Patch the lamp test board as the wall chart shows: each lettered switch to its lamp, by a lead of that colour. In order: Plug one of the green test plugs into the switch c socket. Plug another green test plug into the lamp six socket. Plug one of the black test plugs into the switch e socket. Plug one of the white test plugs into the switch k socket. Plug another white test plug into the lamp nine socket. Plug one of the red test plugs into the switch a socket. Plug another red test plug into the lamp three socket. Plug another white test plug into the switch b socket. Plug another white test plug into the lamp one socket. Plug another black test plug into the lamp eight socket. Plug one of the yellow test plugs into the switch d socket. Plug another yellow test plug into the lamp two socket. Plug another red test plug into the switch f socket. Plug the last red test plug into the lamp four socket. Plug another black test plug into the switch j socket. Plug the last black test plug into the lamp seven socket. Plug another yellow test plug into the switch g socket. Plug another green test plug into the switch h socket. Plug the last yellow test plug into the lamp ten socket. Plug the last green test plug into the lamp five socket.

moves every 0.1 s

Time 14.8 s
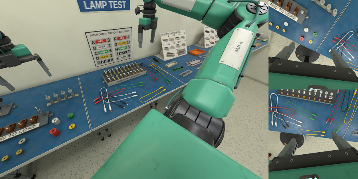C543 R518545399499600500566500575110e593512348 L394559325501600499566500575110e377517235 E451543

R500499498 L500499498
E510502
E534508
E567516
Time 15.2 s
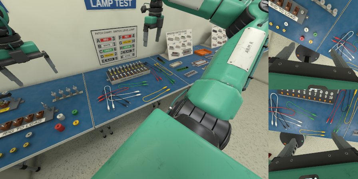C544 R531545397499600500572500570110e602512341 L402559333501600499571500570110e378517244 E455544

E599524
E620529
E627530
E619528
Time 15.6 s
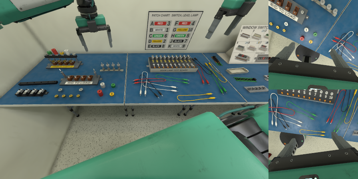C551 R607543363500600501596500526110e642510279 L463557369500600499596500527110e400515302 E484551

E595522
E560514
hold
hold
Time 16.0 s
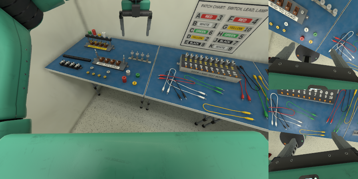C555 R638542330500600501600500500110e650509240 L500556374500600499600500500110e422513327 E500555

hold
hold
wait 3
B501495498
B502487493
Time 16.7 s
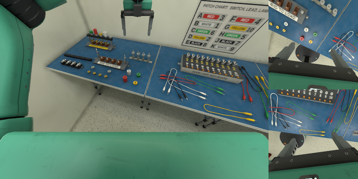C555 R639541330500600501600500499110e651509239 L502556374500600499600500500110e423513328 E500555

R502500499 B504477487
B506467482
B507458478
B508450473
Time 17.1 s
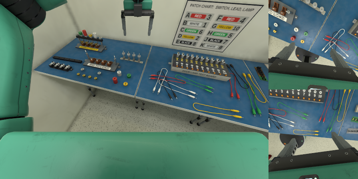C555 R639541330500600501600500499110e651509239 L502556374500600499600500500110e423513328 E500555

B509444470
B509439468
B509437466
B509435465
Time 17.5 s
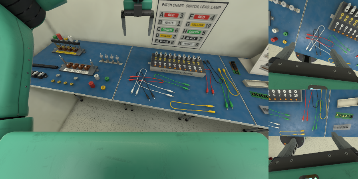C555 R639542329500600501600500499110e650509239 L502556374500600499600500500110e423513327 E500555

B510435465
B510437466
B509442468
B508447471
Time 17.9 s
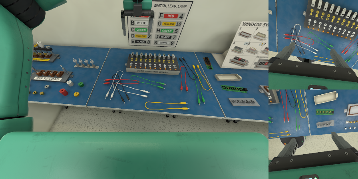C555 R639542329499600501600501499110e649509239 L501556374500600499600500500110e422513327 E500555

B507453474
B506461479
B505470484
B504480489
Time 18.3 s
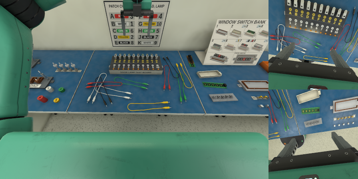C555 R638542329499600501600501499110e649508239 L501555374500600499600500500110e421513327 E500555

B502491495
hold
hold
hold
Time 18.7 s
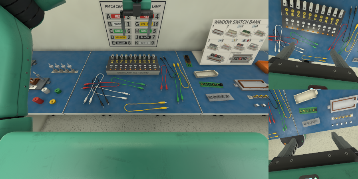C555 R638541329500600501600500499110e650508239 L501555374500600499600500500110e422513328 E500555

hold
hold
hold
hold
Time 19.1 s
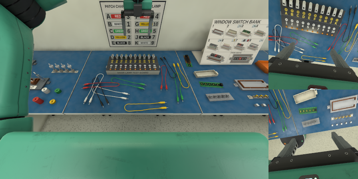C555 R639542330500600501600500499110e649509239 L501556374500600499600500500110e422513328 E500555

hold
hold
L502509494499493496460
L504521488497486492460
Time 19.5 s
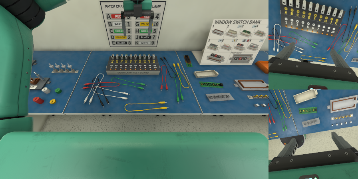C555 R639542330500600501600500499110e650509239 L502557373502600499600498504109e421514328 E500555

L505534483494478487460
L508543479491472484460
L509547476489470483460e470531503
L510547475486470484478e471532501
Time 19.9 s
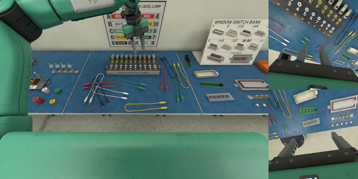C555 R639541330500600501600500499110e650508239 L506575365525597492588481543029e409526329 E500555

L510546475484470484500e472536500
L509547476482471484500e474538499
L508545477481473486500e477540498
L508544477480475487500e480541497
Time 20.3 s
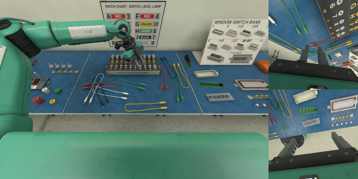C555 R639542330500600501600500499110e650509239 L510595355550585484556482581026e397541329 E500555

L507542481481479488500e483541496
L505538486483483490500e488537496
L502529492487488493500
L500519496493493496500
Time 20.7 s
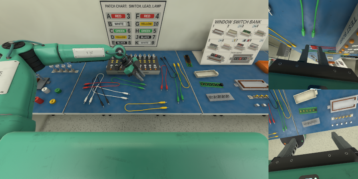C555 R639541330500600501600500499110e650508239 L513611349566572480531498595026e392556327 E500555

L500508499
L500502499
L499499499500500500500
hold
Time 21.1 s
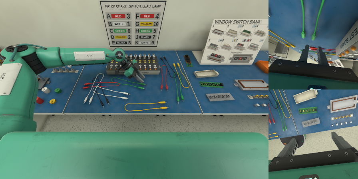C555 R639541330500600501600500499110e650508239 L513614348568571480529500596026e391558327 E500555

hold
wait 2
L499498499
hold
hold
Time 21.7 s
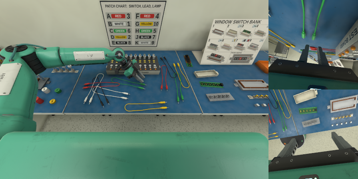C555 R639541330500600501600500499110e650508239 L513613348568571480529500596026e391558327 E500555

hold
L500509497
L500518496500499500500
L500520496
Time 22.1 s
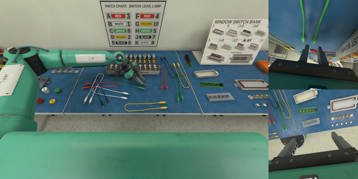C555 R639541330500600501600500499110e650508239 L513618348568571480528500596026e391560327 E500555

L500517497500499500500
L500512498
L499506499
hold
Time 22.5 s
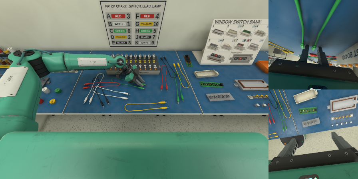C555 R639541330500600501600500499110e650508239 L513623347568571481527500596026e392563327 E500555

hold
L499500499500500499474
hold
L499500499500500500500
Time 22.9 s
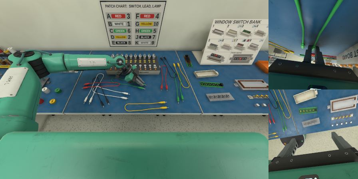C555 R639541330500600501600500499110e650508239 L513623347568570480528500596010e391563326 E500555

L500500500
L500498500
L500491500
L499482499
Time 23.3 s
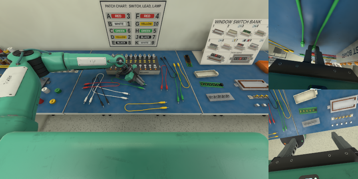C555 R639541330500600501600500499110e650508239 L513621347568571480527500596010e391562326 E500555

L499473499
L499471499e498483500
L499481499
hold
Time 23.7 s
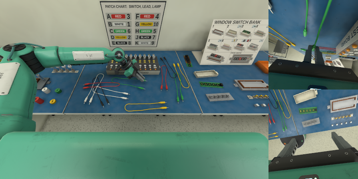C555 R639542330500600501600500499110e650509239 L513612347568571481527500596010e390557327 E500555

hold
hold
L499491500505501501500
L498482501511504503500
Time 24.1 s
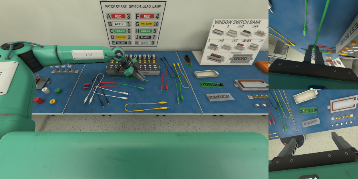C555 R639542330500600501600500499110e650509239 L513610348567572483529496596010e391555326 E500555

L492472503520508507500
L485467507529512511500
L476472512533515515500
L468481516534516517500e496457489
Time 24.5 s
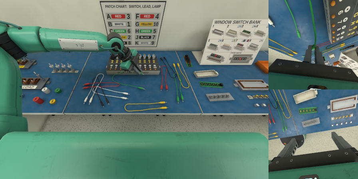C555 R639542330500600501600500499110e650509239 L505598352552585506550464579010e390538325 E500555

L463487519533517519500e496462488
L462489519532518521500e496468488
L462489519531518524500e496470488
L462489519529518525500e500474489
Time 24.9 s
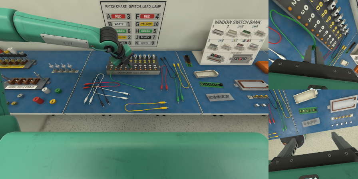C555 R639542330500600501600500499110e650509239 L489594361529588538581456540010e387523319 E500555

L463489522527517527500e501476490
L464490527526516528500e505479493
L472492536521513525500
L481496544515510520500
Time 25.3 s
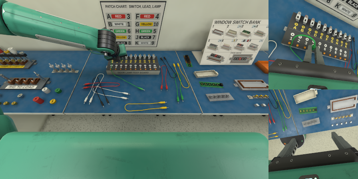C555 R639541330500600501600500499110e650508240 L476590375509578562598483508010e388514316 E500555

L489500548511506515500
L496504546507504510500
L498510541505503507500e520507514
L499516535504502505500
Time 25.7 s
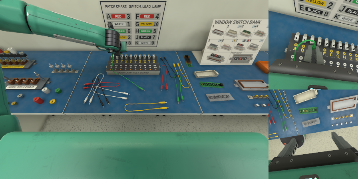C555 R639542330500600501600500499110e650509239 L474593394502572570600497500010e395515320 E500555

L500524524503501503500
L500528513501501502500
L499525504
L499516500
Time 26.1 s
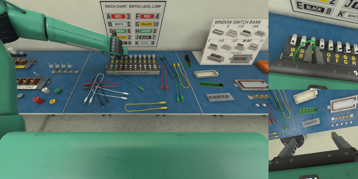C555 R639542330500600501600500499110e650509239 L474604400500571571600501499010e400522324 E500555

L500507498
hold
hold
hold
L498501498
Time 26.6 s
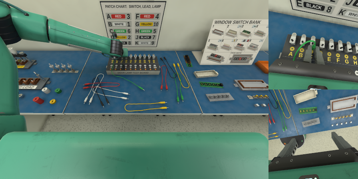C555 R639542330500600501600500499110e650509239 L474605400500571571600500499010e400523325 E500555

L497503496
hold
L499500498
L499503499
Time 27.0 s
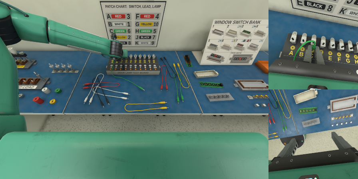C555 R639542330500600501600500499110e650509239 L473606399500571571600500499010e399524325 E500555

L499507499
L499508499
L499506499
L499506499
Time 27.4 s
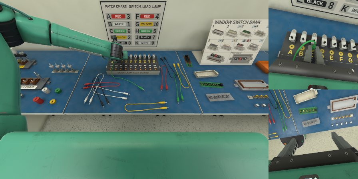C555 R639542330500600501600500499110e650509239 L473609399500571571600500499010e399526326 E500555

L499507499
L499511499
L499515499500500500500
L499512499
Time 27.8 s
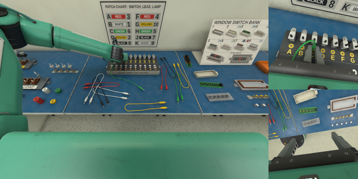C555 R639542330500600501600500499110e650509240 L473612399500569572600500500010e400528327 E500555

hold
L499503499
L499499499
L499498499
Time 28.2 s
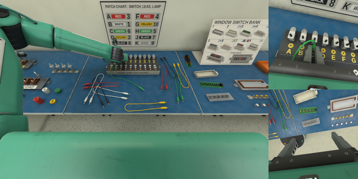C555 R639542330500600501600500499110e650509239 L473612399500570572600500499010e400528327 E500555

hold
hold
hold
L500498499500500500516
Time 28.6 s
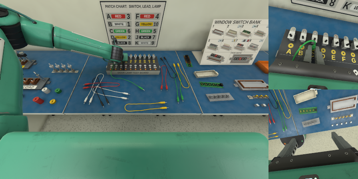C555 R639542330500600501600500499110e650509239 L473612399500570571600500499010e400528327 E500555

hold
hold
hold
L499498498
L499491495
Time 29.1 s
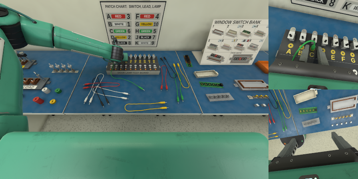C555 R639542330500600501600500499110e650509239 L473612399500570571600500499026e400528327 E500555

L498482491e498487495
L498471486e495480491
L499464481e493477488
L500461479499500499500e492476486
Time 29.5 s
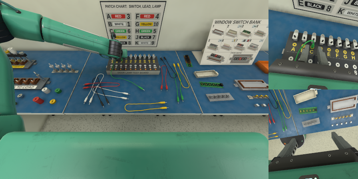C555 R639542329500600501600500499110e650509239 L473600393500570571600500499026e397519323 E500555

L502461478497499497500e492477486
L506464473492497493500e491480486
L512469468486495488500e491485487
L520480464478493482500e492495493
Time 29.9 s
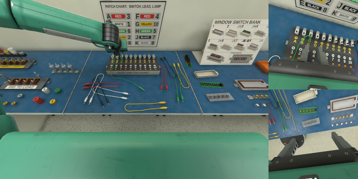C555 R639541330500600501600500499110e650509239 L477585382505578563599490504026e393510316 E500555

L527491462471490478500
L530498462466488477500
L531500462465488478500
L530499462464488480500
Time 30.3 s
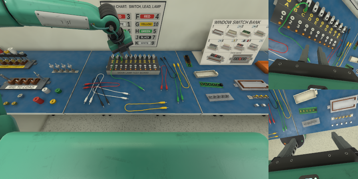C555 R639542330500600501600500499110e650509239 L489583365526593524589467531026e391516318 E500555

L530497461463487482500
L530497461462487484500e505527513
L529498463462488486500e506529513
L526508467464490488500e507538515
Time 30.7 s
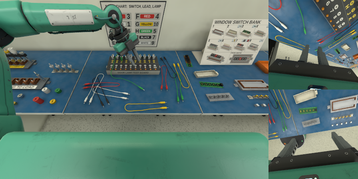C555 R639542330500600501600500499110e650509239 L503581349547586480573475564026e392526323 E500555

L522520472467492491500e506543514
L514531481476494494500e506539511
L507535489486497496500
L502536495492498498500
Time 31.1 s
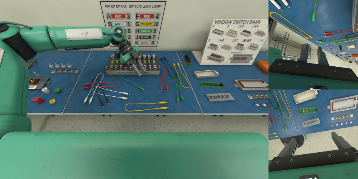C555 R639541330500600501600500499110e650508239 L509593341558569456565494576026e394542327 E500555

L500536497495499499500
L500536498496499499500
L500534499497499499500
L499527499498500500500
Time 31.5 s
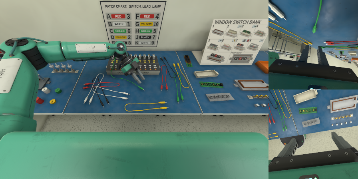C555 R639541330500600501600500499110e650509239 L510609340559565453563498577026e395554329 E500555

L499518499498500500500e505511502
L499509499e503505501
Le500501500
hold
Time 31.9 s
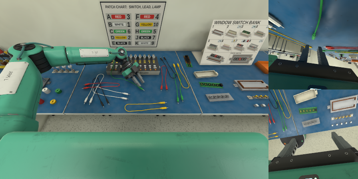C555 R639542330500600501600500499110e650509239 L510614340559564451563500577026e396557329 E500555

hold
L499508498500499500500
L499517496500498500500
L499519497
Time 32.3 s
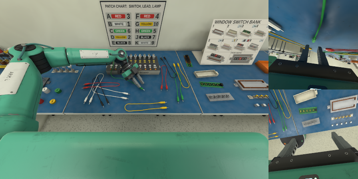C555 R639541330500600501600500499110e650508239 L510618340560564452562500578026e395559329 E500555

L499516498
L499511499
L499506499
L499502499
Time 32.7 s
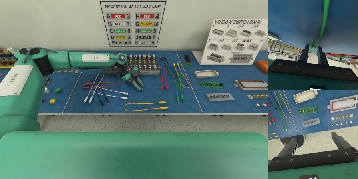C555 R639541330500600501600500499110e650508239 L510623339560564452562500578026e396562329 E500555

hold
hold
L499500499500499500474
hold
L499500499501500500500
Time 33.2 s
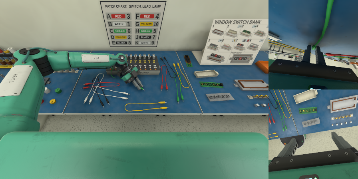C555 R639541330500600501600500499110e650508239 L510623340561564453561500579011e396562329 E500555

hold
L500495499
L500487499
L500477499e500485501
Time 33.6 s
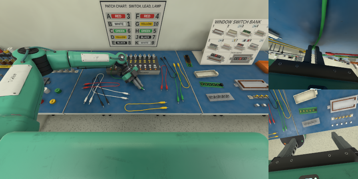C555 R639541330500600501600500499110e650508239 L510621339560564453562500579010e395561328 E500555

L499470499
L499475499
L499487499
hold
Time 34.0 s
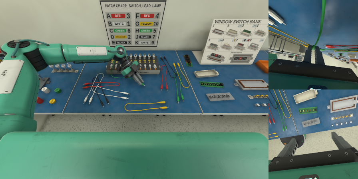C555 R639541330500600501600500499110e650508239 L510611339560565453562499579010e394554328 E500555

hold
hold
L499492500506501501500
L498483501514503503500
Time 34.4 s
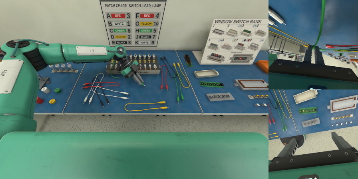C555 R639541330500600501600500499110e650508239 L510610339560566455562497578010e394553328 E500555

L497474506525507506500
L495470512534510508500e507442496
L493474518537512511500
L491481523538513513500
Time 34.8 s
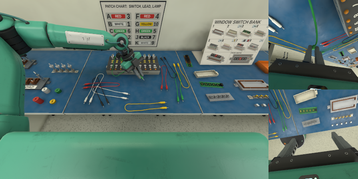C555 R639541330500600501600500499110e650509239 L508600345546587483574472561010e397531326 E500555

L489488527537513515500
L489489529536514517500
L489489530535514520500e530456492
L489488533534514522500e535459491
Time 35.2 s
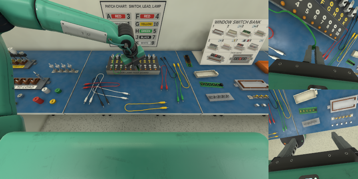C555 R639542330500600501600500499110e650508239 L503596357524594526591469527010e406512323 E500555

L491485540531513522500e536469493
L493485546526510520500e534480497
L495489547520507517500
L496496542515505513500
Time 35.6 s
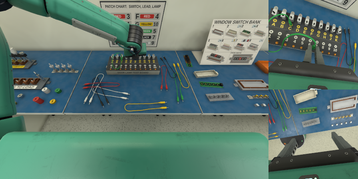C555 R639542330500600501600500499110e650508239 L500590377505581558600493503010e420502321 E500555

L497511527509503508500
L499525512504501503500
L499533503
L499531499
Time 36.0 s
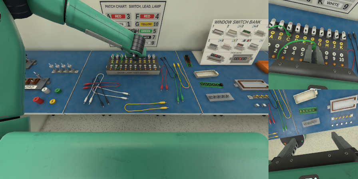C555 R639542330500600501600500499110e650508239 L500599385500576565600500499010e426507325 E500555

L499524498
L499515498
L499506499e505503502
L499502499
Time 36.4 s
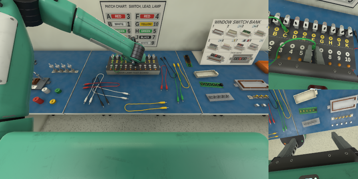C555 R639542330500600501600500499110e650509239 L500607384500576565600500500010e427511327 E500555

hold
hold
L498501500
L498503501
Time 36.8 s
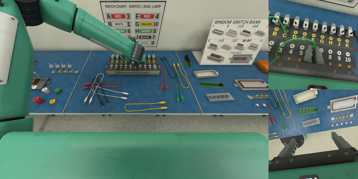C555 R639542330500600501600500499110e650509239 L500607385500576565600500500010e427511327 E500555

L498504500
L499504499
L499505499e499509504
L499507499e496514506
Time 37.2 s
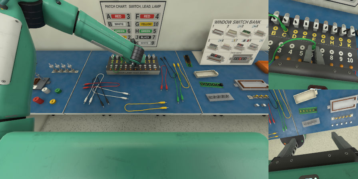C555 R639542330500600501600500499110e650508239 L500609385500576565600500500010e427513328 E500555

L499511499e494520508
L499515499e496520507
L499512499
hold
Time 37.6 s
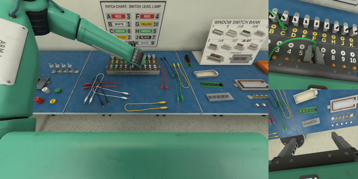C555 R639541330500600501600500499110e650508240 L500612386500575566600500500010e426519331 E500555

L499502499
L499499499
L499498499
hold
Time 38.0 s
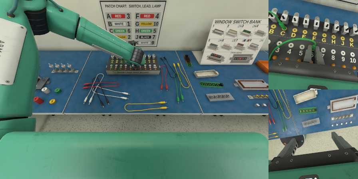C555 R639541330500600501600500499110e650508239 L500612385500576565600500500010e425518330 E500555

hold
hold
L499498498500500500516
hold
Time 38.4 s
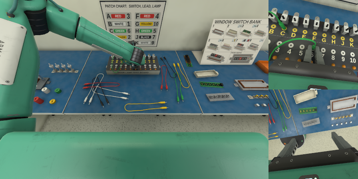C555 R639541329500600501600500499110e650508239 L500612385500576565600500500011e425518330 E500555

hold
hold
L499498499
L499492495
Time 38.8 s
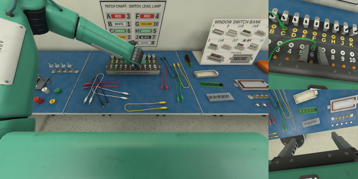C555 R639541330500600501600500499110e650508239 L500611385500576565600500500026e425518330 E500555

L499485489
L498476481500500499500
L496471474498500499500
L491473469493499497500
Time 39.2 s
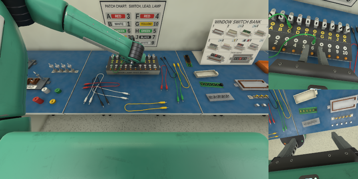C555 R639541330500600501600500499110e650508239 L499601376501578563600499500026e421511326 E500555

L485480465488498494500
L477490461481496491500e460494487
L471501458474495489500
L468508457470494489500
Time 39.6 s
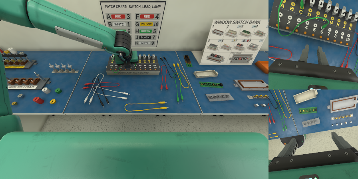C555 R639542330500600501600500499110e650509239 L489598359510593537599486508026e404508321 E500555

L467512457468493489500
L466513458468493490500
L466512457468493490500
L466511456467492491500
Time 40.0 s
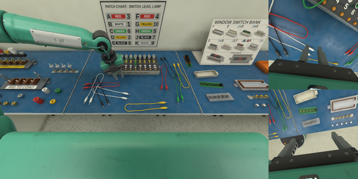C555 R639542330500600501600500499110e650509239 L475603340523597493594479527026e382521315 E500555

L466510456467493493500e464532484
L466510457466494494500e470529484
L468510460467494495500
L471514464468494496500
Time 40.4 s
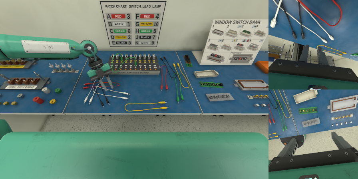C555 R639542330500600501600500499110e650509239 L462607323534581452589489544026e367534307 E500555

L477518470471495497500
L486518482479497498500
L495515492488499499500
L499508497495500500500
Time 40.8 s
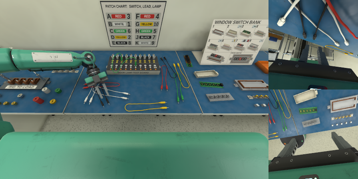C555 R639541330500600501600500499110e650509239 L457614316538564434587499549026e364545306 E500555

hold
hold
hold
L501509497500499500500e503501503
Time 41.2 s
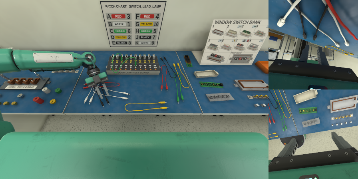C555 R639541330500600501600500499110e650509239 L457614316538564434587500549026e364545306 E500555

L502518495500498500500
L501520495500498500500
L500517497
L500512498
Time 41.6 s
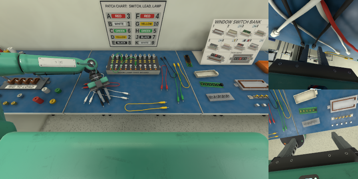C555 R639541330500600501600500499110e650508239 L458622315539564434586500551026e365548307 E500555

L500507499
hold
L499502499
hold
hold
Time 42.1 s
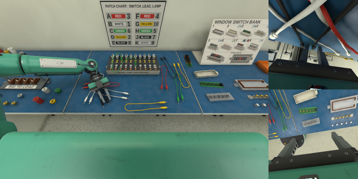C555 R639541330500600501600500499110e650508240 L458623315539564434586500551026e365549308 E500555

L499502499501500500474
hold
hold
hold
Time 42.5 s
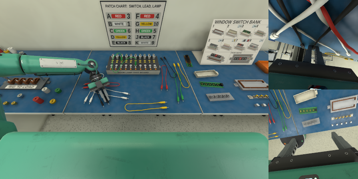C555 R639541330500600501600500499110e650508240 L458623315539564434586500551010e365549308 E500555

L500501499
L500493499
L500483499
L500473499e496486495
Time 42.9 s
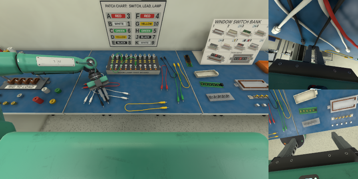C555 R639541330500600501600500499110e650508239 L458618315539565435586500551010e364547306 E500555

L499470499e498485496
L499480499
hold
hold
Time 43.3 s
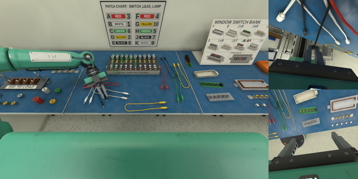C555 R639541330500600501600500499110e650509239 L458612315539565435586500551010e363543305 E500555

hold
hold
hold
hold
L500500499
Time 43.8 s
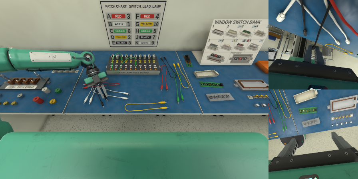C555 R639541330500600501600500499110e650508239 L458612315539565434586500551010e363543305 E500555

hold
hold
hold
L499492499503500500500
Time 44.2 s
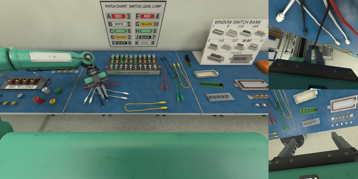C555 R639541330500600501600500499110e650509239 L458612315539564434586500551010e363543305 E500555

L500483501507501500500
L504474508514502501500
L509470516522503503500e505471498
L517474528529505504500e513467505
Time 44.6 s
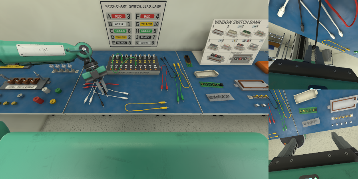C555 R639541330500600501600500499110e650509239 L460602319536578448587491548010e363535303 E500555

L524483538533507505500e523467513
L529489544534507506500e531468518
L531492546534507507500e535468519
L530493546533508508500e540471520
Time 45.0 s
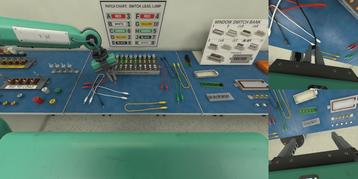C555 R639541330500600501600500499110e650508239 L472597337524596489593480531010e375521310 E500555

L529492546533508509500e543470518
L529491546532508510500e547471516
L528490546531507511500e550474515
L524492547528506510500e546482513
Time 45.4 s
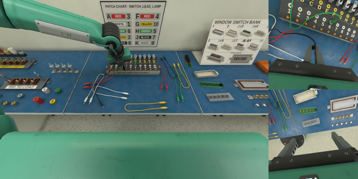C555 R639542330500600501600500499110e650509239 L484594358511594532598485510010e395509317 E500555

L518494548524505509500e541490512
L511496548518504508500e532499512
L507497547513503506500e524504511
L502501546509502504500e519509511
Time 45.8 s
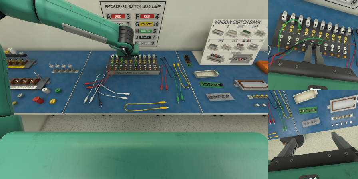C555 R639542330500600501600500499110e650508239 L491592379503582557600496501010e410507321 E500555

L500505543507501503500
L498511538505500502500
L498518532504500502500
L498524522
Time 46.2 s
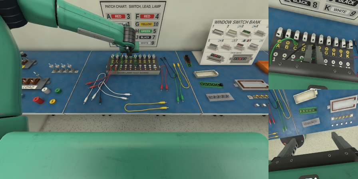C555 R639542330500600501600500499110e650509239 L491597396501578563600499500010e415513326 E500555

L498527511502501501500
L498523503501500500500
L498514500
L498507499
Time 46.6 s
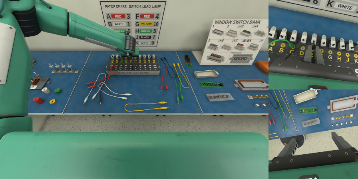C555 R639542329500600501600500499110e650509239 L491606399500577564600500500010e417519329 E500555

hold
hold
hold
hold
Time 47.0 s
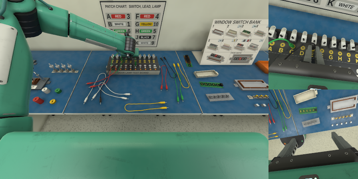C555 R639542330500600501600500499110e650509239 L491607399500577564600500500010e417520329 E500555

hold
hold
hold
L500501499
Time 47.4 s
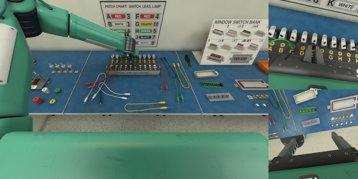C555 R639542330500600501600500499110e650509239 L491607399500577564600500500010e417520329 E500555

L500503498
L500504498
L499504499
L499506499
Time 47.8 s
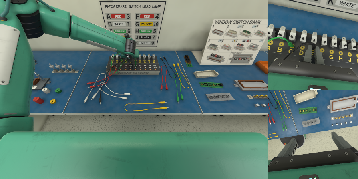C555 R639542330500600501600500499110e650509239 L491609399500577564600500500010e418521330 E500555

L499508499
L499512498
L499515498
L499512498
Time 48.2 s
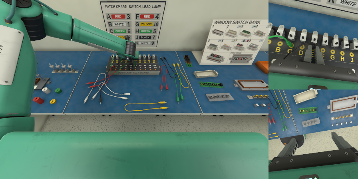C555 R639542330500600501600500499110e650509240 L491612399500576565600500500010e418523331 E500555

hold
L499503498
L499499498e503496499
L499498498
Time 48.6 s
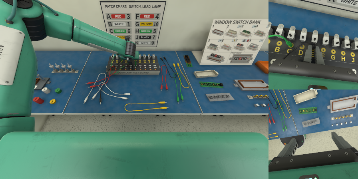C555 R639542330500600501600500499110e650508239 L491612399500577564600500500010e419522330 E500555

hold
hold
hold
L499498498500500500516
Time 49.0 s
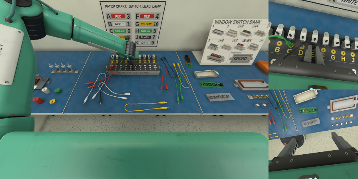C555 R639541329500600501600500499110e650508239 L491612399500577564600500500011e419522330 E500555

hold
hold
hold
L500498499
L500491496
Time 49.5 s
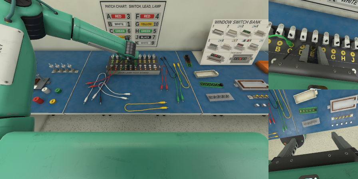C555 R639542330500600501600500499110e650509239 L491612399500577564600500500026e419522330 E500555

L499481492
L499471487
L499464483
L498460482500500499500
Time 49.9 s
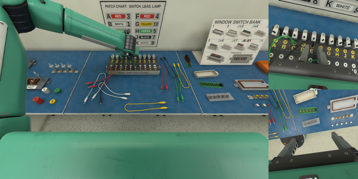C555 R639542329500600501600500499110e650509239 L491601394500577564600500499026e416514327 E500555

L498459481499499497500
L498463475496496492500
L497466469493492486500e477484484
L496477463489487478500
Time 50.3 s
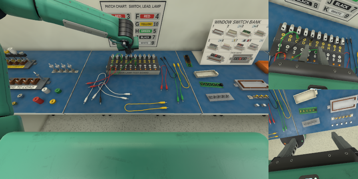C555 R639542330500600501600500499110e650508239 L491584383506580560599488506026e407505320 E500555

L496488458485483472500
L495496458482481469500
L496499458479480469500e458520488
L496500458477480470500e461520487
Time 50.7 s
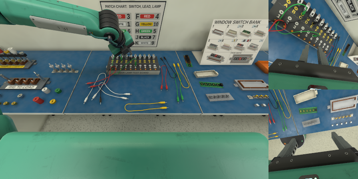C555 R639541330500600501600500499110e650508239 L490581365528586544580454539026e389510314 E500555

L497500458476480472500
L496499458474480474500
L496499458472480475500
L496499459471481476500e468525483
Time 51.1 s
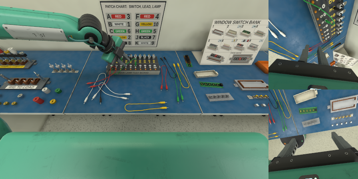C555 R639542330500600501600500499110e650509239 L489580347551582524542452577026e373520307 E500555

L496502460470482478500e470525482
L496512463471484480500e473529484
L497524469473486484500
L498532480480491489500
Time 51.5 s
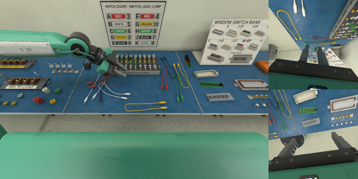C555 R639541330500600501600500499110e650509240 L487585332570571506509482598026e362532301 E500555

L499537489488495493500
L499538495493497496500
L499536497495498497500
L499535498496499498500e502517506
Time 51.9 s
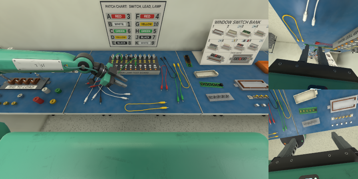C555 R639542330500600501600500499110e650509239 L487601329575566501503496600026e360543302 E500555

L500534499497499499500
L500527499498499499500
L499518499498499499500
L499508499
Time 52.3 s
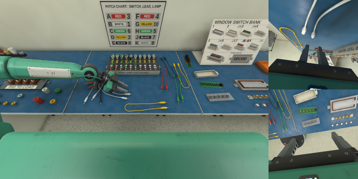C555 R639542330500600501600500499110e650509239 L487613329577564499501500600026e361549304 E500555

hold
hold
hold
L500509496
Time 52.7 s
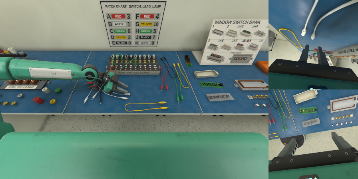C555 R639542330500600501600500499110e650509239 L487614329577564499501500600026e362549304 E500555

L501517494
L501519495
L501517497500499500500
L500511499
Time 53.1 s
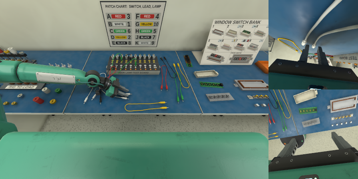C555 R639542330500600501600500499110e650509239 L488622328577564500500500600026e363552306 E500555

L499506499
hold
hold
L499500499500500500474
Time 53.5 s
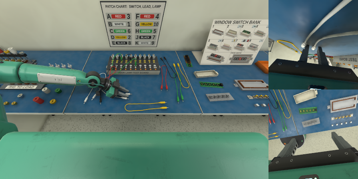C555 R639542330500600501600500499110e650509239 L488623328577564500500500600025e363553306 E500555

hold
hold
hold
L500498500
L500491500
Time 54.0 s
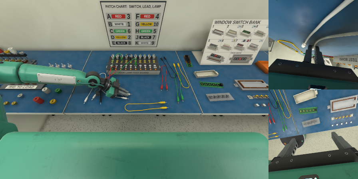C555 R639542330500600501600500499110e650509240 L488623328577564499500500600010e363553306 E500555

L500482500
L499474499e497487496
L499472498e498485496
L500481499
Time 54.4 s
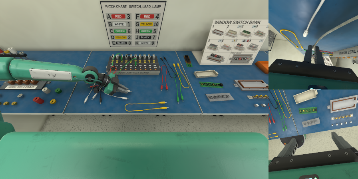C555 R639542330500600501600500499110e650509239 L488613328576564500500500600010e362547304 E500555

L500493499
hold
hold
L499491499502501501500
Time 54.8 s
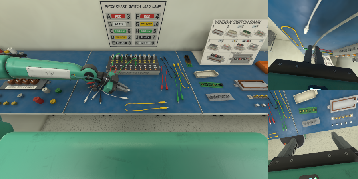C555 R639541330500600501600500499110e650508239 L488612328577564500500500600010e362547304 E500555

L501481500505502502500
L510474501510504505500
L521472502514506507500
L532480505516507509500
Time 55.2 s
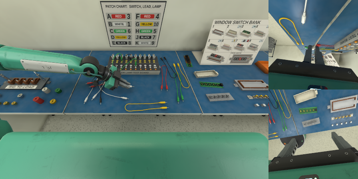C555 R639541330500600501600500499110e650509240 L493602329572569504507487599010e367536308 E500555

L540490506517508509500e552465533
L545497506517509509500
L546500505517509510500
L546502505516509510500e564483527
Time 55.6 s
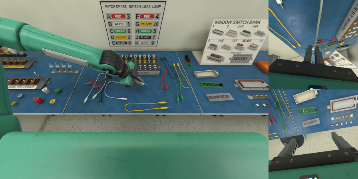C555 R639542330500600501600500499110e650509239 L511601332562577514524465591010e391524322 E500555

L545502505516508510500e564484521
L544502505515509511500e565485516
L545502505515509511500e568483510
L545502505515509511500
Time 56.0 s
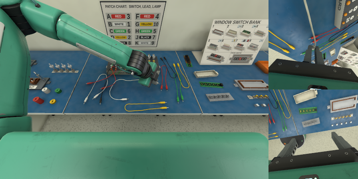C555 R639542330500600501600500499110e650508239 L531602335551582524542451576010e421516329 E500555

L544502505514510512500
L543501506513510512500
L544501505513510513500
L544502505513510513500
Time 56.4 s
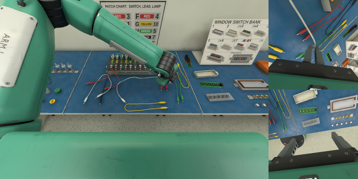C555 R639542330500600501600500499110e650508239 L551603338539585534563448558010e448512327 E500555

L543501505512509513500e561498485
L535500504510508510500e548500486
L524500502507506507500e531509494
L511499501504503504500e514511500
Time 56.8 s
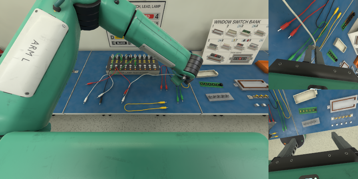C555 R638542330500600501600500499110e649508240 L566604340530585542577452542010e468513322 E500555

L502499500
hold
hold
hold
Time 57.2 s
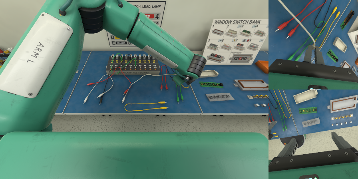C555 R639541330500600501600500499110e649508239 L567604340530585543578452541010e470514322 E500555

hold
hold
hold
hold
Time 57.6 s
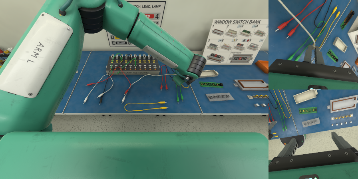C555 R639542330500600501600500499110e649508239 L567604340530585543578452541010e469514322 E500555

hold
hold
hold
hold
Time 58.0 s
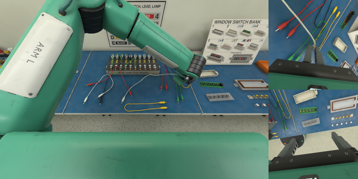C555 R639542330500600501600500499110e649508239 L567604340530585543578452541010e469514322 E500555

hold
hold
hold
hold
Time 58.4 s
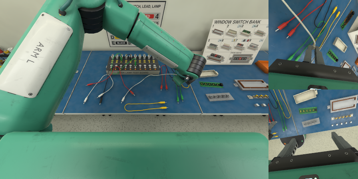C555 R639542330500600501600500499110e649508239 L567604340530585543578452541010e469514322 E500555

hold
hold
hold
L499491499501501501500
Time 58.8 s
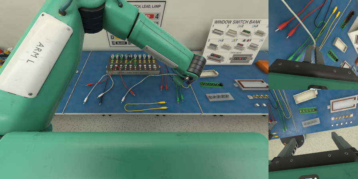C555 R639542330500600501600500499110e649508239 L567604340530585543578452541010e469514322 E500555

L497482501502502503500
L490473507505505507500
L481470515508507511500
L471475524510509515500
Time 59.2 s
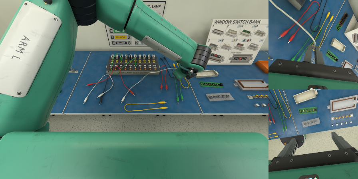C555 R639542330500600501600500499110e649508239 L563594344524585547585458532010e466507320 E500555

L463486531511510517500
L459495536510510517500
L459499537509510517500
L464500538508509516500e491497501
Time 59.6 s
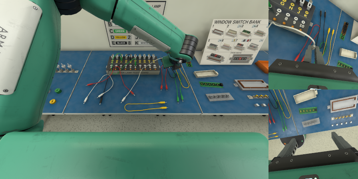C555 R639542330500600501600500499110e649508239 L547591359512582557597478513010e459503320 E500555

L469500541507507514500e494499501
L477500543506505511500
L484501545505504509500
L491502545503503506500
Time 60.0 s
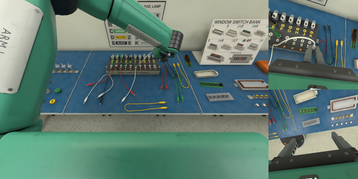C555 R639542330500600501600500499110e649508239 L537592378503578563600495502010e457504321 E500555

L496504544502502504500e498531517
L498510538502501502500e500534517
L498517533502501501500e504531513
L500522521501501501500e503534513
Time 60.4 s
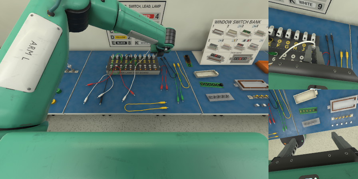C555 R639542330500600501600500499110e650508239 L536597396501577564600499500010e457517327 E500555

L500525510e501533512
L499522503
L499514500
L500506498
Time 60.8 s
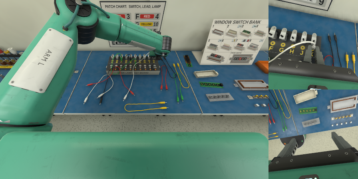C555 R639542329500600501600500499110e650509239 L536606399500577564600500499010e457526331 E500555

hold
hold
hold
hold
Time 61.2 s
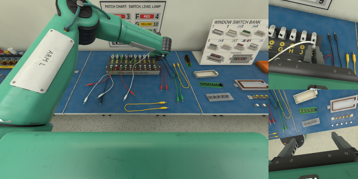C555 R639542330500600501600500499110e650509239 L536607399501577564600500499010e457526331 E500555

L498501501
L497502502
hold
L499500500
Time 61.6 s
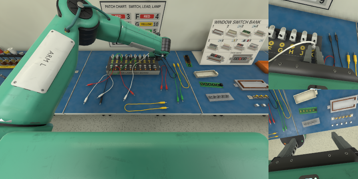C555 R639542330500600501600500499110e650509239 L535608399501577564600500499010e457527331 E500555

L499501499
L499503499
L499505499
L499507499
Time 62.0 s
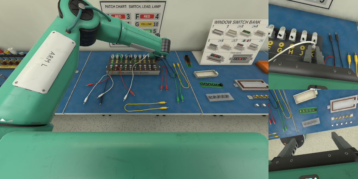C555 R639542330500600501600500499110e650509239 L536609400501577564600500499010e458528331 E500555

L499512499e500516504
L499515499e497523506
L499512499e498517504
L498509500e499510502
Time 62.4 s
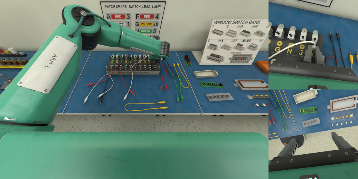C555 R639542330500600501600500499110e650508240 L536612400501576565600500499010e457533333 E500555

L498502499
L498498499
hold
hold
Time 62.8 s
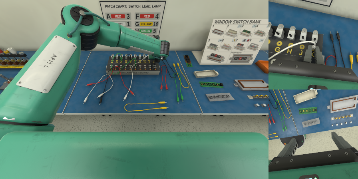C555 R639542330500600501600500499110e649508239 L535612399501577564600500499010e456532333 E500555

hold
hold
L498497499501500500516
hold
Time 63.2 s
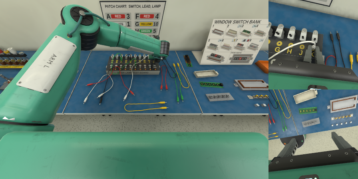C555 R639542329500600501600500499110e649508239 L535612399501576565600499499013e455532333 E500555

L499498499
hold
L500498498
L499491495
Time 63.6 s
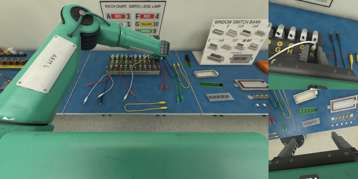C555 R639542329500600501600500499110e649508239 L536611399501576565600500499026e456532333 E500555

L499481492
L498471487
L498463484
L497460482499500501500
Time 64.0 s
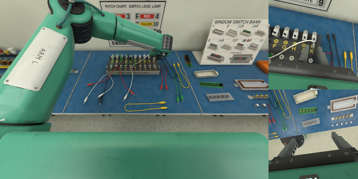C555 R639542329500600501600500499110e649508239 L535600394501576565600499499026e453524331 E500555

L496461479497500502500
L491464473492501503500
L483469468488501504500
L474479462481502506500
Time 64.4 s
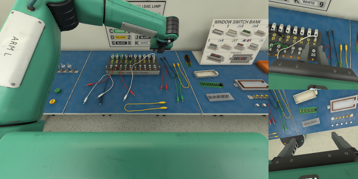C555 R639542330500600501600500499110e649508239 L531585383498582557600504498026e446513328 E500555

L468489457475503508500
L463496454471504509500
L461500453470505509500
L461502453469505509500
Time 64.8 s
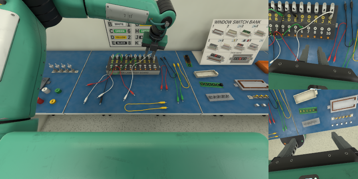C555 R639542330500600501600500499110e650508239 L517582364490597521598513488026e434513328 E500555

L460501452468505508500e478512504
L460499451467505507500
L461498451468505506500
L461499452468505506500
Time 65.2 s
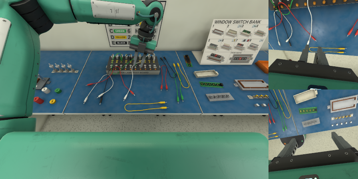C555 R639541330500600501600500499110e650508239 L501581343480595476595514473026e423518330 E500555

L462502454468505505500e479523505
L468511461471504504500e482526505
L473521468475503503500e488524505
L482530479482502502500e497517504
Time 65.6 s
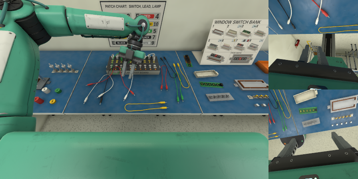C555 R639542330500600501600500499110e650509239 L487586327472576442593505463026e415528332 E500555

L490535487488501501500e502518505
L496536493493501501500
L498536497495500501500
L499536498496500500500
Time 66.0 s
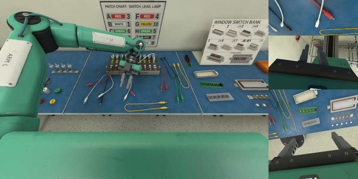C555 R639542330500600501600500499110e650509239 L484601323470567432592502461026e416538334 E500555

L499534499497500500500e506522504
L499527499498500500500
L499518498
L499509498
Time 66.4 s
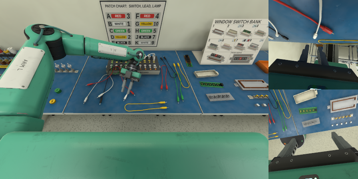C555 R639541329500600501600500499110e650508239 L484613323470564429592500461026e418545335 E500555

hold
L499499499500500500500
hold
L499501499
L499509497
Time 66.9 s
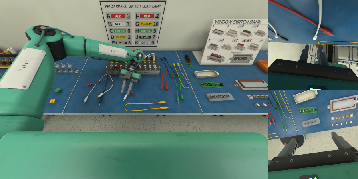C555 R639541330500600501600500499110e650508239 L484614323470564429592500461026e418546335 E500555

L498516496
L498518496
L499516497
L500511498e505504501
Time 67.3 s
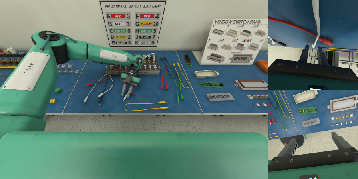C555 R639541330500600501600500499110e650508239 L484621322470564429592500461026e419551336 E500555

L499506499e505500501
Le500502500
L499500499
hold
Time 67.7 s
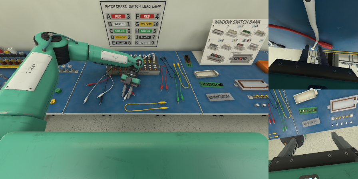C555 R639541330500600501600500499110e650508239 L484623322470564429592500461026e419551336 E500555

hold
L499500499500500500474
hold
hold
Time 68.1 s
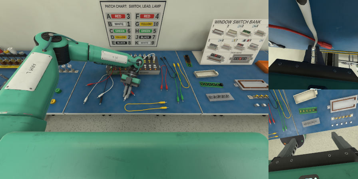C555 R639541330500600501600500499110e650508239 L484623322470564429592500461010e419551336 E500555

hold
L498499499
L498491499
L498482499
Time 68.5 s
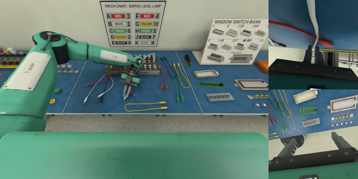C555 R639541330500600501600500499110e650508239 L484620322470564429592500461010e419551336 E500555

L499474499
L500472499e500484499
L499481499
L499493499
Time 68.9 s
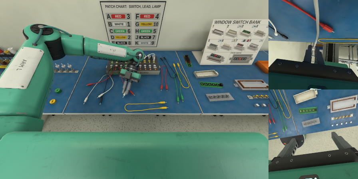C555 R639542330500600501600500499110e650509239 L484612322470564429592500461010e417545335 E500555

hold
hold
L499492499503500500500
L501483501508499499500
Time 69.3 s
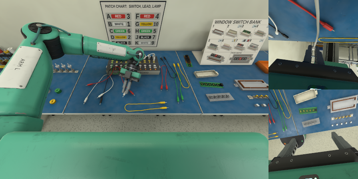C555 R639542330500600501600500499110e650509239 L484610322470566431592501461010e417544335 E500555

L507473508516498498500
L514469517524497498500e503459493
L526476527531495497500e512456492
L536484536535495495500e520463493
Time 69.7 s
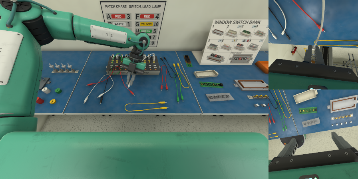C555 R639542330500600501600500499110e650508239 L493599331476589461595512469010e418527332 E500555

L540490541536494494500e525469494
L542492543536494493500e527472493
L542493543536494491500e529475493
L542491544536494490500
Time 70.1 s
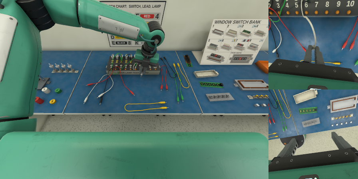C555 R639542330500600501600500499110e650509239 L511596350488599510598514486010e430515329 E500555

L539490544534494490500
L536489545532494490500
L527487547526496491500
L517487548520497492500
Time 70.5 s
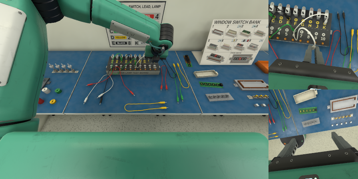C555 R639542330500600501600500499110e649509239 L525591371498587550600504497010e441509327 E500555

L506491547514498494500
L501498542510499497500e508508503
L499512527506499498500
L499526511
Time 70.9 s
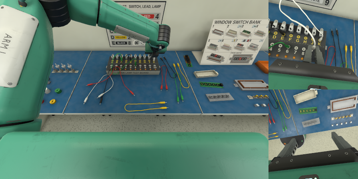C555 R639542330500600501600500499110e650508239 L527594386501580560600500500010e445512327 E500555

L498532503501500500500
L499532500
L499524499
L499515498
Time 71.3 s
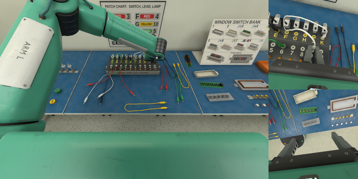C555 R639542330500600501600500499110e650508239 L526606386500580560600500499010e447519330 E500555

L499507498
hold
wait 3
L498499499
L498498500
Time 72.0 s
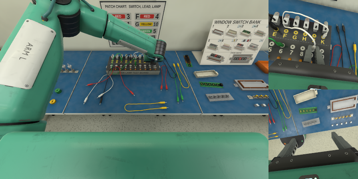C555 R639542330500600501600500499110e650508239 L526607386500580560600500499010e447520331 E500555

hold
hold
hold
L499501498
L500503497
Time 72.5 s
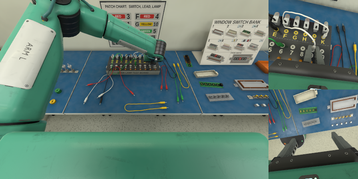C555 R639542330500600501600500499110e650509239 L526607386500580560600500499010e447520331 E500555

L500504498
L499504499
L499504499
L499503499
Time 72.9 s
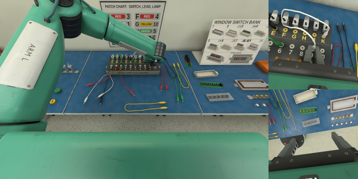C555 R639542330500600501600500499110e650509239 L527609386501580560600500499010e448521331 E500555

L499503499
hold
hold
L499504500
L499508499
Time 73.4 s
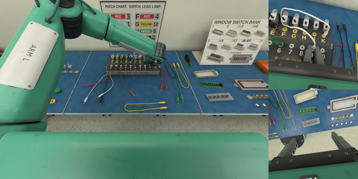C555 R639542330500600501600500499110e650508239 L527610386500580560600500499010e448522331 E500555

L499511499
L499512499
L499511500
hold
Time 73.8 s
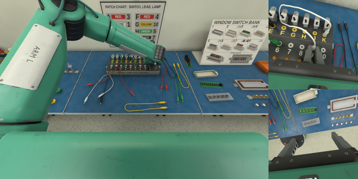C555 R639542330500600501600500499110e650509240 L527612386500579561600500499010e449523332 E500555

L499502500
L499499500
L499498499
hold
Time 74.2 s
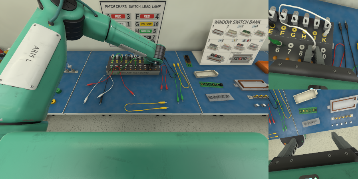C555 R639542330500600501600500499110e650508239 L527612386500580560600500499010e448523331 E500555

hold
hold
L499498499500500500516
hold
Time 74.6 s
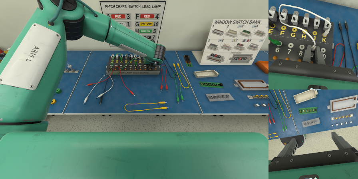C555 R639542330500600501600500499110e650508239 L527612386500580560600500499024e448523331 E500555

hold
hold
L499498499
L499492495
L498484489
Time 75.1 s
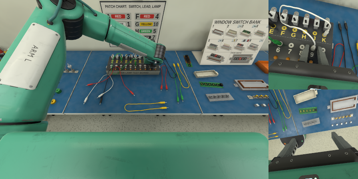C555 R639542330500600501600500499110e650508239 L527611385500580560600500499026e448522331 E500555

L498475482500500499500
L496469477498499498500e491478492
L492472471492498495500e481480493
L486478465486496491500
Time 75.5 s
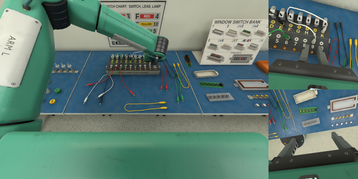C555 R639542330500600501600500499110e649508239 L525599376503583556600496501026e442513328 E500555

L478491462477493487500
L473505461470491484500
L471512462467489483500
L470514462465488484500
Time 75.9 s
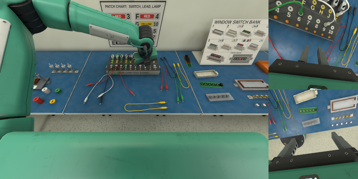C555 R639541330500600501600500499110e650508239 L515599359518596521596478519026e419519329 E500555

L471514462464489486500
L471513461463489488500
L470512461463489489500e455545493
L471512463463490491500e461545491
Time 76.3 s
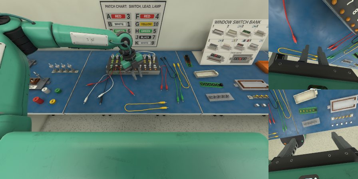C555 R639542330500600501600500499110e650509239 L503604342536590475586479547026e397537328 E500555

L474516467464491493500e471548492
L480520473467493494500e480545493
L488520483476496496500
L495515493487498498500
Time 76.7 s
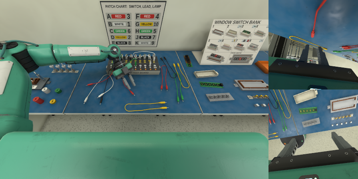C555 R639542330500600501600500499110e650509239 L495612331547567443579497562026e387555325 E500555

L499508498495499500500
hold
hold
hold
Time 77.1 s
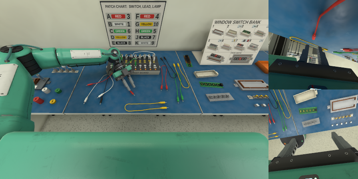C555 R639542330500600501600500499110e650509239 L495614331548564440578500562026e387557325 E500555

L499509497500499500500
L499517496500498500500
L499519496500498500500
L499516498
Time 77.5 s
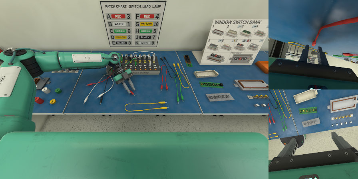C555 R639542330500600501600500499110e650509239 L495621330549564441577500564026e387560324 E500555

L499511498
L499506499
hold
hold
hold
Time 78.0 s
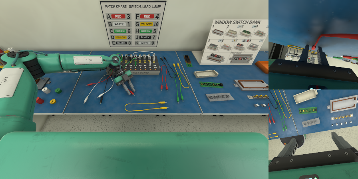C555 R639542330500600501600500499110e650509239 L495623330549564441577500564026e387562324 E500555

L499500499500500500474
hold
L500500500
hold
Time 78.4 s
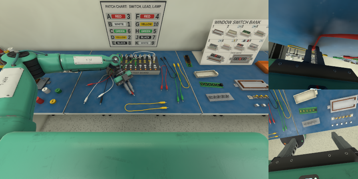C555 R639542330500600501600500499110e650509239 L495623330549564441577501564010e387562325 E500555

L500499499
L500491499
L500482499e498488500
L499474499
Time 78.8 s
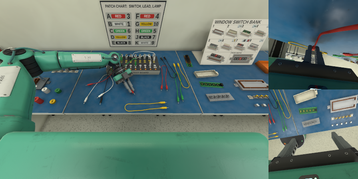C555 R639541330500600501600500499110e650508239 L495618330549564441577500564010e387560324 E500555

L499471499
L499480499
hold
L499499499500500499500
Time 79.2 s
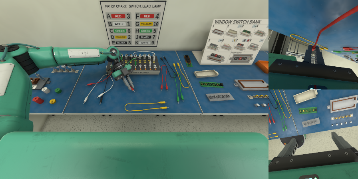C555 R639541330500600501600500499110e650508239 L495611330549564441577500564010e386556324 E500555

hold
L499498499501500500500
L499492500504500501500
L498484501508501501500
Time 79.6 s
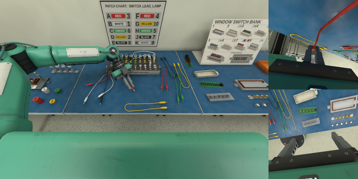C555 R639541330500600501600500499110e650508239 L495609330549567444577498564010e386555324 E500555

L493474507518503502500
L485468515527505504500e491456491
L474473524534508507500
L465483532537510509500
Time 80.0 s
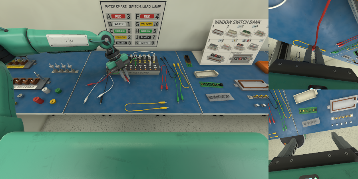C555 R639541330500600501600500499110e650509239 L486599339539588473583479551010e381539320 E500555

L460490537538510510500
L457491540538511512500e483474480
L457490539537511515500e486475481
L458489539537511516500e487481482
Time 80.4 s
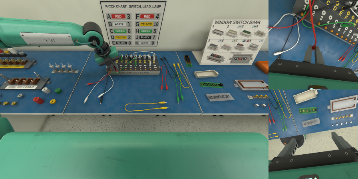C555 R639542330500600501600500499110e650509239 L469595356520595522594475521010e374527311 E500555

L462490541534510517500e491488487
L467491545530508516500e497494494
L476494547523506514500
L484497548517504511500
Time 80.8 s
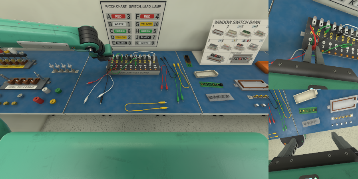C555 R639541330500600501600500499110e650509240 L456592376506582557600491503010e371524307 E500555

L492501547511502507500
L496504545507501504500
L499511541506501504500e517507517
L499517534505501503500e517509516
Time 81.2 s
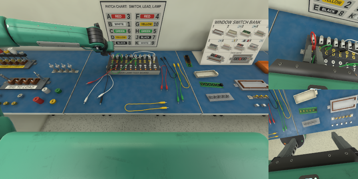C555 R639542330500600501600500499110e650509239 L455595395501576565600499500010e377526313 E500555

L500524522503501502500
L499529511
L499525504
L500516500
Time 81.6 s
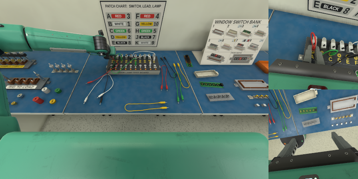C555 R639541330500600501600500499110e650508239 L455605400501575567600500499010e381532317 E500555

L500507499
hold
L499500499
hold
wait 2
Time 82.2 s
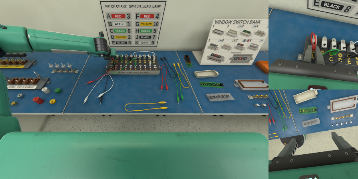C555 R639541330500600501600500499110e650508239 L455606400501575566600500499010e381533318 E500555

L501490497
L502480495501501500500
L501471495500503500500
L499467498500505500500
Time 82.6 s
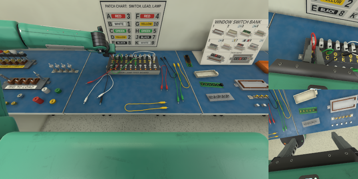C555 R639541330500600501600500499110e650509239 L456597399503575567600500496010e380529316 E500555

L498464499500507500500
L498463499500508500500e493484489
L499465499500508500500e495484490
L499473499500508500500
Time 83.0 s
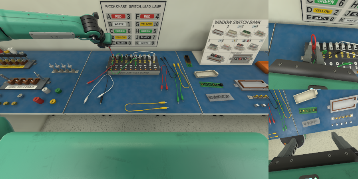C555 R639542330500600501600500499110e650509239 L456583399510574566599500484010e376523311 E500555

L499494500500512500500
L498517500500516500500
L497535500500517500500
L498542499500516500500
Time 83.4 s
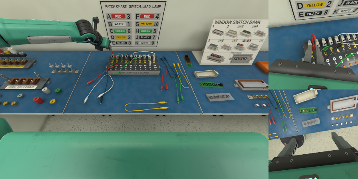C555 R639542330500600501600500499110e650509239 L456592399525575561593500462010e372527309 E500555

L500541499500509499500
L500536499501503499500e501517506
L500526498
L500515498500500500500
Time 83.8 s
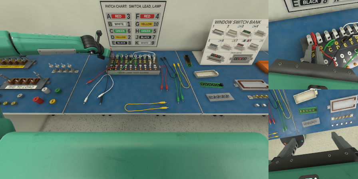C555 R639542330500600501600500499110e650509239 L456606399529574561590500457010e371535311 E500555

L499507499
hold
L499499499
hold
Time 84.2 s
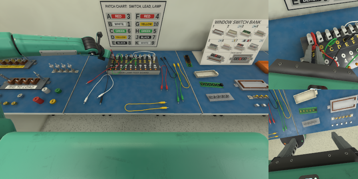C555 R639541330500600501600500499110e650509239 L456607399529574560590500457010e371536311 E500555

hold
hold
hold
hold
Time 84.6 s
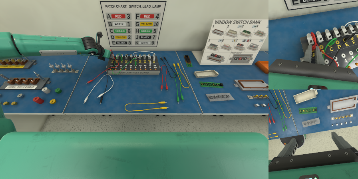C555 R639541330500600501600500499110e650509239 L456607399529574560590500457010e371536311 E500555

L500501499
L501503500
L500503500
L499504499
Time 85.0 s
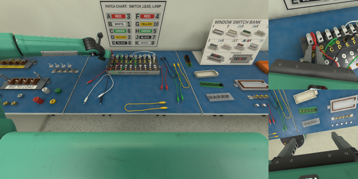C555 R639542330500600501600500499110e650509239 L456608399529574560590500457010e372537312 E500555

L499506499
L499508499
L499511499
L499515499
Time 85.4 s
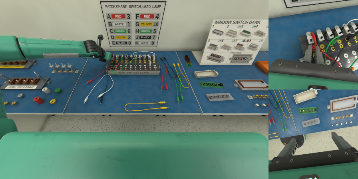C555 R639542330500600501600500499110e650509240 L456611400529574561590500457010e372539313 E500555

L499512499
hold
L499503499
L499499498
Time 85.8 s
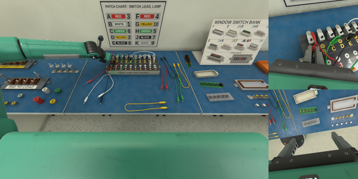C555 R639542330500600501600500499110e650508240 L456612399529574561590500457010e371539313 E500555

L499498498
hold
hold
hold
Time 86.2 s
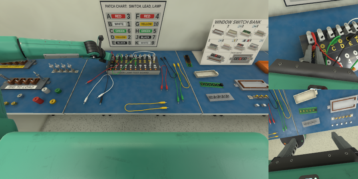C555 R639541330500600501600500499110e650509239 L456612399529574560590500457010e372539312 E500555

hold
hold
L499498498500500500520
hold
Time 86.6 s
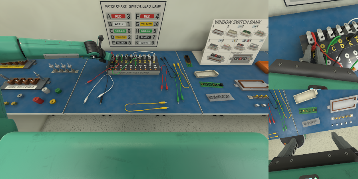C555 R639541329500600501600500499110e650509239 L456612399529574560590500457025e372539312 E500555

hold
hold
hold
L498494497
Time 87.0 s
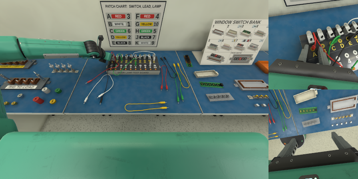C555 R639542330500600501600500499110e650509239 L456611399529574560590500457030e372539312 E500555

L496485492
L493474486
L490466481499500501500e489479484
L486463476495500503500e488476481
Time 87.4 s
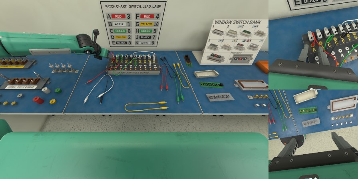C555 R639541330500600501600500499110e650509239 L453600393528575559590500457030e368533307 E500555

L482464472490500505500e490475481
L476475469481500510500e498475488
L470488466470500516500
L469497464463500519500
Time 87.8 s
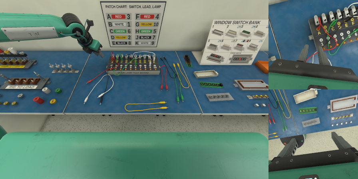C555 R639542330500600501600500499110e650509240 L442591379513594531590502457030e366523302 E500555

L469501465460500520500
L468501465459500520500
L469500465460501519500e532494525
L469503466460501519500e534500527
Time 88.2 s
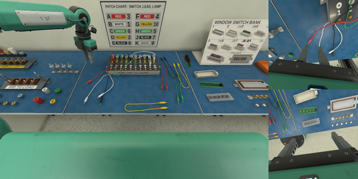C555 R639542330500600501600500499110e650509239 L428591364485595473589501455030e376518309 E500555

L471509468461500520500e533511529
L478520476468500516500e528520527
L486531485478500511500e522524523
L492537491487500507500e517525519
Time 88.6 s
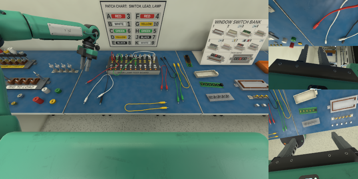C555 R639542330500600501600500499110e650509239 L420601356468571438589500454030e387525319 E500555

L496537495492500504500
L498531497495501503500
L499523498
L499512499499500500500
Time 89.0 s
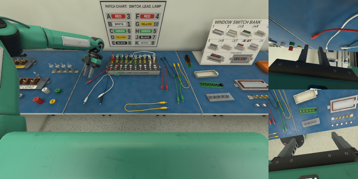C555 R639542329500600501600500499110e650509239 L420614355465566433589500454030e391534324 E500555

hold
hold
L499508496
L498517493501501500500
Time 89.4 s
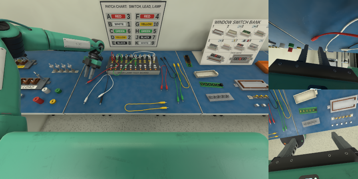C555 R639542330500600501600500499110e650509239 L420617354465566433589500454030e391536325 E500555

L498520494
L499517496e505507504
L499512498500500500500e506505504
L499505499e503504502
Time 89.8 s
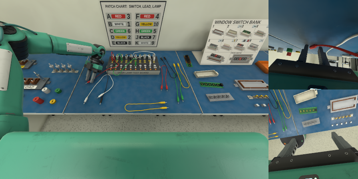C555 R639542330500600501600500499110e650509239 L419623353465566433588500453030e392538326 E500555

L499502499
hold
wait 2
L499500499500500500470
hold
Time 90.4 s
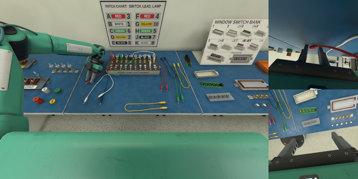C555 R639541330500600501600500499110e650509239 L419623353465566433588500453027e392539326 E500555

hold
hold
hold
hold
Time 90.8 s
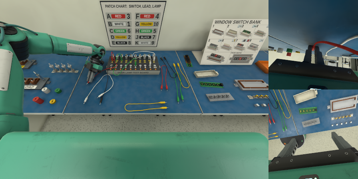C555 R639541330500600501600500499110e650509239 L419623353465566433588500453010e392539326 E500555

L499495499
L499487499
L499478499
L499472499
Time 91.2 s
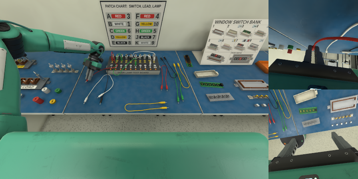C555 R639541329500600501600500499110e650509239 L419617353465566434588500453010e391536325 E500555

L499476499
L499487499
hold
hold
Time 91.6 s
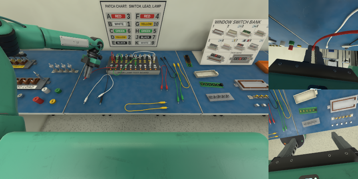C555 R639541330500600501600500499110e650509239 L419612353465566434588500453010e390533323 E500555

hold
hold
hold
L500500498
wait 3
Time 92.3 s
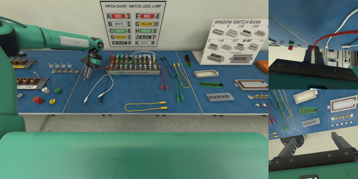C555 R639541330500600501600500499110e650509239 L420612353464566433588500453010e390533323 E500555

L499492500503500500500
L500483501508499499500e494485493
L508474502517498498500e489473486
L517470504525496497500e486469481
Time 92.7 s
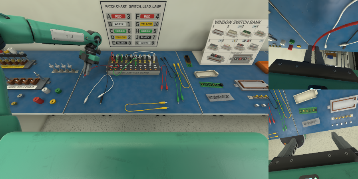C555 R639542329500600501600500499110e650509239 L422604354467577446589507456010e387526319 E500555

L531475507532495496500
L544485510536494494500e488487486
L551491511538493492500e492493491
L552493511537493491500
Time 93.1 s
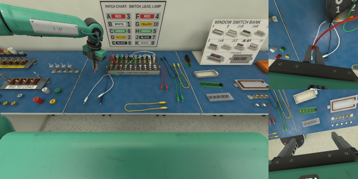C555 R639542330500600501600500499110e650509239 L441598358477597491594520472010e381518313 E500555

L554492511537493489500
L555491512537493488500
L552490514536494487500
L550488518535495487500
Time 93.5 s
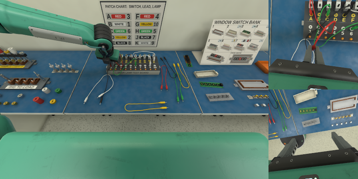C555 R639542330500600501600500499110e650509239 L464594365492590543599513492010e386513313 E500555

L538486527528496488500e520498511
L524486537522497490500e515503510
L510492541516498493500e507509509
L502501538510499495500e505512509
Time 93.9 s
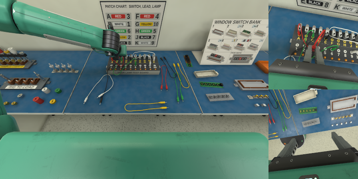C555 R639542330500600501600500499110e650508239 L474590380500575567600501498010e392513317 E500555

L499514524505499498500e504515510
L499525510503499499500
L498531502
L498530500
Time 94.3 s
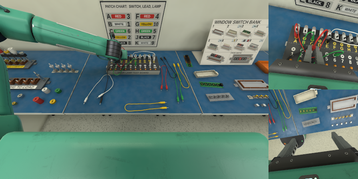C555 R639542330500600501600500499110e650509239 L474601385501572569600500500010e394521322 E500555

L498524499
L499515499
L499507499
hold
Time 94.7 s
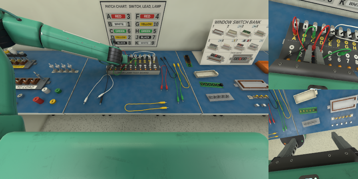C555 R639542330500600501600500499110e650509239 L474607385500572569600500500010e394525324 E500555

hold
L499499499
hold
L498501499
L497503499
L497505499
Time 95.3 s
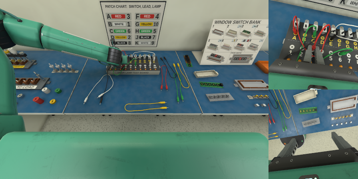C555 R639542330500600501600500499110e650509239 L473608385500572569600500500010e394526324 E500555

L498505499
L499506499
L500508499
L499512499
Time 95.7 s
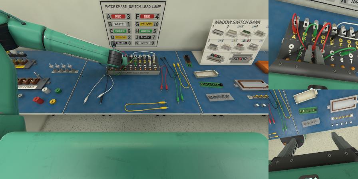C555 R639542330500600501600500499110e650509239 L473611385500571570600500500010e394528325 E500555

L499515498
L499512498
hold
L499503499
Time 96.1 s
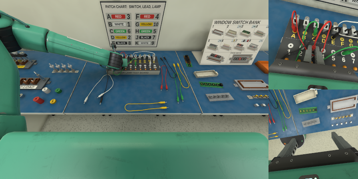C555 R639542330500600501600500499110e650509240 L473612386500571571600500500010e395530326 E500555

L499499499
L499498498
hold
L499498498
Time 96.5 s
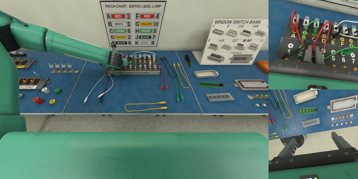C555 R639542330500600501600500499110e650508239 L473612385500572569600500500010e394529325 E500555

hold
L499498498500500500516
hold
hold
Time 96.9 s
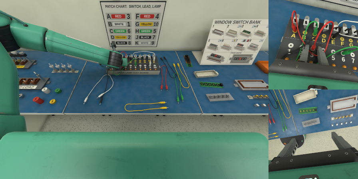C555 R639542330500600501600500499110e650509239 L473612385500572569600500500026e394529325 E500555

hold
L499498499
L499492494e501492498
L499484487
L498475477498500500500
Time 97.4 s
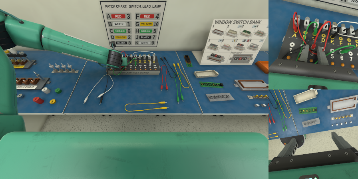C555 R639542330500600501600500499110e650509239 L473609382500572569600500499026e394526323 E500555

L494470470496500501500
L486474463489501502500
L477483459481501503500
L466496457473501504500
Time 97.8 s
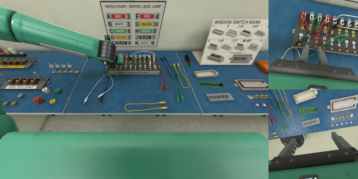C555 R639542330500600501600500499110e650509239 L468598367499582557600502498026e386516315 E500555

L459507455466501505500
L457512454463502505500
L457512454462502504500
L456512454461502504500e480515490
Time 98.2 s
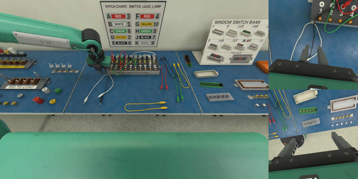C555 R639542330500600501600500499110e650509239 L451602348494599509600506493026e374518307 E500555

L456511454461502504500e485516494
L456509454461502503500e487519496
L457509455461502503500e489521499
L461513459462501502500e494524504
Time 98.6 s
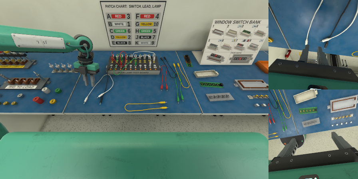C555 R639541330500600501600500499110e650509239 L432606328489588454599504486026e367526304 E500555

L469517467466501502500e499526509
L481517480476501502500e505521512
L493515491487501501500e508514512
L498509496494500500500
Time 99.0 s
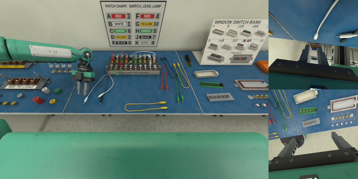C555 R639541330500600501600500499110e650508239 L424613319487566426599500483026e368534308 E500555

L500502498498500500500
hold
hold
L500509496
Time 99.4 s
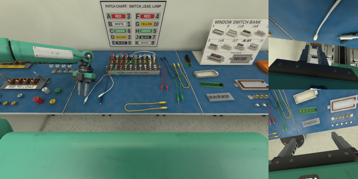C555 R639541330500600501600500499110e650509239 L424613319487564424599500483026e368535308 E500555

L501518493501499500500
L500520494
L499517496
L500511498500500500500
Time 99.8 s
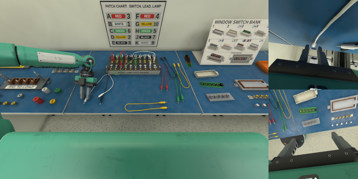C555 R639541330500600501600500499110e650508239 L424621317488565425599500484026e368539309 E500555

L500506499
hold
hold
L499500499
hold
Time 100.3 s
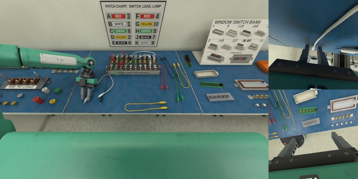C555 R639541330500600501600500499110e650508239 L424623317488564424599500484026e369540310 E500555

L499500499500500500474
hold
hold
hold
L499498499
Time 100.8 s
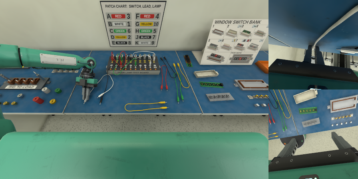C555 R639541330500600501600500499110e650508239 L424623317488564424599500484010e369540310 E500555

L499491499
L500482499
L500475499
L500472499
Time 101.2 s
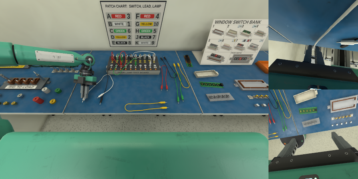C555 R639541330500600501600500499110e650508239 L425616317488564425599500484010e367537308 E500555

L499482499
L499494499
hold
hold
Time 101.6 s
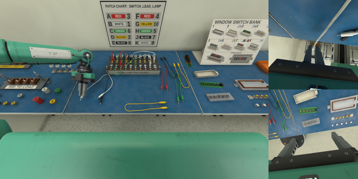C555 R639541330500600501600500499110e650508239 L424612317488564424599500484010e366535307 E500555

L500492499503500500500
L500484501507499500500
L505475507515499499500
L511470515522499499500e495476486
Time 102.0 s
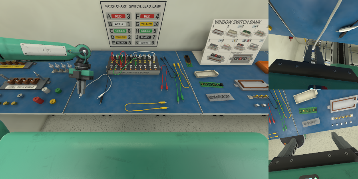C555 R639541330500600501600500499110e650508239 L426606319489573432599502485010e364531303 E500555

L520475527528499499500e501476492
L529483537532499498500e507479499
L534490542533498498500e511482504
L535492544533498497500e514484507
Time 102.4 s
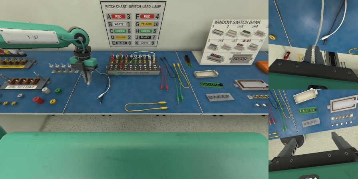C555 R639542330500600501600500499110e650509240 L437598334491595471599506489010e366522302 E500555

L535493544533498497500e515487509
L534492544533498496500e516487509
L534492544534499496500
L534491545533499496500
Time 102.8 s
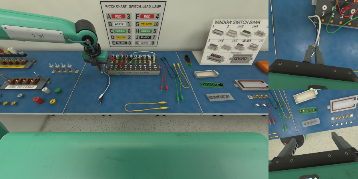C555 R639542330500600501600500499110e650509239 L452595353495598519600506495010e374516306 E500555

L530492546529499496500
L524493546525499496500
L516496547520499497500e518504516
L510498547515499498500e516506515
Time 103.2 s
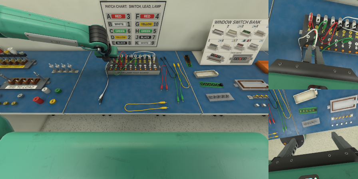C555 R639542330500600501600500499110e650509239 L463592374499584554600502498010e382515312 E500555

L504502546510500498500e514509514
L500505543507500499500
L498511538505500499500
L498517532504500499500
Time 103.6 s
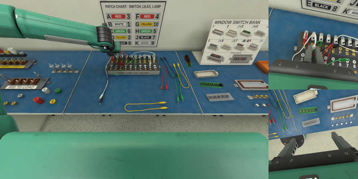C555 R639542330500600501600500499110e650509239 L465595393501578563600500499010e387520318 E500555

L498524520503500500500
L498528510
L499524504501500500500
L498515501
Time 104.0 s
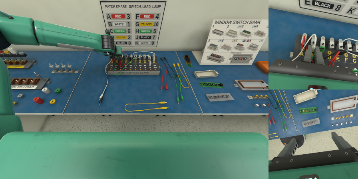C555 R639542330500600501600500499110e650509239 L465605399501576565600500499010e390527322 E500555

L498507499
hold
L499500498
hold
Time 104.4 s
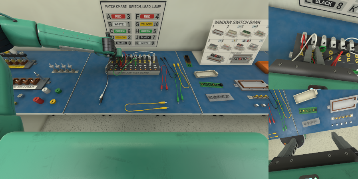C555 R639542330500600501600500499110e650509239 L464607399501576565600500499010e390528322 E500555

hold
hold
L499501500
L499503500
L500505499
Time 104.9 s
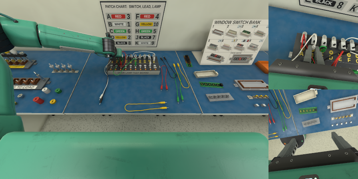C555 R639542330500600501600500499110e650509239 L464608399501576565600500499010e390529322 E500555

L500505499
L499506499
L499507499
L499512500
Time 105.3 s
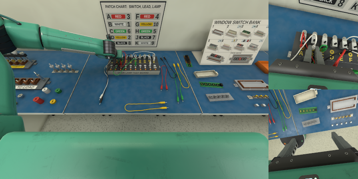C555 R639542330500600501600500499110e650509239 L465610399501576565600500499010e390530323 E500555

L499515500
L498513500
L498510500499500500500
L498503499e503499501
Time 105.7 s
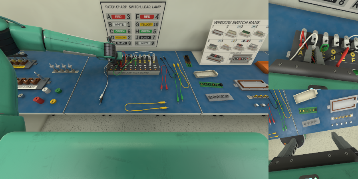C555 R639542330500600501600500499110e650509240 L464612400501575566600500499010e390532324 E500555

L499499499e503495500
L499498499
hold
hold
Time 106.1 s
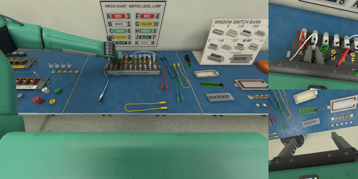C555 R639541330500600501600500499110e650508239 L465612399501576565600500499010e391530323 E500555

hold
L499498499500500500510
hold
hold
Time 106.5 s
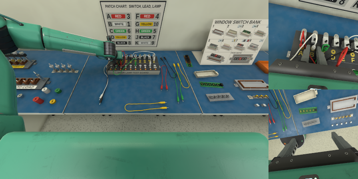C555 R639541330500600501600500499110e650509239 L464612399501576565600500499020e391530323 E500555

hold
L499498499
L499492495
L499483490
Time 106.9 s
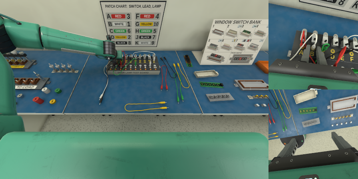C555 R639542330500600501600500499110e650509239 L464610398500576565600500499020e390529323 E500555

L499473484
L498467479499500500500
L497465473496500501500
L495468469491500503500
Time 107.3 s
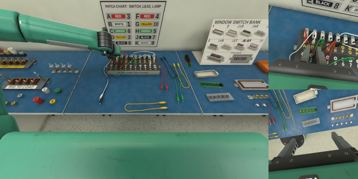C555 R639541330500600501600500499110e650509239 L464596388500578562600501499020e386521318 E500555

L491476461483501505500
L488485453475502506500
L484494446467504507500
L483501443462505508500e501495498
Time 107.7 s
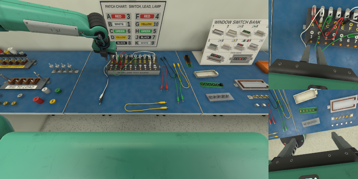C555 R639541330500600501600500499110e650509239 L458590367493596527599509492020e383514312 E500555

L483503442460505508500e504500503
L482502441459504507500e504507506
L482501441459504506500e503512508
L482501442459504505500e503516510
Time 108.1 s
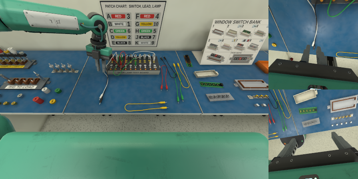C555 R639541330500600501600500499110e650509239 L451591342484594469597510479020e383516313 E500555

L484509448462504504500e504521513
L487518457466503503500e505527515
L491527471474502502500e506528515
L495534483483501501500
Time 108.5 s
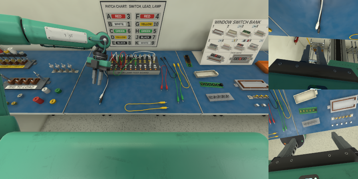C555 R639542330500600501600500499110e650509239 L447600327479571433596502472020e384526318 E500555

L497535491490501501500
L498534495494501500500
L499526498497500500500e507516508
L499518499498500500500
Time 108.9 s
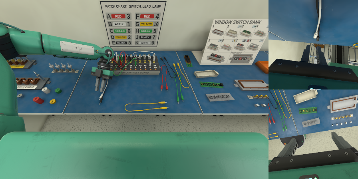C555 R639541330500600501600500499110e650509239 L446612325478565427596500471020e387535322 E500555

L499508499
L499503499
L499500499
hold
L499498500500500500540
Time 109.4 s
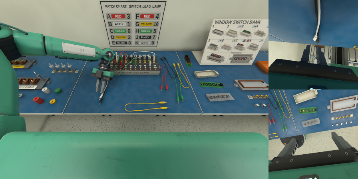C555 R639541330500600501600500499110e650509239 L446614325478565427596500471020e387537323 E500555

L500494502500500500540
L501488505500500500540
L502481508500500500528
L503477511
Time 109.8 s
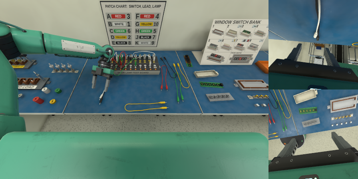C555 R639541330500600501600500499110e650509239 L447609327478564427596500471080e388535323 E500555

L503479510e506490501
L502485506e506491501
L500492503
hold
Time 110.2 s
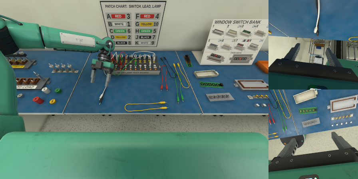C555 R639542330500600501600500499110e650509239 L448603331478565427596500471080e390531323 E500555

hold
hold
L498505495500500500460
L498511491500500500460
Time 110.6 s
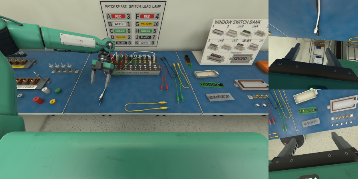C555 R639541330500600501600500499110e650509239 L448604330478564427596500471067e389532323 E500555

L497517487500500500460
L496521484500500500463
L496520485
L497514490e498505500
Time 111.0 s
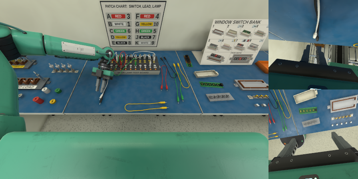C555 R639541330500600501600500499110e650509239 L447613324478564427596500471020e387537323 E500555

L498506494
hold
hold
hold
L500494503500499500540
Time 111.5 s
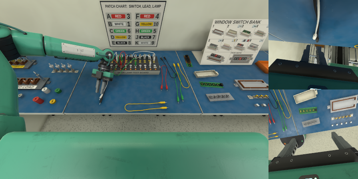C555 R639541330500600501600500499110e650509239 L447614323478564427596500471020e387537323 E500555

L501488506500499500540
L502481509500500500540
L503477510500500500540
L503479509500500499540e506490501
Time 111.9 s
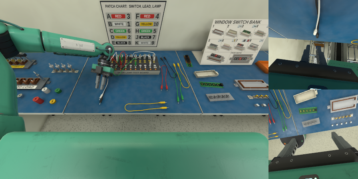C555 R639541330500600501600500499110e650509239 L448606327478564426596500472020e388534323 E500555

L501485506500500500540
L500492503500500500540
hold
hold
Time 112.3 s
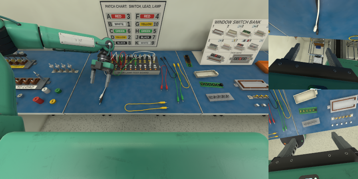C555 R639542330500600501600500499110e650509239 L448603329479564426596500472080e389532323 E500555

hold
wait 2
L495507492500500500460
L490515484500500500460
L488518481501500500460
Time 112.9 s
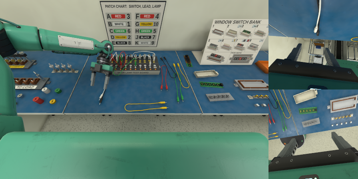C555 R639542330500600501600500499110e650509239 L446606326478564426596500472060e387533322 E500555

L488517482501500500460
L489517482e491506496
L489518482e492505496
L489518482
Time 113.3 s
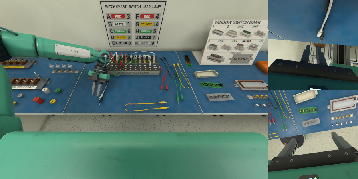C555 R639542330500600501600500499110e650509239 L442614318478564427596500472020e382536319 E500555

L489517483
L493517489
L497516496
L500509500
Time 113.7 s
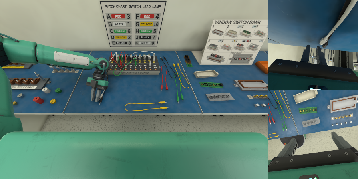C555 R639541330500600501600500499110e650509239 L439622314478564426596500472020e379540319 E500555

L501502500
L506500497
L513500494
L519499493
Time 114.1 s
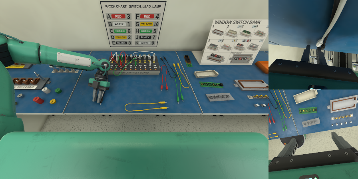C555 R639541330500600501600500499110e650509239 L442622313478564427596500472020e381541320 E500555

L520499493e514500509
L516500494e513500508
L512500496e510500506
hold
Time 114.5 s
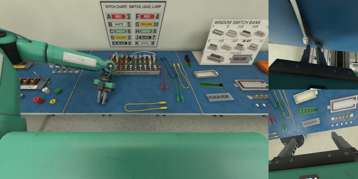C555 R639542330500600501600500499110e650509239 L450622311478564427596500472019e386541323 E500555

L501500500
L497491507
L494484516
L491488526
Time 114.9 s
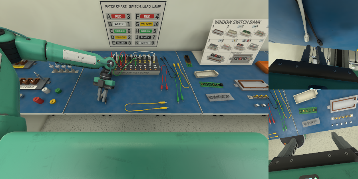C555 R639542330500600501600500499110e650509239 L449619315478564427596500472020e386539323 E500555

L490496530e506498503
L493503520e506503504
L497508506e503507503
L499510500e502505502
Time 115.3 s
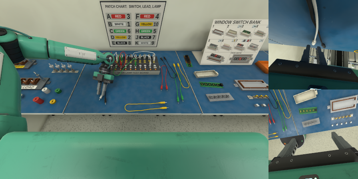C555 R639542330500600501600500499110e650509239 L446620323478564426596500472020e387540324 E500555

L499509499
L499506499
L499504499
L499502499
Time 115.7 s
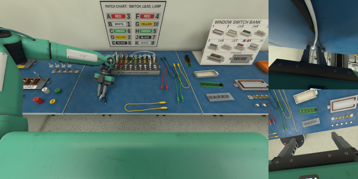C555 R639541330500600501600500499110e650509239 L446623323478564427596500472020e388542324 E500555

hold
hold
L499500499500500500480
hold
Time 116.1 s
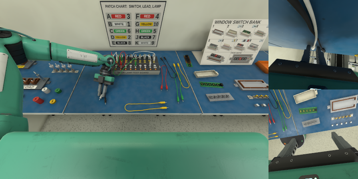C555 R639541330500600501600500499110e650509239 L446623323478564427596500472011e388542324 E500555

hold
hold
L499498499
L499491499
L500482499
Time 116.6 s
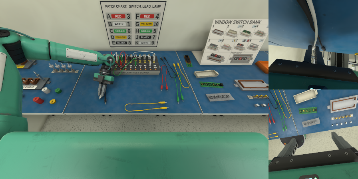C555 R639542330500600501600500499110e650509239 L446620323478564427596500472010e388541324 E500555

L500474499
L499473499e498485496
L499482499
hold
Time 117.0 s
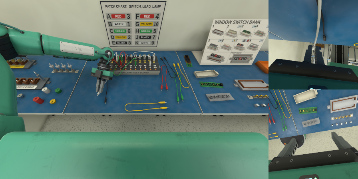C555 R639541330500600501600500499110e650509239 L447612323478564427596500472010e386536322 E500555

L499499499
hold
L499498499
L499492500504499499500
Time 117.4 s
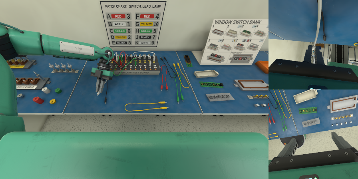C555 R639541330500600501600500499110e650508239 L447611323478565427596500472010e386536322 E500555

L499484502510499499500
L501474510521498499500
L503469520531497498500e487463479
L506475532537496496500e487465478
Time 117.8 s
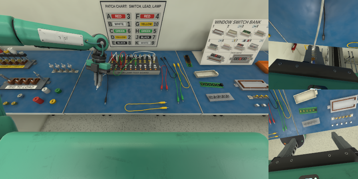C555 R639541330500600501600500499110e650509239 L448601330482587454597507477010e381525315 E500555

L508483543540496495500e489475481
L509489549541496495500e491483485
L509490551542495494500e492488487
L510489553542495492500e493492490
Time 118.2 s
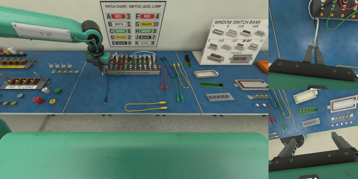C555 R639542330500600501600500499110e650509239 L452596351491599512599510490010e377516308 E500555

L509487554541495492500e495497494
L507486554534496492500e498502499
L505486552527498493500e501506504
L501490549520498495500e504509508
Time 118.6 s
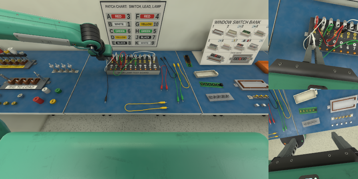C555 R639542330500600501600500499110e650509239 L455590375499583555600502498010e376516307 E500555

L500497543514499497500e506510510
L499512528508499498500
L498526512
L498533503501500500500
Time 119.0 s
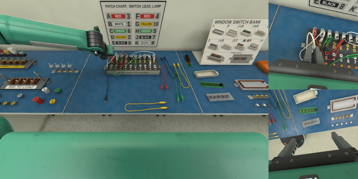C555 R639541330500600501600500499110e650509239 L455597385501578563600500500010e377521311 E500555

L498532500
L499525499
L499516499
L499507498
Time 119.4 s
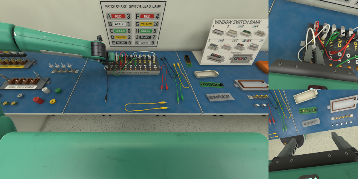C555 R639541330500600501600500499110e650509239 L455606385500577563600500499010e378527314 E500555

L499502498
hold
hold
L500501499
L501503499
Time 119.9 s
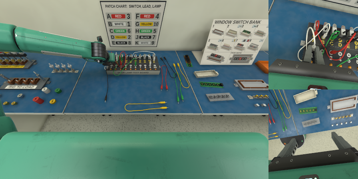C555 R639541330500600501600500499110e650509239 L455607385500578563600500499010e378527315 E500555

L500504499
L499505499
L499505499
L499504499
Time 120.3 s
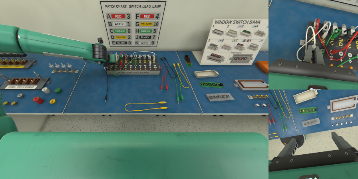C555 R639541330500600501600500499110e650509239 L456609385500577563600500500010e379528315 E500555

L499504499
hold
hold
hold
L499505500
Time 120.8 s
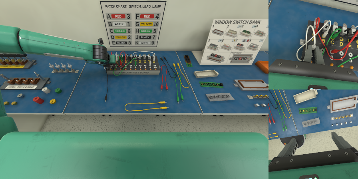C555 R639541330500600501600500499110e650508240 L456609385500577563600500499010e379529316 E500555

L499509500
L499512500e503504504
L499513499
hold
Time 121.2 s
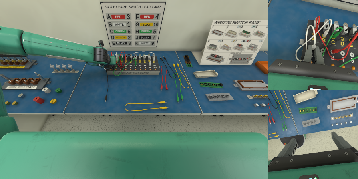C555 R639542330500600501600500499110e650509240 L456612386500576565600500500010e379530317 E500555

hold
L499503499
L499500499
L499499499
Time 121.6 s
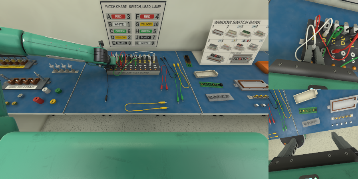C555 R639542330500600501600500499110e650509240 L456612385500577564600500499010e379530316 E500555

hold
hold
L499499499
L499499499500500500516
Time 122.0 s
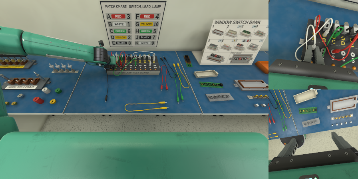C555 R639542330500600501600500499110e650509239 L456612385500577563600500499010e379530316 E500555

hold
hold
hold
L499498498
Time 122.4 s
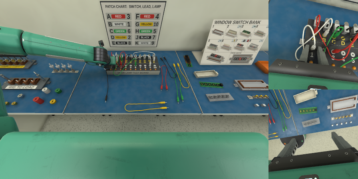C555 R639542330500600501600500499110e650509239 L456612385500577563600500499026e379530316 E500555

L499491494
L499483488
L499474480499500500500
L499469471495500500500
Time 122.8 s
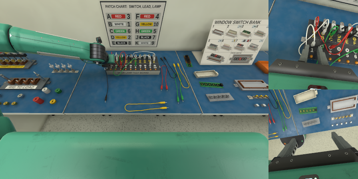C555 R639542330500600501600500499110e650509239 L456604378500578562600500499026e377526313 E500555

L498473462487500500500
L498483453477500500500e496478486
L498498448467500500500
L497511447460499501500
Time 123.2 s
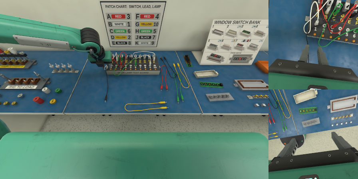C555 R639542330500600501600500499110e650509240 L455599359500596528600500500026e374518307 E500555

L498516446456500500500
L499515446456500500500
L498513446456500500500e510521517
L499513446456500500500e511524518
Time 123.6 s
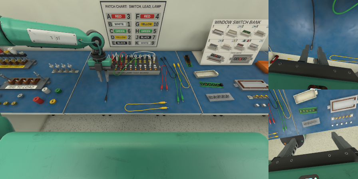C555 R639542330500600501600500499110e650509239 L455605335500594465600500499026e377524312 E500555

L499517451457500500500e512532520
L499520460461500500500e514538521
L499519476473500500500
L498516489485500500500
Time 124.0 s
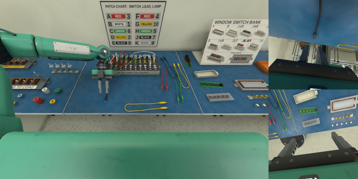C555 R639542330500600501600500499110e650509239 L454612322500567425600500500026e381538319 E500555

L499508496
L499503498
L499500499500500500500
L499500499
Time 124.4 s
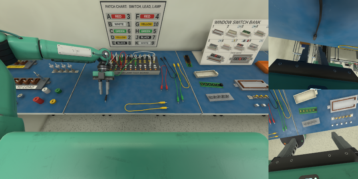C555 R639542330500600501600500499110e650509239 L454614322500564423600500499026e382540321 E500555

L500501499
L499509497500499500500
L499517495
L499519495e501509502
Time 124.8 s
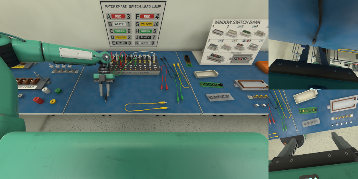C555 R639542330500600501600500499110e650509239 L454619320500564423600500500026e382543321 E500555

L499517497e505507504
L499511498
L499506499
hold
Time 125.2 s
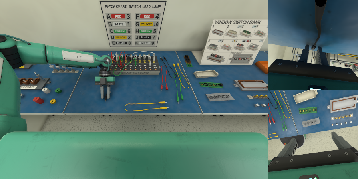C555 R639542330500600501600500499110e650509239 L454623320500564423600500500026e383545322 E500555

hold
hold
L499502499500499500474
hold
L499502499501500500500
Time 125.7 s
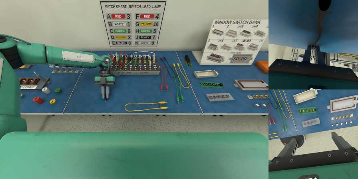C555 R639542330500600501600500499110e650509239 L454623320501564423600500501010e383545322 E500555

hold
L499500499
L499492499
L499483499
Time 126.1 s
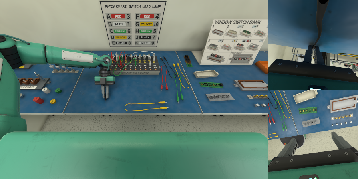C555 R639542330500600501600500499110e650509239 L454622320501564423600500501010e382544321 E500555

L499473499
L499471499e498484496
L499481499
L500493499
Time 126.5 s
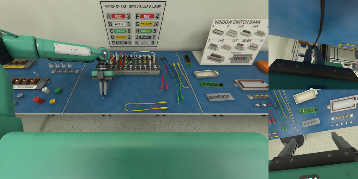C555 R639541330500600501600500499110e650509239 L454612320501565424600500501010e381539320 E500555

hold
hold
hold
L499492499502500500500
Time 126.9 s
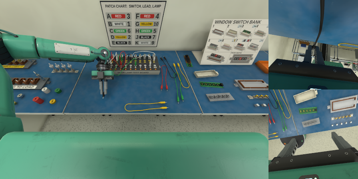C555 R639541330500600501600500499110e650508239 L454612320501564423600500501010e381539319 E500555

L500483500506500500500
L507475506513500500500
L516471512519500500500
L528476519523500500500e515469501
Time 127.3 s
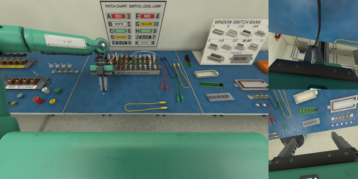C555 R639541330500600501600500499110e650509239 L458602323500577436600500501010e381530317 E500555

L538485525526500500500e524470506
L543492529528500499500e531474509
L545495530528500499500e534476509
L545496531528500499500e538477509
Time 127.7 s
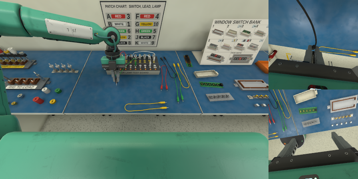C555 R639542330500600501600500499110e650509239 L476598335500596471600500500010e393518320 E500555

L545495531528500499500e541477508
L546495530528500499500e544478507
L546494530528501499500e547479505
L544494530527501499500e549480502
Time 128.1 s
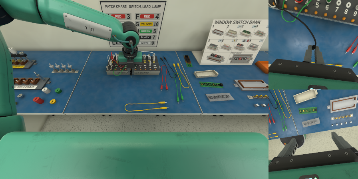C555 R639542330500600501600500499110e650509239 L496597349500599512600500500010e412508323 E500555

L543493531527500499500
L541491534527500499500
L536490535525500500500
L528488539521500500500
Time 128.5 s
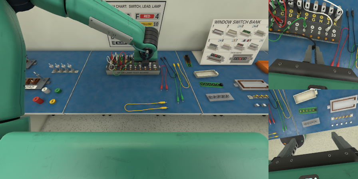C555 R639542330500600501600500499110e650508239 L513593364500588548600500500010e433502322 E500555

L518488542516500500500
L507493543512500500500e516506503
L500501537508500500500e510509505
L498514523505500500500
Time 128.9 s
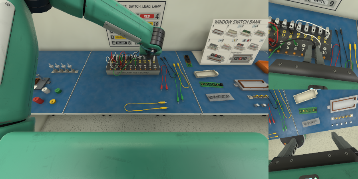C555 R639541330500600501600500499110e650508239 L519591382500577563600500500010e441503323 E500555

L498525510
L499530502
L499529499
L498523498
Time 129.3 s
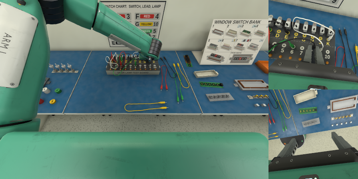C555 R639542330500600501600500499110e650508239 L518603384500576565600501500010e444511327 E500555

L498514499
L499506499
L499501499
hold
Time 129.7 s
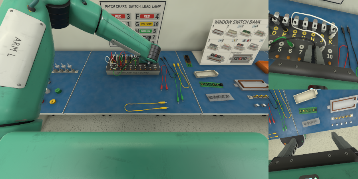C555 R639542330500600501600500499110e650508239 L518607384500576565600501500010e445513328 E500555

hold
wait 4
L497501501
L495502503
hold
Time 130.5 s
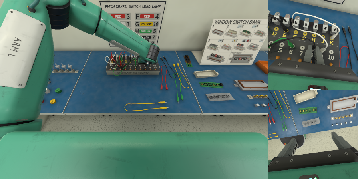C555 R639542330500600501600500499110e650508239 L517608385500576565600501500010e444514328 E500555

L498500500
L499501499
L500503499
L500506499
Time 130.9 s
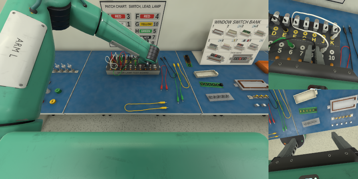C555 R639542330500600501600500499110e650508239 L518609385500576565600501500010e444514329 E500555

L499507499
L498511499
L498514499
L499512499
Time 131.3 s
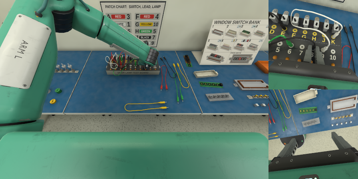C555 R639542330500600501600500499110e650508240 L518612386500575566600500500010e445516330 E500555

L499509500
L498502499
L498499499
L498498499
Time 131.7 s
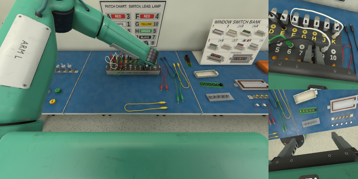C555 R639542330500600501600500499110e649508239 L517612385500576565600500500010e445517329 E500555

hold
L499498499500500500500
hold
L499498499500500500516
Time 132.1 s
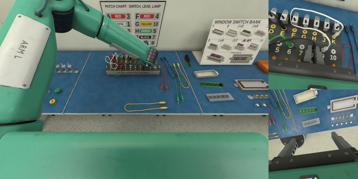C555 R639541330500600501600500499110e650508239 L517612385500576565600500499010e444517329 E500555

hold
hold
hold
L499498498
L499491494e501493497
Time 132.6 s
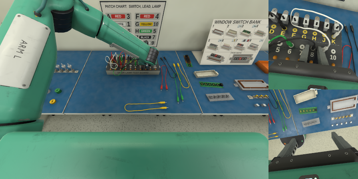C555 R639542330500600501600500499110e650508239 L517611385500576564600500500026e444516329 E500555

L499483488e499486494
L499474480500500498500e495481492
L500469472499498496500
L503471465496494490500
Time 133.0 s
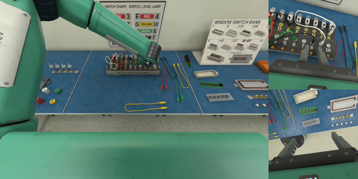C555 R639542330500600501600500499110e650509239 L518600375502577564600495502026e442508326 E500555

L508478459493490483500
L511491457488486475500
L514503457484482469500e475516508
L515509458482480468500e476525511
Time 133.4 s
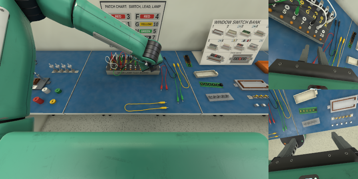C555 R639542330500600501600500499110e650508239 L524598357520583551587461529026e432508326 E500555

L516510457480479469500e477530512
L516510457478479470500e477536513
L516510457477480471500e478541513
L516509458475480472500e480545512
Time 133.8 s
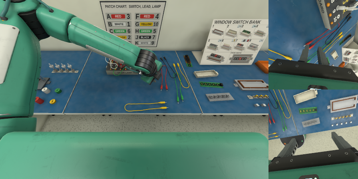C555 R639542330500600501600500499110e650508239 L531602338544583534550446568026e422522331 E500555

L516508457473480473500e481552511
L515508458472481475500e485556508
L515510458470482477500e485561506
Re499498502 L514514462469482478500e486570502
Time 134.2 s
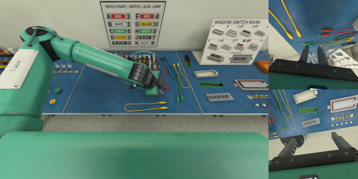C555 R639542330500600501600500499110e650509239 L538606321566574515510472595026e415546335 E500555

L511518469470484480500
L506519481478489486500
L502515492488495492500
L500509497495498497500
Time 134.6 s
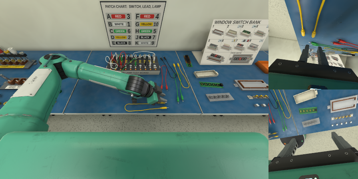C555 R639542330500600501600500499110e650508239 L541614314576564506493499600026e410571332 E500555

hold
hold
hold
L498509498
L497518497500501500500
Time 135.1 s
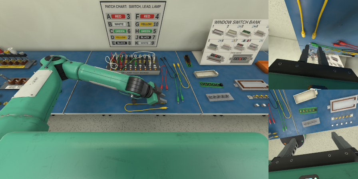C555 R639542330500600501600500499110e650508239 L541616314576564506493500600026e409574332 E500555

L497520497e498512497
L498517498e499509498
L499511499
L499506499
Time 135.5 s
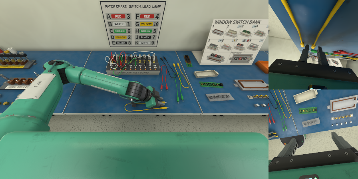C555 R639542330500600501600500499110e650508239 L540623313576564505494500600026e409578331 E500555

L499502499
hold
hold
L499499499500500500474
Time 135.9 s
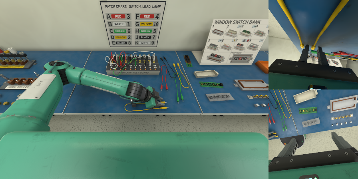C555 R639542330500600501600500499110e650508239 L540624313576564505494500600025e409579331 E500555

hold
hold
hold
L499495499
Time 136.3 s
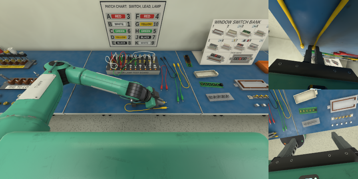C555 R639542330500600501600500499110e650508239 L540623313576564505494500600010e409579331 E500555

L499486499
L499477499
L499472499e501478505
L500476499e501479505
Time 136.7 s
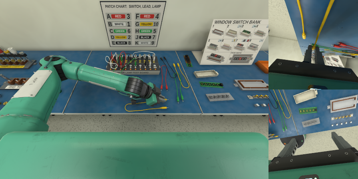C555 R639541330500600501600500499110e650508239 L540614313576564505494500600010e409573332 E500555

L500488499
hold
L499499499
hold
L499495499502501500500
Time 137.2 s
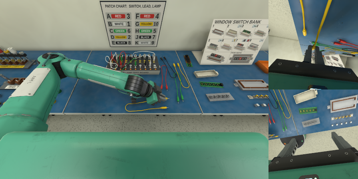C555 R639541330500600501600500499110e650508239 L540612313576564505494500600010e409570332 E500555

L499487499504502502500
L495477503510505506500
L487468511519509511500
L477470522525513516500
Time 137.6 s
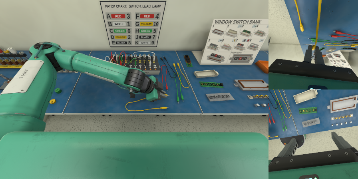C555 R639541330500600501600500499110e650508239 L538603315571570510502483599010e410555334 E500555

L467479532528516520500e491427492
L460488539529518521500e487436486
L458493541528518523500
L458494542526519524500
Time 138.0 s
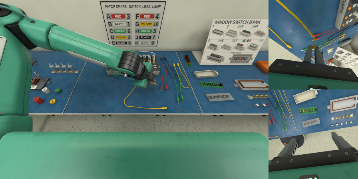C555 R639542330500600501600500499110e650508239 L522597332552581526537451579010e405528329 E500555

L457494542525520526500
L457494542524520527500
L457493542522520528500e499469486
L457493542520520529500e501472487
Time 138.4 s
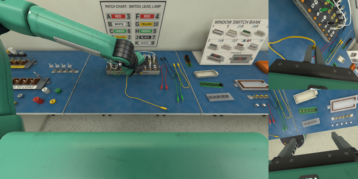C555 R639542330500600501600500499110e650508239 L504595350530585543577452542010e402513322 E500555

L459493542518519530500e503477489
L463494544515517528500e507483493
L471496546512515524500e510489498
L480498548509511519500e513497503
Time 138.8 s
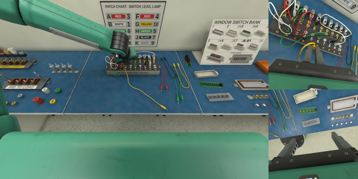C555 R639542330500600501600500499110e650508239 L488593370510582557598481511010e403505318 E500555

L488500549506507513500e515504507
L495502548504505509500e517509511
L498503547503504507500e518512513
L499509540502503505500e517515514
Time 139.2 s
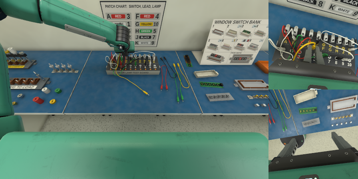C555 R639542330500600501600500499110e650508239 L485593392502579561600497501010e410507322 E500555

L500521527502502503500e512522515
L500529515e502533516
L499531505e498533513
L495524500
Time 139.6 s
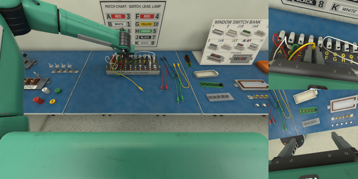C555 R639542330500600501600500499110e650508239 L484604400500578563600500499010e411518327 E500555

L492512498
L492503498
L494500498
hold
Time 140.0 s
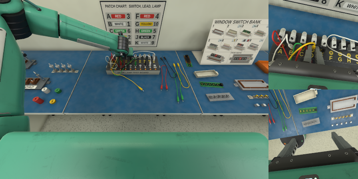C555 R639541329500600501600500499110e650508239 L482607400501578563600500499010e409520328 E500555

hold
hold
L500500498
L500501498
L500502498
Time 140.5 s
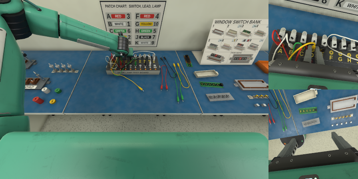C555 R639541330500600501600500499110e650508239 L482608400501578563600500499010e409520328 E500555

L499503499
L499504499
L499504499
hold
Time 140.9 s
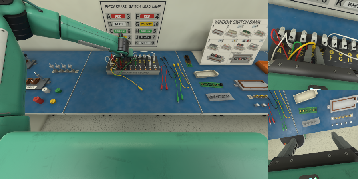C555 R639541330500600501600500499110e650508240 L482609399501578563600500499010e410521328 E500555

L499503500
hold
hold
L499505500
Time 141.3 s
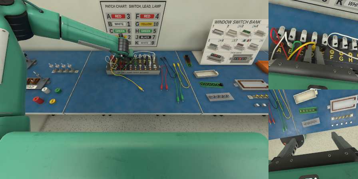C555 R639541330500600501600500499110e650508240 L482609399500578563600500499010e410521328 E500555

L499508500
L499511500
L499512500
L499512500
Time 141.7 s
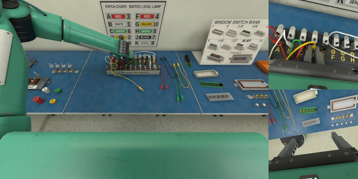C555 R639541330500600501600500499110e650508240 L482612400500577564600500499010e410523329 E500555

L499508500
L499503499
L499499499
hold
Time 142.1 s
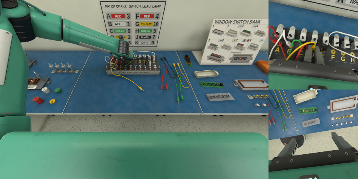C555 R639541330500600501600500499110e650508239 L482612399500578563600500499010e410523329 E500555

L499498499
hold
hold
hold
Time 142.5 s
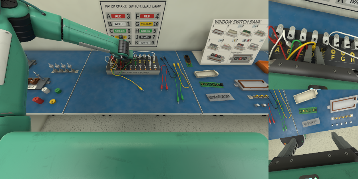C555 R639541330500600501600500499110e650508239 L482612399501578563600500499010e410523329 E500555

hold
hold
hold
hold
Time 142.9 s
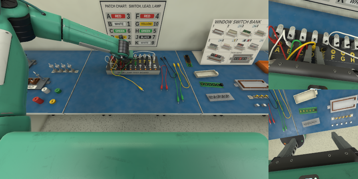C555 R639541329500600501600500499110e650508239 L482612399501578563600500499010e410523329 E500555

hold
hold
hold
hold
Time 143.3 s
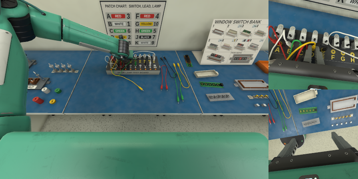C555 R639541329500600501600500499110e650508239 L482612399501578562600500499010e410523329 E500555

hold
hold
hold
L499498499500500500516
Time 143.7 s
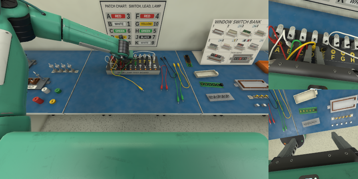C555 R639541329500600501600500499110e650508239 L482612399501578562600500499013e410523329 E500555

hold
hold
hold
L499499499
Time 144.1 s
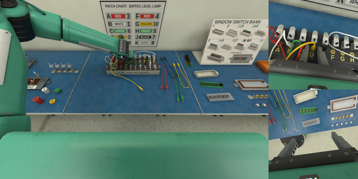C555 R639541330500600501600500499110e650508239 L482611399501578562600500499026e410523329 E500555

L499492495
L499484491
L499473485
L500466480499500499500
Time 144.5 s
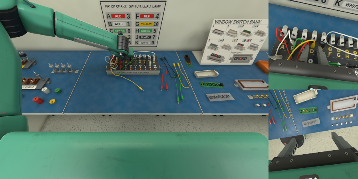C555 R639541329500600501600500499110e650508239 L482603394501578562600500499026e408518326 E500555

L501463475496499497500e491476487
L504466471492497495500
L511474465485495489500
L516485459476492484500
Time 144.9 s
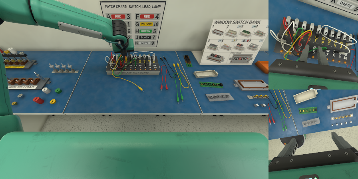C555 R639542330500600501600500499110e650508239 L486590381508587548599488506026e402510321 E500555

L520494457470490482500
L522501458467488481500
L524503457464487482500
L524502456463487483500e497530511
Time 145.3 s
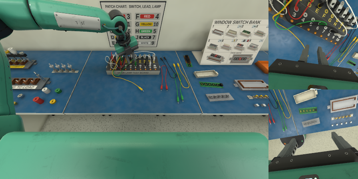C555 R639542330500600501600500499110e650508239 L496590362528596505590472534026e398518323 E500555

L524501456462488485500e500531511
L524501457462488487500
L522508460463490490500
L519517465465491492500
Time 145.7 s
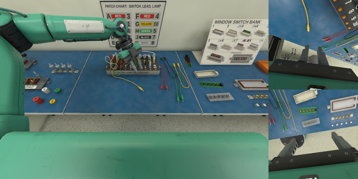C555 R639541330500600501600500499110e650508239 L506592345546580462578485561026e398532327 E500555

L513527475473493494500
L507533485482496497500e505536507
L503536492489498498500e505531505
L501535496493499498500e506526504
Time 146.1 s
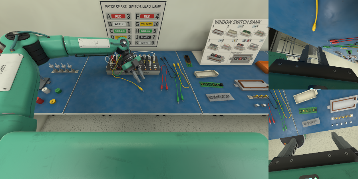C555 R639541330500600501600500499110e650508239 L509606340552566446574498568026e399548330 E500555

L499527498496499499500e505521503
L499518498497499500500e503515502
L499509499
L499503499
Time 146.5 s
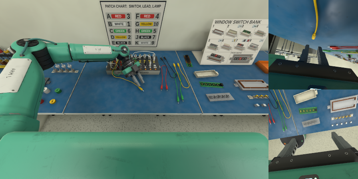C555 R639541329500600501600500499110e650508239 L509613339552564444573500568026e400554331 E500555

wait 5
L499500499
hold
hold
hold
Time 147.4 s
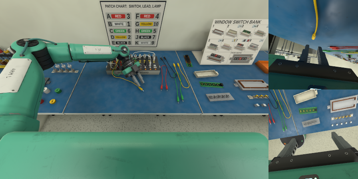C555 R639541330500600501600500499110e650508239 L509614339552564444573500568026e400554331 E500555

L499508497
L499517496
L499520496
L499516498
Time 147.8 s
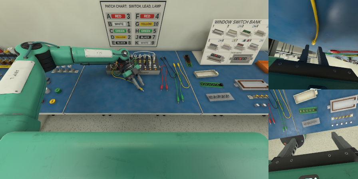C555 R639541330500600501600500499110e650508239 L509620338552564444573501568026e401558331 E500555

L499510498
L499505499
hold
hold
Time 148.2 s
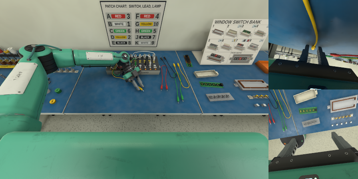C555 R639541330500600501600500499110e650508239 L509623338552564444573500568026e401560331 E500555

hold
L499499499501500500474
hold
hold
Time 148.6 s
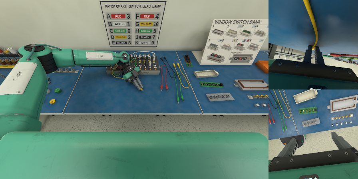C555 R639541330500600501600500499110e650508239 L509623338552565444573500568010e401560331 E500555

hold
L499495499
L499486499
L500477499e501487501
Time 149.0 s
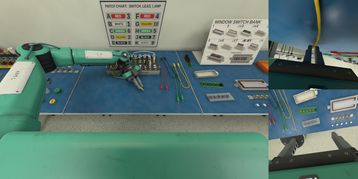C555 R639541330500600501600500499110e650508239 L509619338552565444573500569010e400559331 E500555

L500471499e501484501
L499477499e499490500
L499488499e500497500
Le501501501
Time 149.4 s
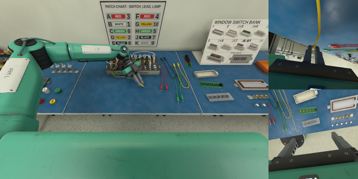C555 R639542330500600501600500499110e650508239 L509612338552565444573500568010e399554331 E500555

hold
hold
L499492500503501500500
L497483501508502501500
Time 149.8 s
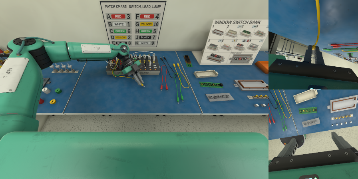C555 R639542330500600501600500499110e650508239 L509610338551567446574498568010e399553330 E500555

L491474505518504503500e493465495
L482469510526506504500e489452490
L470474517533508506500e483449484
L460484522536509509500e480455480
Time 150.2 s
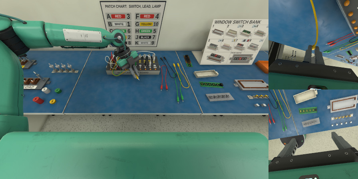C555 R639542330500600501600500499110e650508239 L499599344542587474581478555010e394534326 E500555

L453490526537511511500e479459477
L451492527537512513500
L451492527536512515500
L451491527536512517500
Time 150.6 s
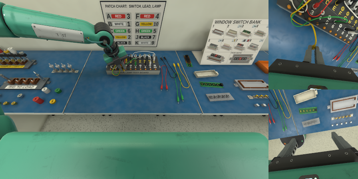C555 R639541330500600501600500499110e650508239 L479596356523595520593473524010e384518315 E500555

L453490529534511518500
L457488533531510519500e493482485
L468487539525507517500e501487494
L481487543519505513500e508494503
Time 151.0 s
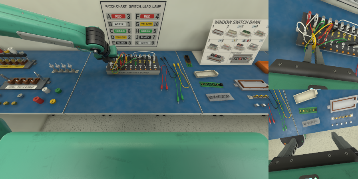C555 R639541330500600501600500499110e650508240 L463591372506583556600492503010e381511309 E500555

L491493543513503509500e513500510
L496501538509502506500e515504513
L499514524505501503500
L500525509502500501500
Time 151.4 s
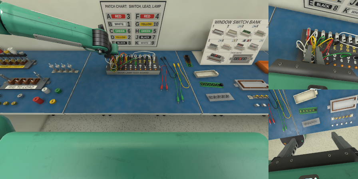C555 R639542330500600501600500499110e650508239 L462594386501576565600499499010e385512313 E500555

L499531501
L499531499e500525512
L499523499e497525509
L499515499e496520506
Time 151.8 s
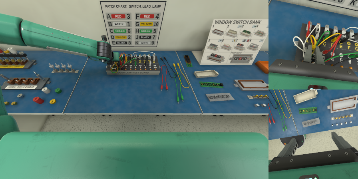C555 R639542330500600501600500499110e650508239 L462606386501576565600500499010e386522317 E500555

Le498511503
L499502498
hold
hold
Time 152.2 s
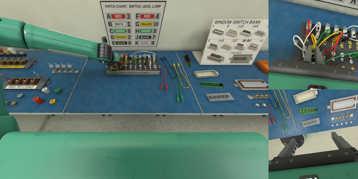C555 R639541330500600501600500499110e650508239 L462607386501576565600500499010e385524318 E500555

hold
L500502499
L502504498
L506503498
L510501498
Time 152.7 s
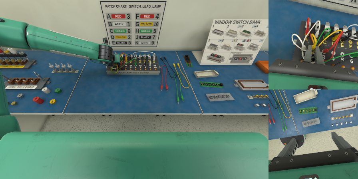C555 R639541330500600501600500499110e650508239 L463608385501576565600500499010e386525319 E500555

L511500498
L510499498
L507499498
L501499499
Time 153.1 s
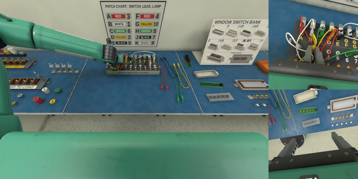C555 R639542330500600501600500499110e650508239 L467609385500576565600500499010e389525321 E500555

L493498499
L488497499
hold
L497499499
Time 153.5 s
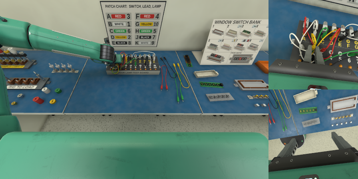C555 R639541330500600501600500499110e650508239 L465608385501576565600500499010e387525320 E500555

hold
hold
L498500499
L499501499
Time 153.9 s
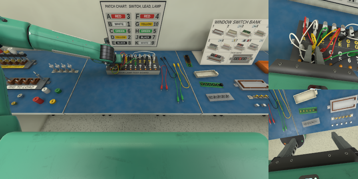C555 R639542330500600501600500499110e650508239 L465608385501576565600500499010e387525320 E500555

L502500497
L505499495
L507499494
L506499495
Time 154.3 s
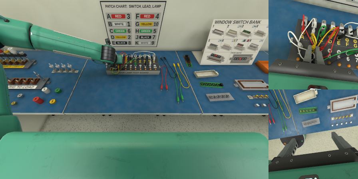C555 R639541330500600501600500499110e650508239 L467608384501576565600500499010e388525320 E500555

L504499497
L500500499
L493500503
L487499506
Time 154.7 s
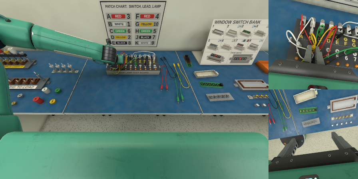C555 R639542330500600501600500499110e650508239 L467608384501576565600500499010e388525320 E500555

L490499505
L496498501
L499498499
hold
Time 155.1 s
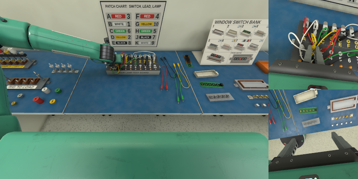C555 R639541330500600501600500499110e650508239 L465608385501576565600500499010e387526319 E500555

hold
hold
hold
L499501499
L499503499
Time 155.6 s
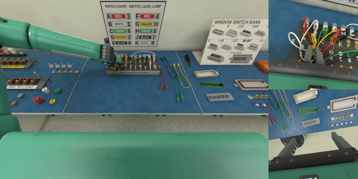C555 R639541330500600501600500499110e650508239 L464608385501576565600500499010e386526320 E500555

L499504499
L500504499e503499502
L500505498
L499505498
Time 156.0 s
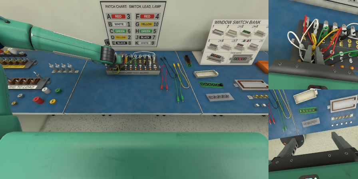C555 R639542330500600501600500499110e650508239 L465610385500575566600500500010e387526320 E500555

L499505499
hold
hold
hold
L499505498
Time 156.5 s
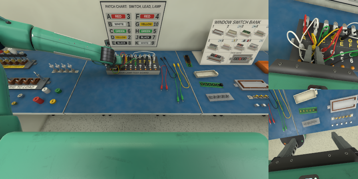C555 R639542330500600501600500499110e650508239 L464611385501576565600500499010e387526320 E500555

L499508498
L499510499
L499512499
hold
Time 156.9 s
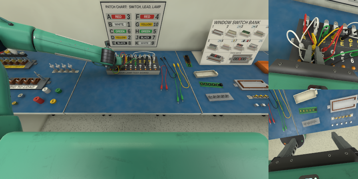C555 R639542330500600501600500499110e650508240 L464612386500575566600500500010e387528321 E500555

hold
L499505499
L499501499
L499500499
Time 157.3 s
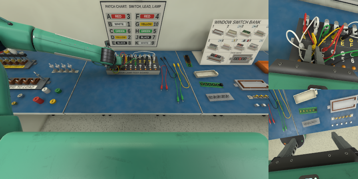C555 R639542330500600501600500499110e650508239 L464612385501576565600500499010e387527321 E500555

hold
hold
hold
L500498499
L500496499
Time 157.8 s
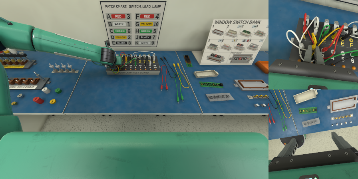C555 R639542330500600501600500499110e650508239 L464612385501576565600500499010e387527320 E500555

L500495498
hold
hold
L499498498501500500510
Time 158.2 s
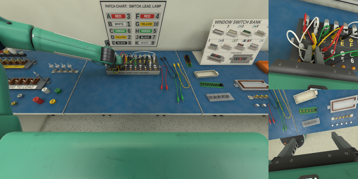C555 R639541329500600501600500499110e650508239 L465611385500576565600500500010e387527320 E500555

L499499499500500500508
L499498500495500500500
L499497502491500500500
L499496504490500500500
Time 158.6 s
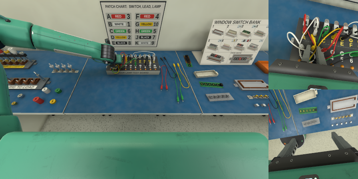C555 R639542330500600501600500499110e650508239 L465610386500580560600500499018e388525320 E500555

L499495503490500501500
L499496501494500500500
hold
hold
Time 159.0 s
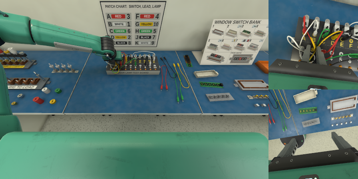C555 R639542330500600501600500499110e650508239 L464609387500585552600500499018e389524320 E500555

L499500499500500500500
L499500499500500500482
hold
hold
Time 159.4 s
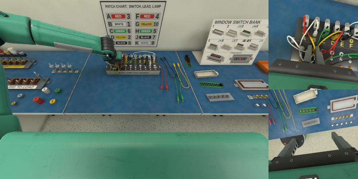C555 R639542330500600501600500499110e650508239 L464609387500585552600500499010e389524320 E500555

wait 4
L499502499
L499504499
L499507500
L499509500
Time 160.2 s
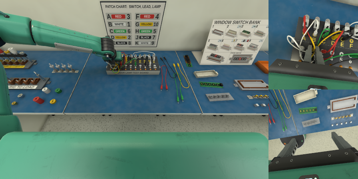C555 R639542330500600501600500499110e650508240 L464610387500585552600500499010e389524321 E500555

hold
L499505500
L499501500
L499498500
L499497499
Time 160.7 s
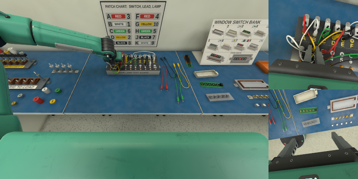C555 R639542330500600501600500499110e650508239 L464610387500586552600500499010e389524321 E500555

hold
hold
hold
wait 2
L499496499
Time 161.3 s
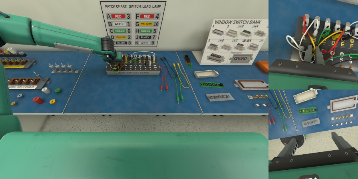C555 R639542329500600501600500499110e650508239 L464610386500586552600500499010e389524320 E500555

L499495499
hold
hold
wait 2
L499500499
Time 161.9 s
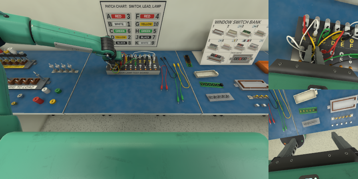C555 R639542329500600501600500499110e650508239 L464610386500586551600500499010e389524320 E500555

L499503499
L499506499
L499508499
hold
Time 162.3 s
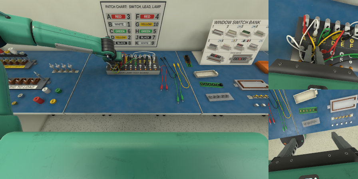C555 R639542330500600501600500499110e650508240 L464610387500585553600500499010e389525321 E500555

L499507500
hold
hold
hold
L499502499e503498501
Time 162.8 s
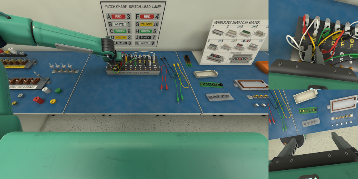C555 R639542330500600501600500499110e650508240 L465610387500585552600500499010e389525321 E500555

L499497499
L499496499
hold
hold
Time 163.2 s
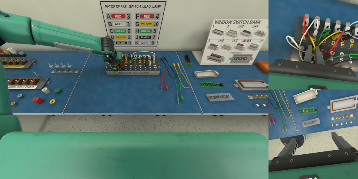C555 R639542330500600501600500499110e650508239 L464610386500586551600500499010e390524320 E500555

hold
R500499499501500499500
R502499500502500498500
R503498502504500496500
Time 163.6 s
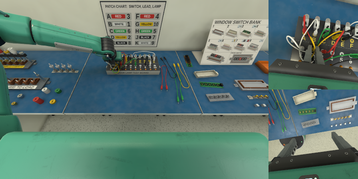C555 R640542330502600503600498499110e650509239 L465610386500586551600500499010e389524320 E500555

R505498503506501494500e499498496
R507497504508501493500e498497494
R508495505509500492500e498497492
R510494506511499490500e499498491
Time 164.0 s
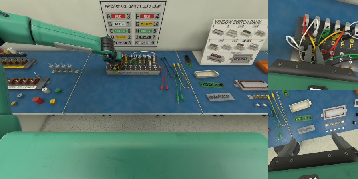C555 R644540333513598515599487498110e650508235 L465610386500586552600500499010e389524320 E500555

R511492508513499488500e499498489
R512490509514499487500e499499488
R512486509515498486500e499499487
R511483510517496485500e499500484
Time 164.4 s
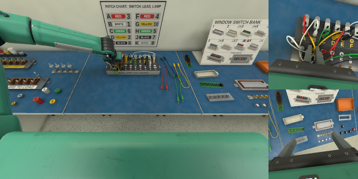C555 R649536337531588536595468495110e650508229 L465610386500586552600500499010e389524320 E500555

R509479510519495484500e499502482
R507475509519494483500e499503481
R503472509519492483500e499504481
R498469508521490482500e499506479
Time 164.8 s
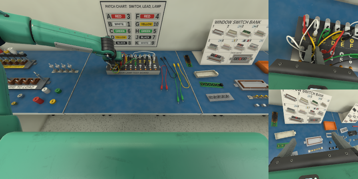C555 R652525342546563563584447492110e649509220 L465610387500586552600500499010e390524320 E500555

R491467510522486481500e501510481
R484467520521480480500e507519491
R476467530521474479500e513528502
R468467531522471477500e515533509
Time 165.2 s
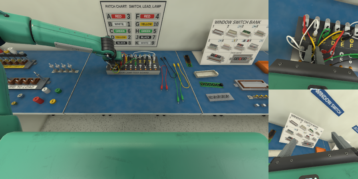C555 R644511352534525591566425496110e651517216 L465610387500586552600500499010e390524320 E500555

R464470527522472475500e516537513
R469481525520474473500e516542521
R472493526519475470500e516547526
R467500525520476467500e514549532
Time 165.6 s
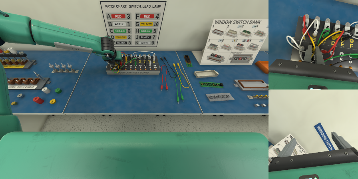C555 R631504364498489599530405490110e658534222 L464610387500586552600500499010e389523320 E500555

R455504522521477465500e511546538
R443508518523477464500e508542543
R431513512525476463500
R424518505527477464500
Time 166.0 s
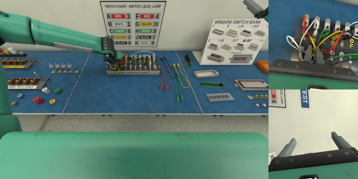C555 R605509371453469583485410458110e661551239 L464610386500586552600500499010e389523320 E500555

R417525499528476464500e495526551 Le502500501
R415530492529474465500e493517550
R414535483531472465500e489511553
R418542478531472467500e486509552
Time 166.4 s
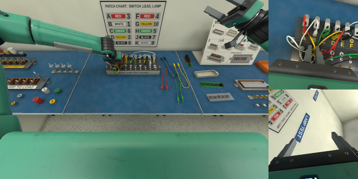C555 R568524367413477543472453417110e658560261 L465610386500586552600500499010e390523320 E500555

R426545473531471469500e484504550
R435549470531470470500e482498548
R446552469529469472500e480493546
R456553468527468473500e477489546
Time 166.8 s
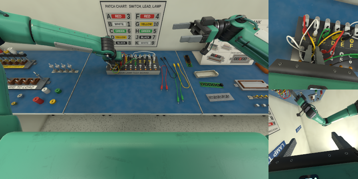C555 R542547355401511495505503400110e651560281 L465610386500586552600500499010e390523320 E500555

R468552470525467475500e476487543
R481549474523468477500e478485537
R491545478520469478500e477483533
R499540481517470479500e477482530
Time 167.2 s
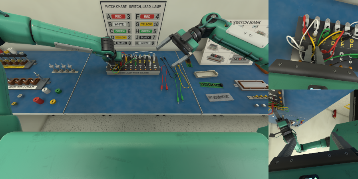C555 R535569344423550461555524420110e641554296 L465611386500586552600500499010e390524320 E500555

R505534486514472480500e478482526
R510528490511475482500e478480523
R513521494509477483500e480481519
R514515496508479485500e481483517
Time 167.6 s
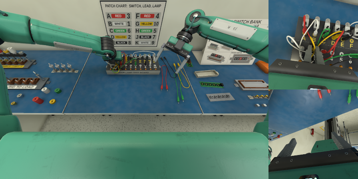C555 R539580341457574448585515450110e633544306 L465609386500586552600500499010e390523320 E500555

R514512497506482487500e484488514
R513508499504486488500e486488511
R511505500503489490500e487490510
R508503500502491493500e491494507
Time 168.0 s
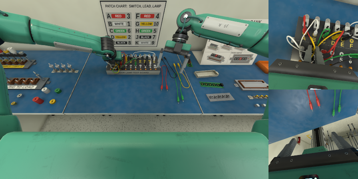C555 R545584341480582446595503469110e627539310 L465610386501586552600500499010e390523320 E500555

R506501500501494495500e493495505
R503500499501497497500
hold
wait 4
R499498498
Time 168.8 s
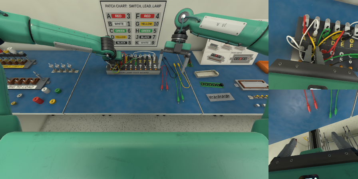C555 R546584341485583446596500473110e626537311 L465609386501586552600500499010e390523320 E500555

hold
hold
R500499498500500500460 L499498499500500501516
R500499498500500500460
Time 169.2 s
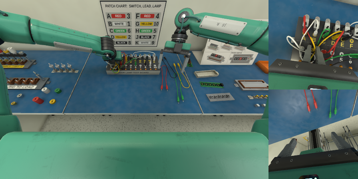C555 R546584341485583446596500473098e626537311 L465609386500586552600500499024e390523320 E500555

R500499499500500500460 L500499498500500500500
R499499499500500500460
R499499499500500500460
R500499499500500500479
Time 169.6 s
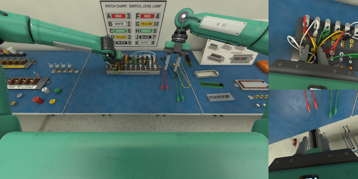C555 R546584341485583446596500473029e626537311 L465609386500586552600500499026e390523320 E500555

R500499499 L500499499
R499504499499500500500 L500492496
R499512499498500501500 L500482491
R499521498496500501500 L499470484
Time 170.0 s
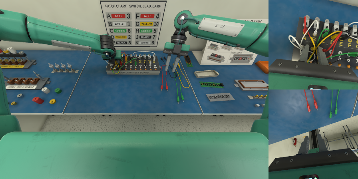C555 R546586341485582445596500473026e626539312 L465606385500586552600500499026e389521318 E500555

R498528498495500501500 L499459478
R497532498494500502500e495519507 L500454475
R498533499494500502500e494517507 L500454474
R498534499494500502500 L497455473499500500500
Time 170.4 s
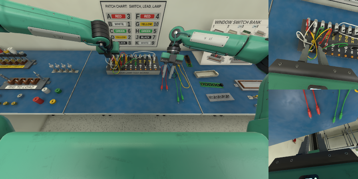C555 R545600341483576438596500474026e624547314 L465588375500585552600500499026e384511311 E500555

R498533499495500502500 L492456472498500500500e488479477
R498527499496500501500 L482462472494500500500
R499520499497500501500 L470469471489499500500
R498512499498500501500 L460478472486499501500
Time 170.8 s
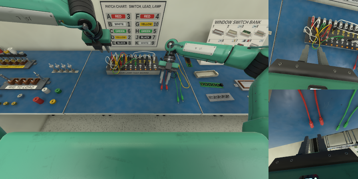C555 R544613341481571432596500474026e622555316 L457571363500590544600500500026e375505299 E500555

R499504499 L456484474485500501500
L453486474484500500500
L452487473483500500500e474512474
L452487473483499501500e479509475
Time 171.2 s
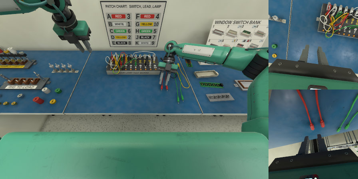C555 R545614341481571432596501473026e622556316 L438565352501597523600500499026e362510287 E500555

L454487474483499501500e481510478
L461489478485500501500e485510484
L470491483489500501500e490507489
L482494490493500500500e496504495
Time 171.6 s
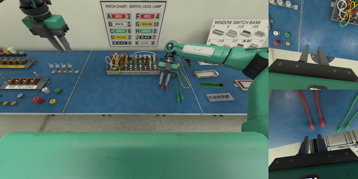C555 R545614341481571432596501473026e622556317 L422560343500600503600500499026e354514278 E500555

hold
hold
hold
hold
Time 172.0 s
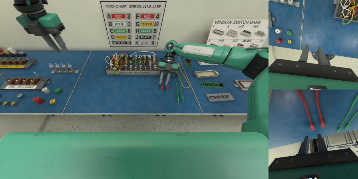C555 R545614341481571432596501474026e622555317 L420560342500600500600500499026e354514277 E500555

hold
hold
L501501499
hold
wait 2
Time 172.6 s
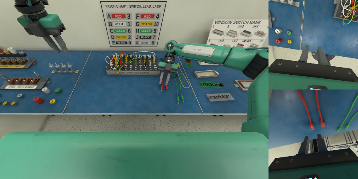C555 R545614341481571432596501473026e622555316 L420560342500600500600500499026e354514277 E500555

R502508500
R503516501
R502518501e496506503
R501515500500500499500 Le502499502
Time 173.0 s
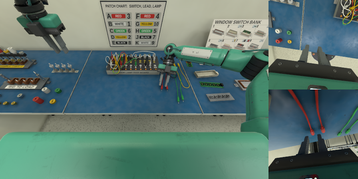C555 R545619342481571432596501474026e621557317 L420559342500600500600500499026e354514277 E500555

R500509499
R500505499
hold
hold
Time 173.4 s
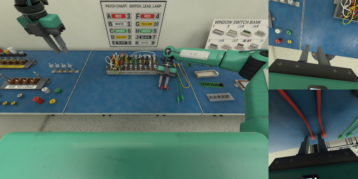C555 R545622342481571432596500474026e620558318 L420560342500600500600500499026e354514277 E500555

R501500499500500500474
hold
hold
hold
R501498499
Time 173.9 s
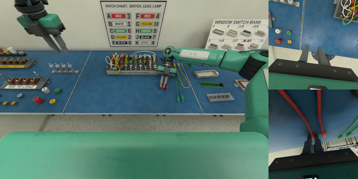C555 R545622342481571432596500474010e620558318 L420560342500600500600500499026e354514277 E500555

R501491499
R500482499
R500474499
R500471499
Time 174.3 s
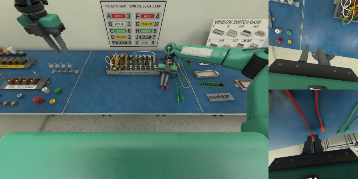C555 R545616342481571432596500473010e621555317 L420560342500600500600500499026e354514277 E500555

R500481499
R500493499
hold
hold
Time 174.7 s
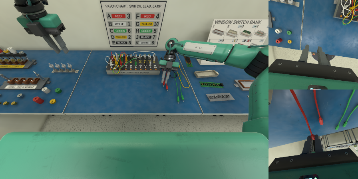C555 R545611342482571432596500474010e622553317 L420560342500600500600500499026e354514277 E500555

R500492500503499502500
R499483501508498504500
R493474505517496506500
R485469510525494509500
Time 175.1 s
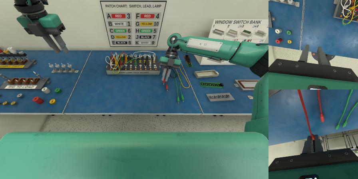C555 R544604343480578441597508477010e624550314 L420560342500600500600500499026e354514277 E500555

R473473516532491511500e504480495
R464482521536489510500
R457488524538488509500 L500500499
R455490525538488508500
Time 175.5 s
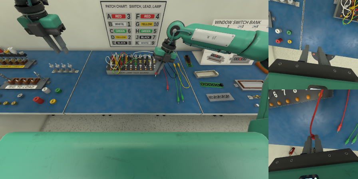C555 R529596352473595483596528503010e624543314 L420560342500600500600500499026e354514278 E500555

R455490526539488506500
R456489526539488503500e481489512
R458489530538489501500e478490514
R463489536535490500500e475495515
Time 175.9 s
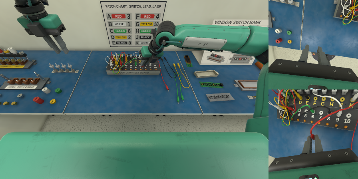C555 R510591364467589532591521535010e617539319 L420560342500600500600500499026e354514278 E500555

R473493542528492499500e480501513
R484497546521495499500
R494501546514497499500
R499505545510498499500
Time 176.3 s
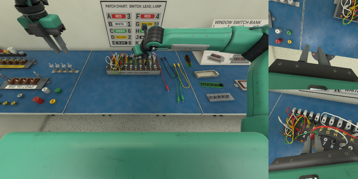C555 R502589383465575556588505548010e609540324 L420560342500600500600500499026e354514277 E500555

R501511541507499499500
R502518534505500500500
R503525523504500500500
R502528512
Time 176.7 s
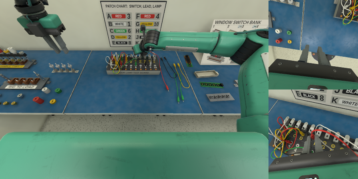C555 R502596398464570561587501550010e605546326 L420560342500600500600500499026e354514277 E500555

R502523504
R502516500
R502508499
R501502499
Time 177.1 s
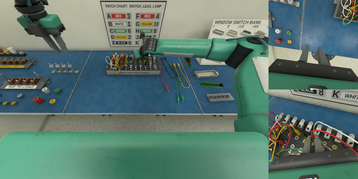C555 R502604400464570562587500549010e605550327 L420560342500600500600500499026e354514277 E500555

hold
hold
R502501500
R503503501
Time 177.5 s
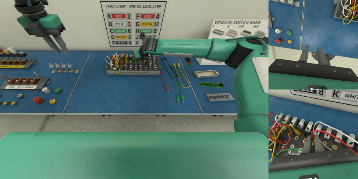C555 R502604400465570562587500549010e605550327 L420560342500600500600500499026e354514277 E500555

R502504501
R501504500
R501504499
R501504498
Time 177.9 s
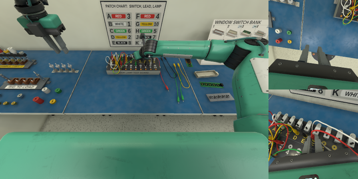C555 R502606400465570562587500549010e605552327 L420560342500600500600500499026e354514277 E500555

R501505498
R501508499
R500512499
R500515499
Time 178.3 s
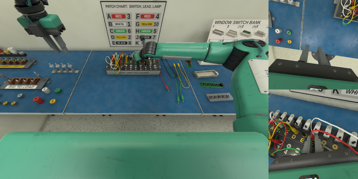C555 R502609400464569563587500549010e605554327 L420560342500600500600500499026e354514278 E500555

R500512499
hold
R500503499
R500499499e498495501
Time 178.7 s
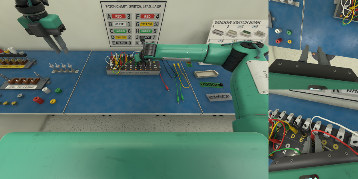C555 R502610401464569563587500549010e605555327 L420560342500600500600500499026e354514278 E500555

R500498499e497494501
hold
hold
hold
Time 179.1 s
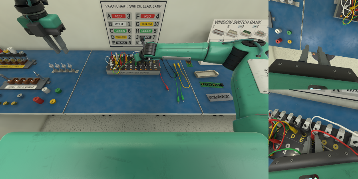C555 R502610400465570562587500549010e604553327 L420560342500600500600500499026e354514277 E500555

R500498499500500500516
hold
hold
hold
R501498498
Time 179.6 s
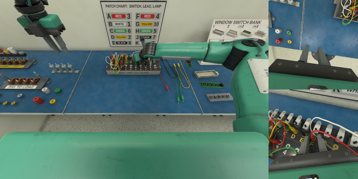C555 R502610400465570562587500549026e604553327 L420560342500600500600500499026e354514277 E500555

R503491494
R506483490
R509473484
R512467479499500500500
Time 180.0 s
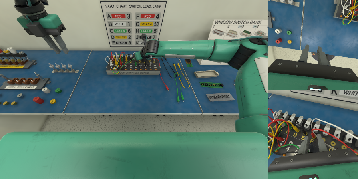C555 R504603396465570562587500549026e608549325 L420560342500600500600500499026e354514277 E500555

R517466475495500499500
R521470472490501497500
R528478467481502494500
R534487462473503492500
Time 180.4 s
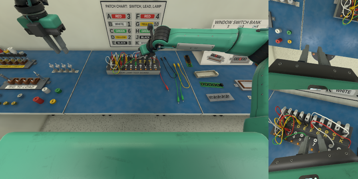C555 R513591384469580551588504547026e615539320 L420560342500600500600500499026e354514277 E500555

R538496458466503489500
R540502456461504487500
R541502456460504486500
R541501455460504485500
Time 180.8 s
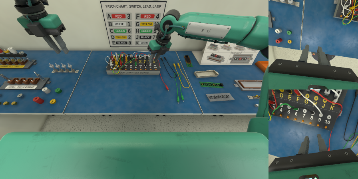C555 R530591366487599503592511538026e617534317 L420560342500600500600500499026e354514277 E500555

R542499455460505484500e494500504
R541499456462505483500e493501505
R537506460464504483500e492507507
R531516466468503485500e490510509
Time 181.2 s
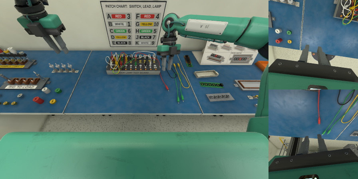C555 R547592348507586450596507526026e616535318 L420560342500600500600500499026e354514277 E500555

R522526477476502488500e487508510
R513532487484501492500e487514511
R506536492490500495500e488521511
R503535496494500497500e489523510
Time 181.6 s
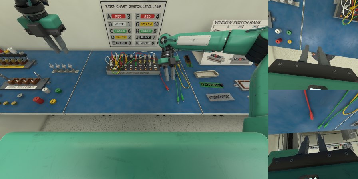C555 R553605341516568428597501523026e612540322 L420560342500600500600500499026e354514277 E500555

R502526498496501498500e492518507
R501517498498500498500e493510505
R501509499
R500503499500500500500
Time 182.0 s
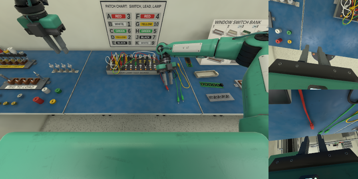C555 R554614341518564425597500523026e609545324 L420560342500600500600500499026e354514277 E500555

hold
hold
R502507499500501500500
R502515500500502500500
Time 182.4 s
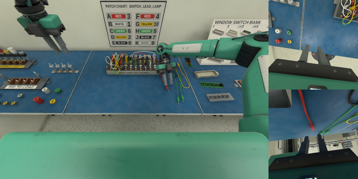C555 R554615341517564425598500522026e609546324 L420560342500600500600500499026e354514277 E500555

R502518500500502500500
R501515500
R501510499
R501505499501500500500
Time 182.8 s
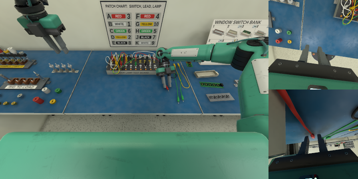C555 R554622341516564425598500520026e609550325 L420560342500600500600500499026e354514277 E500555

R500502499
hold
hold
R500500499500500500474
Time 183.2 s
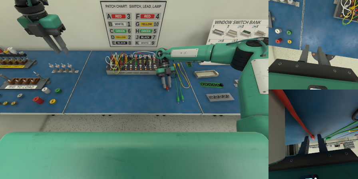C555 R554622341516564425598500520023e609551325 L420560342500600500600500499026e354514277 E500555

hold
hold
hold
R501499499
R501491499
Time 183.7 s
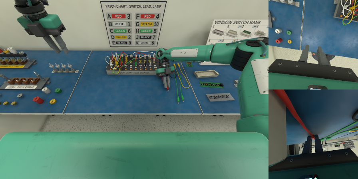C555 R554622341516564425598500520010e609551325 L420560342500600500600500499026e354514277 E500555

R501482499
R501474499e503485497
R501472499e501484498
R500481499
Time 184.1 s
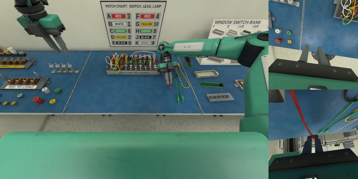C555 R554612341516565425598500520010e610545324 L420560342500600500600500499026e354514277 E500555

hold
hold
hold
R501491499502500500500
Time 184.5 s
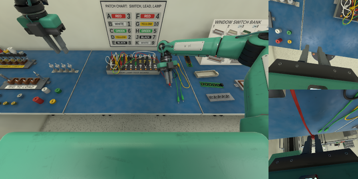C555 R554611341516564425598499520010e610544323 L420560342500600500600500499026e354514277 E500555

R500482500506501501500
R494472503512501501500
R487466506517501501500e503471493
R478467510522501501500
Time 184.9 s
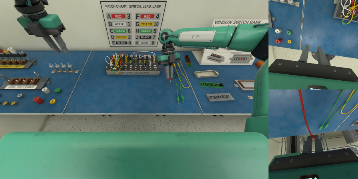C555 R550599343514579440598497519010e613536320 L420560342500600500600500499026e354514277 E500555

R468471514525502501500
R461476516527502501500
R457480517528502502500e482473501
R454486517529503503500e479475502
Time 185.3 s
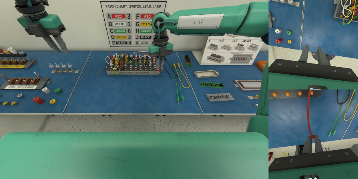C555 R533589351511596476599492513010e608523320 L420560342500600500600500499026e354514277 E500555

R451491517529503504500e474480505
R449496516528502504500e470483507
R448500515527502503500
R448503515526502504500
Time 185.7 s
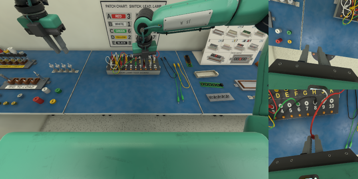C555 R510588358507598516600492506010e595515322 L420560342500600500600500499026e354514277 E500555

R448505515526502504500
R451504518525502504500
R453501523525502505500e454493506
R463497532522501504500
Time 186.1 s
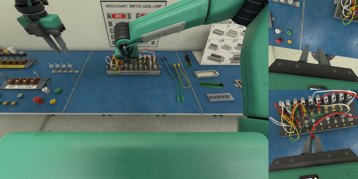C555 R489589367502586550600497501010e576510326 L420560342500600500600500499026e354514277 E500555

R476493539517501503500
R490495543512501503500
R499501540508501502500
R503514526505500501500
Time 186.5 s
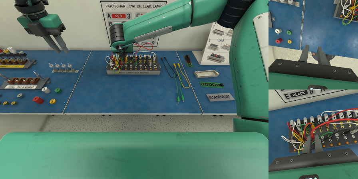C555 R484588384500577563600500499010e568513327 L420560342500600500600500499026e354514277 E500555

R502526512
R502531503
R502530499
R501524498
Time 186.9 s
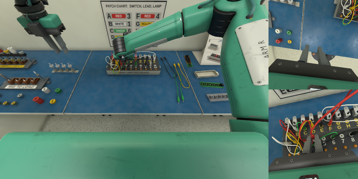C555 R484601386500577564600500499010e567520331 L420560342500600500600500499026e354514277 E500555

R501516499
R502507499
hold
hold
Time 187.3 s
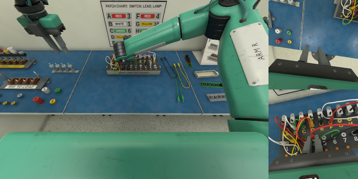C555 R484604386500577564600500499010e566523332 L420560342500600500600500499026e354514277 E500555

hold
hold
hold
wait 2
R502499500
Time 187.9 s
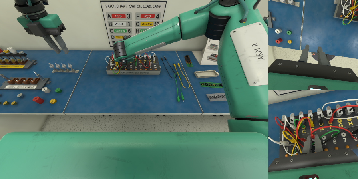C555 R484604386500577564600500499010e566523332 L420560342500600500600500499026e354514277 E500555

hold
R501499499
hold
Re496498500
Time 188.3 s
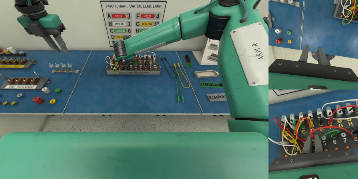C555 R484604386500577564600500499010e566523332 L420560342500600500600500499026e354514277 E500555

R500501498
R500504498
R501506498
R501506499
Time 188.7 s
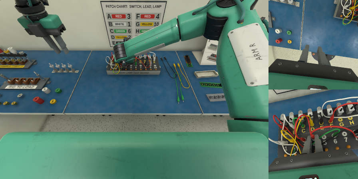C555 R484607386500577564600500499010e565523332 L420561342500600500600500499026e354514277 E500555

R501507499
R501509499
R501513499
R501513499
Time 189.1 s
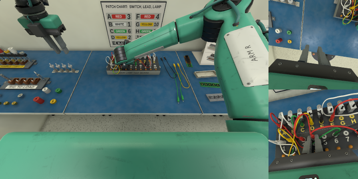C555 R484610386500576565600501499010e565525333 L420560342500600500600500499026e354514278 E500555

hold
R501505499
R501500499
R501497499
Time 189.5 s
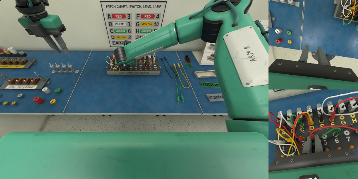C555 R484610386500576565600500499010e565526333 L420561342500600500600500499026e355514278 E500555

hold
hold
R501497499501500500510
R501497499501500500508
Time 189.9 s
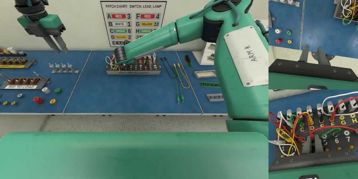C555 R484610386500577564600500499020e565525332 L420560342500600500600500499026e354514277 E500555

hold
hold
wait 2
L500499499
L491499499
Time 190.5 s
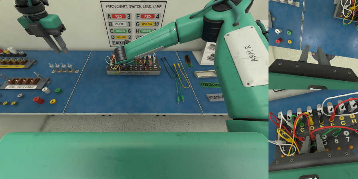C555 R484610386500576565600500499018e565525332 L420561342500600500600500499026e354514277 E500555

R501498498 L480499499
R500493494 L467499498500500501500
R500486490 L459498498
R500478485 L464498498
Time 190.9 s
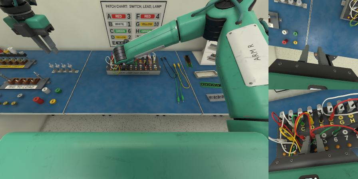C555 R484607384500576565600500499018e565523332 L407561342500600500600500499026e349521271 E500555

R499472481 L474498498e493508489
R494469481 L487499498
R487470485
R475479495
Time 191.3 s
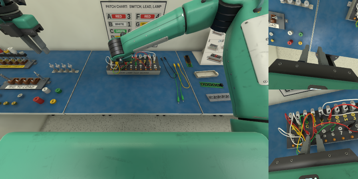C555 R480595377500576565600501499018e565515329 L399560342500600500600500499026e347523268 E500555

R467491506501500499500 L501499500
R467504510
R474514509501500500500
R487516504
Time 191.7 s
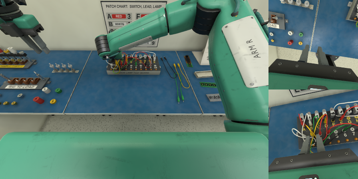C555 R467596380501576565600499499018e552519330 L399561342500600500600500499026e347523268 E500555

R497513500
R501507499
hold
R501499499
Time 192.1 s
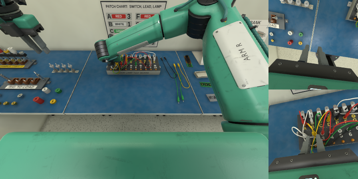C555 R466600381501576565600500499018e550521331 L400560342500600500600500499026e347523268 E500555

hold
hold
hold
L502498499
hold
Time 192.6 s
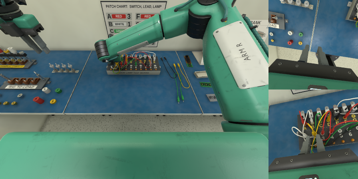C555 R466599381501576565600500499018e550521331 L400560342500600500600500499026e347523268 E500555

hold
hold
R501505504
R501511510
R501515512 L502499499
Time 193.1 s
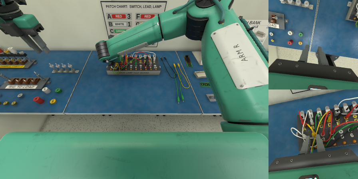C555 R466602383501576565600500499018e550523331 L400560342500600500600500499026e347523268 E500555

R501514511
R501510508
R501507505
hold
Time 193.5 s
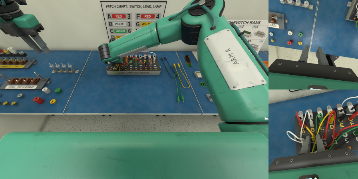C555 R466607387501576565600500499018e549528332 L400560342500600500600500499026e347523268 E500555

R501500500
hold
hold
R501499499501500500482
hold
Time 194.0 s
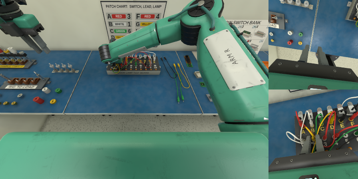C555 R466608387501575566600500499011e549528332 L400560342500600500600500499026e347523268 E500555

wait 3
R501499499500500501500
hold
hold
R501502499
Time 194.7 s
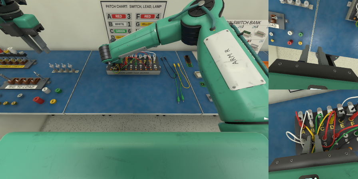C555 R466608387500575566600500499010e549528332 L400560342500600500600500499026e347523268 E500555

R501504499
R501507499
R501509499
R501508499
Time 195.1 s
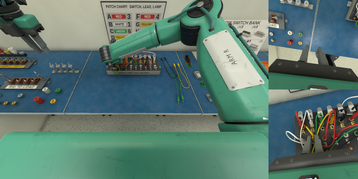C555 R466608388500574567600500499010e548528333 L400560342500600500600500499026e347523269 E500555

hold
hold
R501503500
R501499500
hold
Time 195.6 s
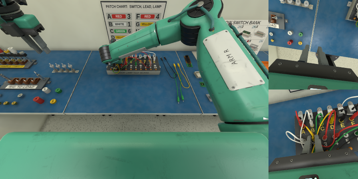C555 R466608387500575566600500499010e549528333 L400560342500600500600500499026e347523268 E500555

R501498499
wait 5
R501497499
hold
hold
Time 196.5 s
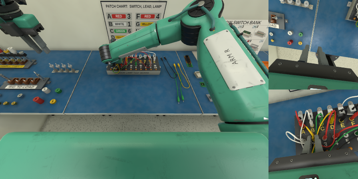C555 R466608387500575566600500499010e549528332 L400560342500600500600500499026e347523268 E500555

R501497499500500500521
hold
hold
hold
hold
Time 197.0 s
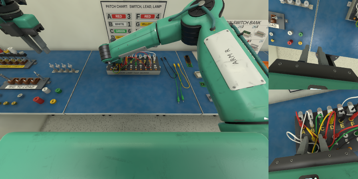C555 R466607387500575566600500499031e549528332 L400560342500600500600500499026e347523268 E500555

hold
R501495496
R501487492
R502476487e502483495
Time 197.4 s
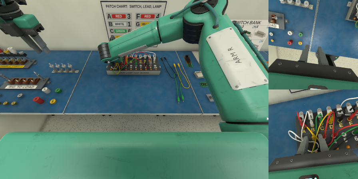C555 R466604385500575566600500499031e549526332 L400560342500600500600500499026e347523268 E500555

R503466482500501501500
R508461480500504504500
R516460483500509509500
R528469495500515517500
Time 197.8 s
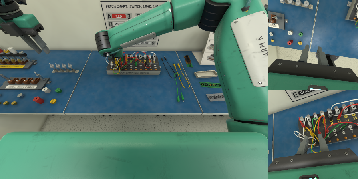C555 R471588378499575566599510490031e556515329 L400560342500600500600500499026e347523268 E500555

R541483509500522525500
R549495519499526529500
R550500522498526530500
R549502522498526530500
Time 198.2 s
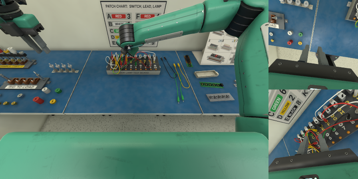C555 R491585386491574566575549456031e580519329 L400560342500600500600500499026e347523268 E500555

R549502522497527530500e554524494
R550502522496527531500e550525491
R550502523496526530500
R550502523495526530500 L501499499
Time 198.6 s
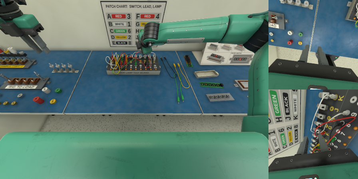C555 R512587397484573567524568431031e603530325 L400560342500600500600500499026e347523268 E500555

R550502523495526530500
R549502523494526531500
R549502522493525531500e533524482
R549501522493524530500
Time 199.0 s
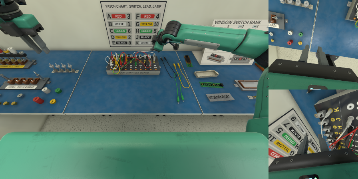C555 R534588407476570567464558427031e620542317 L399560342500600500600500499026e347523268 E500555

R550501523492525530500
R546506521491524529500
R542514519491523528500
R533524515493519525500
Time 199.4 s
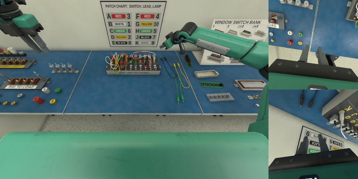C555 R553592416470567567422523442031e630552310 L399560342500600500600500499026e347523268 E500555

R521532509494515519500e506520494
R511536504495511513500
R504538501497507509500
R501533499498505506500
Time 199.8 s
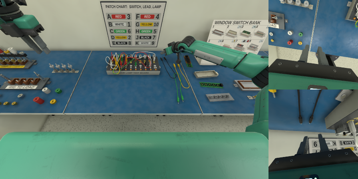C555 R557609419467566567412503453031e632561308 L399561342500600500600500499026e346523268 E500555

R500523499499503504500
R500513499500502503500
hold
R500500499500500500500
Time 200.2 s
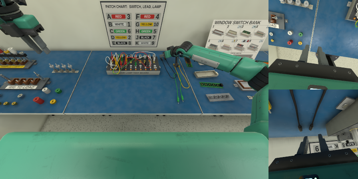C555 R557614419466565568410500456031e631565307 L399561342500600500600500499026e346523268 E500555

hold
hold
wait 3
R499500498
hold
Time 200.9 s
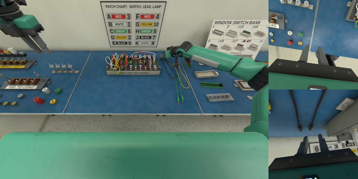C555 R557614418466565568411500455031e631565308 L399561342500600500600500499026e346523268 E500555

R500499499
hold
R501500499
R501507499500498500500
R501514500500496500500
R501516500500496500500
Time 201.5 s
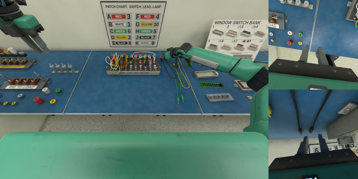C555 R557618419464565567412500453031e631567308 L399561342500600500600500499026e347523268 E500555

R501514499e496503504
R500510498
R500505498
hold
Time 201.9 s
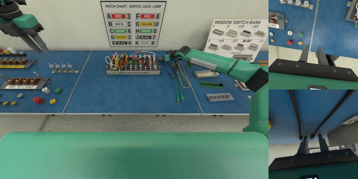C555 R557622419463565566413500451031e631567308 L399560342500600500600500499026e347523268 E500555

hold
hold
R500501499500500500469
hold
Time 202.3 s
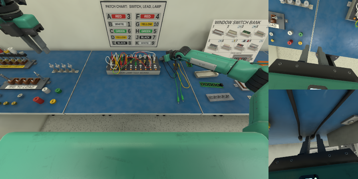C555 R557622419463565566413500451011e631567308 L399560342500600500600500499026e347523268 E500555

R502501500
hold
R502496500
R501487500
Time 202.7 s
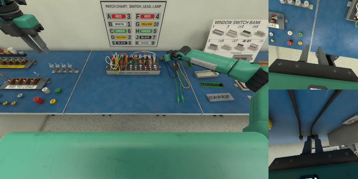C555 R557621419463565566413500451010e631567308 L399560342500600500600500499026e347523268 E500555

R500476499
R500469499
R500474499
R500487499
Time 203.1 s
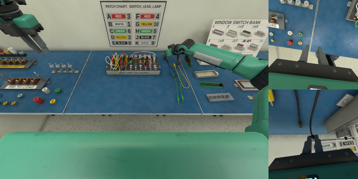C555 R557610419463565566413500451010e632563307 L399560342500600500600500499026e347523268 E500555

hold
hold
hold
R500490499502497496500
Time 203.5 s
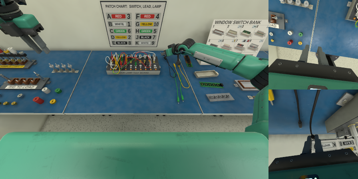C555 R557610419463565566413501451010e632563307 L399560342500600500600500499026e346523268 E500555

R500481498504493491500
R498471494507487482500
R494466488510480474500e500474502
R489472479512476470500e501473499
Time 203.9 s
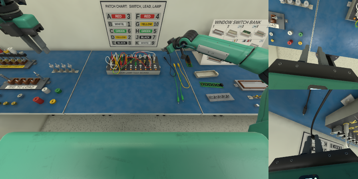C555 R555598415468568566432533434010e632555307 L399560342500600500600500499026e346523268 E500555

R485483472512475468500
R483490468510475467500
R481492467509474467500
R481495467509474468500
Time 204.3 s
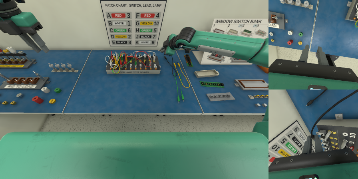C555 R547593401477571567486566426010e633545307 L399559342500600500600500499026e347522268 E500555

R481494467508474468500e494480504
R481494466507473468500e490476506
R481494466506473467500e487474507
R481494466505473467500e484475508
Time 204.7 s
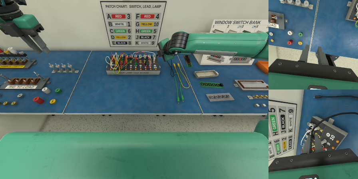C555 R539592387486572568548565441010e629536308 L399560342500600500600500499026e347523268 E500555

R481493467505473467500e483473508
R482494468504473468500e478471509
R482494471503473467500
R485496491501475469500
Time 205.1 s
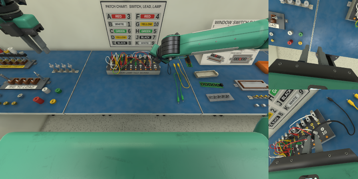C555 R531590375495573568591531474010e621524312 L399560342500600500600500499026e347523268 E500555

R488498514501477472500
R494501534500483480500
R499504542500490488500
R502510541500494493500e481505513
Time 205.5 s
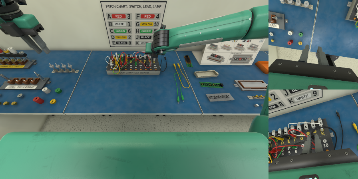C555 R529591390500574567600505495010e610519317 L400560342500600500600500499026e347523268 E500555

R502515535501495495500
R501522524501496496500
R501528514
R501524505
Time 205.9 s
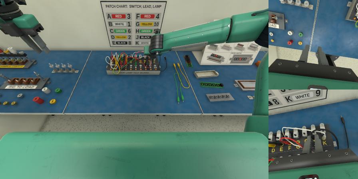C555 R529602399501574567600500499010e604524322 L400560342500600500600500499026e347523268 E500555

R501516500
R501507498
hold
hold
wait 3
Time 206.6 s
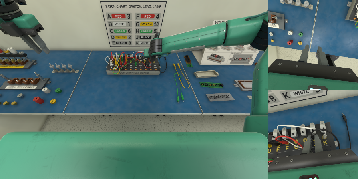C555 R529605399501574568600500499010e604527323 L399560342500600500600500499026e347523268 E500555

R502499500
hold
hold
hold
R501501499
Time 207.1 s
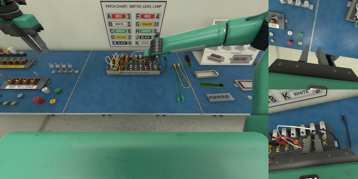C555 R529605400501574568600500499010e604527323 L400560342500600500600500499026e347523268 E500555

R501503499
R501504500
R501504499
R501503499
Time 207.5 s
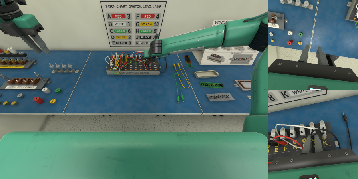C555 R529607400501574568600500499010e604528324 L400560342500600500600500499026e347523268 E500555

R501503499
R501502499
hold
hold
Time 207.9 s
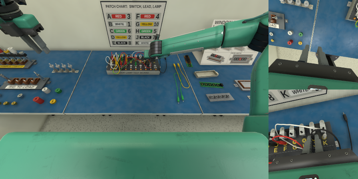C555 R529607400501574568600500499010e604529324 L400560342500600500600500499026e347523268 E500555

R501505499
R501508499
R501511499
R501512499
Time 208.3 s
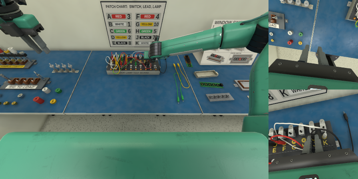C555 R529609400501573568600500499010e604530325 L400560342500600500600500499026e347523269 E500555

R501512499
R501510499
R501503498
R501499498
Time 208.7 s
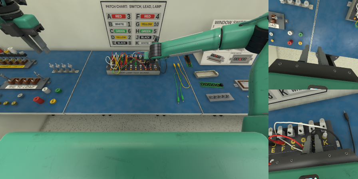C555 R529610400501573568600500499010e604531325 L400560342500600500600500499026e347523268 E500555

R501498498
hold
hold
hold
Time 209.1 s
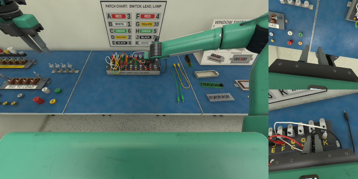C555 R529610400501574568600500499010e604530324 L400560342500600500600500499026e347523268 E500555

hold
hold
hold
R501498498500500500516
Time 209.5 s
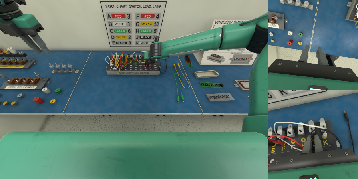C555 R529610400501574568600500499010e604530324 L400560342500600500600500499026e347523268 E500555

hold
hold
hold
hold
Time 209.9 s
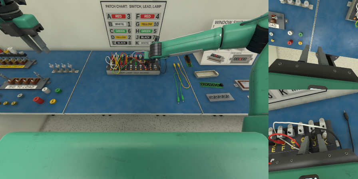C555 R529610400501574568600500499026e604530324 L399560342500600500600500499026e347523268 E500555

hold
R501495497
R501488493
R501479488e503485494
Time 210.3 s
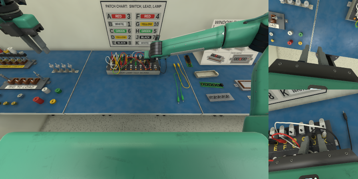C555 R529606398500574568600500499026e605529323 L399560342500600500600500499026e347523268 E500555

R501470482
R502463479500503502500
R505460480501508507500
R510466488501515513500
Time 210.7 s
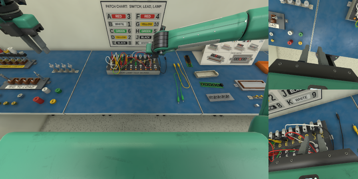C555 R530591390501573568599508491026e609520318 L400560342500600500600500499026e347523268 E500555

R515479500501522521500
R518491510502527526500
R519498515502529528500e514518497
R518501516502529528500e512518498
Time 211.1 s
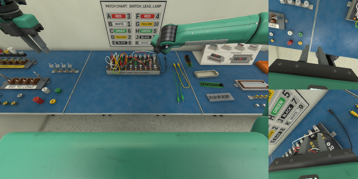C555 R538587395500572570577544454026e617525315 L399560342500600500600500499026e347523268 E500555

R518500515502529528500
R519500515502529528500
R519501516503529529500
R519501516503529529500
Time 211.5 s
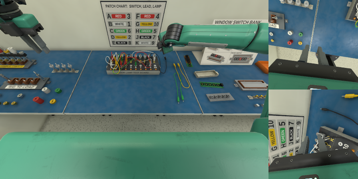C555 R545588402501570571526569432026e622534314 L399560342500600500600500499026e347523268 E500555

R519500516502529529500
R519500516502528529500e507517498
R517500515503527529500e506516498
R518500515503528530500e507518497
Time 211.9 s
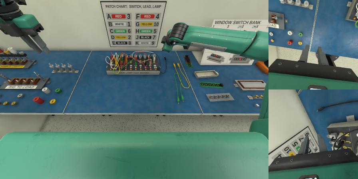C555 R553588409500568573466569436026e626542312 L399560342500600500600500499026e347523268 E500555

R519501515502528530500e505518498
R518500516502528530500
R518500516502527530500
R518504515503527530500
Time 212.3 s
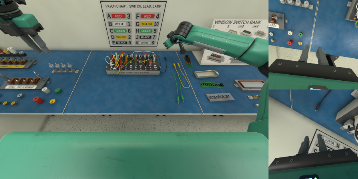C555 R561588417500566575417542463026e628549311 L399560342500600500600500499026e347523268 E500555

R517514514503526529500
R513524511502523526500
R508532506501517520500e498522501
R503536502501511513500
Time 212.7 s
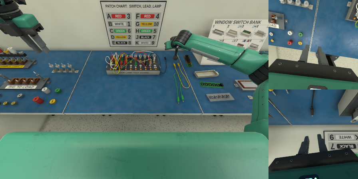C555 R566600421500565576401510492026e629559311 L399560342500600500600500499026e347523268 E500555

R501536500501508509500
R501531499501506507500
R501523498501504505500
R500514498501503503500
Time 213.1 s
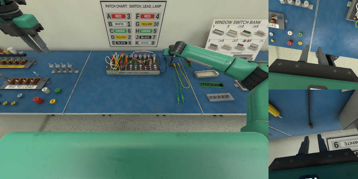C555 R566613421500564577400500500026e628568310 L399560342500600500600500499026e347523268 E500555

R500505499
R500500499500500500500
hold
hold
R502507499500499500500
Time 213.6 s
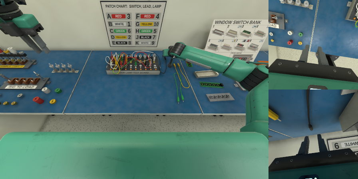C555 R566614421500564577400500501026e628569310 L399560342500600500600500499026e347523268 E500555

R503515500500498500500
R503517500500498500500
R501515499e498504501
R500510499
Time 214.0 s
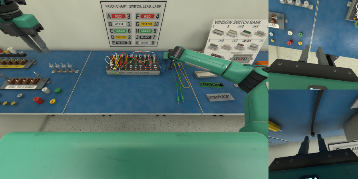C555 R567621421499564576400500498026e628571310 L399560342500600500600500499026e346523268 E500555

R500504499
hold
R501501499
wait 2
R501501499500500500474
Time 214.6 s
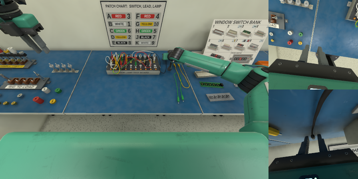C555 R567622422499564577400500498026e628572310 L399560342500600500600500499026e347523268 E500555

hold
R501501499
hold
R502496499
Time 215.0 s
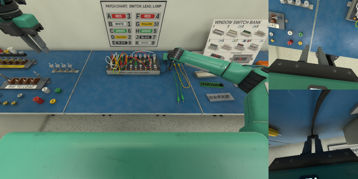C555 R566622422498564577400500498010e628572310 L399560342500600500600500499026e347523268 E500555

R502487499
R501476499
R500469499
R500475499
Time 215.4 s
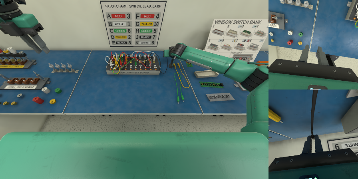C555 R567613421499564577400500498010e629568309 L399560342500600500600500499026e347523268 E500555

R500487499
hold
R500499500
hold
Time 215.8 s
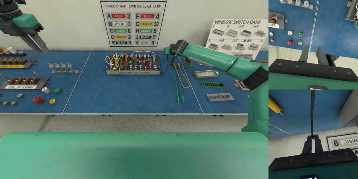C555 R567610421499564577400500498010e629567309 L399560342500600500600500499026e347523268 E500555

R500494499500499499500
R500487499500497496500
R500478494499493491500e502483500
R500470484499487485500e507476496
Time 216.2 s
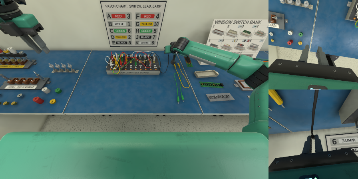C555 R567606420499565576401507493010e630564309 L399560342500600500600500499026e346523268 E500555

R500472472499482479500e513474490
R501485460498479476500
R500496453498478476500
R500501450498478476500
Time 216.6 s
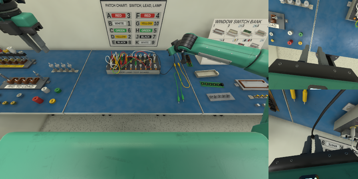C555 R566597405499566575415539464010e637554303 L399559342500600500600500499026e347522268 E500555

R500503450498478476500
R499504449498478476500e514489481
R499504450498479476500e512489483
R499504449498478476500e512491482
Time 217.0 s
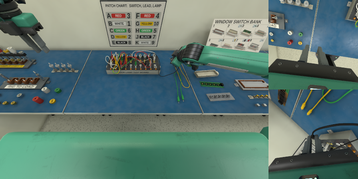C555 R566599383500568573450563441010e644550293 L399560342500600500600500499026e347523268 E500555

R494504451498477476500
R487504453498475474500
R477502459498474473500
R466502466497474474500e483485524
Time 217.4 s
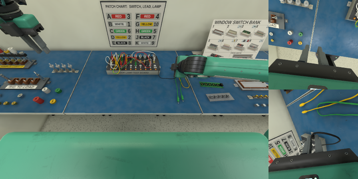C555 R560601364500570572501572430010e645547291 L399560342500600500600500499026e346523268 E500555

R459501473497474475500e472481535
R456500478498475475500e464480541
R453498484498475475500e456477544
R451495492498474475500e448474543
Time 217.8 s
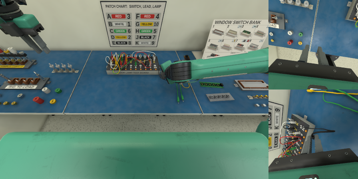C555 R541602354500572569553558439010e630538308 L399560342499600500600501499026e347523268 E500555

R450493501498472475500e445472537
R451491510498472474500
R454490519498473475500
R458489525498474477500
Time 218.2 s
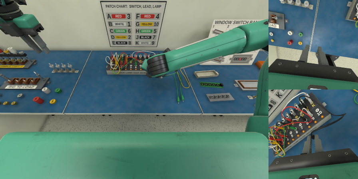C555 R520598359501574567590528468010e606526322 L400560342500600500600500499026e347523268 E500555

R466492531498477481500
R479496538498482485500
R490501542499487489500
R497507542500491493500e489505506
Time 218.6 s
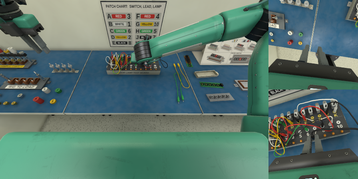C555 R509597375501576565600503494010e594521326 L400560342500600500600500499026e347523268 E500555

R501515532500494497500e493510506
R504523517
R506522507501499500500
R508511506
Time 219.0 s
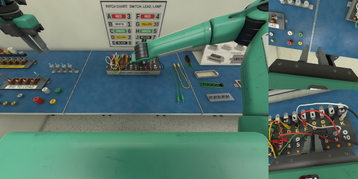C555 R509605384500576565600500500010e592526328 L400560342500600500600500499026e347523268 E500555

R508502505
hold
hold
hold
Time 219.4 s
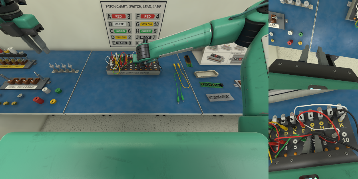C555 R511606386500576565600500500010e593527328 L400560342500600500600500499026e347523268 E500555

hold
hold
hold
hold
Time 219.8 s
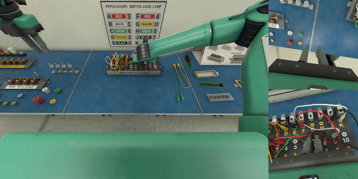C555 R511606386500576565600500500010e593527328 L400560342500600500600500499026e347523268 E500555

hold
hold
R501500499
R501501499
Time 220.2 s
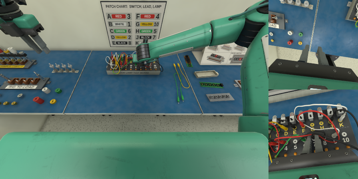C555 R511606386500576565600500500010e593527328 L400560342500600500600500499026e347523268 E500555

R501502499
R501503499
R501505499
R501508499
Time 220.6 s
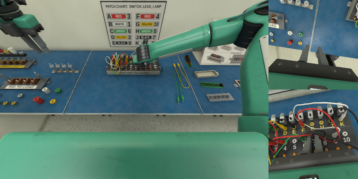C555 R511608386500576565600500500010e593528328 L400560342500600500600500499026e347523268 E500555

R501512500
R501515500
R501513499
R501511499
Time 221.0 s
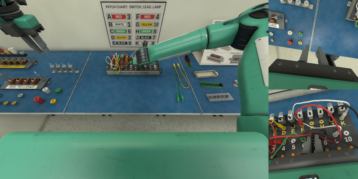C555 R511610387500575567600500500010e592530330 L400560342500600500600500499026e347523269 E500555

R501504499
R501499499
R501498499
hold
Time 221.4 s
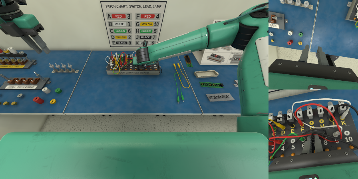C555 R511610386500576565600500500010e593530329 L400560342500600500600500499026e347523268 E500555

hold
hold
R501498498500500500516
hold
hold
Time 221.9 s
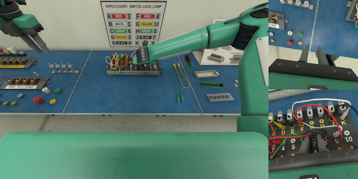C555 R511610386500576565600500500026e593530329 L400560342500600500600500499026e347523268 E500555

hold
hold
hold
R501498499
R501492495
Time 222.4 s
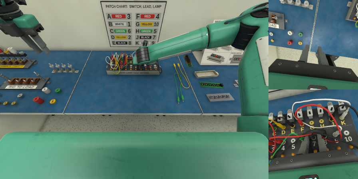C555 R511610385500576565600500500026e593529329 L400560342500600500600500499026e347523268 E500555

R501483490
R501472484
R502464481500502501500
R506461480500506505500e511479488
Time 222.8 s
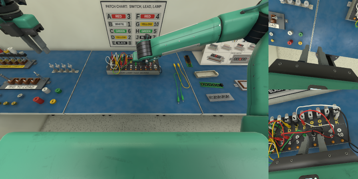C555 R511597379501576565600501498026e595523326 L400560342500600500600500499026e347523268 E500555

R512463483501511509500e517483486
R523473492502519517500e527496486
R530486501502527523500
R535495508502530527500
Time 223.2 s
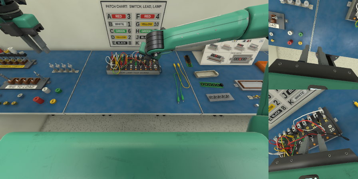C555 R522587377501574567590529467026e606520320 L400560342500600500600500499026e347523268 E500555

R534499511502530527500
R534500511503530527500
R534501511503530528500
R534501511503530528500
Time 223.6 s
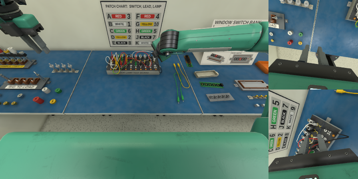C555 R536588382500572569547561436026e621531314 L399560342500600500600500499026e347523268 E500555

R535500511502530528500e527521484
R535500511502529528500e525520483
R534500511503529529500e524520482
R535501512503529529500e522520482
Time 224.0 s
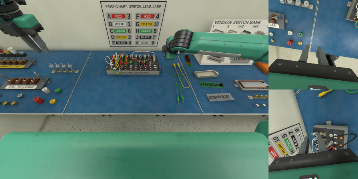C555 R551588387500570571487571431026e632540306 L399560342500600500600500499026e347523268 E500555

R535501511503529529500e519520483
R533500511503528529500e516517484
R533500511503528529500
R534500511503528530500
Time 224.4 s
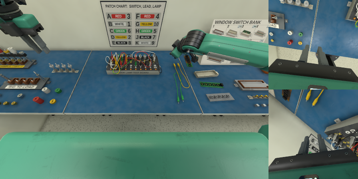C555 R566588393501568574432554451026e640547298 L399560342500600500600500499026e347523268 E500555

R534502511502528530500
R531510510502527529500
R526520508503524527500
R518529505502519522500e505517492
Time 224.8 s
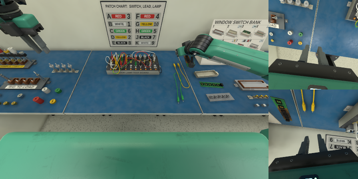C555 R579595397501565576403518485026e645556292 L399560342500600500600500499026e347523268 E500555

R510534502502514516500e501517497
R504537500501510511500e499517500
R501535499501507508500
R500526499501505505500
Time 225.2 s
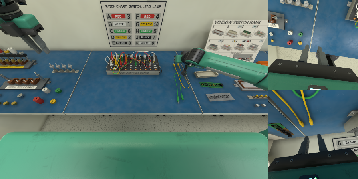C555 R580611398501565576400502499026e645563290 L399560342500600500600500499026e346523268 E500555

R500517499501503503500
R500508499500501502500
hold
hold
hold
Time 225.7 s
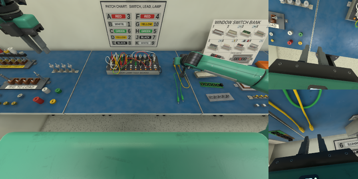C555 R580614398501565576400500501026e645565291 L399560342500600500600500499026e346523268 E500555

hold
R499499499
hold
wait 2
R501507499501499500500
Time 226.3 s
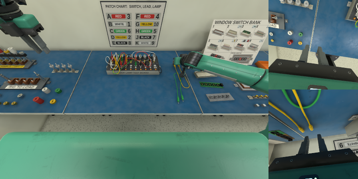C555 R580614398501565576400500501026e645565291 L399560342500600500600500499026e346523268 E500555

R502514500
R502516500500499500500
R501514499
R500510499
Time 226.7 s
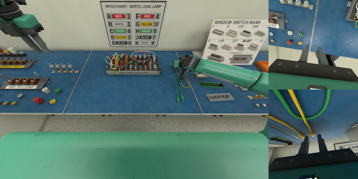C555 R581620398499564577400500499026e645568290 L399560342500600500600500499026e346523268 E500555

R500505499
R500501499
hold
hold
R500499499500500500474
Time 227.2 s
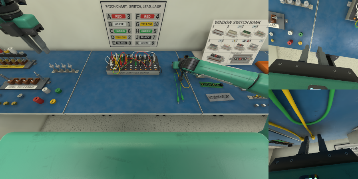C555 R581622398499564577400500499026e645569290 L399560342500600500600500499026e347523268 E500555

hold
hold
hold
R501495499
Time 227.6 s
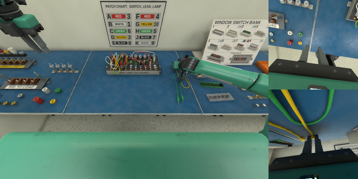C555 R580622398499564577400500499010e645569290 L399560342500600500600500499026e347523268 E500555

R501486499e501491501
R500477499
R500471499
R500477499
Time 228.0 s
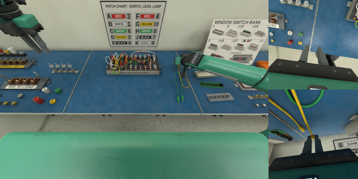C555 R581612398499564577400500499010e646565290 L399560342500600500600500499026e347523268 E500555

R500488500
hold
hold
hold
R500491499500497497500
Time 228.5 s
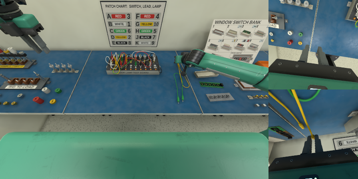C555 R580611398499564577400500499010e646564290 L399560342500600500600500499026e347523268 E500555

R500481499500493493500
R499468498499489487500
R497460497499485482500e499476504
R490458495499480476500
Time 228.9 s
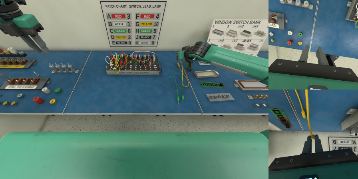C555 R580598398499565576403518483010e646557290 L399560342500600500600500499026e346523268 E500555

R481463492498475472500
R471475488497473470500
R464488484498472469500
R461494483498471469500e484482520
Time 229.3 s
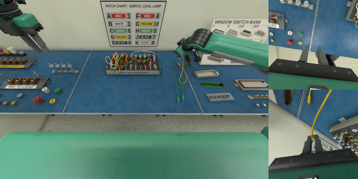C555 R568587393500568574434555449010e642548296 L399560342500600500600500499026e347523268 E500555

R460496482498471469500e482480521
R460497482498471470500e479480522
R460498482498471470500
R461497482497471470500
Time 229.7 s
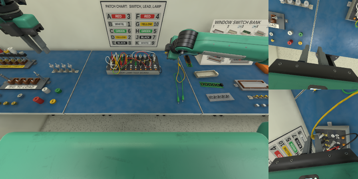C555 R551587385500570572492571430010e634540305 L399560342500600500600500499026e347523268 E500555

R460497482497470470500
R460496482497470471500
R461497482497470472500e467474519
R460497482498469472500e464472518
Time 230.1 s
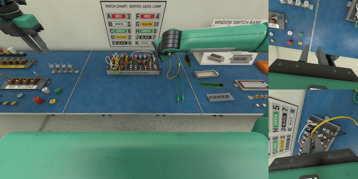C555 R533586378500573569553558438010e620529314 L399560342500600500600500499026e347523268 E500555

R460497483498469472500
R462498486497469472500
R463499493497469472500
R472502513498474477500
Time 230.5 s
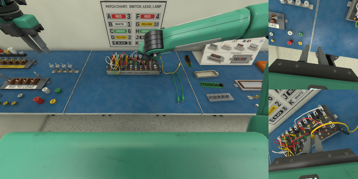C555 R516586373501575566593523472010e603519321 L400560342500600500600500499026e347523268 E500555

R482507532499479483500
R492510542499486489500
R499512543500492493500
R501515539500494496500
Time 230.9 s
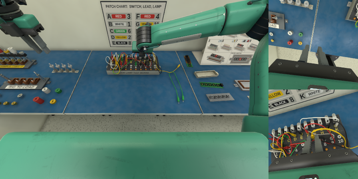C555 R511590389501576565600503494010e594521325 L400560342500600500600500499026e347523268 E500555

R502520531500495497500e489515509
R502526521e491516508
R502528511501499499500
R502523504
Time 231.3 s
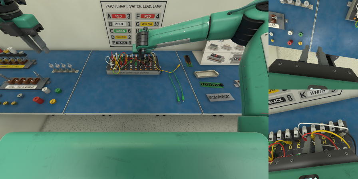C555 R511600399501576565600500499010e590527329 L400560342500600500600500499026e347523268 E500555

R501515500
R501507498
hold
hold
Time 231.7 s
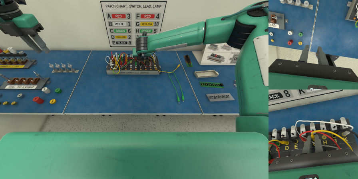C555 R511605400501576565600500499010e590529329 L400560342500600500600500499026e347523268 E500555

hold
hold
hold
R502499500
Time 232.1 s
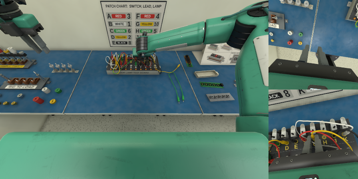C555 R511605400501576565600500499010e590529329 L400560342500600500600500499026e347523268 E500555

hold
R502499499
hold
hold
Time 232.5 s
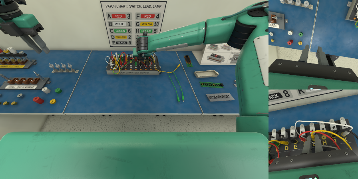C555 R511605400501576565600500499010e590529329 L400560342500600500600500499026e347523268 E500555

R501501499
R501503499
R501504499
R501504499
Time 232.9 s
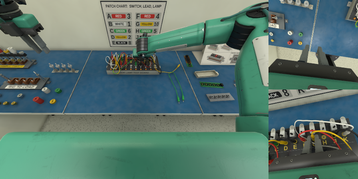C555 R511606400501576565600500499010e590530330 L400560342500600500600500499026e347523268 E500555

R500505499
R500507499
R501511499
R501515499
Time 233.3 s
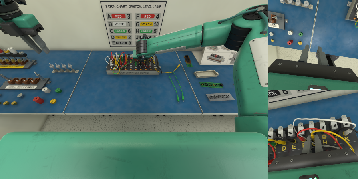C555 R511609400501576565600499499010e590532331 L400560342500600500600500499026e347523268 E500555

R501512499
hold
R501502499
R501499499
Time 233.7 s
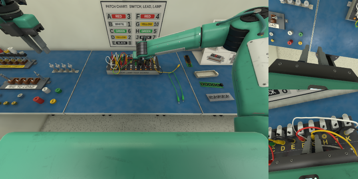C555 R511610400501575566600500499010e590533331 L400560342500600500600500499026e347523268 E500555

R501498499
hold
hold
hold
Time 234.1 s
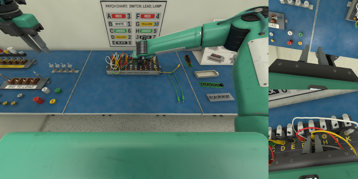C555 R511610400501576565600500499010e590532330 L400560342500600500600500499026e347523268 E500555

R501498499500500500516
hold
hold
hold
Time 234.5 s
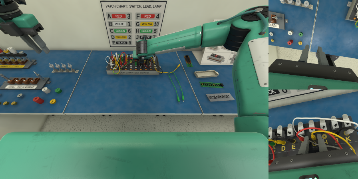C555 R511609400501576565600499499026e590532330 L400560342500600500600500499026e347523268 E500555

hold
hold
R501498498
R501491494
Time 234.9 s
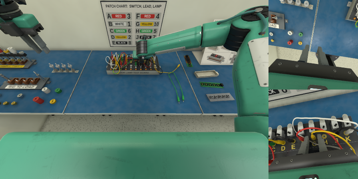C555 R511609400501576565600499499026e590532330 L400560342500600500600500499026e347523268 E500555

R501482490
R502472484500500501500
R503465478499500501500
R507465473495500501500
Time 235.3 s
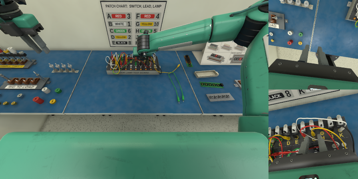C555 R512599393500577564600500499026e594525327 L400560342500600500600500499026e347523268 E500555

R513469468491501502500e519478485
R522476463486501503500
R530485460481501503500
R537495458476502504500
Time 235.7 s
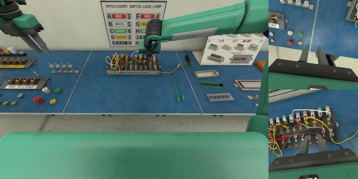C555 R520589378498588548600504498026e606518319 L400560342500600500600500499026e347523268 E500555

R539501458474503504500
R540503457473503504500
R541503457472502504500
R542502456472502504500e531514480
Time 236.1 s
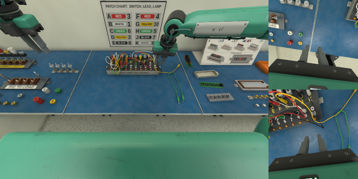C555 R537589360493599511599508492026e622523310 L399560342500600500600500499026e347523268 E500555

R541501457472503503500e528513480
R541501457472503503500e525515481
R541501457472502502500e524516481
R541500457472502502500e521515482
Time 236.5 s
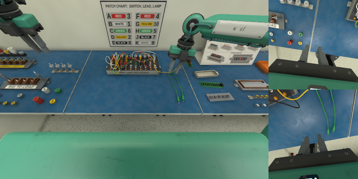C555 R554590342488595472599508485026e634529300 L399560342500600500600500499026e347523268 E500555

R540502458472502502500
R536509462474502501500
R532517467476502501500
R523525476481501501500
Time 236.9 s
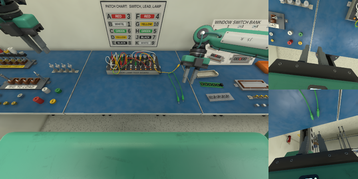C555 R570594325485578439598504480026e642537293 L399560342500600500600500499026e346523268 E500555

R515532484485501500500e500516504
R508535490489500500500e496514509
R503534495493500500500e494516512
R501527497e495511509
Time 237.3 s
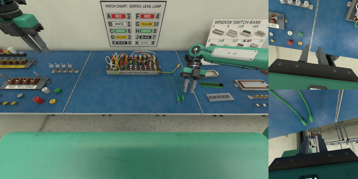C555 R574609321484566426598501479026e642544295 L399560342500600500600500499026e347523268 E500555

R500519498498500500500
R500509499
hold
hold
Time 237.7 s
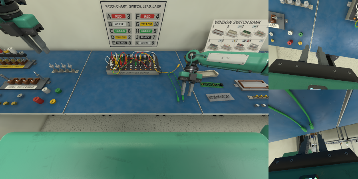C555 R574614321484564425598500479026e641546297 L399560342500600500600500499026e347523268 E500555

hold
hold
hold
R499500499
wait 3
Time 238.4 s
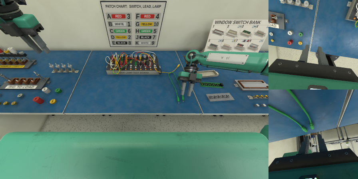C555 R574614321484564425598500479026e641546297 L399560342500600500600500499026e347523268 E500555

R501507501500501500500
R502516502
R502518501500501500500
R501515500
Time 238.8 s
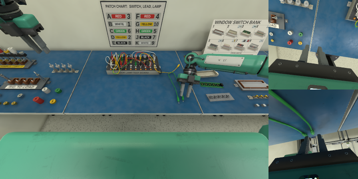C555 R574619322483564425597500478026e640549298 L399560342500600500600500499026e347523268 E500555

R500510499
R500506499
hold
hold
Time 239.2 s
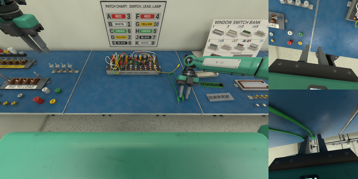C555 R574623322482564425597500477026e640550299 L399560342500600500600500499026e347523268 E500555

R501500499501500500474
hold
R500500499500500500500
hold
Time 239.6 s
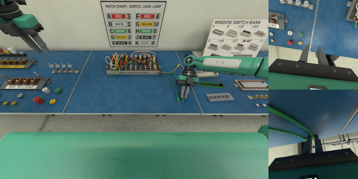C555 R574622322482564425597500477010e640550299 L399560342500600500600500499026e347523268 E500555

R500499499
R500492499
R500482499
R500473499e501486497
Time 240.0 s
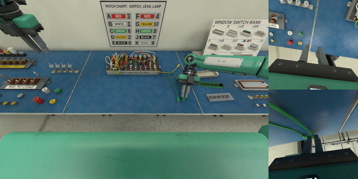C555 R574619322483564425597500477010e641549298 L399560342500600500600500499026e346523268 E500555

R500472499
R500481499
hold
hold
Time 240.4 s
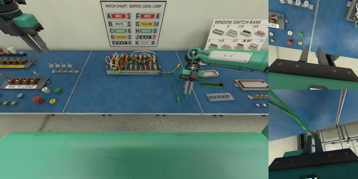C555 R574611322483564425597500477010e641545296 L399560342500600500600500499026e347523268 E500555

hold
hold
hold
hold
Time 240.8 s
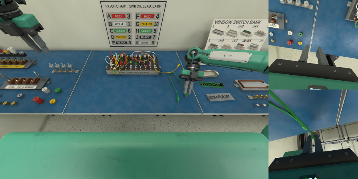C555 R574611322483564425597500477010e641545296 L399560342500600500600500499026e347523268 E500555

hold
hold
R500498499
R500491500503500500500
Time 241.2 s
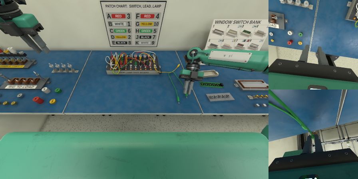C555 R574611322483564425597500477010e641545296 L399560342500600500600500499026e347523268 E500555

R499483501507500500500
R492475506514499499500
R483471513520498499500
R471475522525498499500e493477504
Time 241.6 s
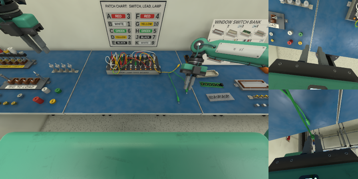C555 R571601325484578439598503479010e643539293 L399560342500600500600500499026e346523268 E500555

R462485528529498498500
R457491531530498498500
R456494533530497498500
R455494534531497498500
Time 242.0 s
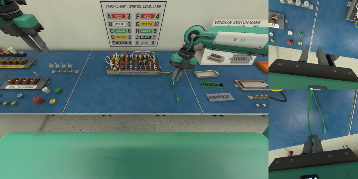C555 R553597338489597477599507485010e636531300 L399560342500600500600500499026e347523268 E500555

R454494534531497497500e471479523
R455493533530497497500e466477524
R456492533530497496500
R457492536530497496500
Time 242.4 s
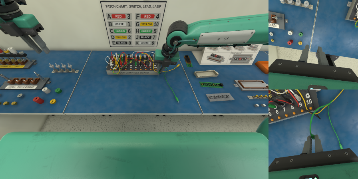C555 R534594353495598521600507493010e622522310 L399560342500600500600500499026e347523268 E500555

R461492538528497496500
R468494542524498496500
R477496546519499497500e467497518
R487499548514499498500
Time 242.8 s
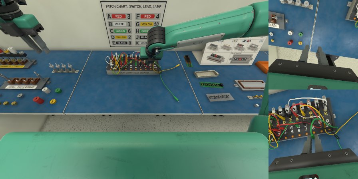C555 R519591372499585553600502498010e606518319 L400560342500600500600500499026e347523268 E500555

R495500549510499498500
R500503548507500499500
R502506544505500499500
R503516533504500499500
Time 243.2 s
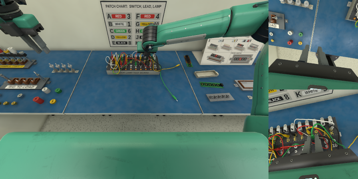C555 R517592392500578562600500499010e599522324 L400560342500600500600500499026e347523268 E500555

R503525519
R503530509502500500500
R504528503
R506517503
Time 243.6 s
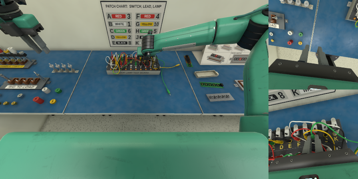C555 R518604398501577564600500499010e597529327 L400560342500600500600500499026e347523268 E500555

R508506506e502503500
hold
R503500501
hold
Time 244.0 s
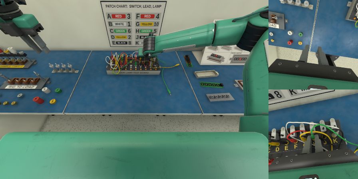C555 R520605400501577564600500499010e598530327 L400560342500600500600500499026e347523268 E500555

hold
hold
hold
hold
hold
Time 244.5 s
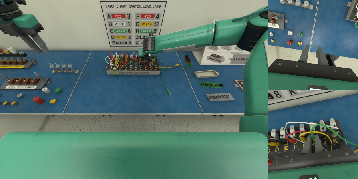C555 R520606400501577564600500499010e598530327 L400560342500600500600500499026e347523268 E500555

hold
R502500500
hold
R501502499
R501504499
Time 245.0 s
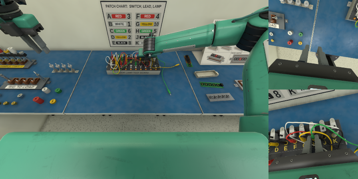C555 R520606400501577564600500499010e598530327 L400560342500600500600500499026e347523268 E500555

R501506499
R501507500
R501512499
R501515499
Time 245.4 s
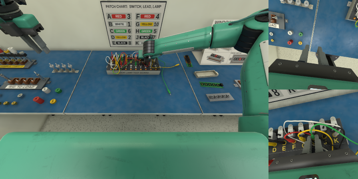C555 R520609400501576565600500499010e598532328 L400560342500600500600500499026e347523269 E500555

R501513499
R501511499
R502507499
R502503499
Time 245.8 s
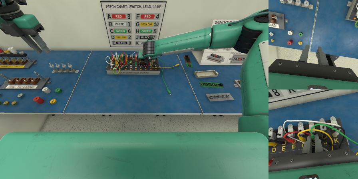C555 R520609400501575566600500499010e598533328 L400560342500600500600500499026e347523269 E500555

hold
R501503499
hold
hold
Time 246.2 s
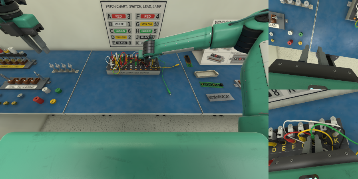C555 R520609400501576565600500499010e598532328 L400560342500600500600500499026e347523268 E500555

R502503500496500500500
R502504501493500500500
R502508500494500500500
R501512500
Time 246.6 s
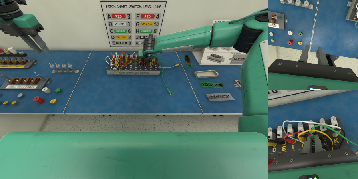C555 R520609401501579561600500499010e597532328 L400560342500600500600500499026e347523269 E500555

R502513500
hold
R502513500
hold
hold
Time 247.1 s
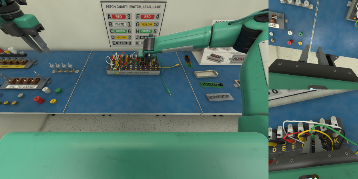C555 R520609401501579561600500499010e597532329 L400560342500600500600500499026e347523269 E500555

R502504499501500500500
R502494498504500500500
R501482498
R501471499e499483496
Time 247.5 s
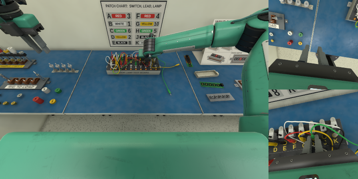C555 R520606400501577564600500499010e598531326 L400560342500600500600500499026e347523268 E500555

R501466498
R501468498
R500469497
R499471495
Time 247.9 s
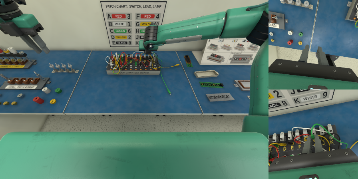C555 R520592399501577564600500499010e599523324 L400560342500600500600500499026e347523268 E500555

R499476493
R499482492
R499490495
hold
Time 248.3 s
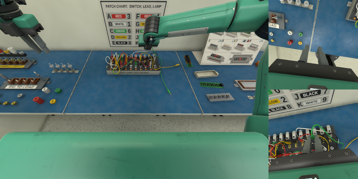C555 R519584397501577564600500499010e600519322 L400560342500600500600500499026e347523268 E500555

hold
hold
R500508499
R498518500
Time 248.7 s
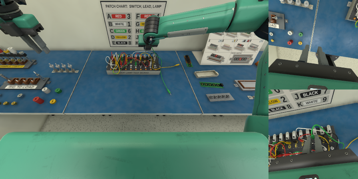C555 R519586397501577564600500499010e599520323 L400560342500600500600500499026e347523268 E500555

R498524501
R499526501
R500527500
R500526499e495513506
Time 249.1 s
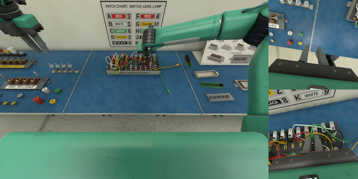C555 R518597398501577564600500499010e598526326 L400560342500600500600500499026e347523268 E500555

R501523499e495511505
R501518499
R502511500
R503504502
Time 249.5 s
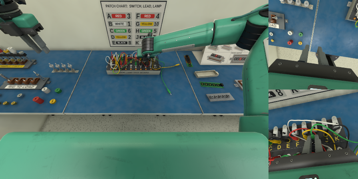C555 R518606398501577564600500499010e596529327 L400560342500600500600500499026e347523268 E500555

R506500503
R510499503
R513499503
R512499501
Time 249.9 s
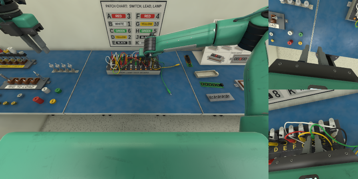C555 R521606400501577564600500499010e599530326 L400560342500600500600500499026e347523268 E500555

R508499500
hold
R496499499
R492498498
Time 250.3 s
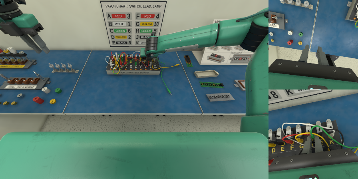C555 R522606400501577564600500499010e600530326 L399560342500600500600500499026e347523268 E500555

R493498498
R496499499
hold
hold
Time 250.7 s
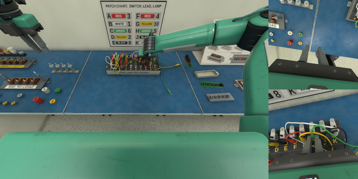C555 R520606400501577564600500499010e598530327 L400560342500600500600500499026e347523268 E500555

hold
hold
hold
hold
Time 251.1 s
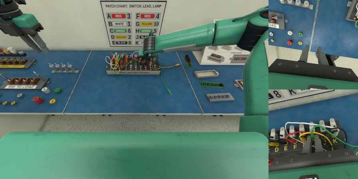C555 R520606400501577564600500499010e598530327 L400560342500600500600500499026e347523268 E500555

R501491499
R501484499
R502482499
R504485500
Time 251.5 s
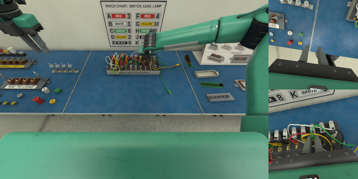C555 R520601400501577564600500499010e599527326 L400560342500600500600500499026e347523268 E500555

R507492501
R509499502
R507508501
R503514499501499500500
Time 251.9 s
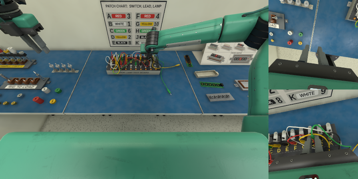C555 R523600401501577564600500499010e600527325 L400560342500600500600500499026e347523268 E500555

R501515499
R500512498
R497506496
R494501494
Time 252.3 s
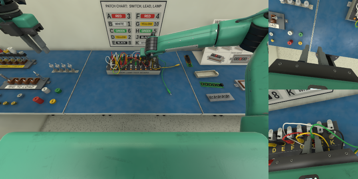C555 R522606400500576564600500500010e600530326 L400560342500600500600500499026e347523268 E500555

R491499493e491497503
R489499492
R490499492
R492499493
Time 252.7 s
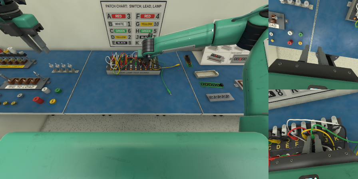C555 R518606397501576565600500500010e597529327 L400560342500600500600500499026e347523268 E500555

R496499495
R500498498
R505498503
R510498507
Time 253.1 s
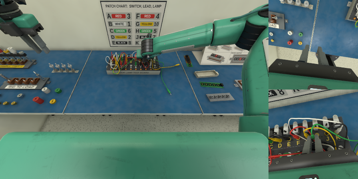C555 R517606397500576565600500500010e596529327 L400560342500600500600500499026e347523268 E500555

R510499507
R507499505
hold
hold
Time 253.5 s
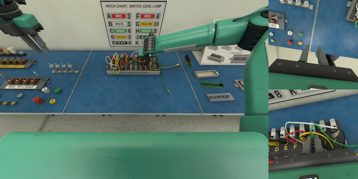C555 R520606400500576564600500500010e598530327 L400560342500600500600500499026e347523268 E500555

hold
R501499500
R501499499
R499498496
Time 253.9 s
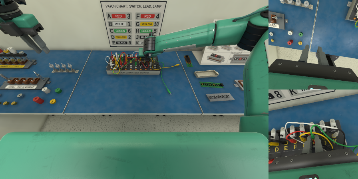C555 R520606400500576564600500500010e598530327 L400560342500600500600500499026e347523268 E500555

R497497492500501500500
R494496490
R491496489
R487497491
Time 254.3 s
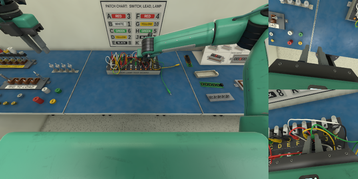C555 R517605396501576564600500499010e596529327 L400560342500600500600500499026e347523268 E500555

R485498495
R484499497
R485499498
R491499498
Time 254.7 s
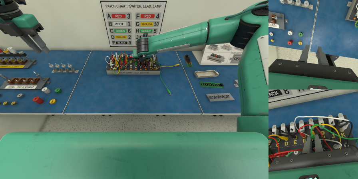C555 R510604395501577564600500499010e591529329 L400560342500600500600500499026e347523268 E500555

R498499499
R509498500
R517498500
R522500501
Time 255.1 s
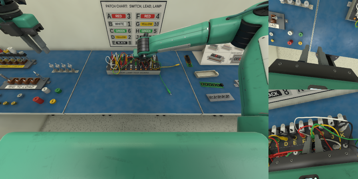C555 R513604396501576564600500499010e593529328 L400560342500600500600500499026e347523268 E500555

R522502503
R517502507
R511502510
R505501508
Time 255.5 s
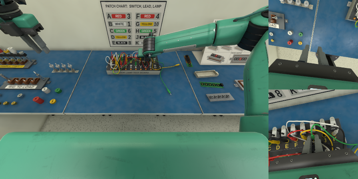C555 R520605399501577564600500499010e598530327 L400560342500600500600500499026e347523268 E500555

R502501504
hold
R501499499
hold
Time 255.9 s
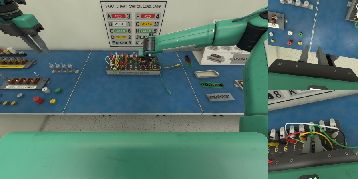C555 R520606400501577564600500499010e598530327 L400560342500600500600500499026e347523268 E500555

hold
hold
hold
hold
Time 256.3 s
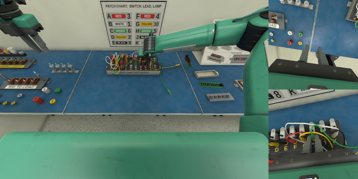C555 R520606400501577564600500499010e598530327 L400560342500600500600500499026e347523268 E500555

hold
R500500499
R500502499
R501504499
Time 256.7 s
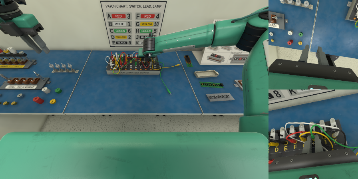C555 R520606400501577564600500499010e598530327 L400560342500600500600500499026e347523268 E500555

R501505499
R501507499
R501511499
R501515499e497507503
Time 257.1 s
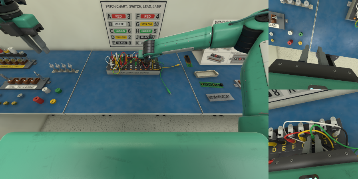C555 R520609400501576565600500499010e598532328 L400560342500600500600500499026e347523268 E500555

R501512499e498505502
R501510499e497504502
R501503499
R501499499
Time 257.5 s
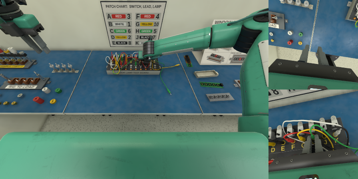C555 R520610400501576565600500499010e597532328 L400560342500600500600500499026e347523268 E500555

R501498499
hold
hold
hold
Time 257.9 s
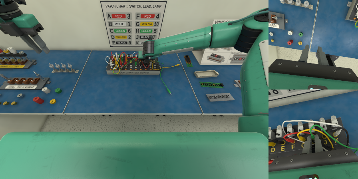C555 R520610400501577564600500499010e597532328 L400560342500600500600500499026e347523268 E500555

hold
hold
hold
hold
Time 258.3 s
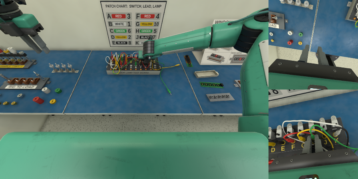C555 R520610400501577564600500499010e597532328 L400560342500600500600500499026e347523268 E500555

hold
hold
hold
hold
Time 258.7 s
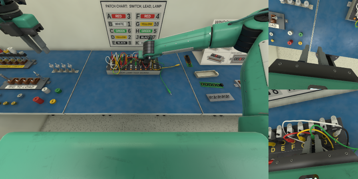C555 R520610400501577564600500499010e597532328 L400560342500600500600500499026e347523268 E500555

hold
hold
hold
hold
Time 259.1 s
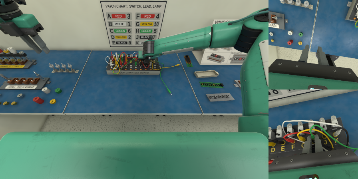C555 R520610400501577564600500499010e597532328 L400560342500600500600500499026e347523268 E500555

hold
hold
hold
hold
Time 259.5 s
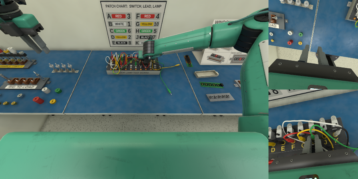C555 R520610400501577564600500499010e597532328 L400560342500600500600500499026e347523268 E500555

hold
hold
hold
hold
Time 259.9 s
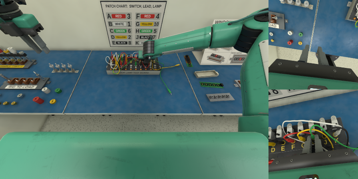C555 R520610400501577564600500499010e597532328 L400560342500600500600500499026e347523268 E500555

hold
hold
hold
hold
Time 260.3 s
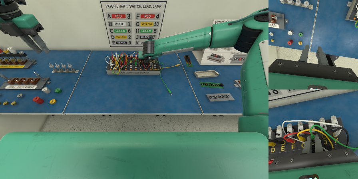C555 R520610400501577564600500499010e597532328 L400560342500600500600500499026e347523268 E500555

hold
hold
hold
hold
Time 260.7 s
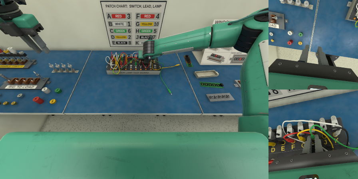C555 R520610400501577564600500499010e597532328 L400560342500600500600500499026e347523268 E500555

hold
hold
hold
hold
R501498499500500501516
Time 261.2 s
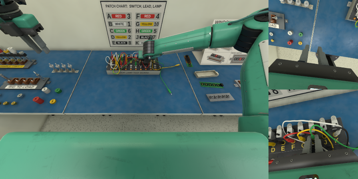C555 R520610400501577564600500499010e597532328 L400560342500600500600500499026e347523268 E500555

hold
R501499498
hold
hold
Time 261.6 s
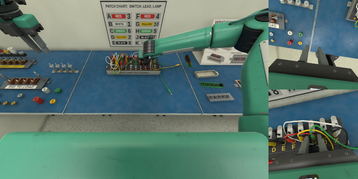C555 R520610400500577564600500499026e597532327 L400560342500600500600500499026e347523268 E500555

hold
R501497498
R501490494
R501480489
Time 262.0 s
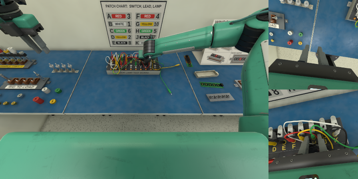C555 R520608399500577564600500499026e598531327 L400560342500600500600500499026e347523268 E500555

R501470483
R502463479500502501500
R506461479500507503500
R510464482499514507500
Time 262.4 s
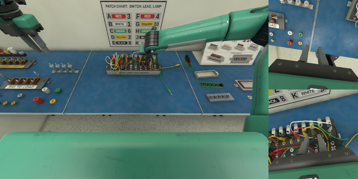C555 R521594391501577564600503495026e602523323 L400560342500600500600500499026e347523268 E500555

R518476489498524513500e510491492
R523488496499533518500
R526496501500537519500
R526500503501537518500
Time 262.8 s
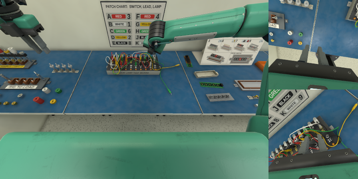C555 R530587389511579560584525452026e607522320 L400560342500600500600500499026e347523268 E500555

R525501504502537517500
R525501503504537517500e505508500
R525501503506537516500e505506499
R525500503506537516500
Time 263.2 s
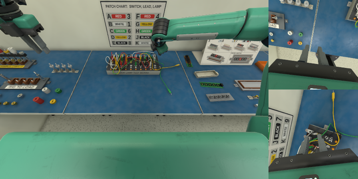C555 R540588391522580555537545419026e610525320 L399560342500600500600500499026e347523268 E500555

R526500503507537515500
R526501503509537514500
R525501503511537514500
R525500503512537514500
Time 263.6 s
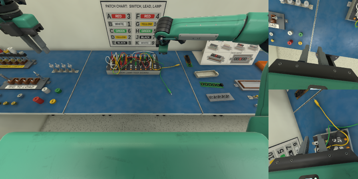C555 R551588392533580549478558421026e613529319 L399560342500600500600500499026e347523268 E500555

R525500503512537513500e503506500
R525500503513537512500
R525500503515536511500
R525500503516536510500
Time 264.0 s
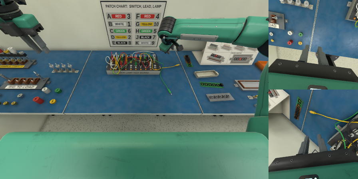C555 R562589394544579543432561460026e615532319 L399560342500600500600500499026e347523268 E500555

R525500503517536510500
R525500503519535509500
R525500503520535508500
R525499503521535508500
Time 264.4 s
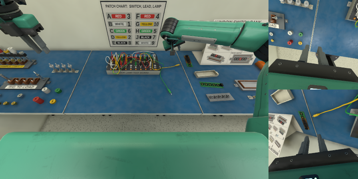C555 R573589396555575537417552518026e616537319 L399560342500600500600500499026e347523268 E500555

R524500502522534508500e501508501
R524502503523533507500e501509501
R522510502524532506500e499514503
R519521502523529505500
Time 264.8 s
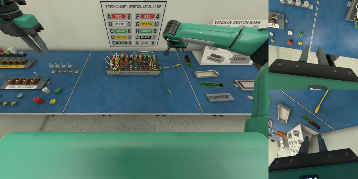C555 R583591397565569532436527571026e617542319 L399560342500600500600500499026e347523268 E500555

R512530501518523503500
R506535499514517502500
R503536498511513502500
R502533498509510502500
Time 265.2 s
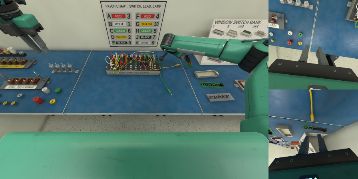C555 R586606398570566527459506591026e615551321 L399560342500600500600500499026e347523268 E500555

R501525499506506501500
R500516499504503500500
R500506499502502500500
hold
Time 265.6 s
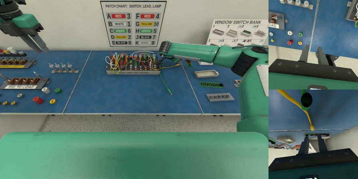C555 R586614398572564527465500594026e614556322 L399560342500600500600500499026e347523268 E500555

hold
hold
hold
R502507500
R503515500
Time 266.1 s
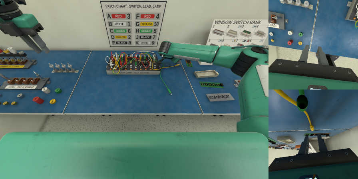C555 R587615398572564527465500594026e614557322 L399560342500600500600500499026e347523268 E500555

R502517500500501500500
R501515499
R501510499
R501505499
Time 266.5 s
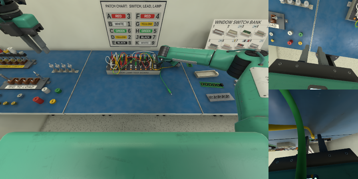C555 R587622398572564526466500594026e613560322 L399560342500600500600500499026e347523268 E500555

R501502499
hold
hold
R501500499500500500474
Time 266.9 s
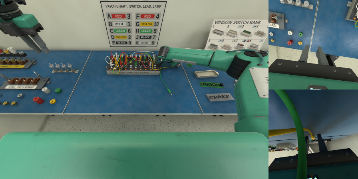C555 R587622398572564526466500594025e613561323 L399560342500600500600500499026e347523268 E500555

hold
hold
hold
R501496498
R501487499
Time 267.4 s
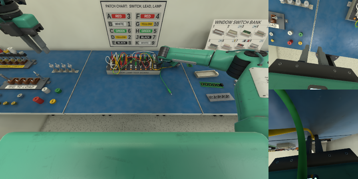C555 R587622398572564526466500594010e613561322 L399560342500600500600500499026e347523268 E500555

R501477500e501487500
R500471499e501483500
R500475499
hold
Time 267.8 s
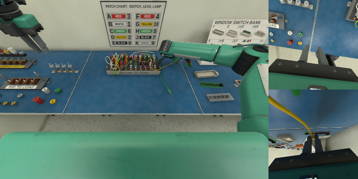C555 R587612398572564526466500594010e614555322 L399560342500600500600500499026e347523268 E500555

R501497499
hold
hold
R500491499495494500500
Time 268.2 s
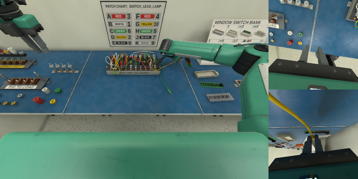C555 R587611398572564526466500594010e614555322 L399560342500600500600500499026e347523268 E500555

R499482500489487499500
R498473499482479497500
R495471496476471496500
R490475492475467495500
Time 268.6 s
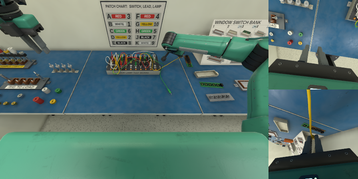C555 R586601398566569530440525576010e617547319 L399560342500600500600500499026e347523268 E500555

R486485489476466494500
R483492487476466493500
R480495486477465492500
R479496485478464491500e502486496
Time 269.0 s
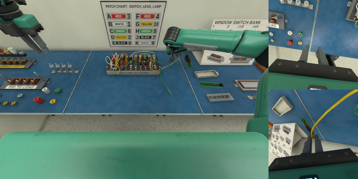C555 R578597393556574537417551522010e620540317 L399560342500600500600500499026e347523268 E500555

R480496484480464491500e503486495
R480496484481463491500e503488495
R480497484482463490500
R480496485484463489500
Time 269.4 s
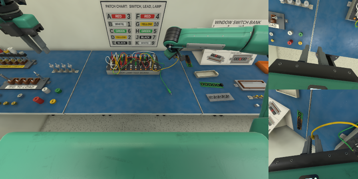C555 R569595386545578543431561462010e622534314 L399560342500600500600500499026e347523268 E500555

R480496485485462488500
R480497485486462488500
R480496485487462487500
R480495484489462486500e498487497
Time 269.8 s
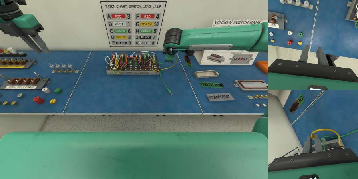C555 R560594380533580550478558421010e623530312 L399560342500600500600500499026e347523268 E500555

R479496484490462485500
R479496484491461485500
R480496485493462484500
R480496485495462484500
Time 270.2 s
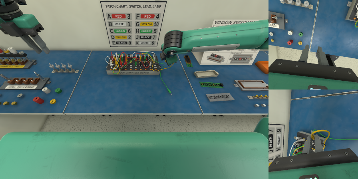C555 R550592374522580556539545420010e622525311 L399560342500600500600500499026e347523268 E500555

R480495485495462483500e496487498
R480495486497462482500e495485498
R480494491498462481500e494487499
R485492508499464481500e494491500
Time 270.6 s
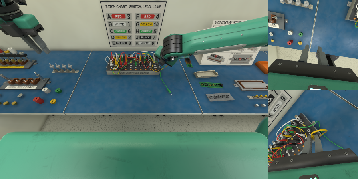C555 R541591368510578561586524455010e621520310 L399560342500600500600500499026e347523268 E500555

R490489526501467483500e494491500
R495492536501473486500
R498497538502479489500
R500512526501488494500
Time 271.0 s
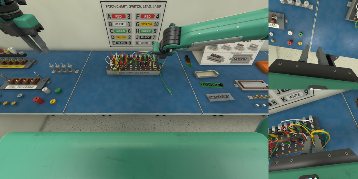C555 R538588383501576564600503495010e618517311 L399560342500600500600500499026e347523268 E500555

R501525511501495497500
R501532502
R501531499
R501523499
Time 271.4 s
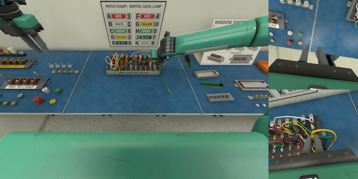C555 R538600386501576565600500499010e616524315 L399560342500600500600500499026e347523268 E500555

R501515499
R501507498e498502502
hold
hold
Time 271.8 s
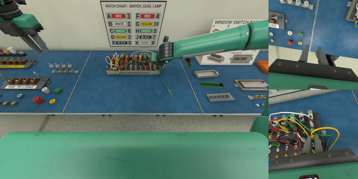C555 R538604386500576565600500499010e616526316 L399560342500600500600500499026e347523268 E500555

hold
hold
R501502500
R501504500
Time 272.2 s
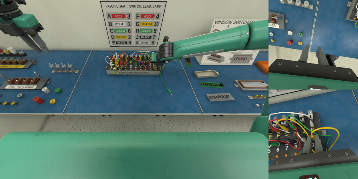C555 R538605386501576565600500499010e616526316 L399560342500600500600500499026e347523268 E500555

R500505500
R500505499
R501506499
R501507499
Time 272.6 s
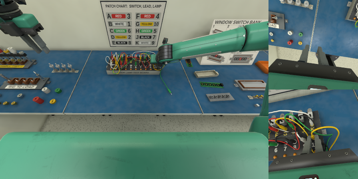C555 R538607386501576565600500499010e615527317 L399560342500600500600500499026e347523268 E500555

R501512499
R501515499
R501512499
hold
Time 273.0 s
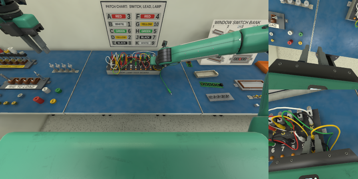C555 R538610387501575566600500499010e615530318 L399560342500600500600500499026e347523269 E500555

R501503499
R501499499
R501498499
hold
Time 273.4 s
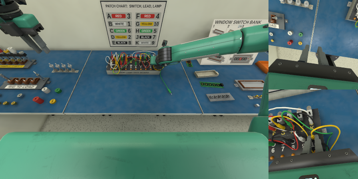C555 R538610386501576565600500499010e615529317 L399560342500600500600500499026e347523268 E500555

hold
hold
R501498498500500500516
hold
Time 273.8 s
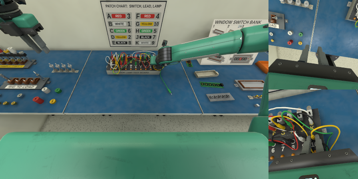C555 R538610386501576565600500499025e615529317 L399560342500600500600500499026e347523268 E500555

hold
hold
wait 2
R500498498
R500492494
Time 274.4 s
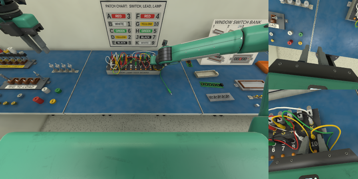C555 R538609385501576565600500499026e615529317 L399560342500600500600500499026e347523268 E500555

R501483488
R502474480499500500500
R503469472495499499500e507477486
R507474463485498496500
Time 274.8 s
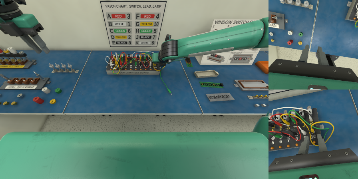C555 R539598376501580560600498500026e619522313 L399560342500600500600500499026e347523268 E500555

R512484456475497493500
R516500456466496491500
R518512459460495490500
R518516459457494491500
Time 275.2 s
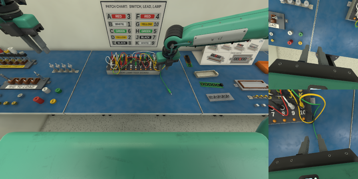C555 R546600358511598514599488511026e619516310 L399560342500600500600500499026e347523268 E500555

R518516459456493492500
R519514459457494493500e487519518
R518513460457494494500e485523520
R517516463457495496500e483531522
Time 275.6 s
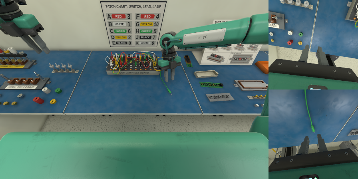C555 R553606341521586454596491528026e615524316 L399560342500600500600500499026e347523268 E500555

R514520469460496497500e482536522
R509519481472497498500
R504516492486498499500
R501508496495500500500
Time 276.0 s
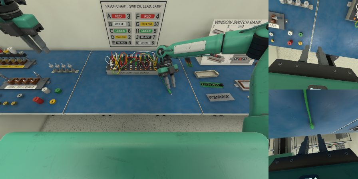C555 R556614334525565428594500533026e609536323 L399560342500600500600500499026e347523268 E500555

hold
R501500499500500500500
hold
R501501500
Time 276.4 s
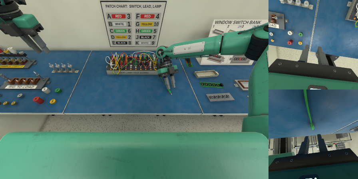C555 R556614334525564428594500533026e609537323 L399560342500600500600500499026e347523268 E500555

R501508500
R502516500
R502518501
R501515501
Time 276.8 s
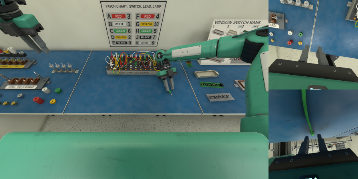C555 R556620335525564428595500533026e608541324 L399560342500600500600500499026e347523268 E500555

R501511499e494505504
R501506499
hold
hold
R501501499500500500500
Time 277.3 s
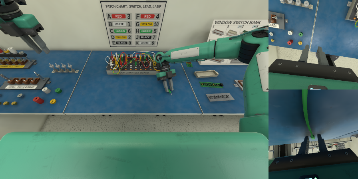C555 R557623335525564427594500533026e607542325 L399560342500600500600500499026e347523268 E500555

hold
R500501499500500500474
hold
hold
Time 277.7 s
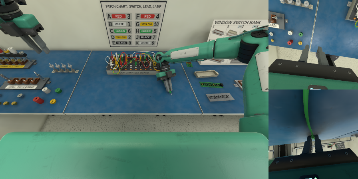C555 R556622335525564427594500533010e607542325 L399560342500600500600500499026e347523268 E500555

hold
R501500499
R501492499
R501483499
R501473499
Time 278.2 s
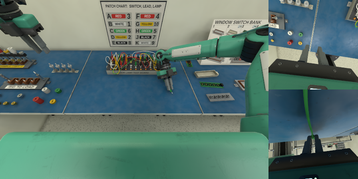C555 R556618334525564427594500533010e608540324 L399560342500600500600500499026e347523268 E500555

R501471498
R501481499
R500494499500500500500
hold
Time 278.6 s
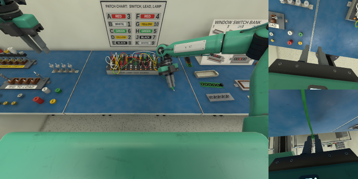C555 R556611334525564428594500533010e609536323 L399560342500600500600500499026e347523268 E500555

hold
R501491500502500500500e500491498
R500481501506500500500e504484494
R498470505512501501500e507477490
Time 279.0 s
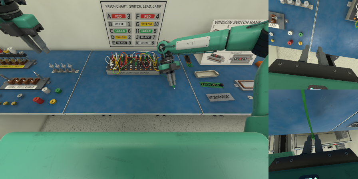C555 R556606335525569432594498533010e610533321 L399560342500600500600500499026e347523268 E500555

R497461511516502501500e508470486
R493457519522503502500e506466484
R487458527527503502500e503467485
R474466532532504503500e496470489
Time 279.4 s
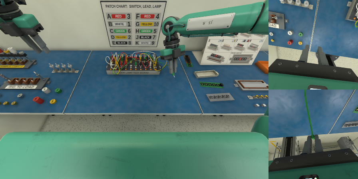C555 R551588345520589459596490526010e613518315 L399560342500600500600500499026e347523268 E500555

R460477533535505504500e488473494
R448490529536505505500e480478501
R440500523534504506500e472483507
R438508517531504507500e466486510
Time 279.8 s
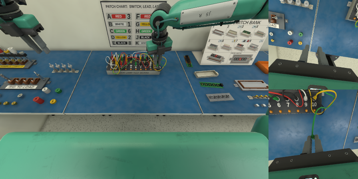C555 R528585357513599508598486512010e605508314 L399560342500600500600500499026e347523268 E500555

R437511515530504507500
R438512515529503507500
R440510517527503508500
R449505526524503508500
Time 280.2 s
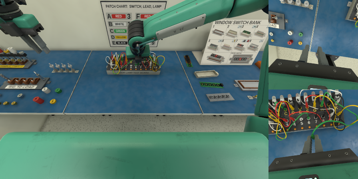C555 R502589365504588546600494502010e585504320 L400560342500600500600500499026e347523268 E500555

R461500535522502507500e460502510
R479498541516501505500e475506508
R493499541510501503500e488511508
R501512528e494516509
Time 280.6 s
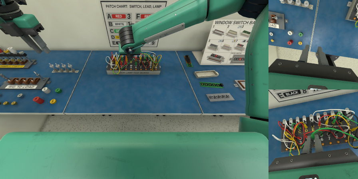C555 R494589382501577563600500499010e574505323 L400560342500600500600500499026e347523268 E500555

R502526513502500501500e493518510
R501532503e493520511
R501531499e493521511
R502524499e494516508
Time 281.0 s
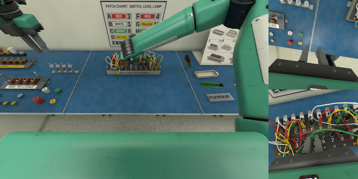C555 R494602384500577564600500499010e572513327 L400560342500600500600500499026e347523268 E500555

R502516499
R501508500
R500502502
R499499503
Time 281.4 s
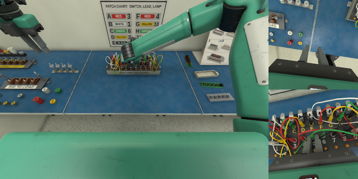C555 R493606385500577564600500499010e571516329 L400560342500600500600500499026e347523268 E500555

R499499504
hold
hold
hold
R501500499
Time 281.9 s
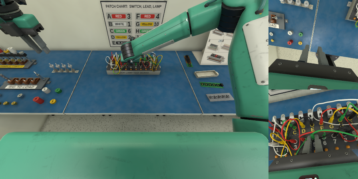C555 R493606386500577564600500499010e570516329 L400560342500600500600500499026e347523268 E500555

R500501499
R500502499
R501503499
R501506499
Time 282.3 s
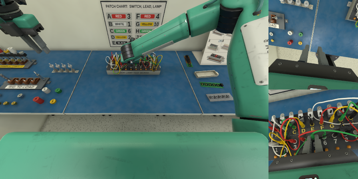C555 R493607386500577564600500499010e570517329 L400560342500600500600500499026e347523268 E500555

R501508498
R501512498
R501515498
R501512498
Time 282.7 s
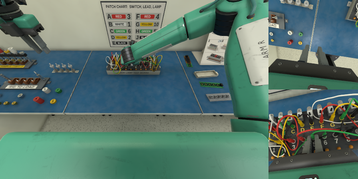C555 R493610387500576565600500499010e569519331 L400560342500600500600500499026e347523269 E500555

hold
R501503499
R501499499
R501498499
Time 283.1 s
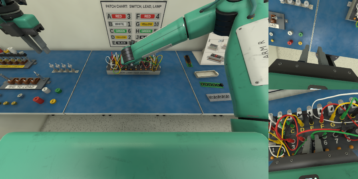C555 R493610386500577564600500499010e569519330 L400560342500600500600500499026e347523268 E500555

hold
hold
hold
R501498498500500500516
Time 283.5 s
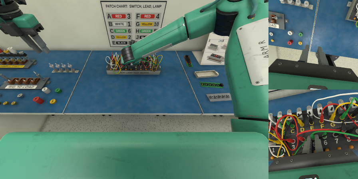C555 R493610386500577564600500499011e569519330 L400560342500600500600500499026e347523268 E500555

hold
hold
hold
hold
hold
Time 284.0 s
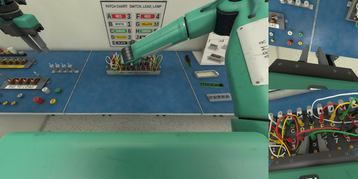C555 R493610386500577564600500499026e569519330 L400560342500600500600500499026e347523268 E500555

R501498498
R501490493
R501479486
R501466477
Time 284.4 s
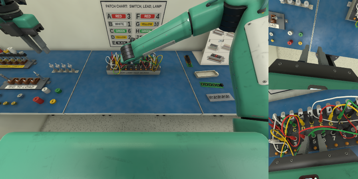C555 R493604382500577564600500499026e571516329 L400560342500600500600500499026e347523268 E500555

R500457470e506469485
R500453469
R502453470
R510455471498500500500
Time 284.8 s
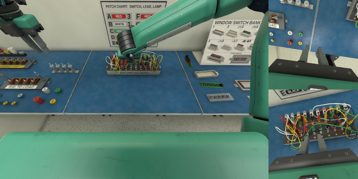C555 R494584369500577564600500500026e575502321 L400560342500600500600500499026e347523268 E500555

R519459473496500500500
R533468477493500500500
R546479481490500500500e548493479
R554487485488501500500e553500478
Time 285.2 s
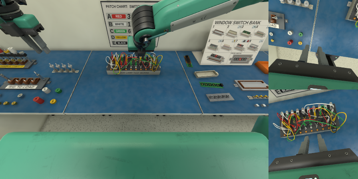C555 R509572359500584555600500500026e592495312 L400560342500600500600500499026e347523268 E500555

R555490487488501500500e553507479
R555492487488500500500e552512478
R555492487488500500500e550514476
R556492486487500499500e547516474
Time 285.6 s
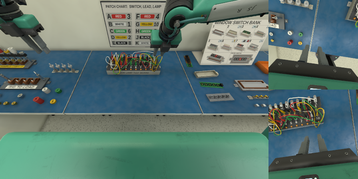C555 R532569354500592540600500500026e615499301 L399560342500600500600500499026e347523268 E500555

R556492487487500499500e543517473
R556492487487501500500e540518472
R556492487488501500500e536518473
R556491487488500500500e532518473
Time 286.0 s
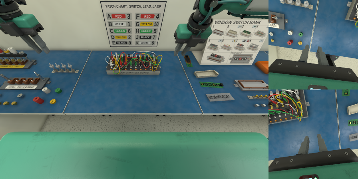C555 R556565349500597523600500499026e632506288 L399560342500600500600500499026e347523268 E500555

R556491487487500499500
R556491487487500499500
R554491487488500500500
R544493489490500500500e515512482
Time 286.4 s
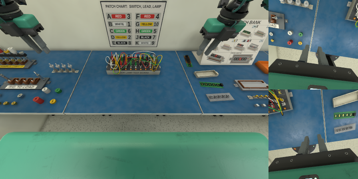C555 R578561343499600505600501500026e644515277 L399560342500600500600500499026e346523268 E500555

R531495492493501499500
R517497496
R505499498
hold
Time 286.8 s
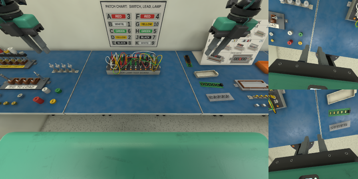C555 R585560342500600501600500499026e647517273 L399560342500600500600500499026e347523268 E500555

hold
hold
hold
hold
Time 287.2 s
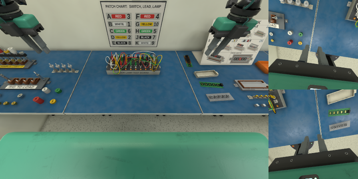C555 R585560342500600501600500499026e647517274 L399560342500600500600500499026e347523268 E500555

hold
hold
hold
hold
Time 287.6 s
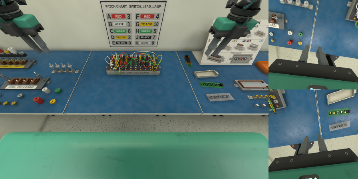C555 R585560342500600501600500499026e647517274 L399560342500600500600500499026e347523268 E500555

done
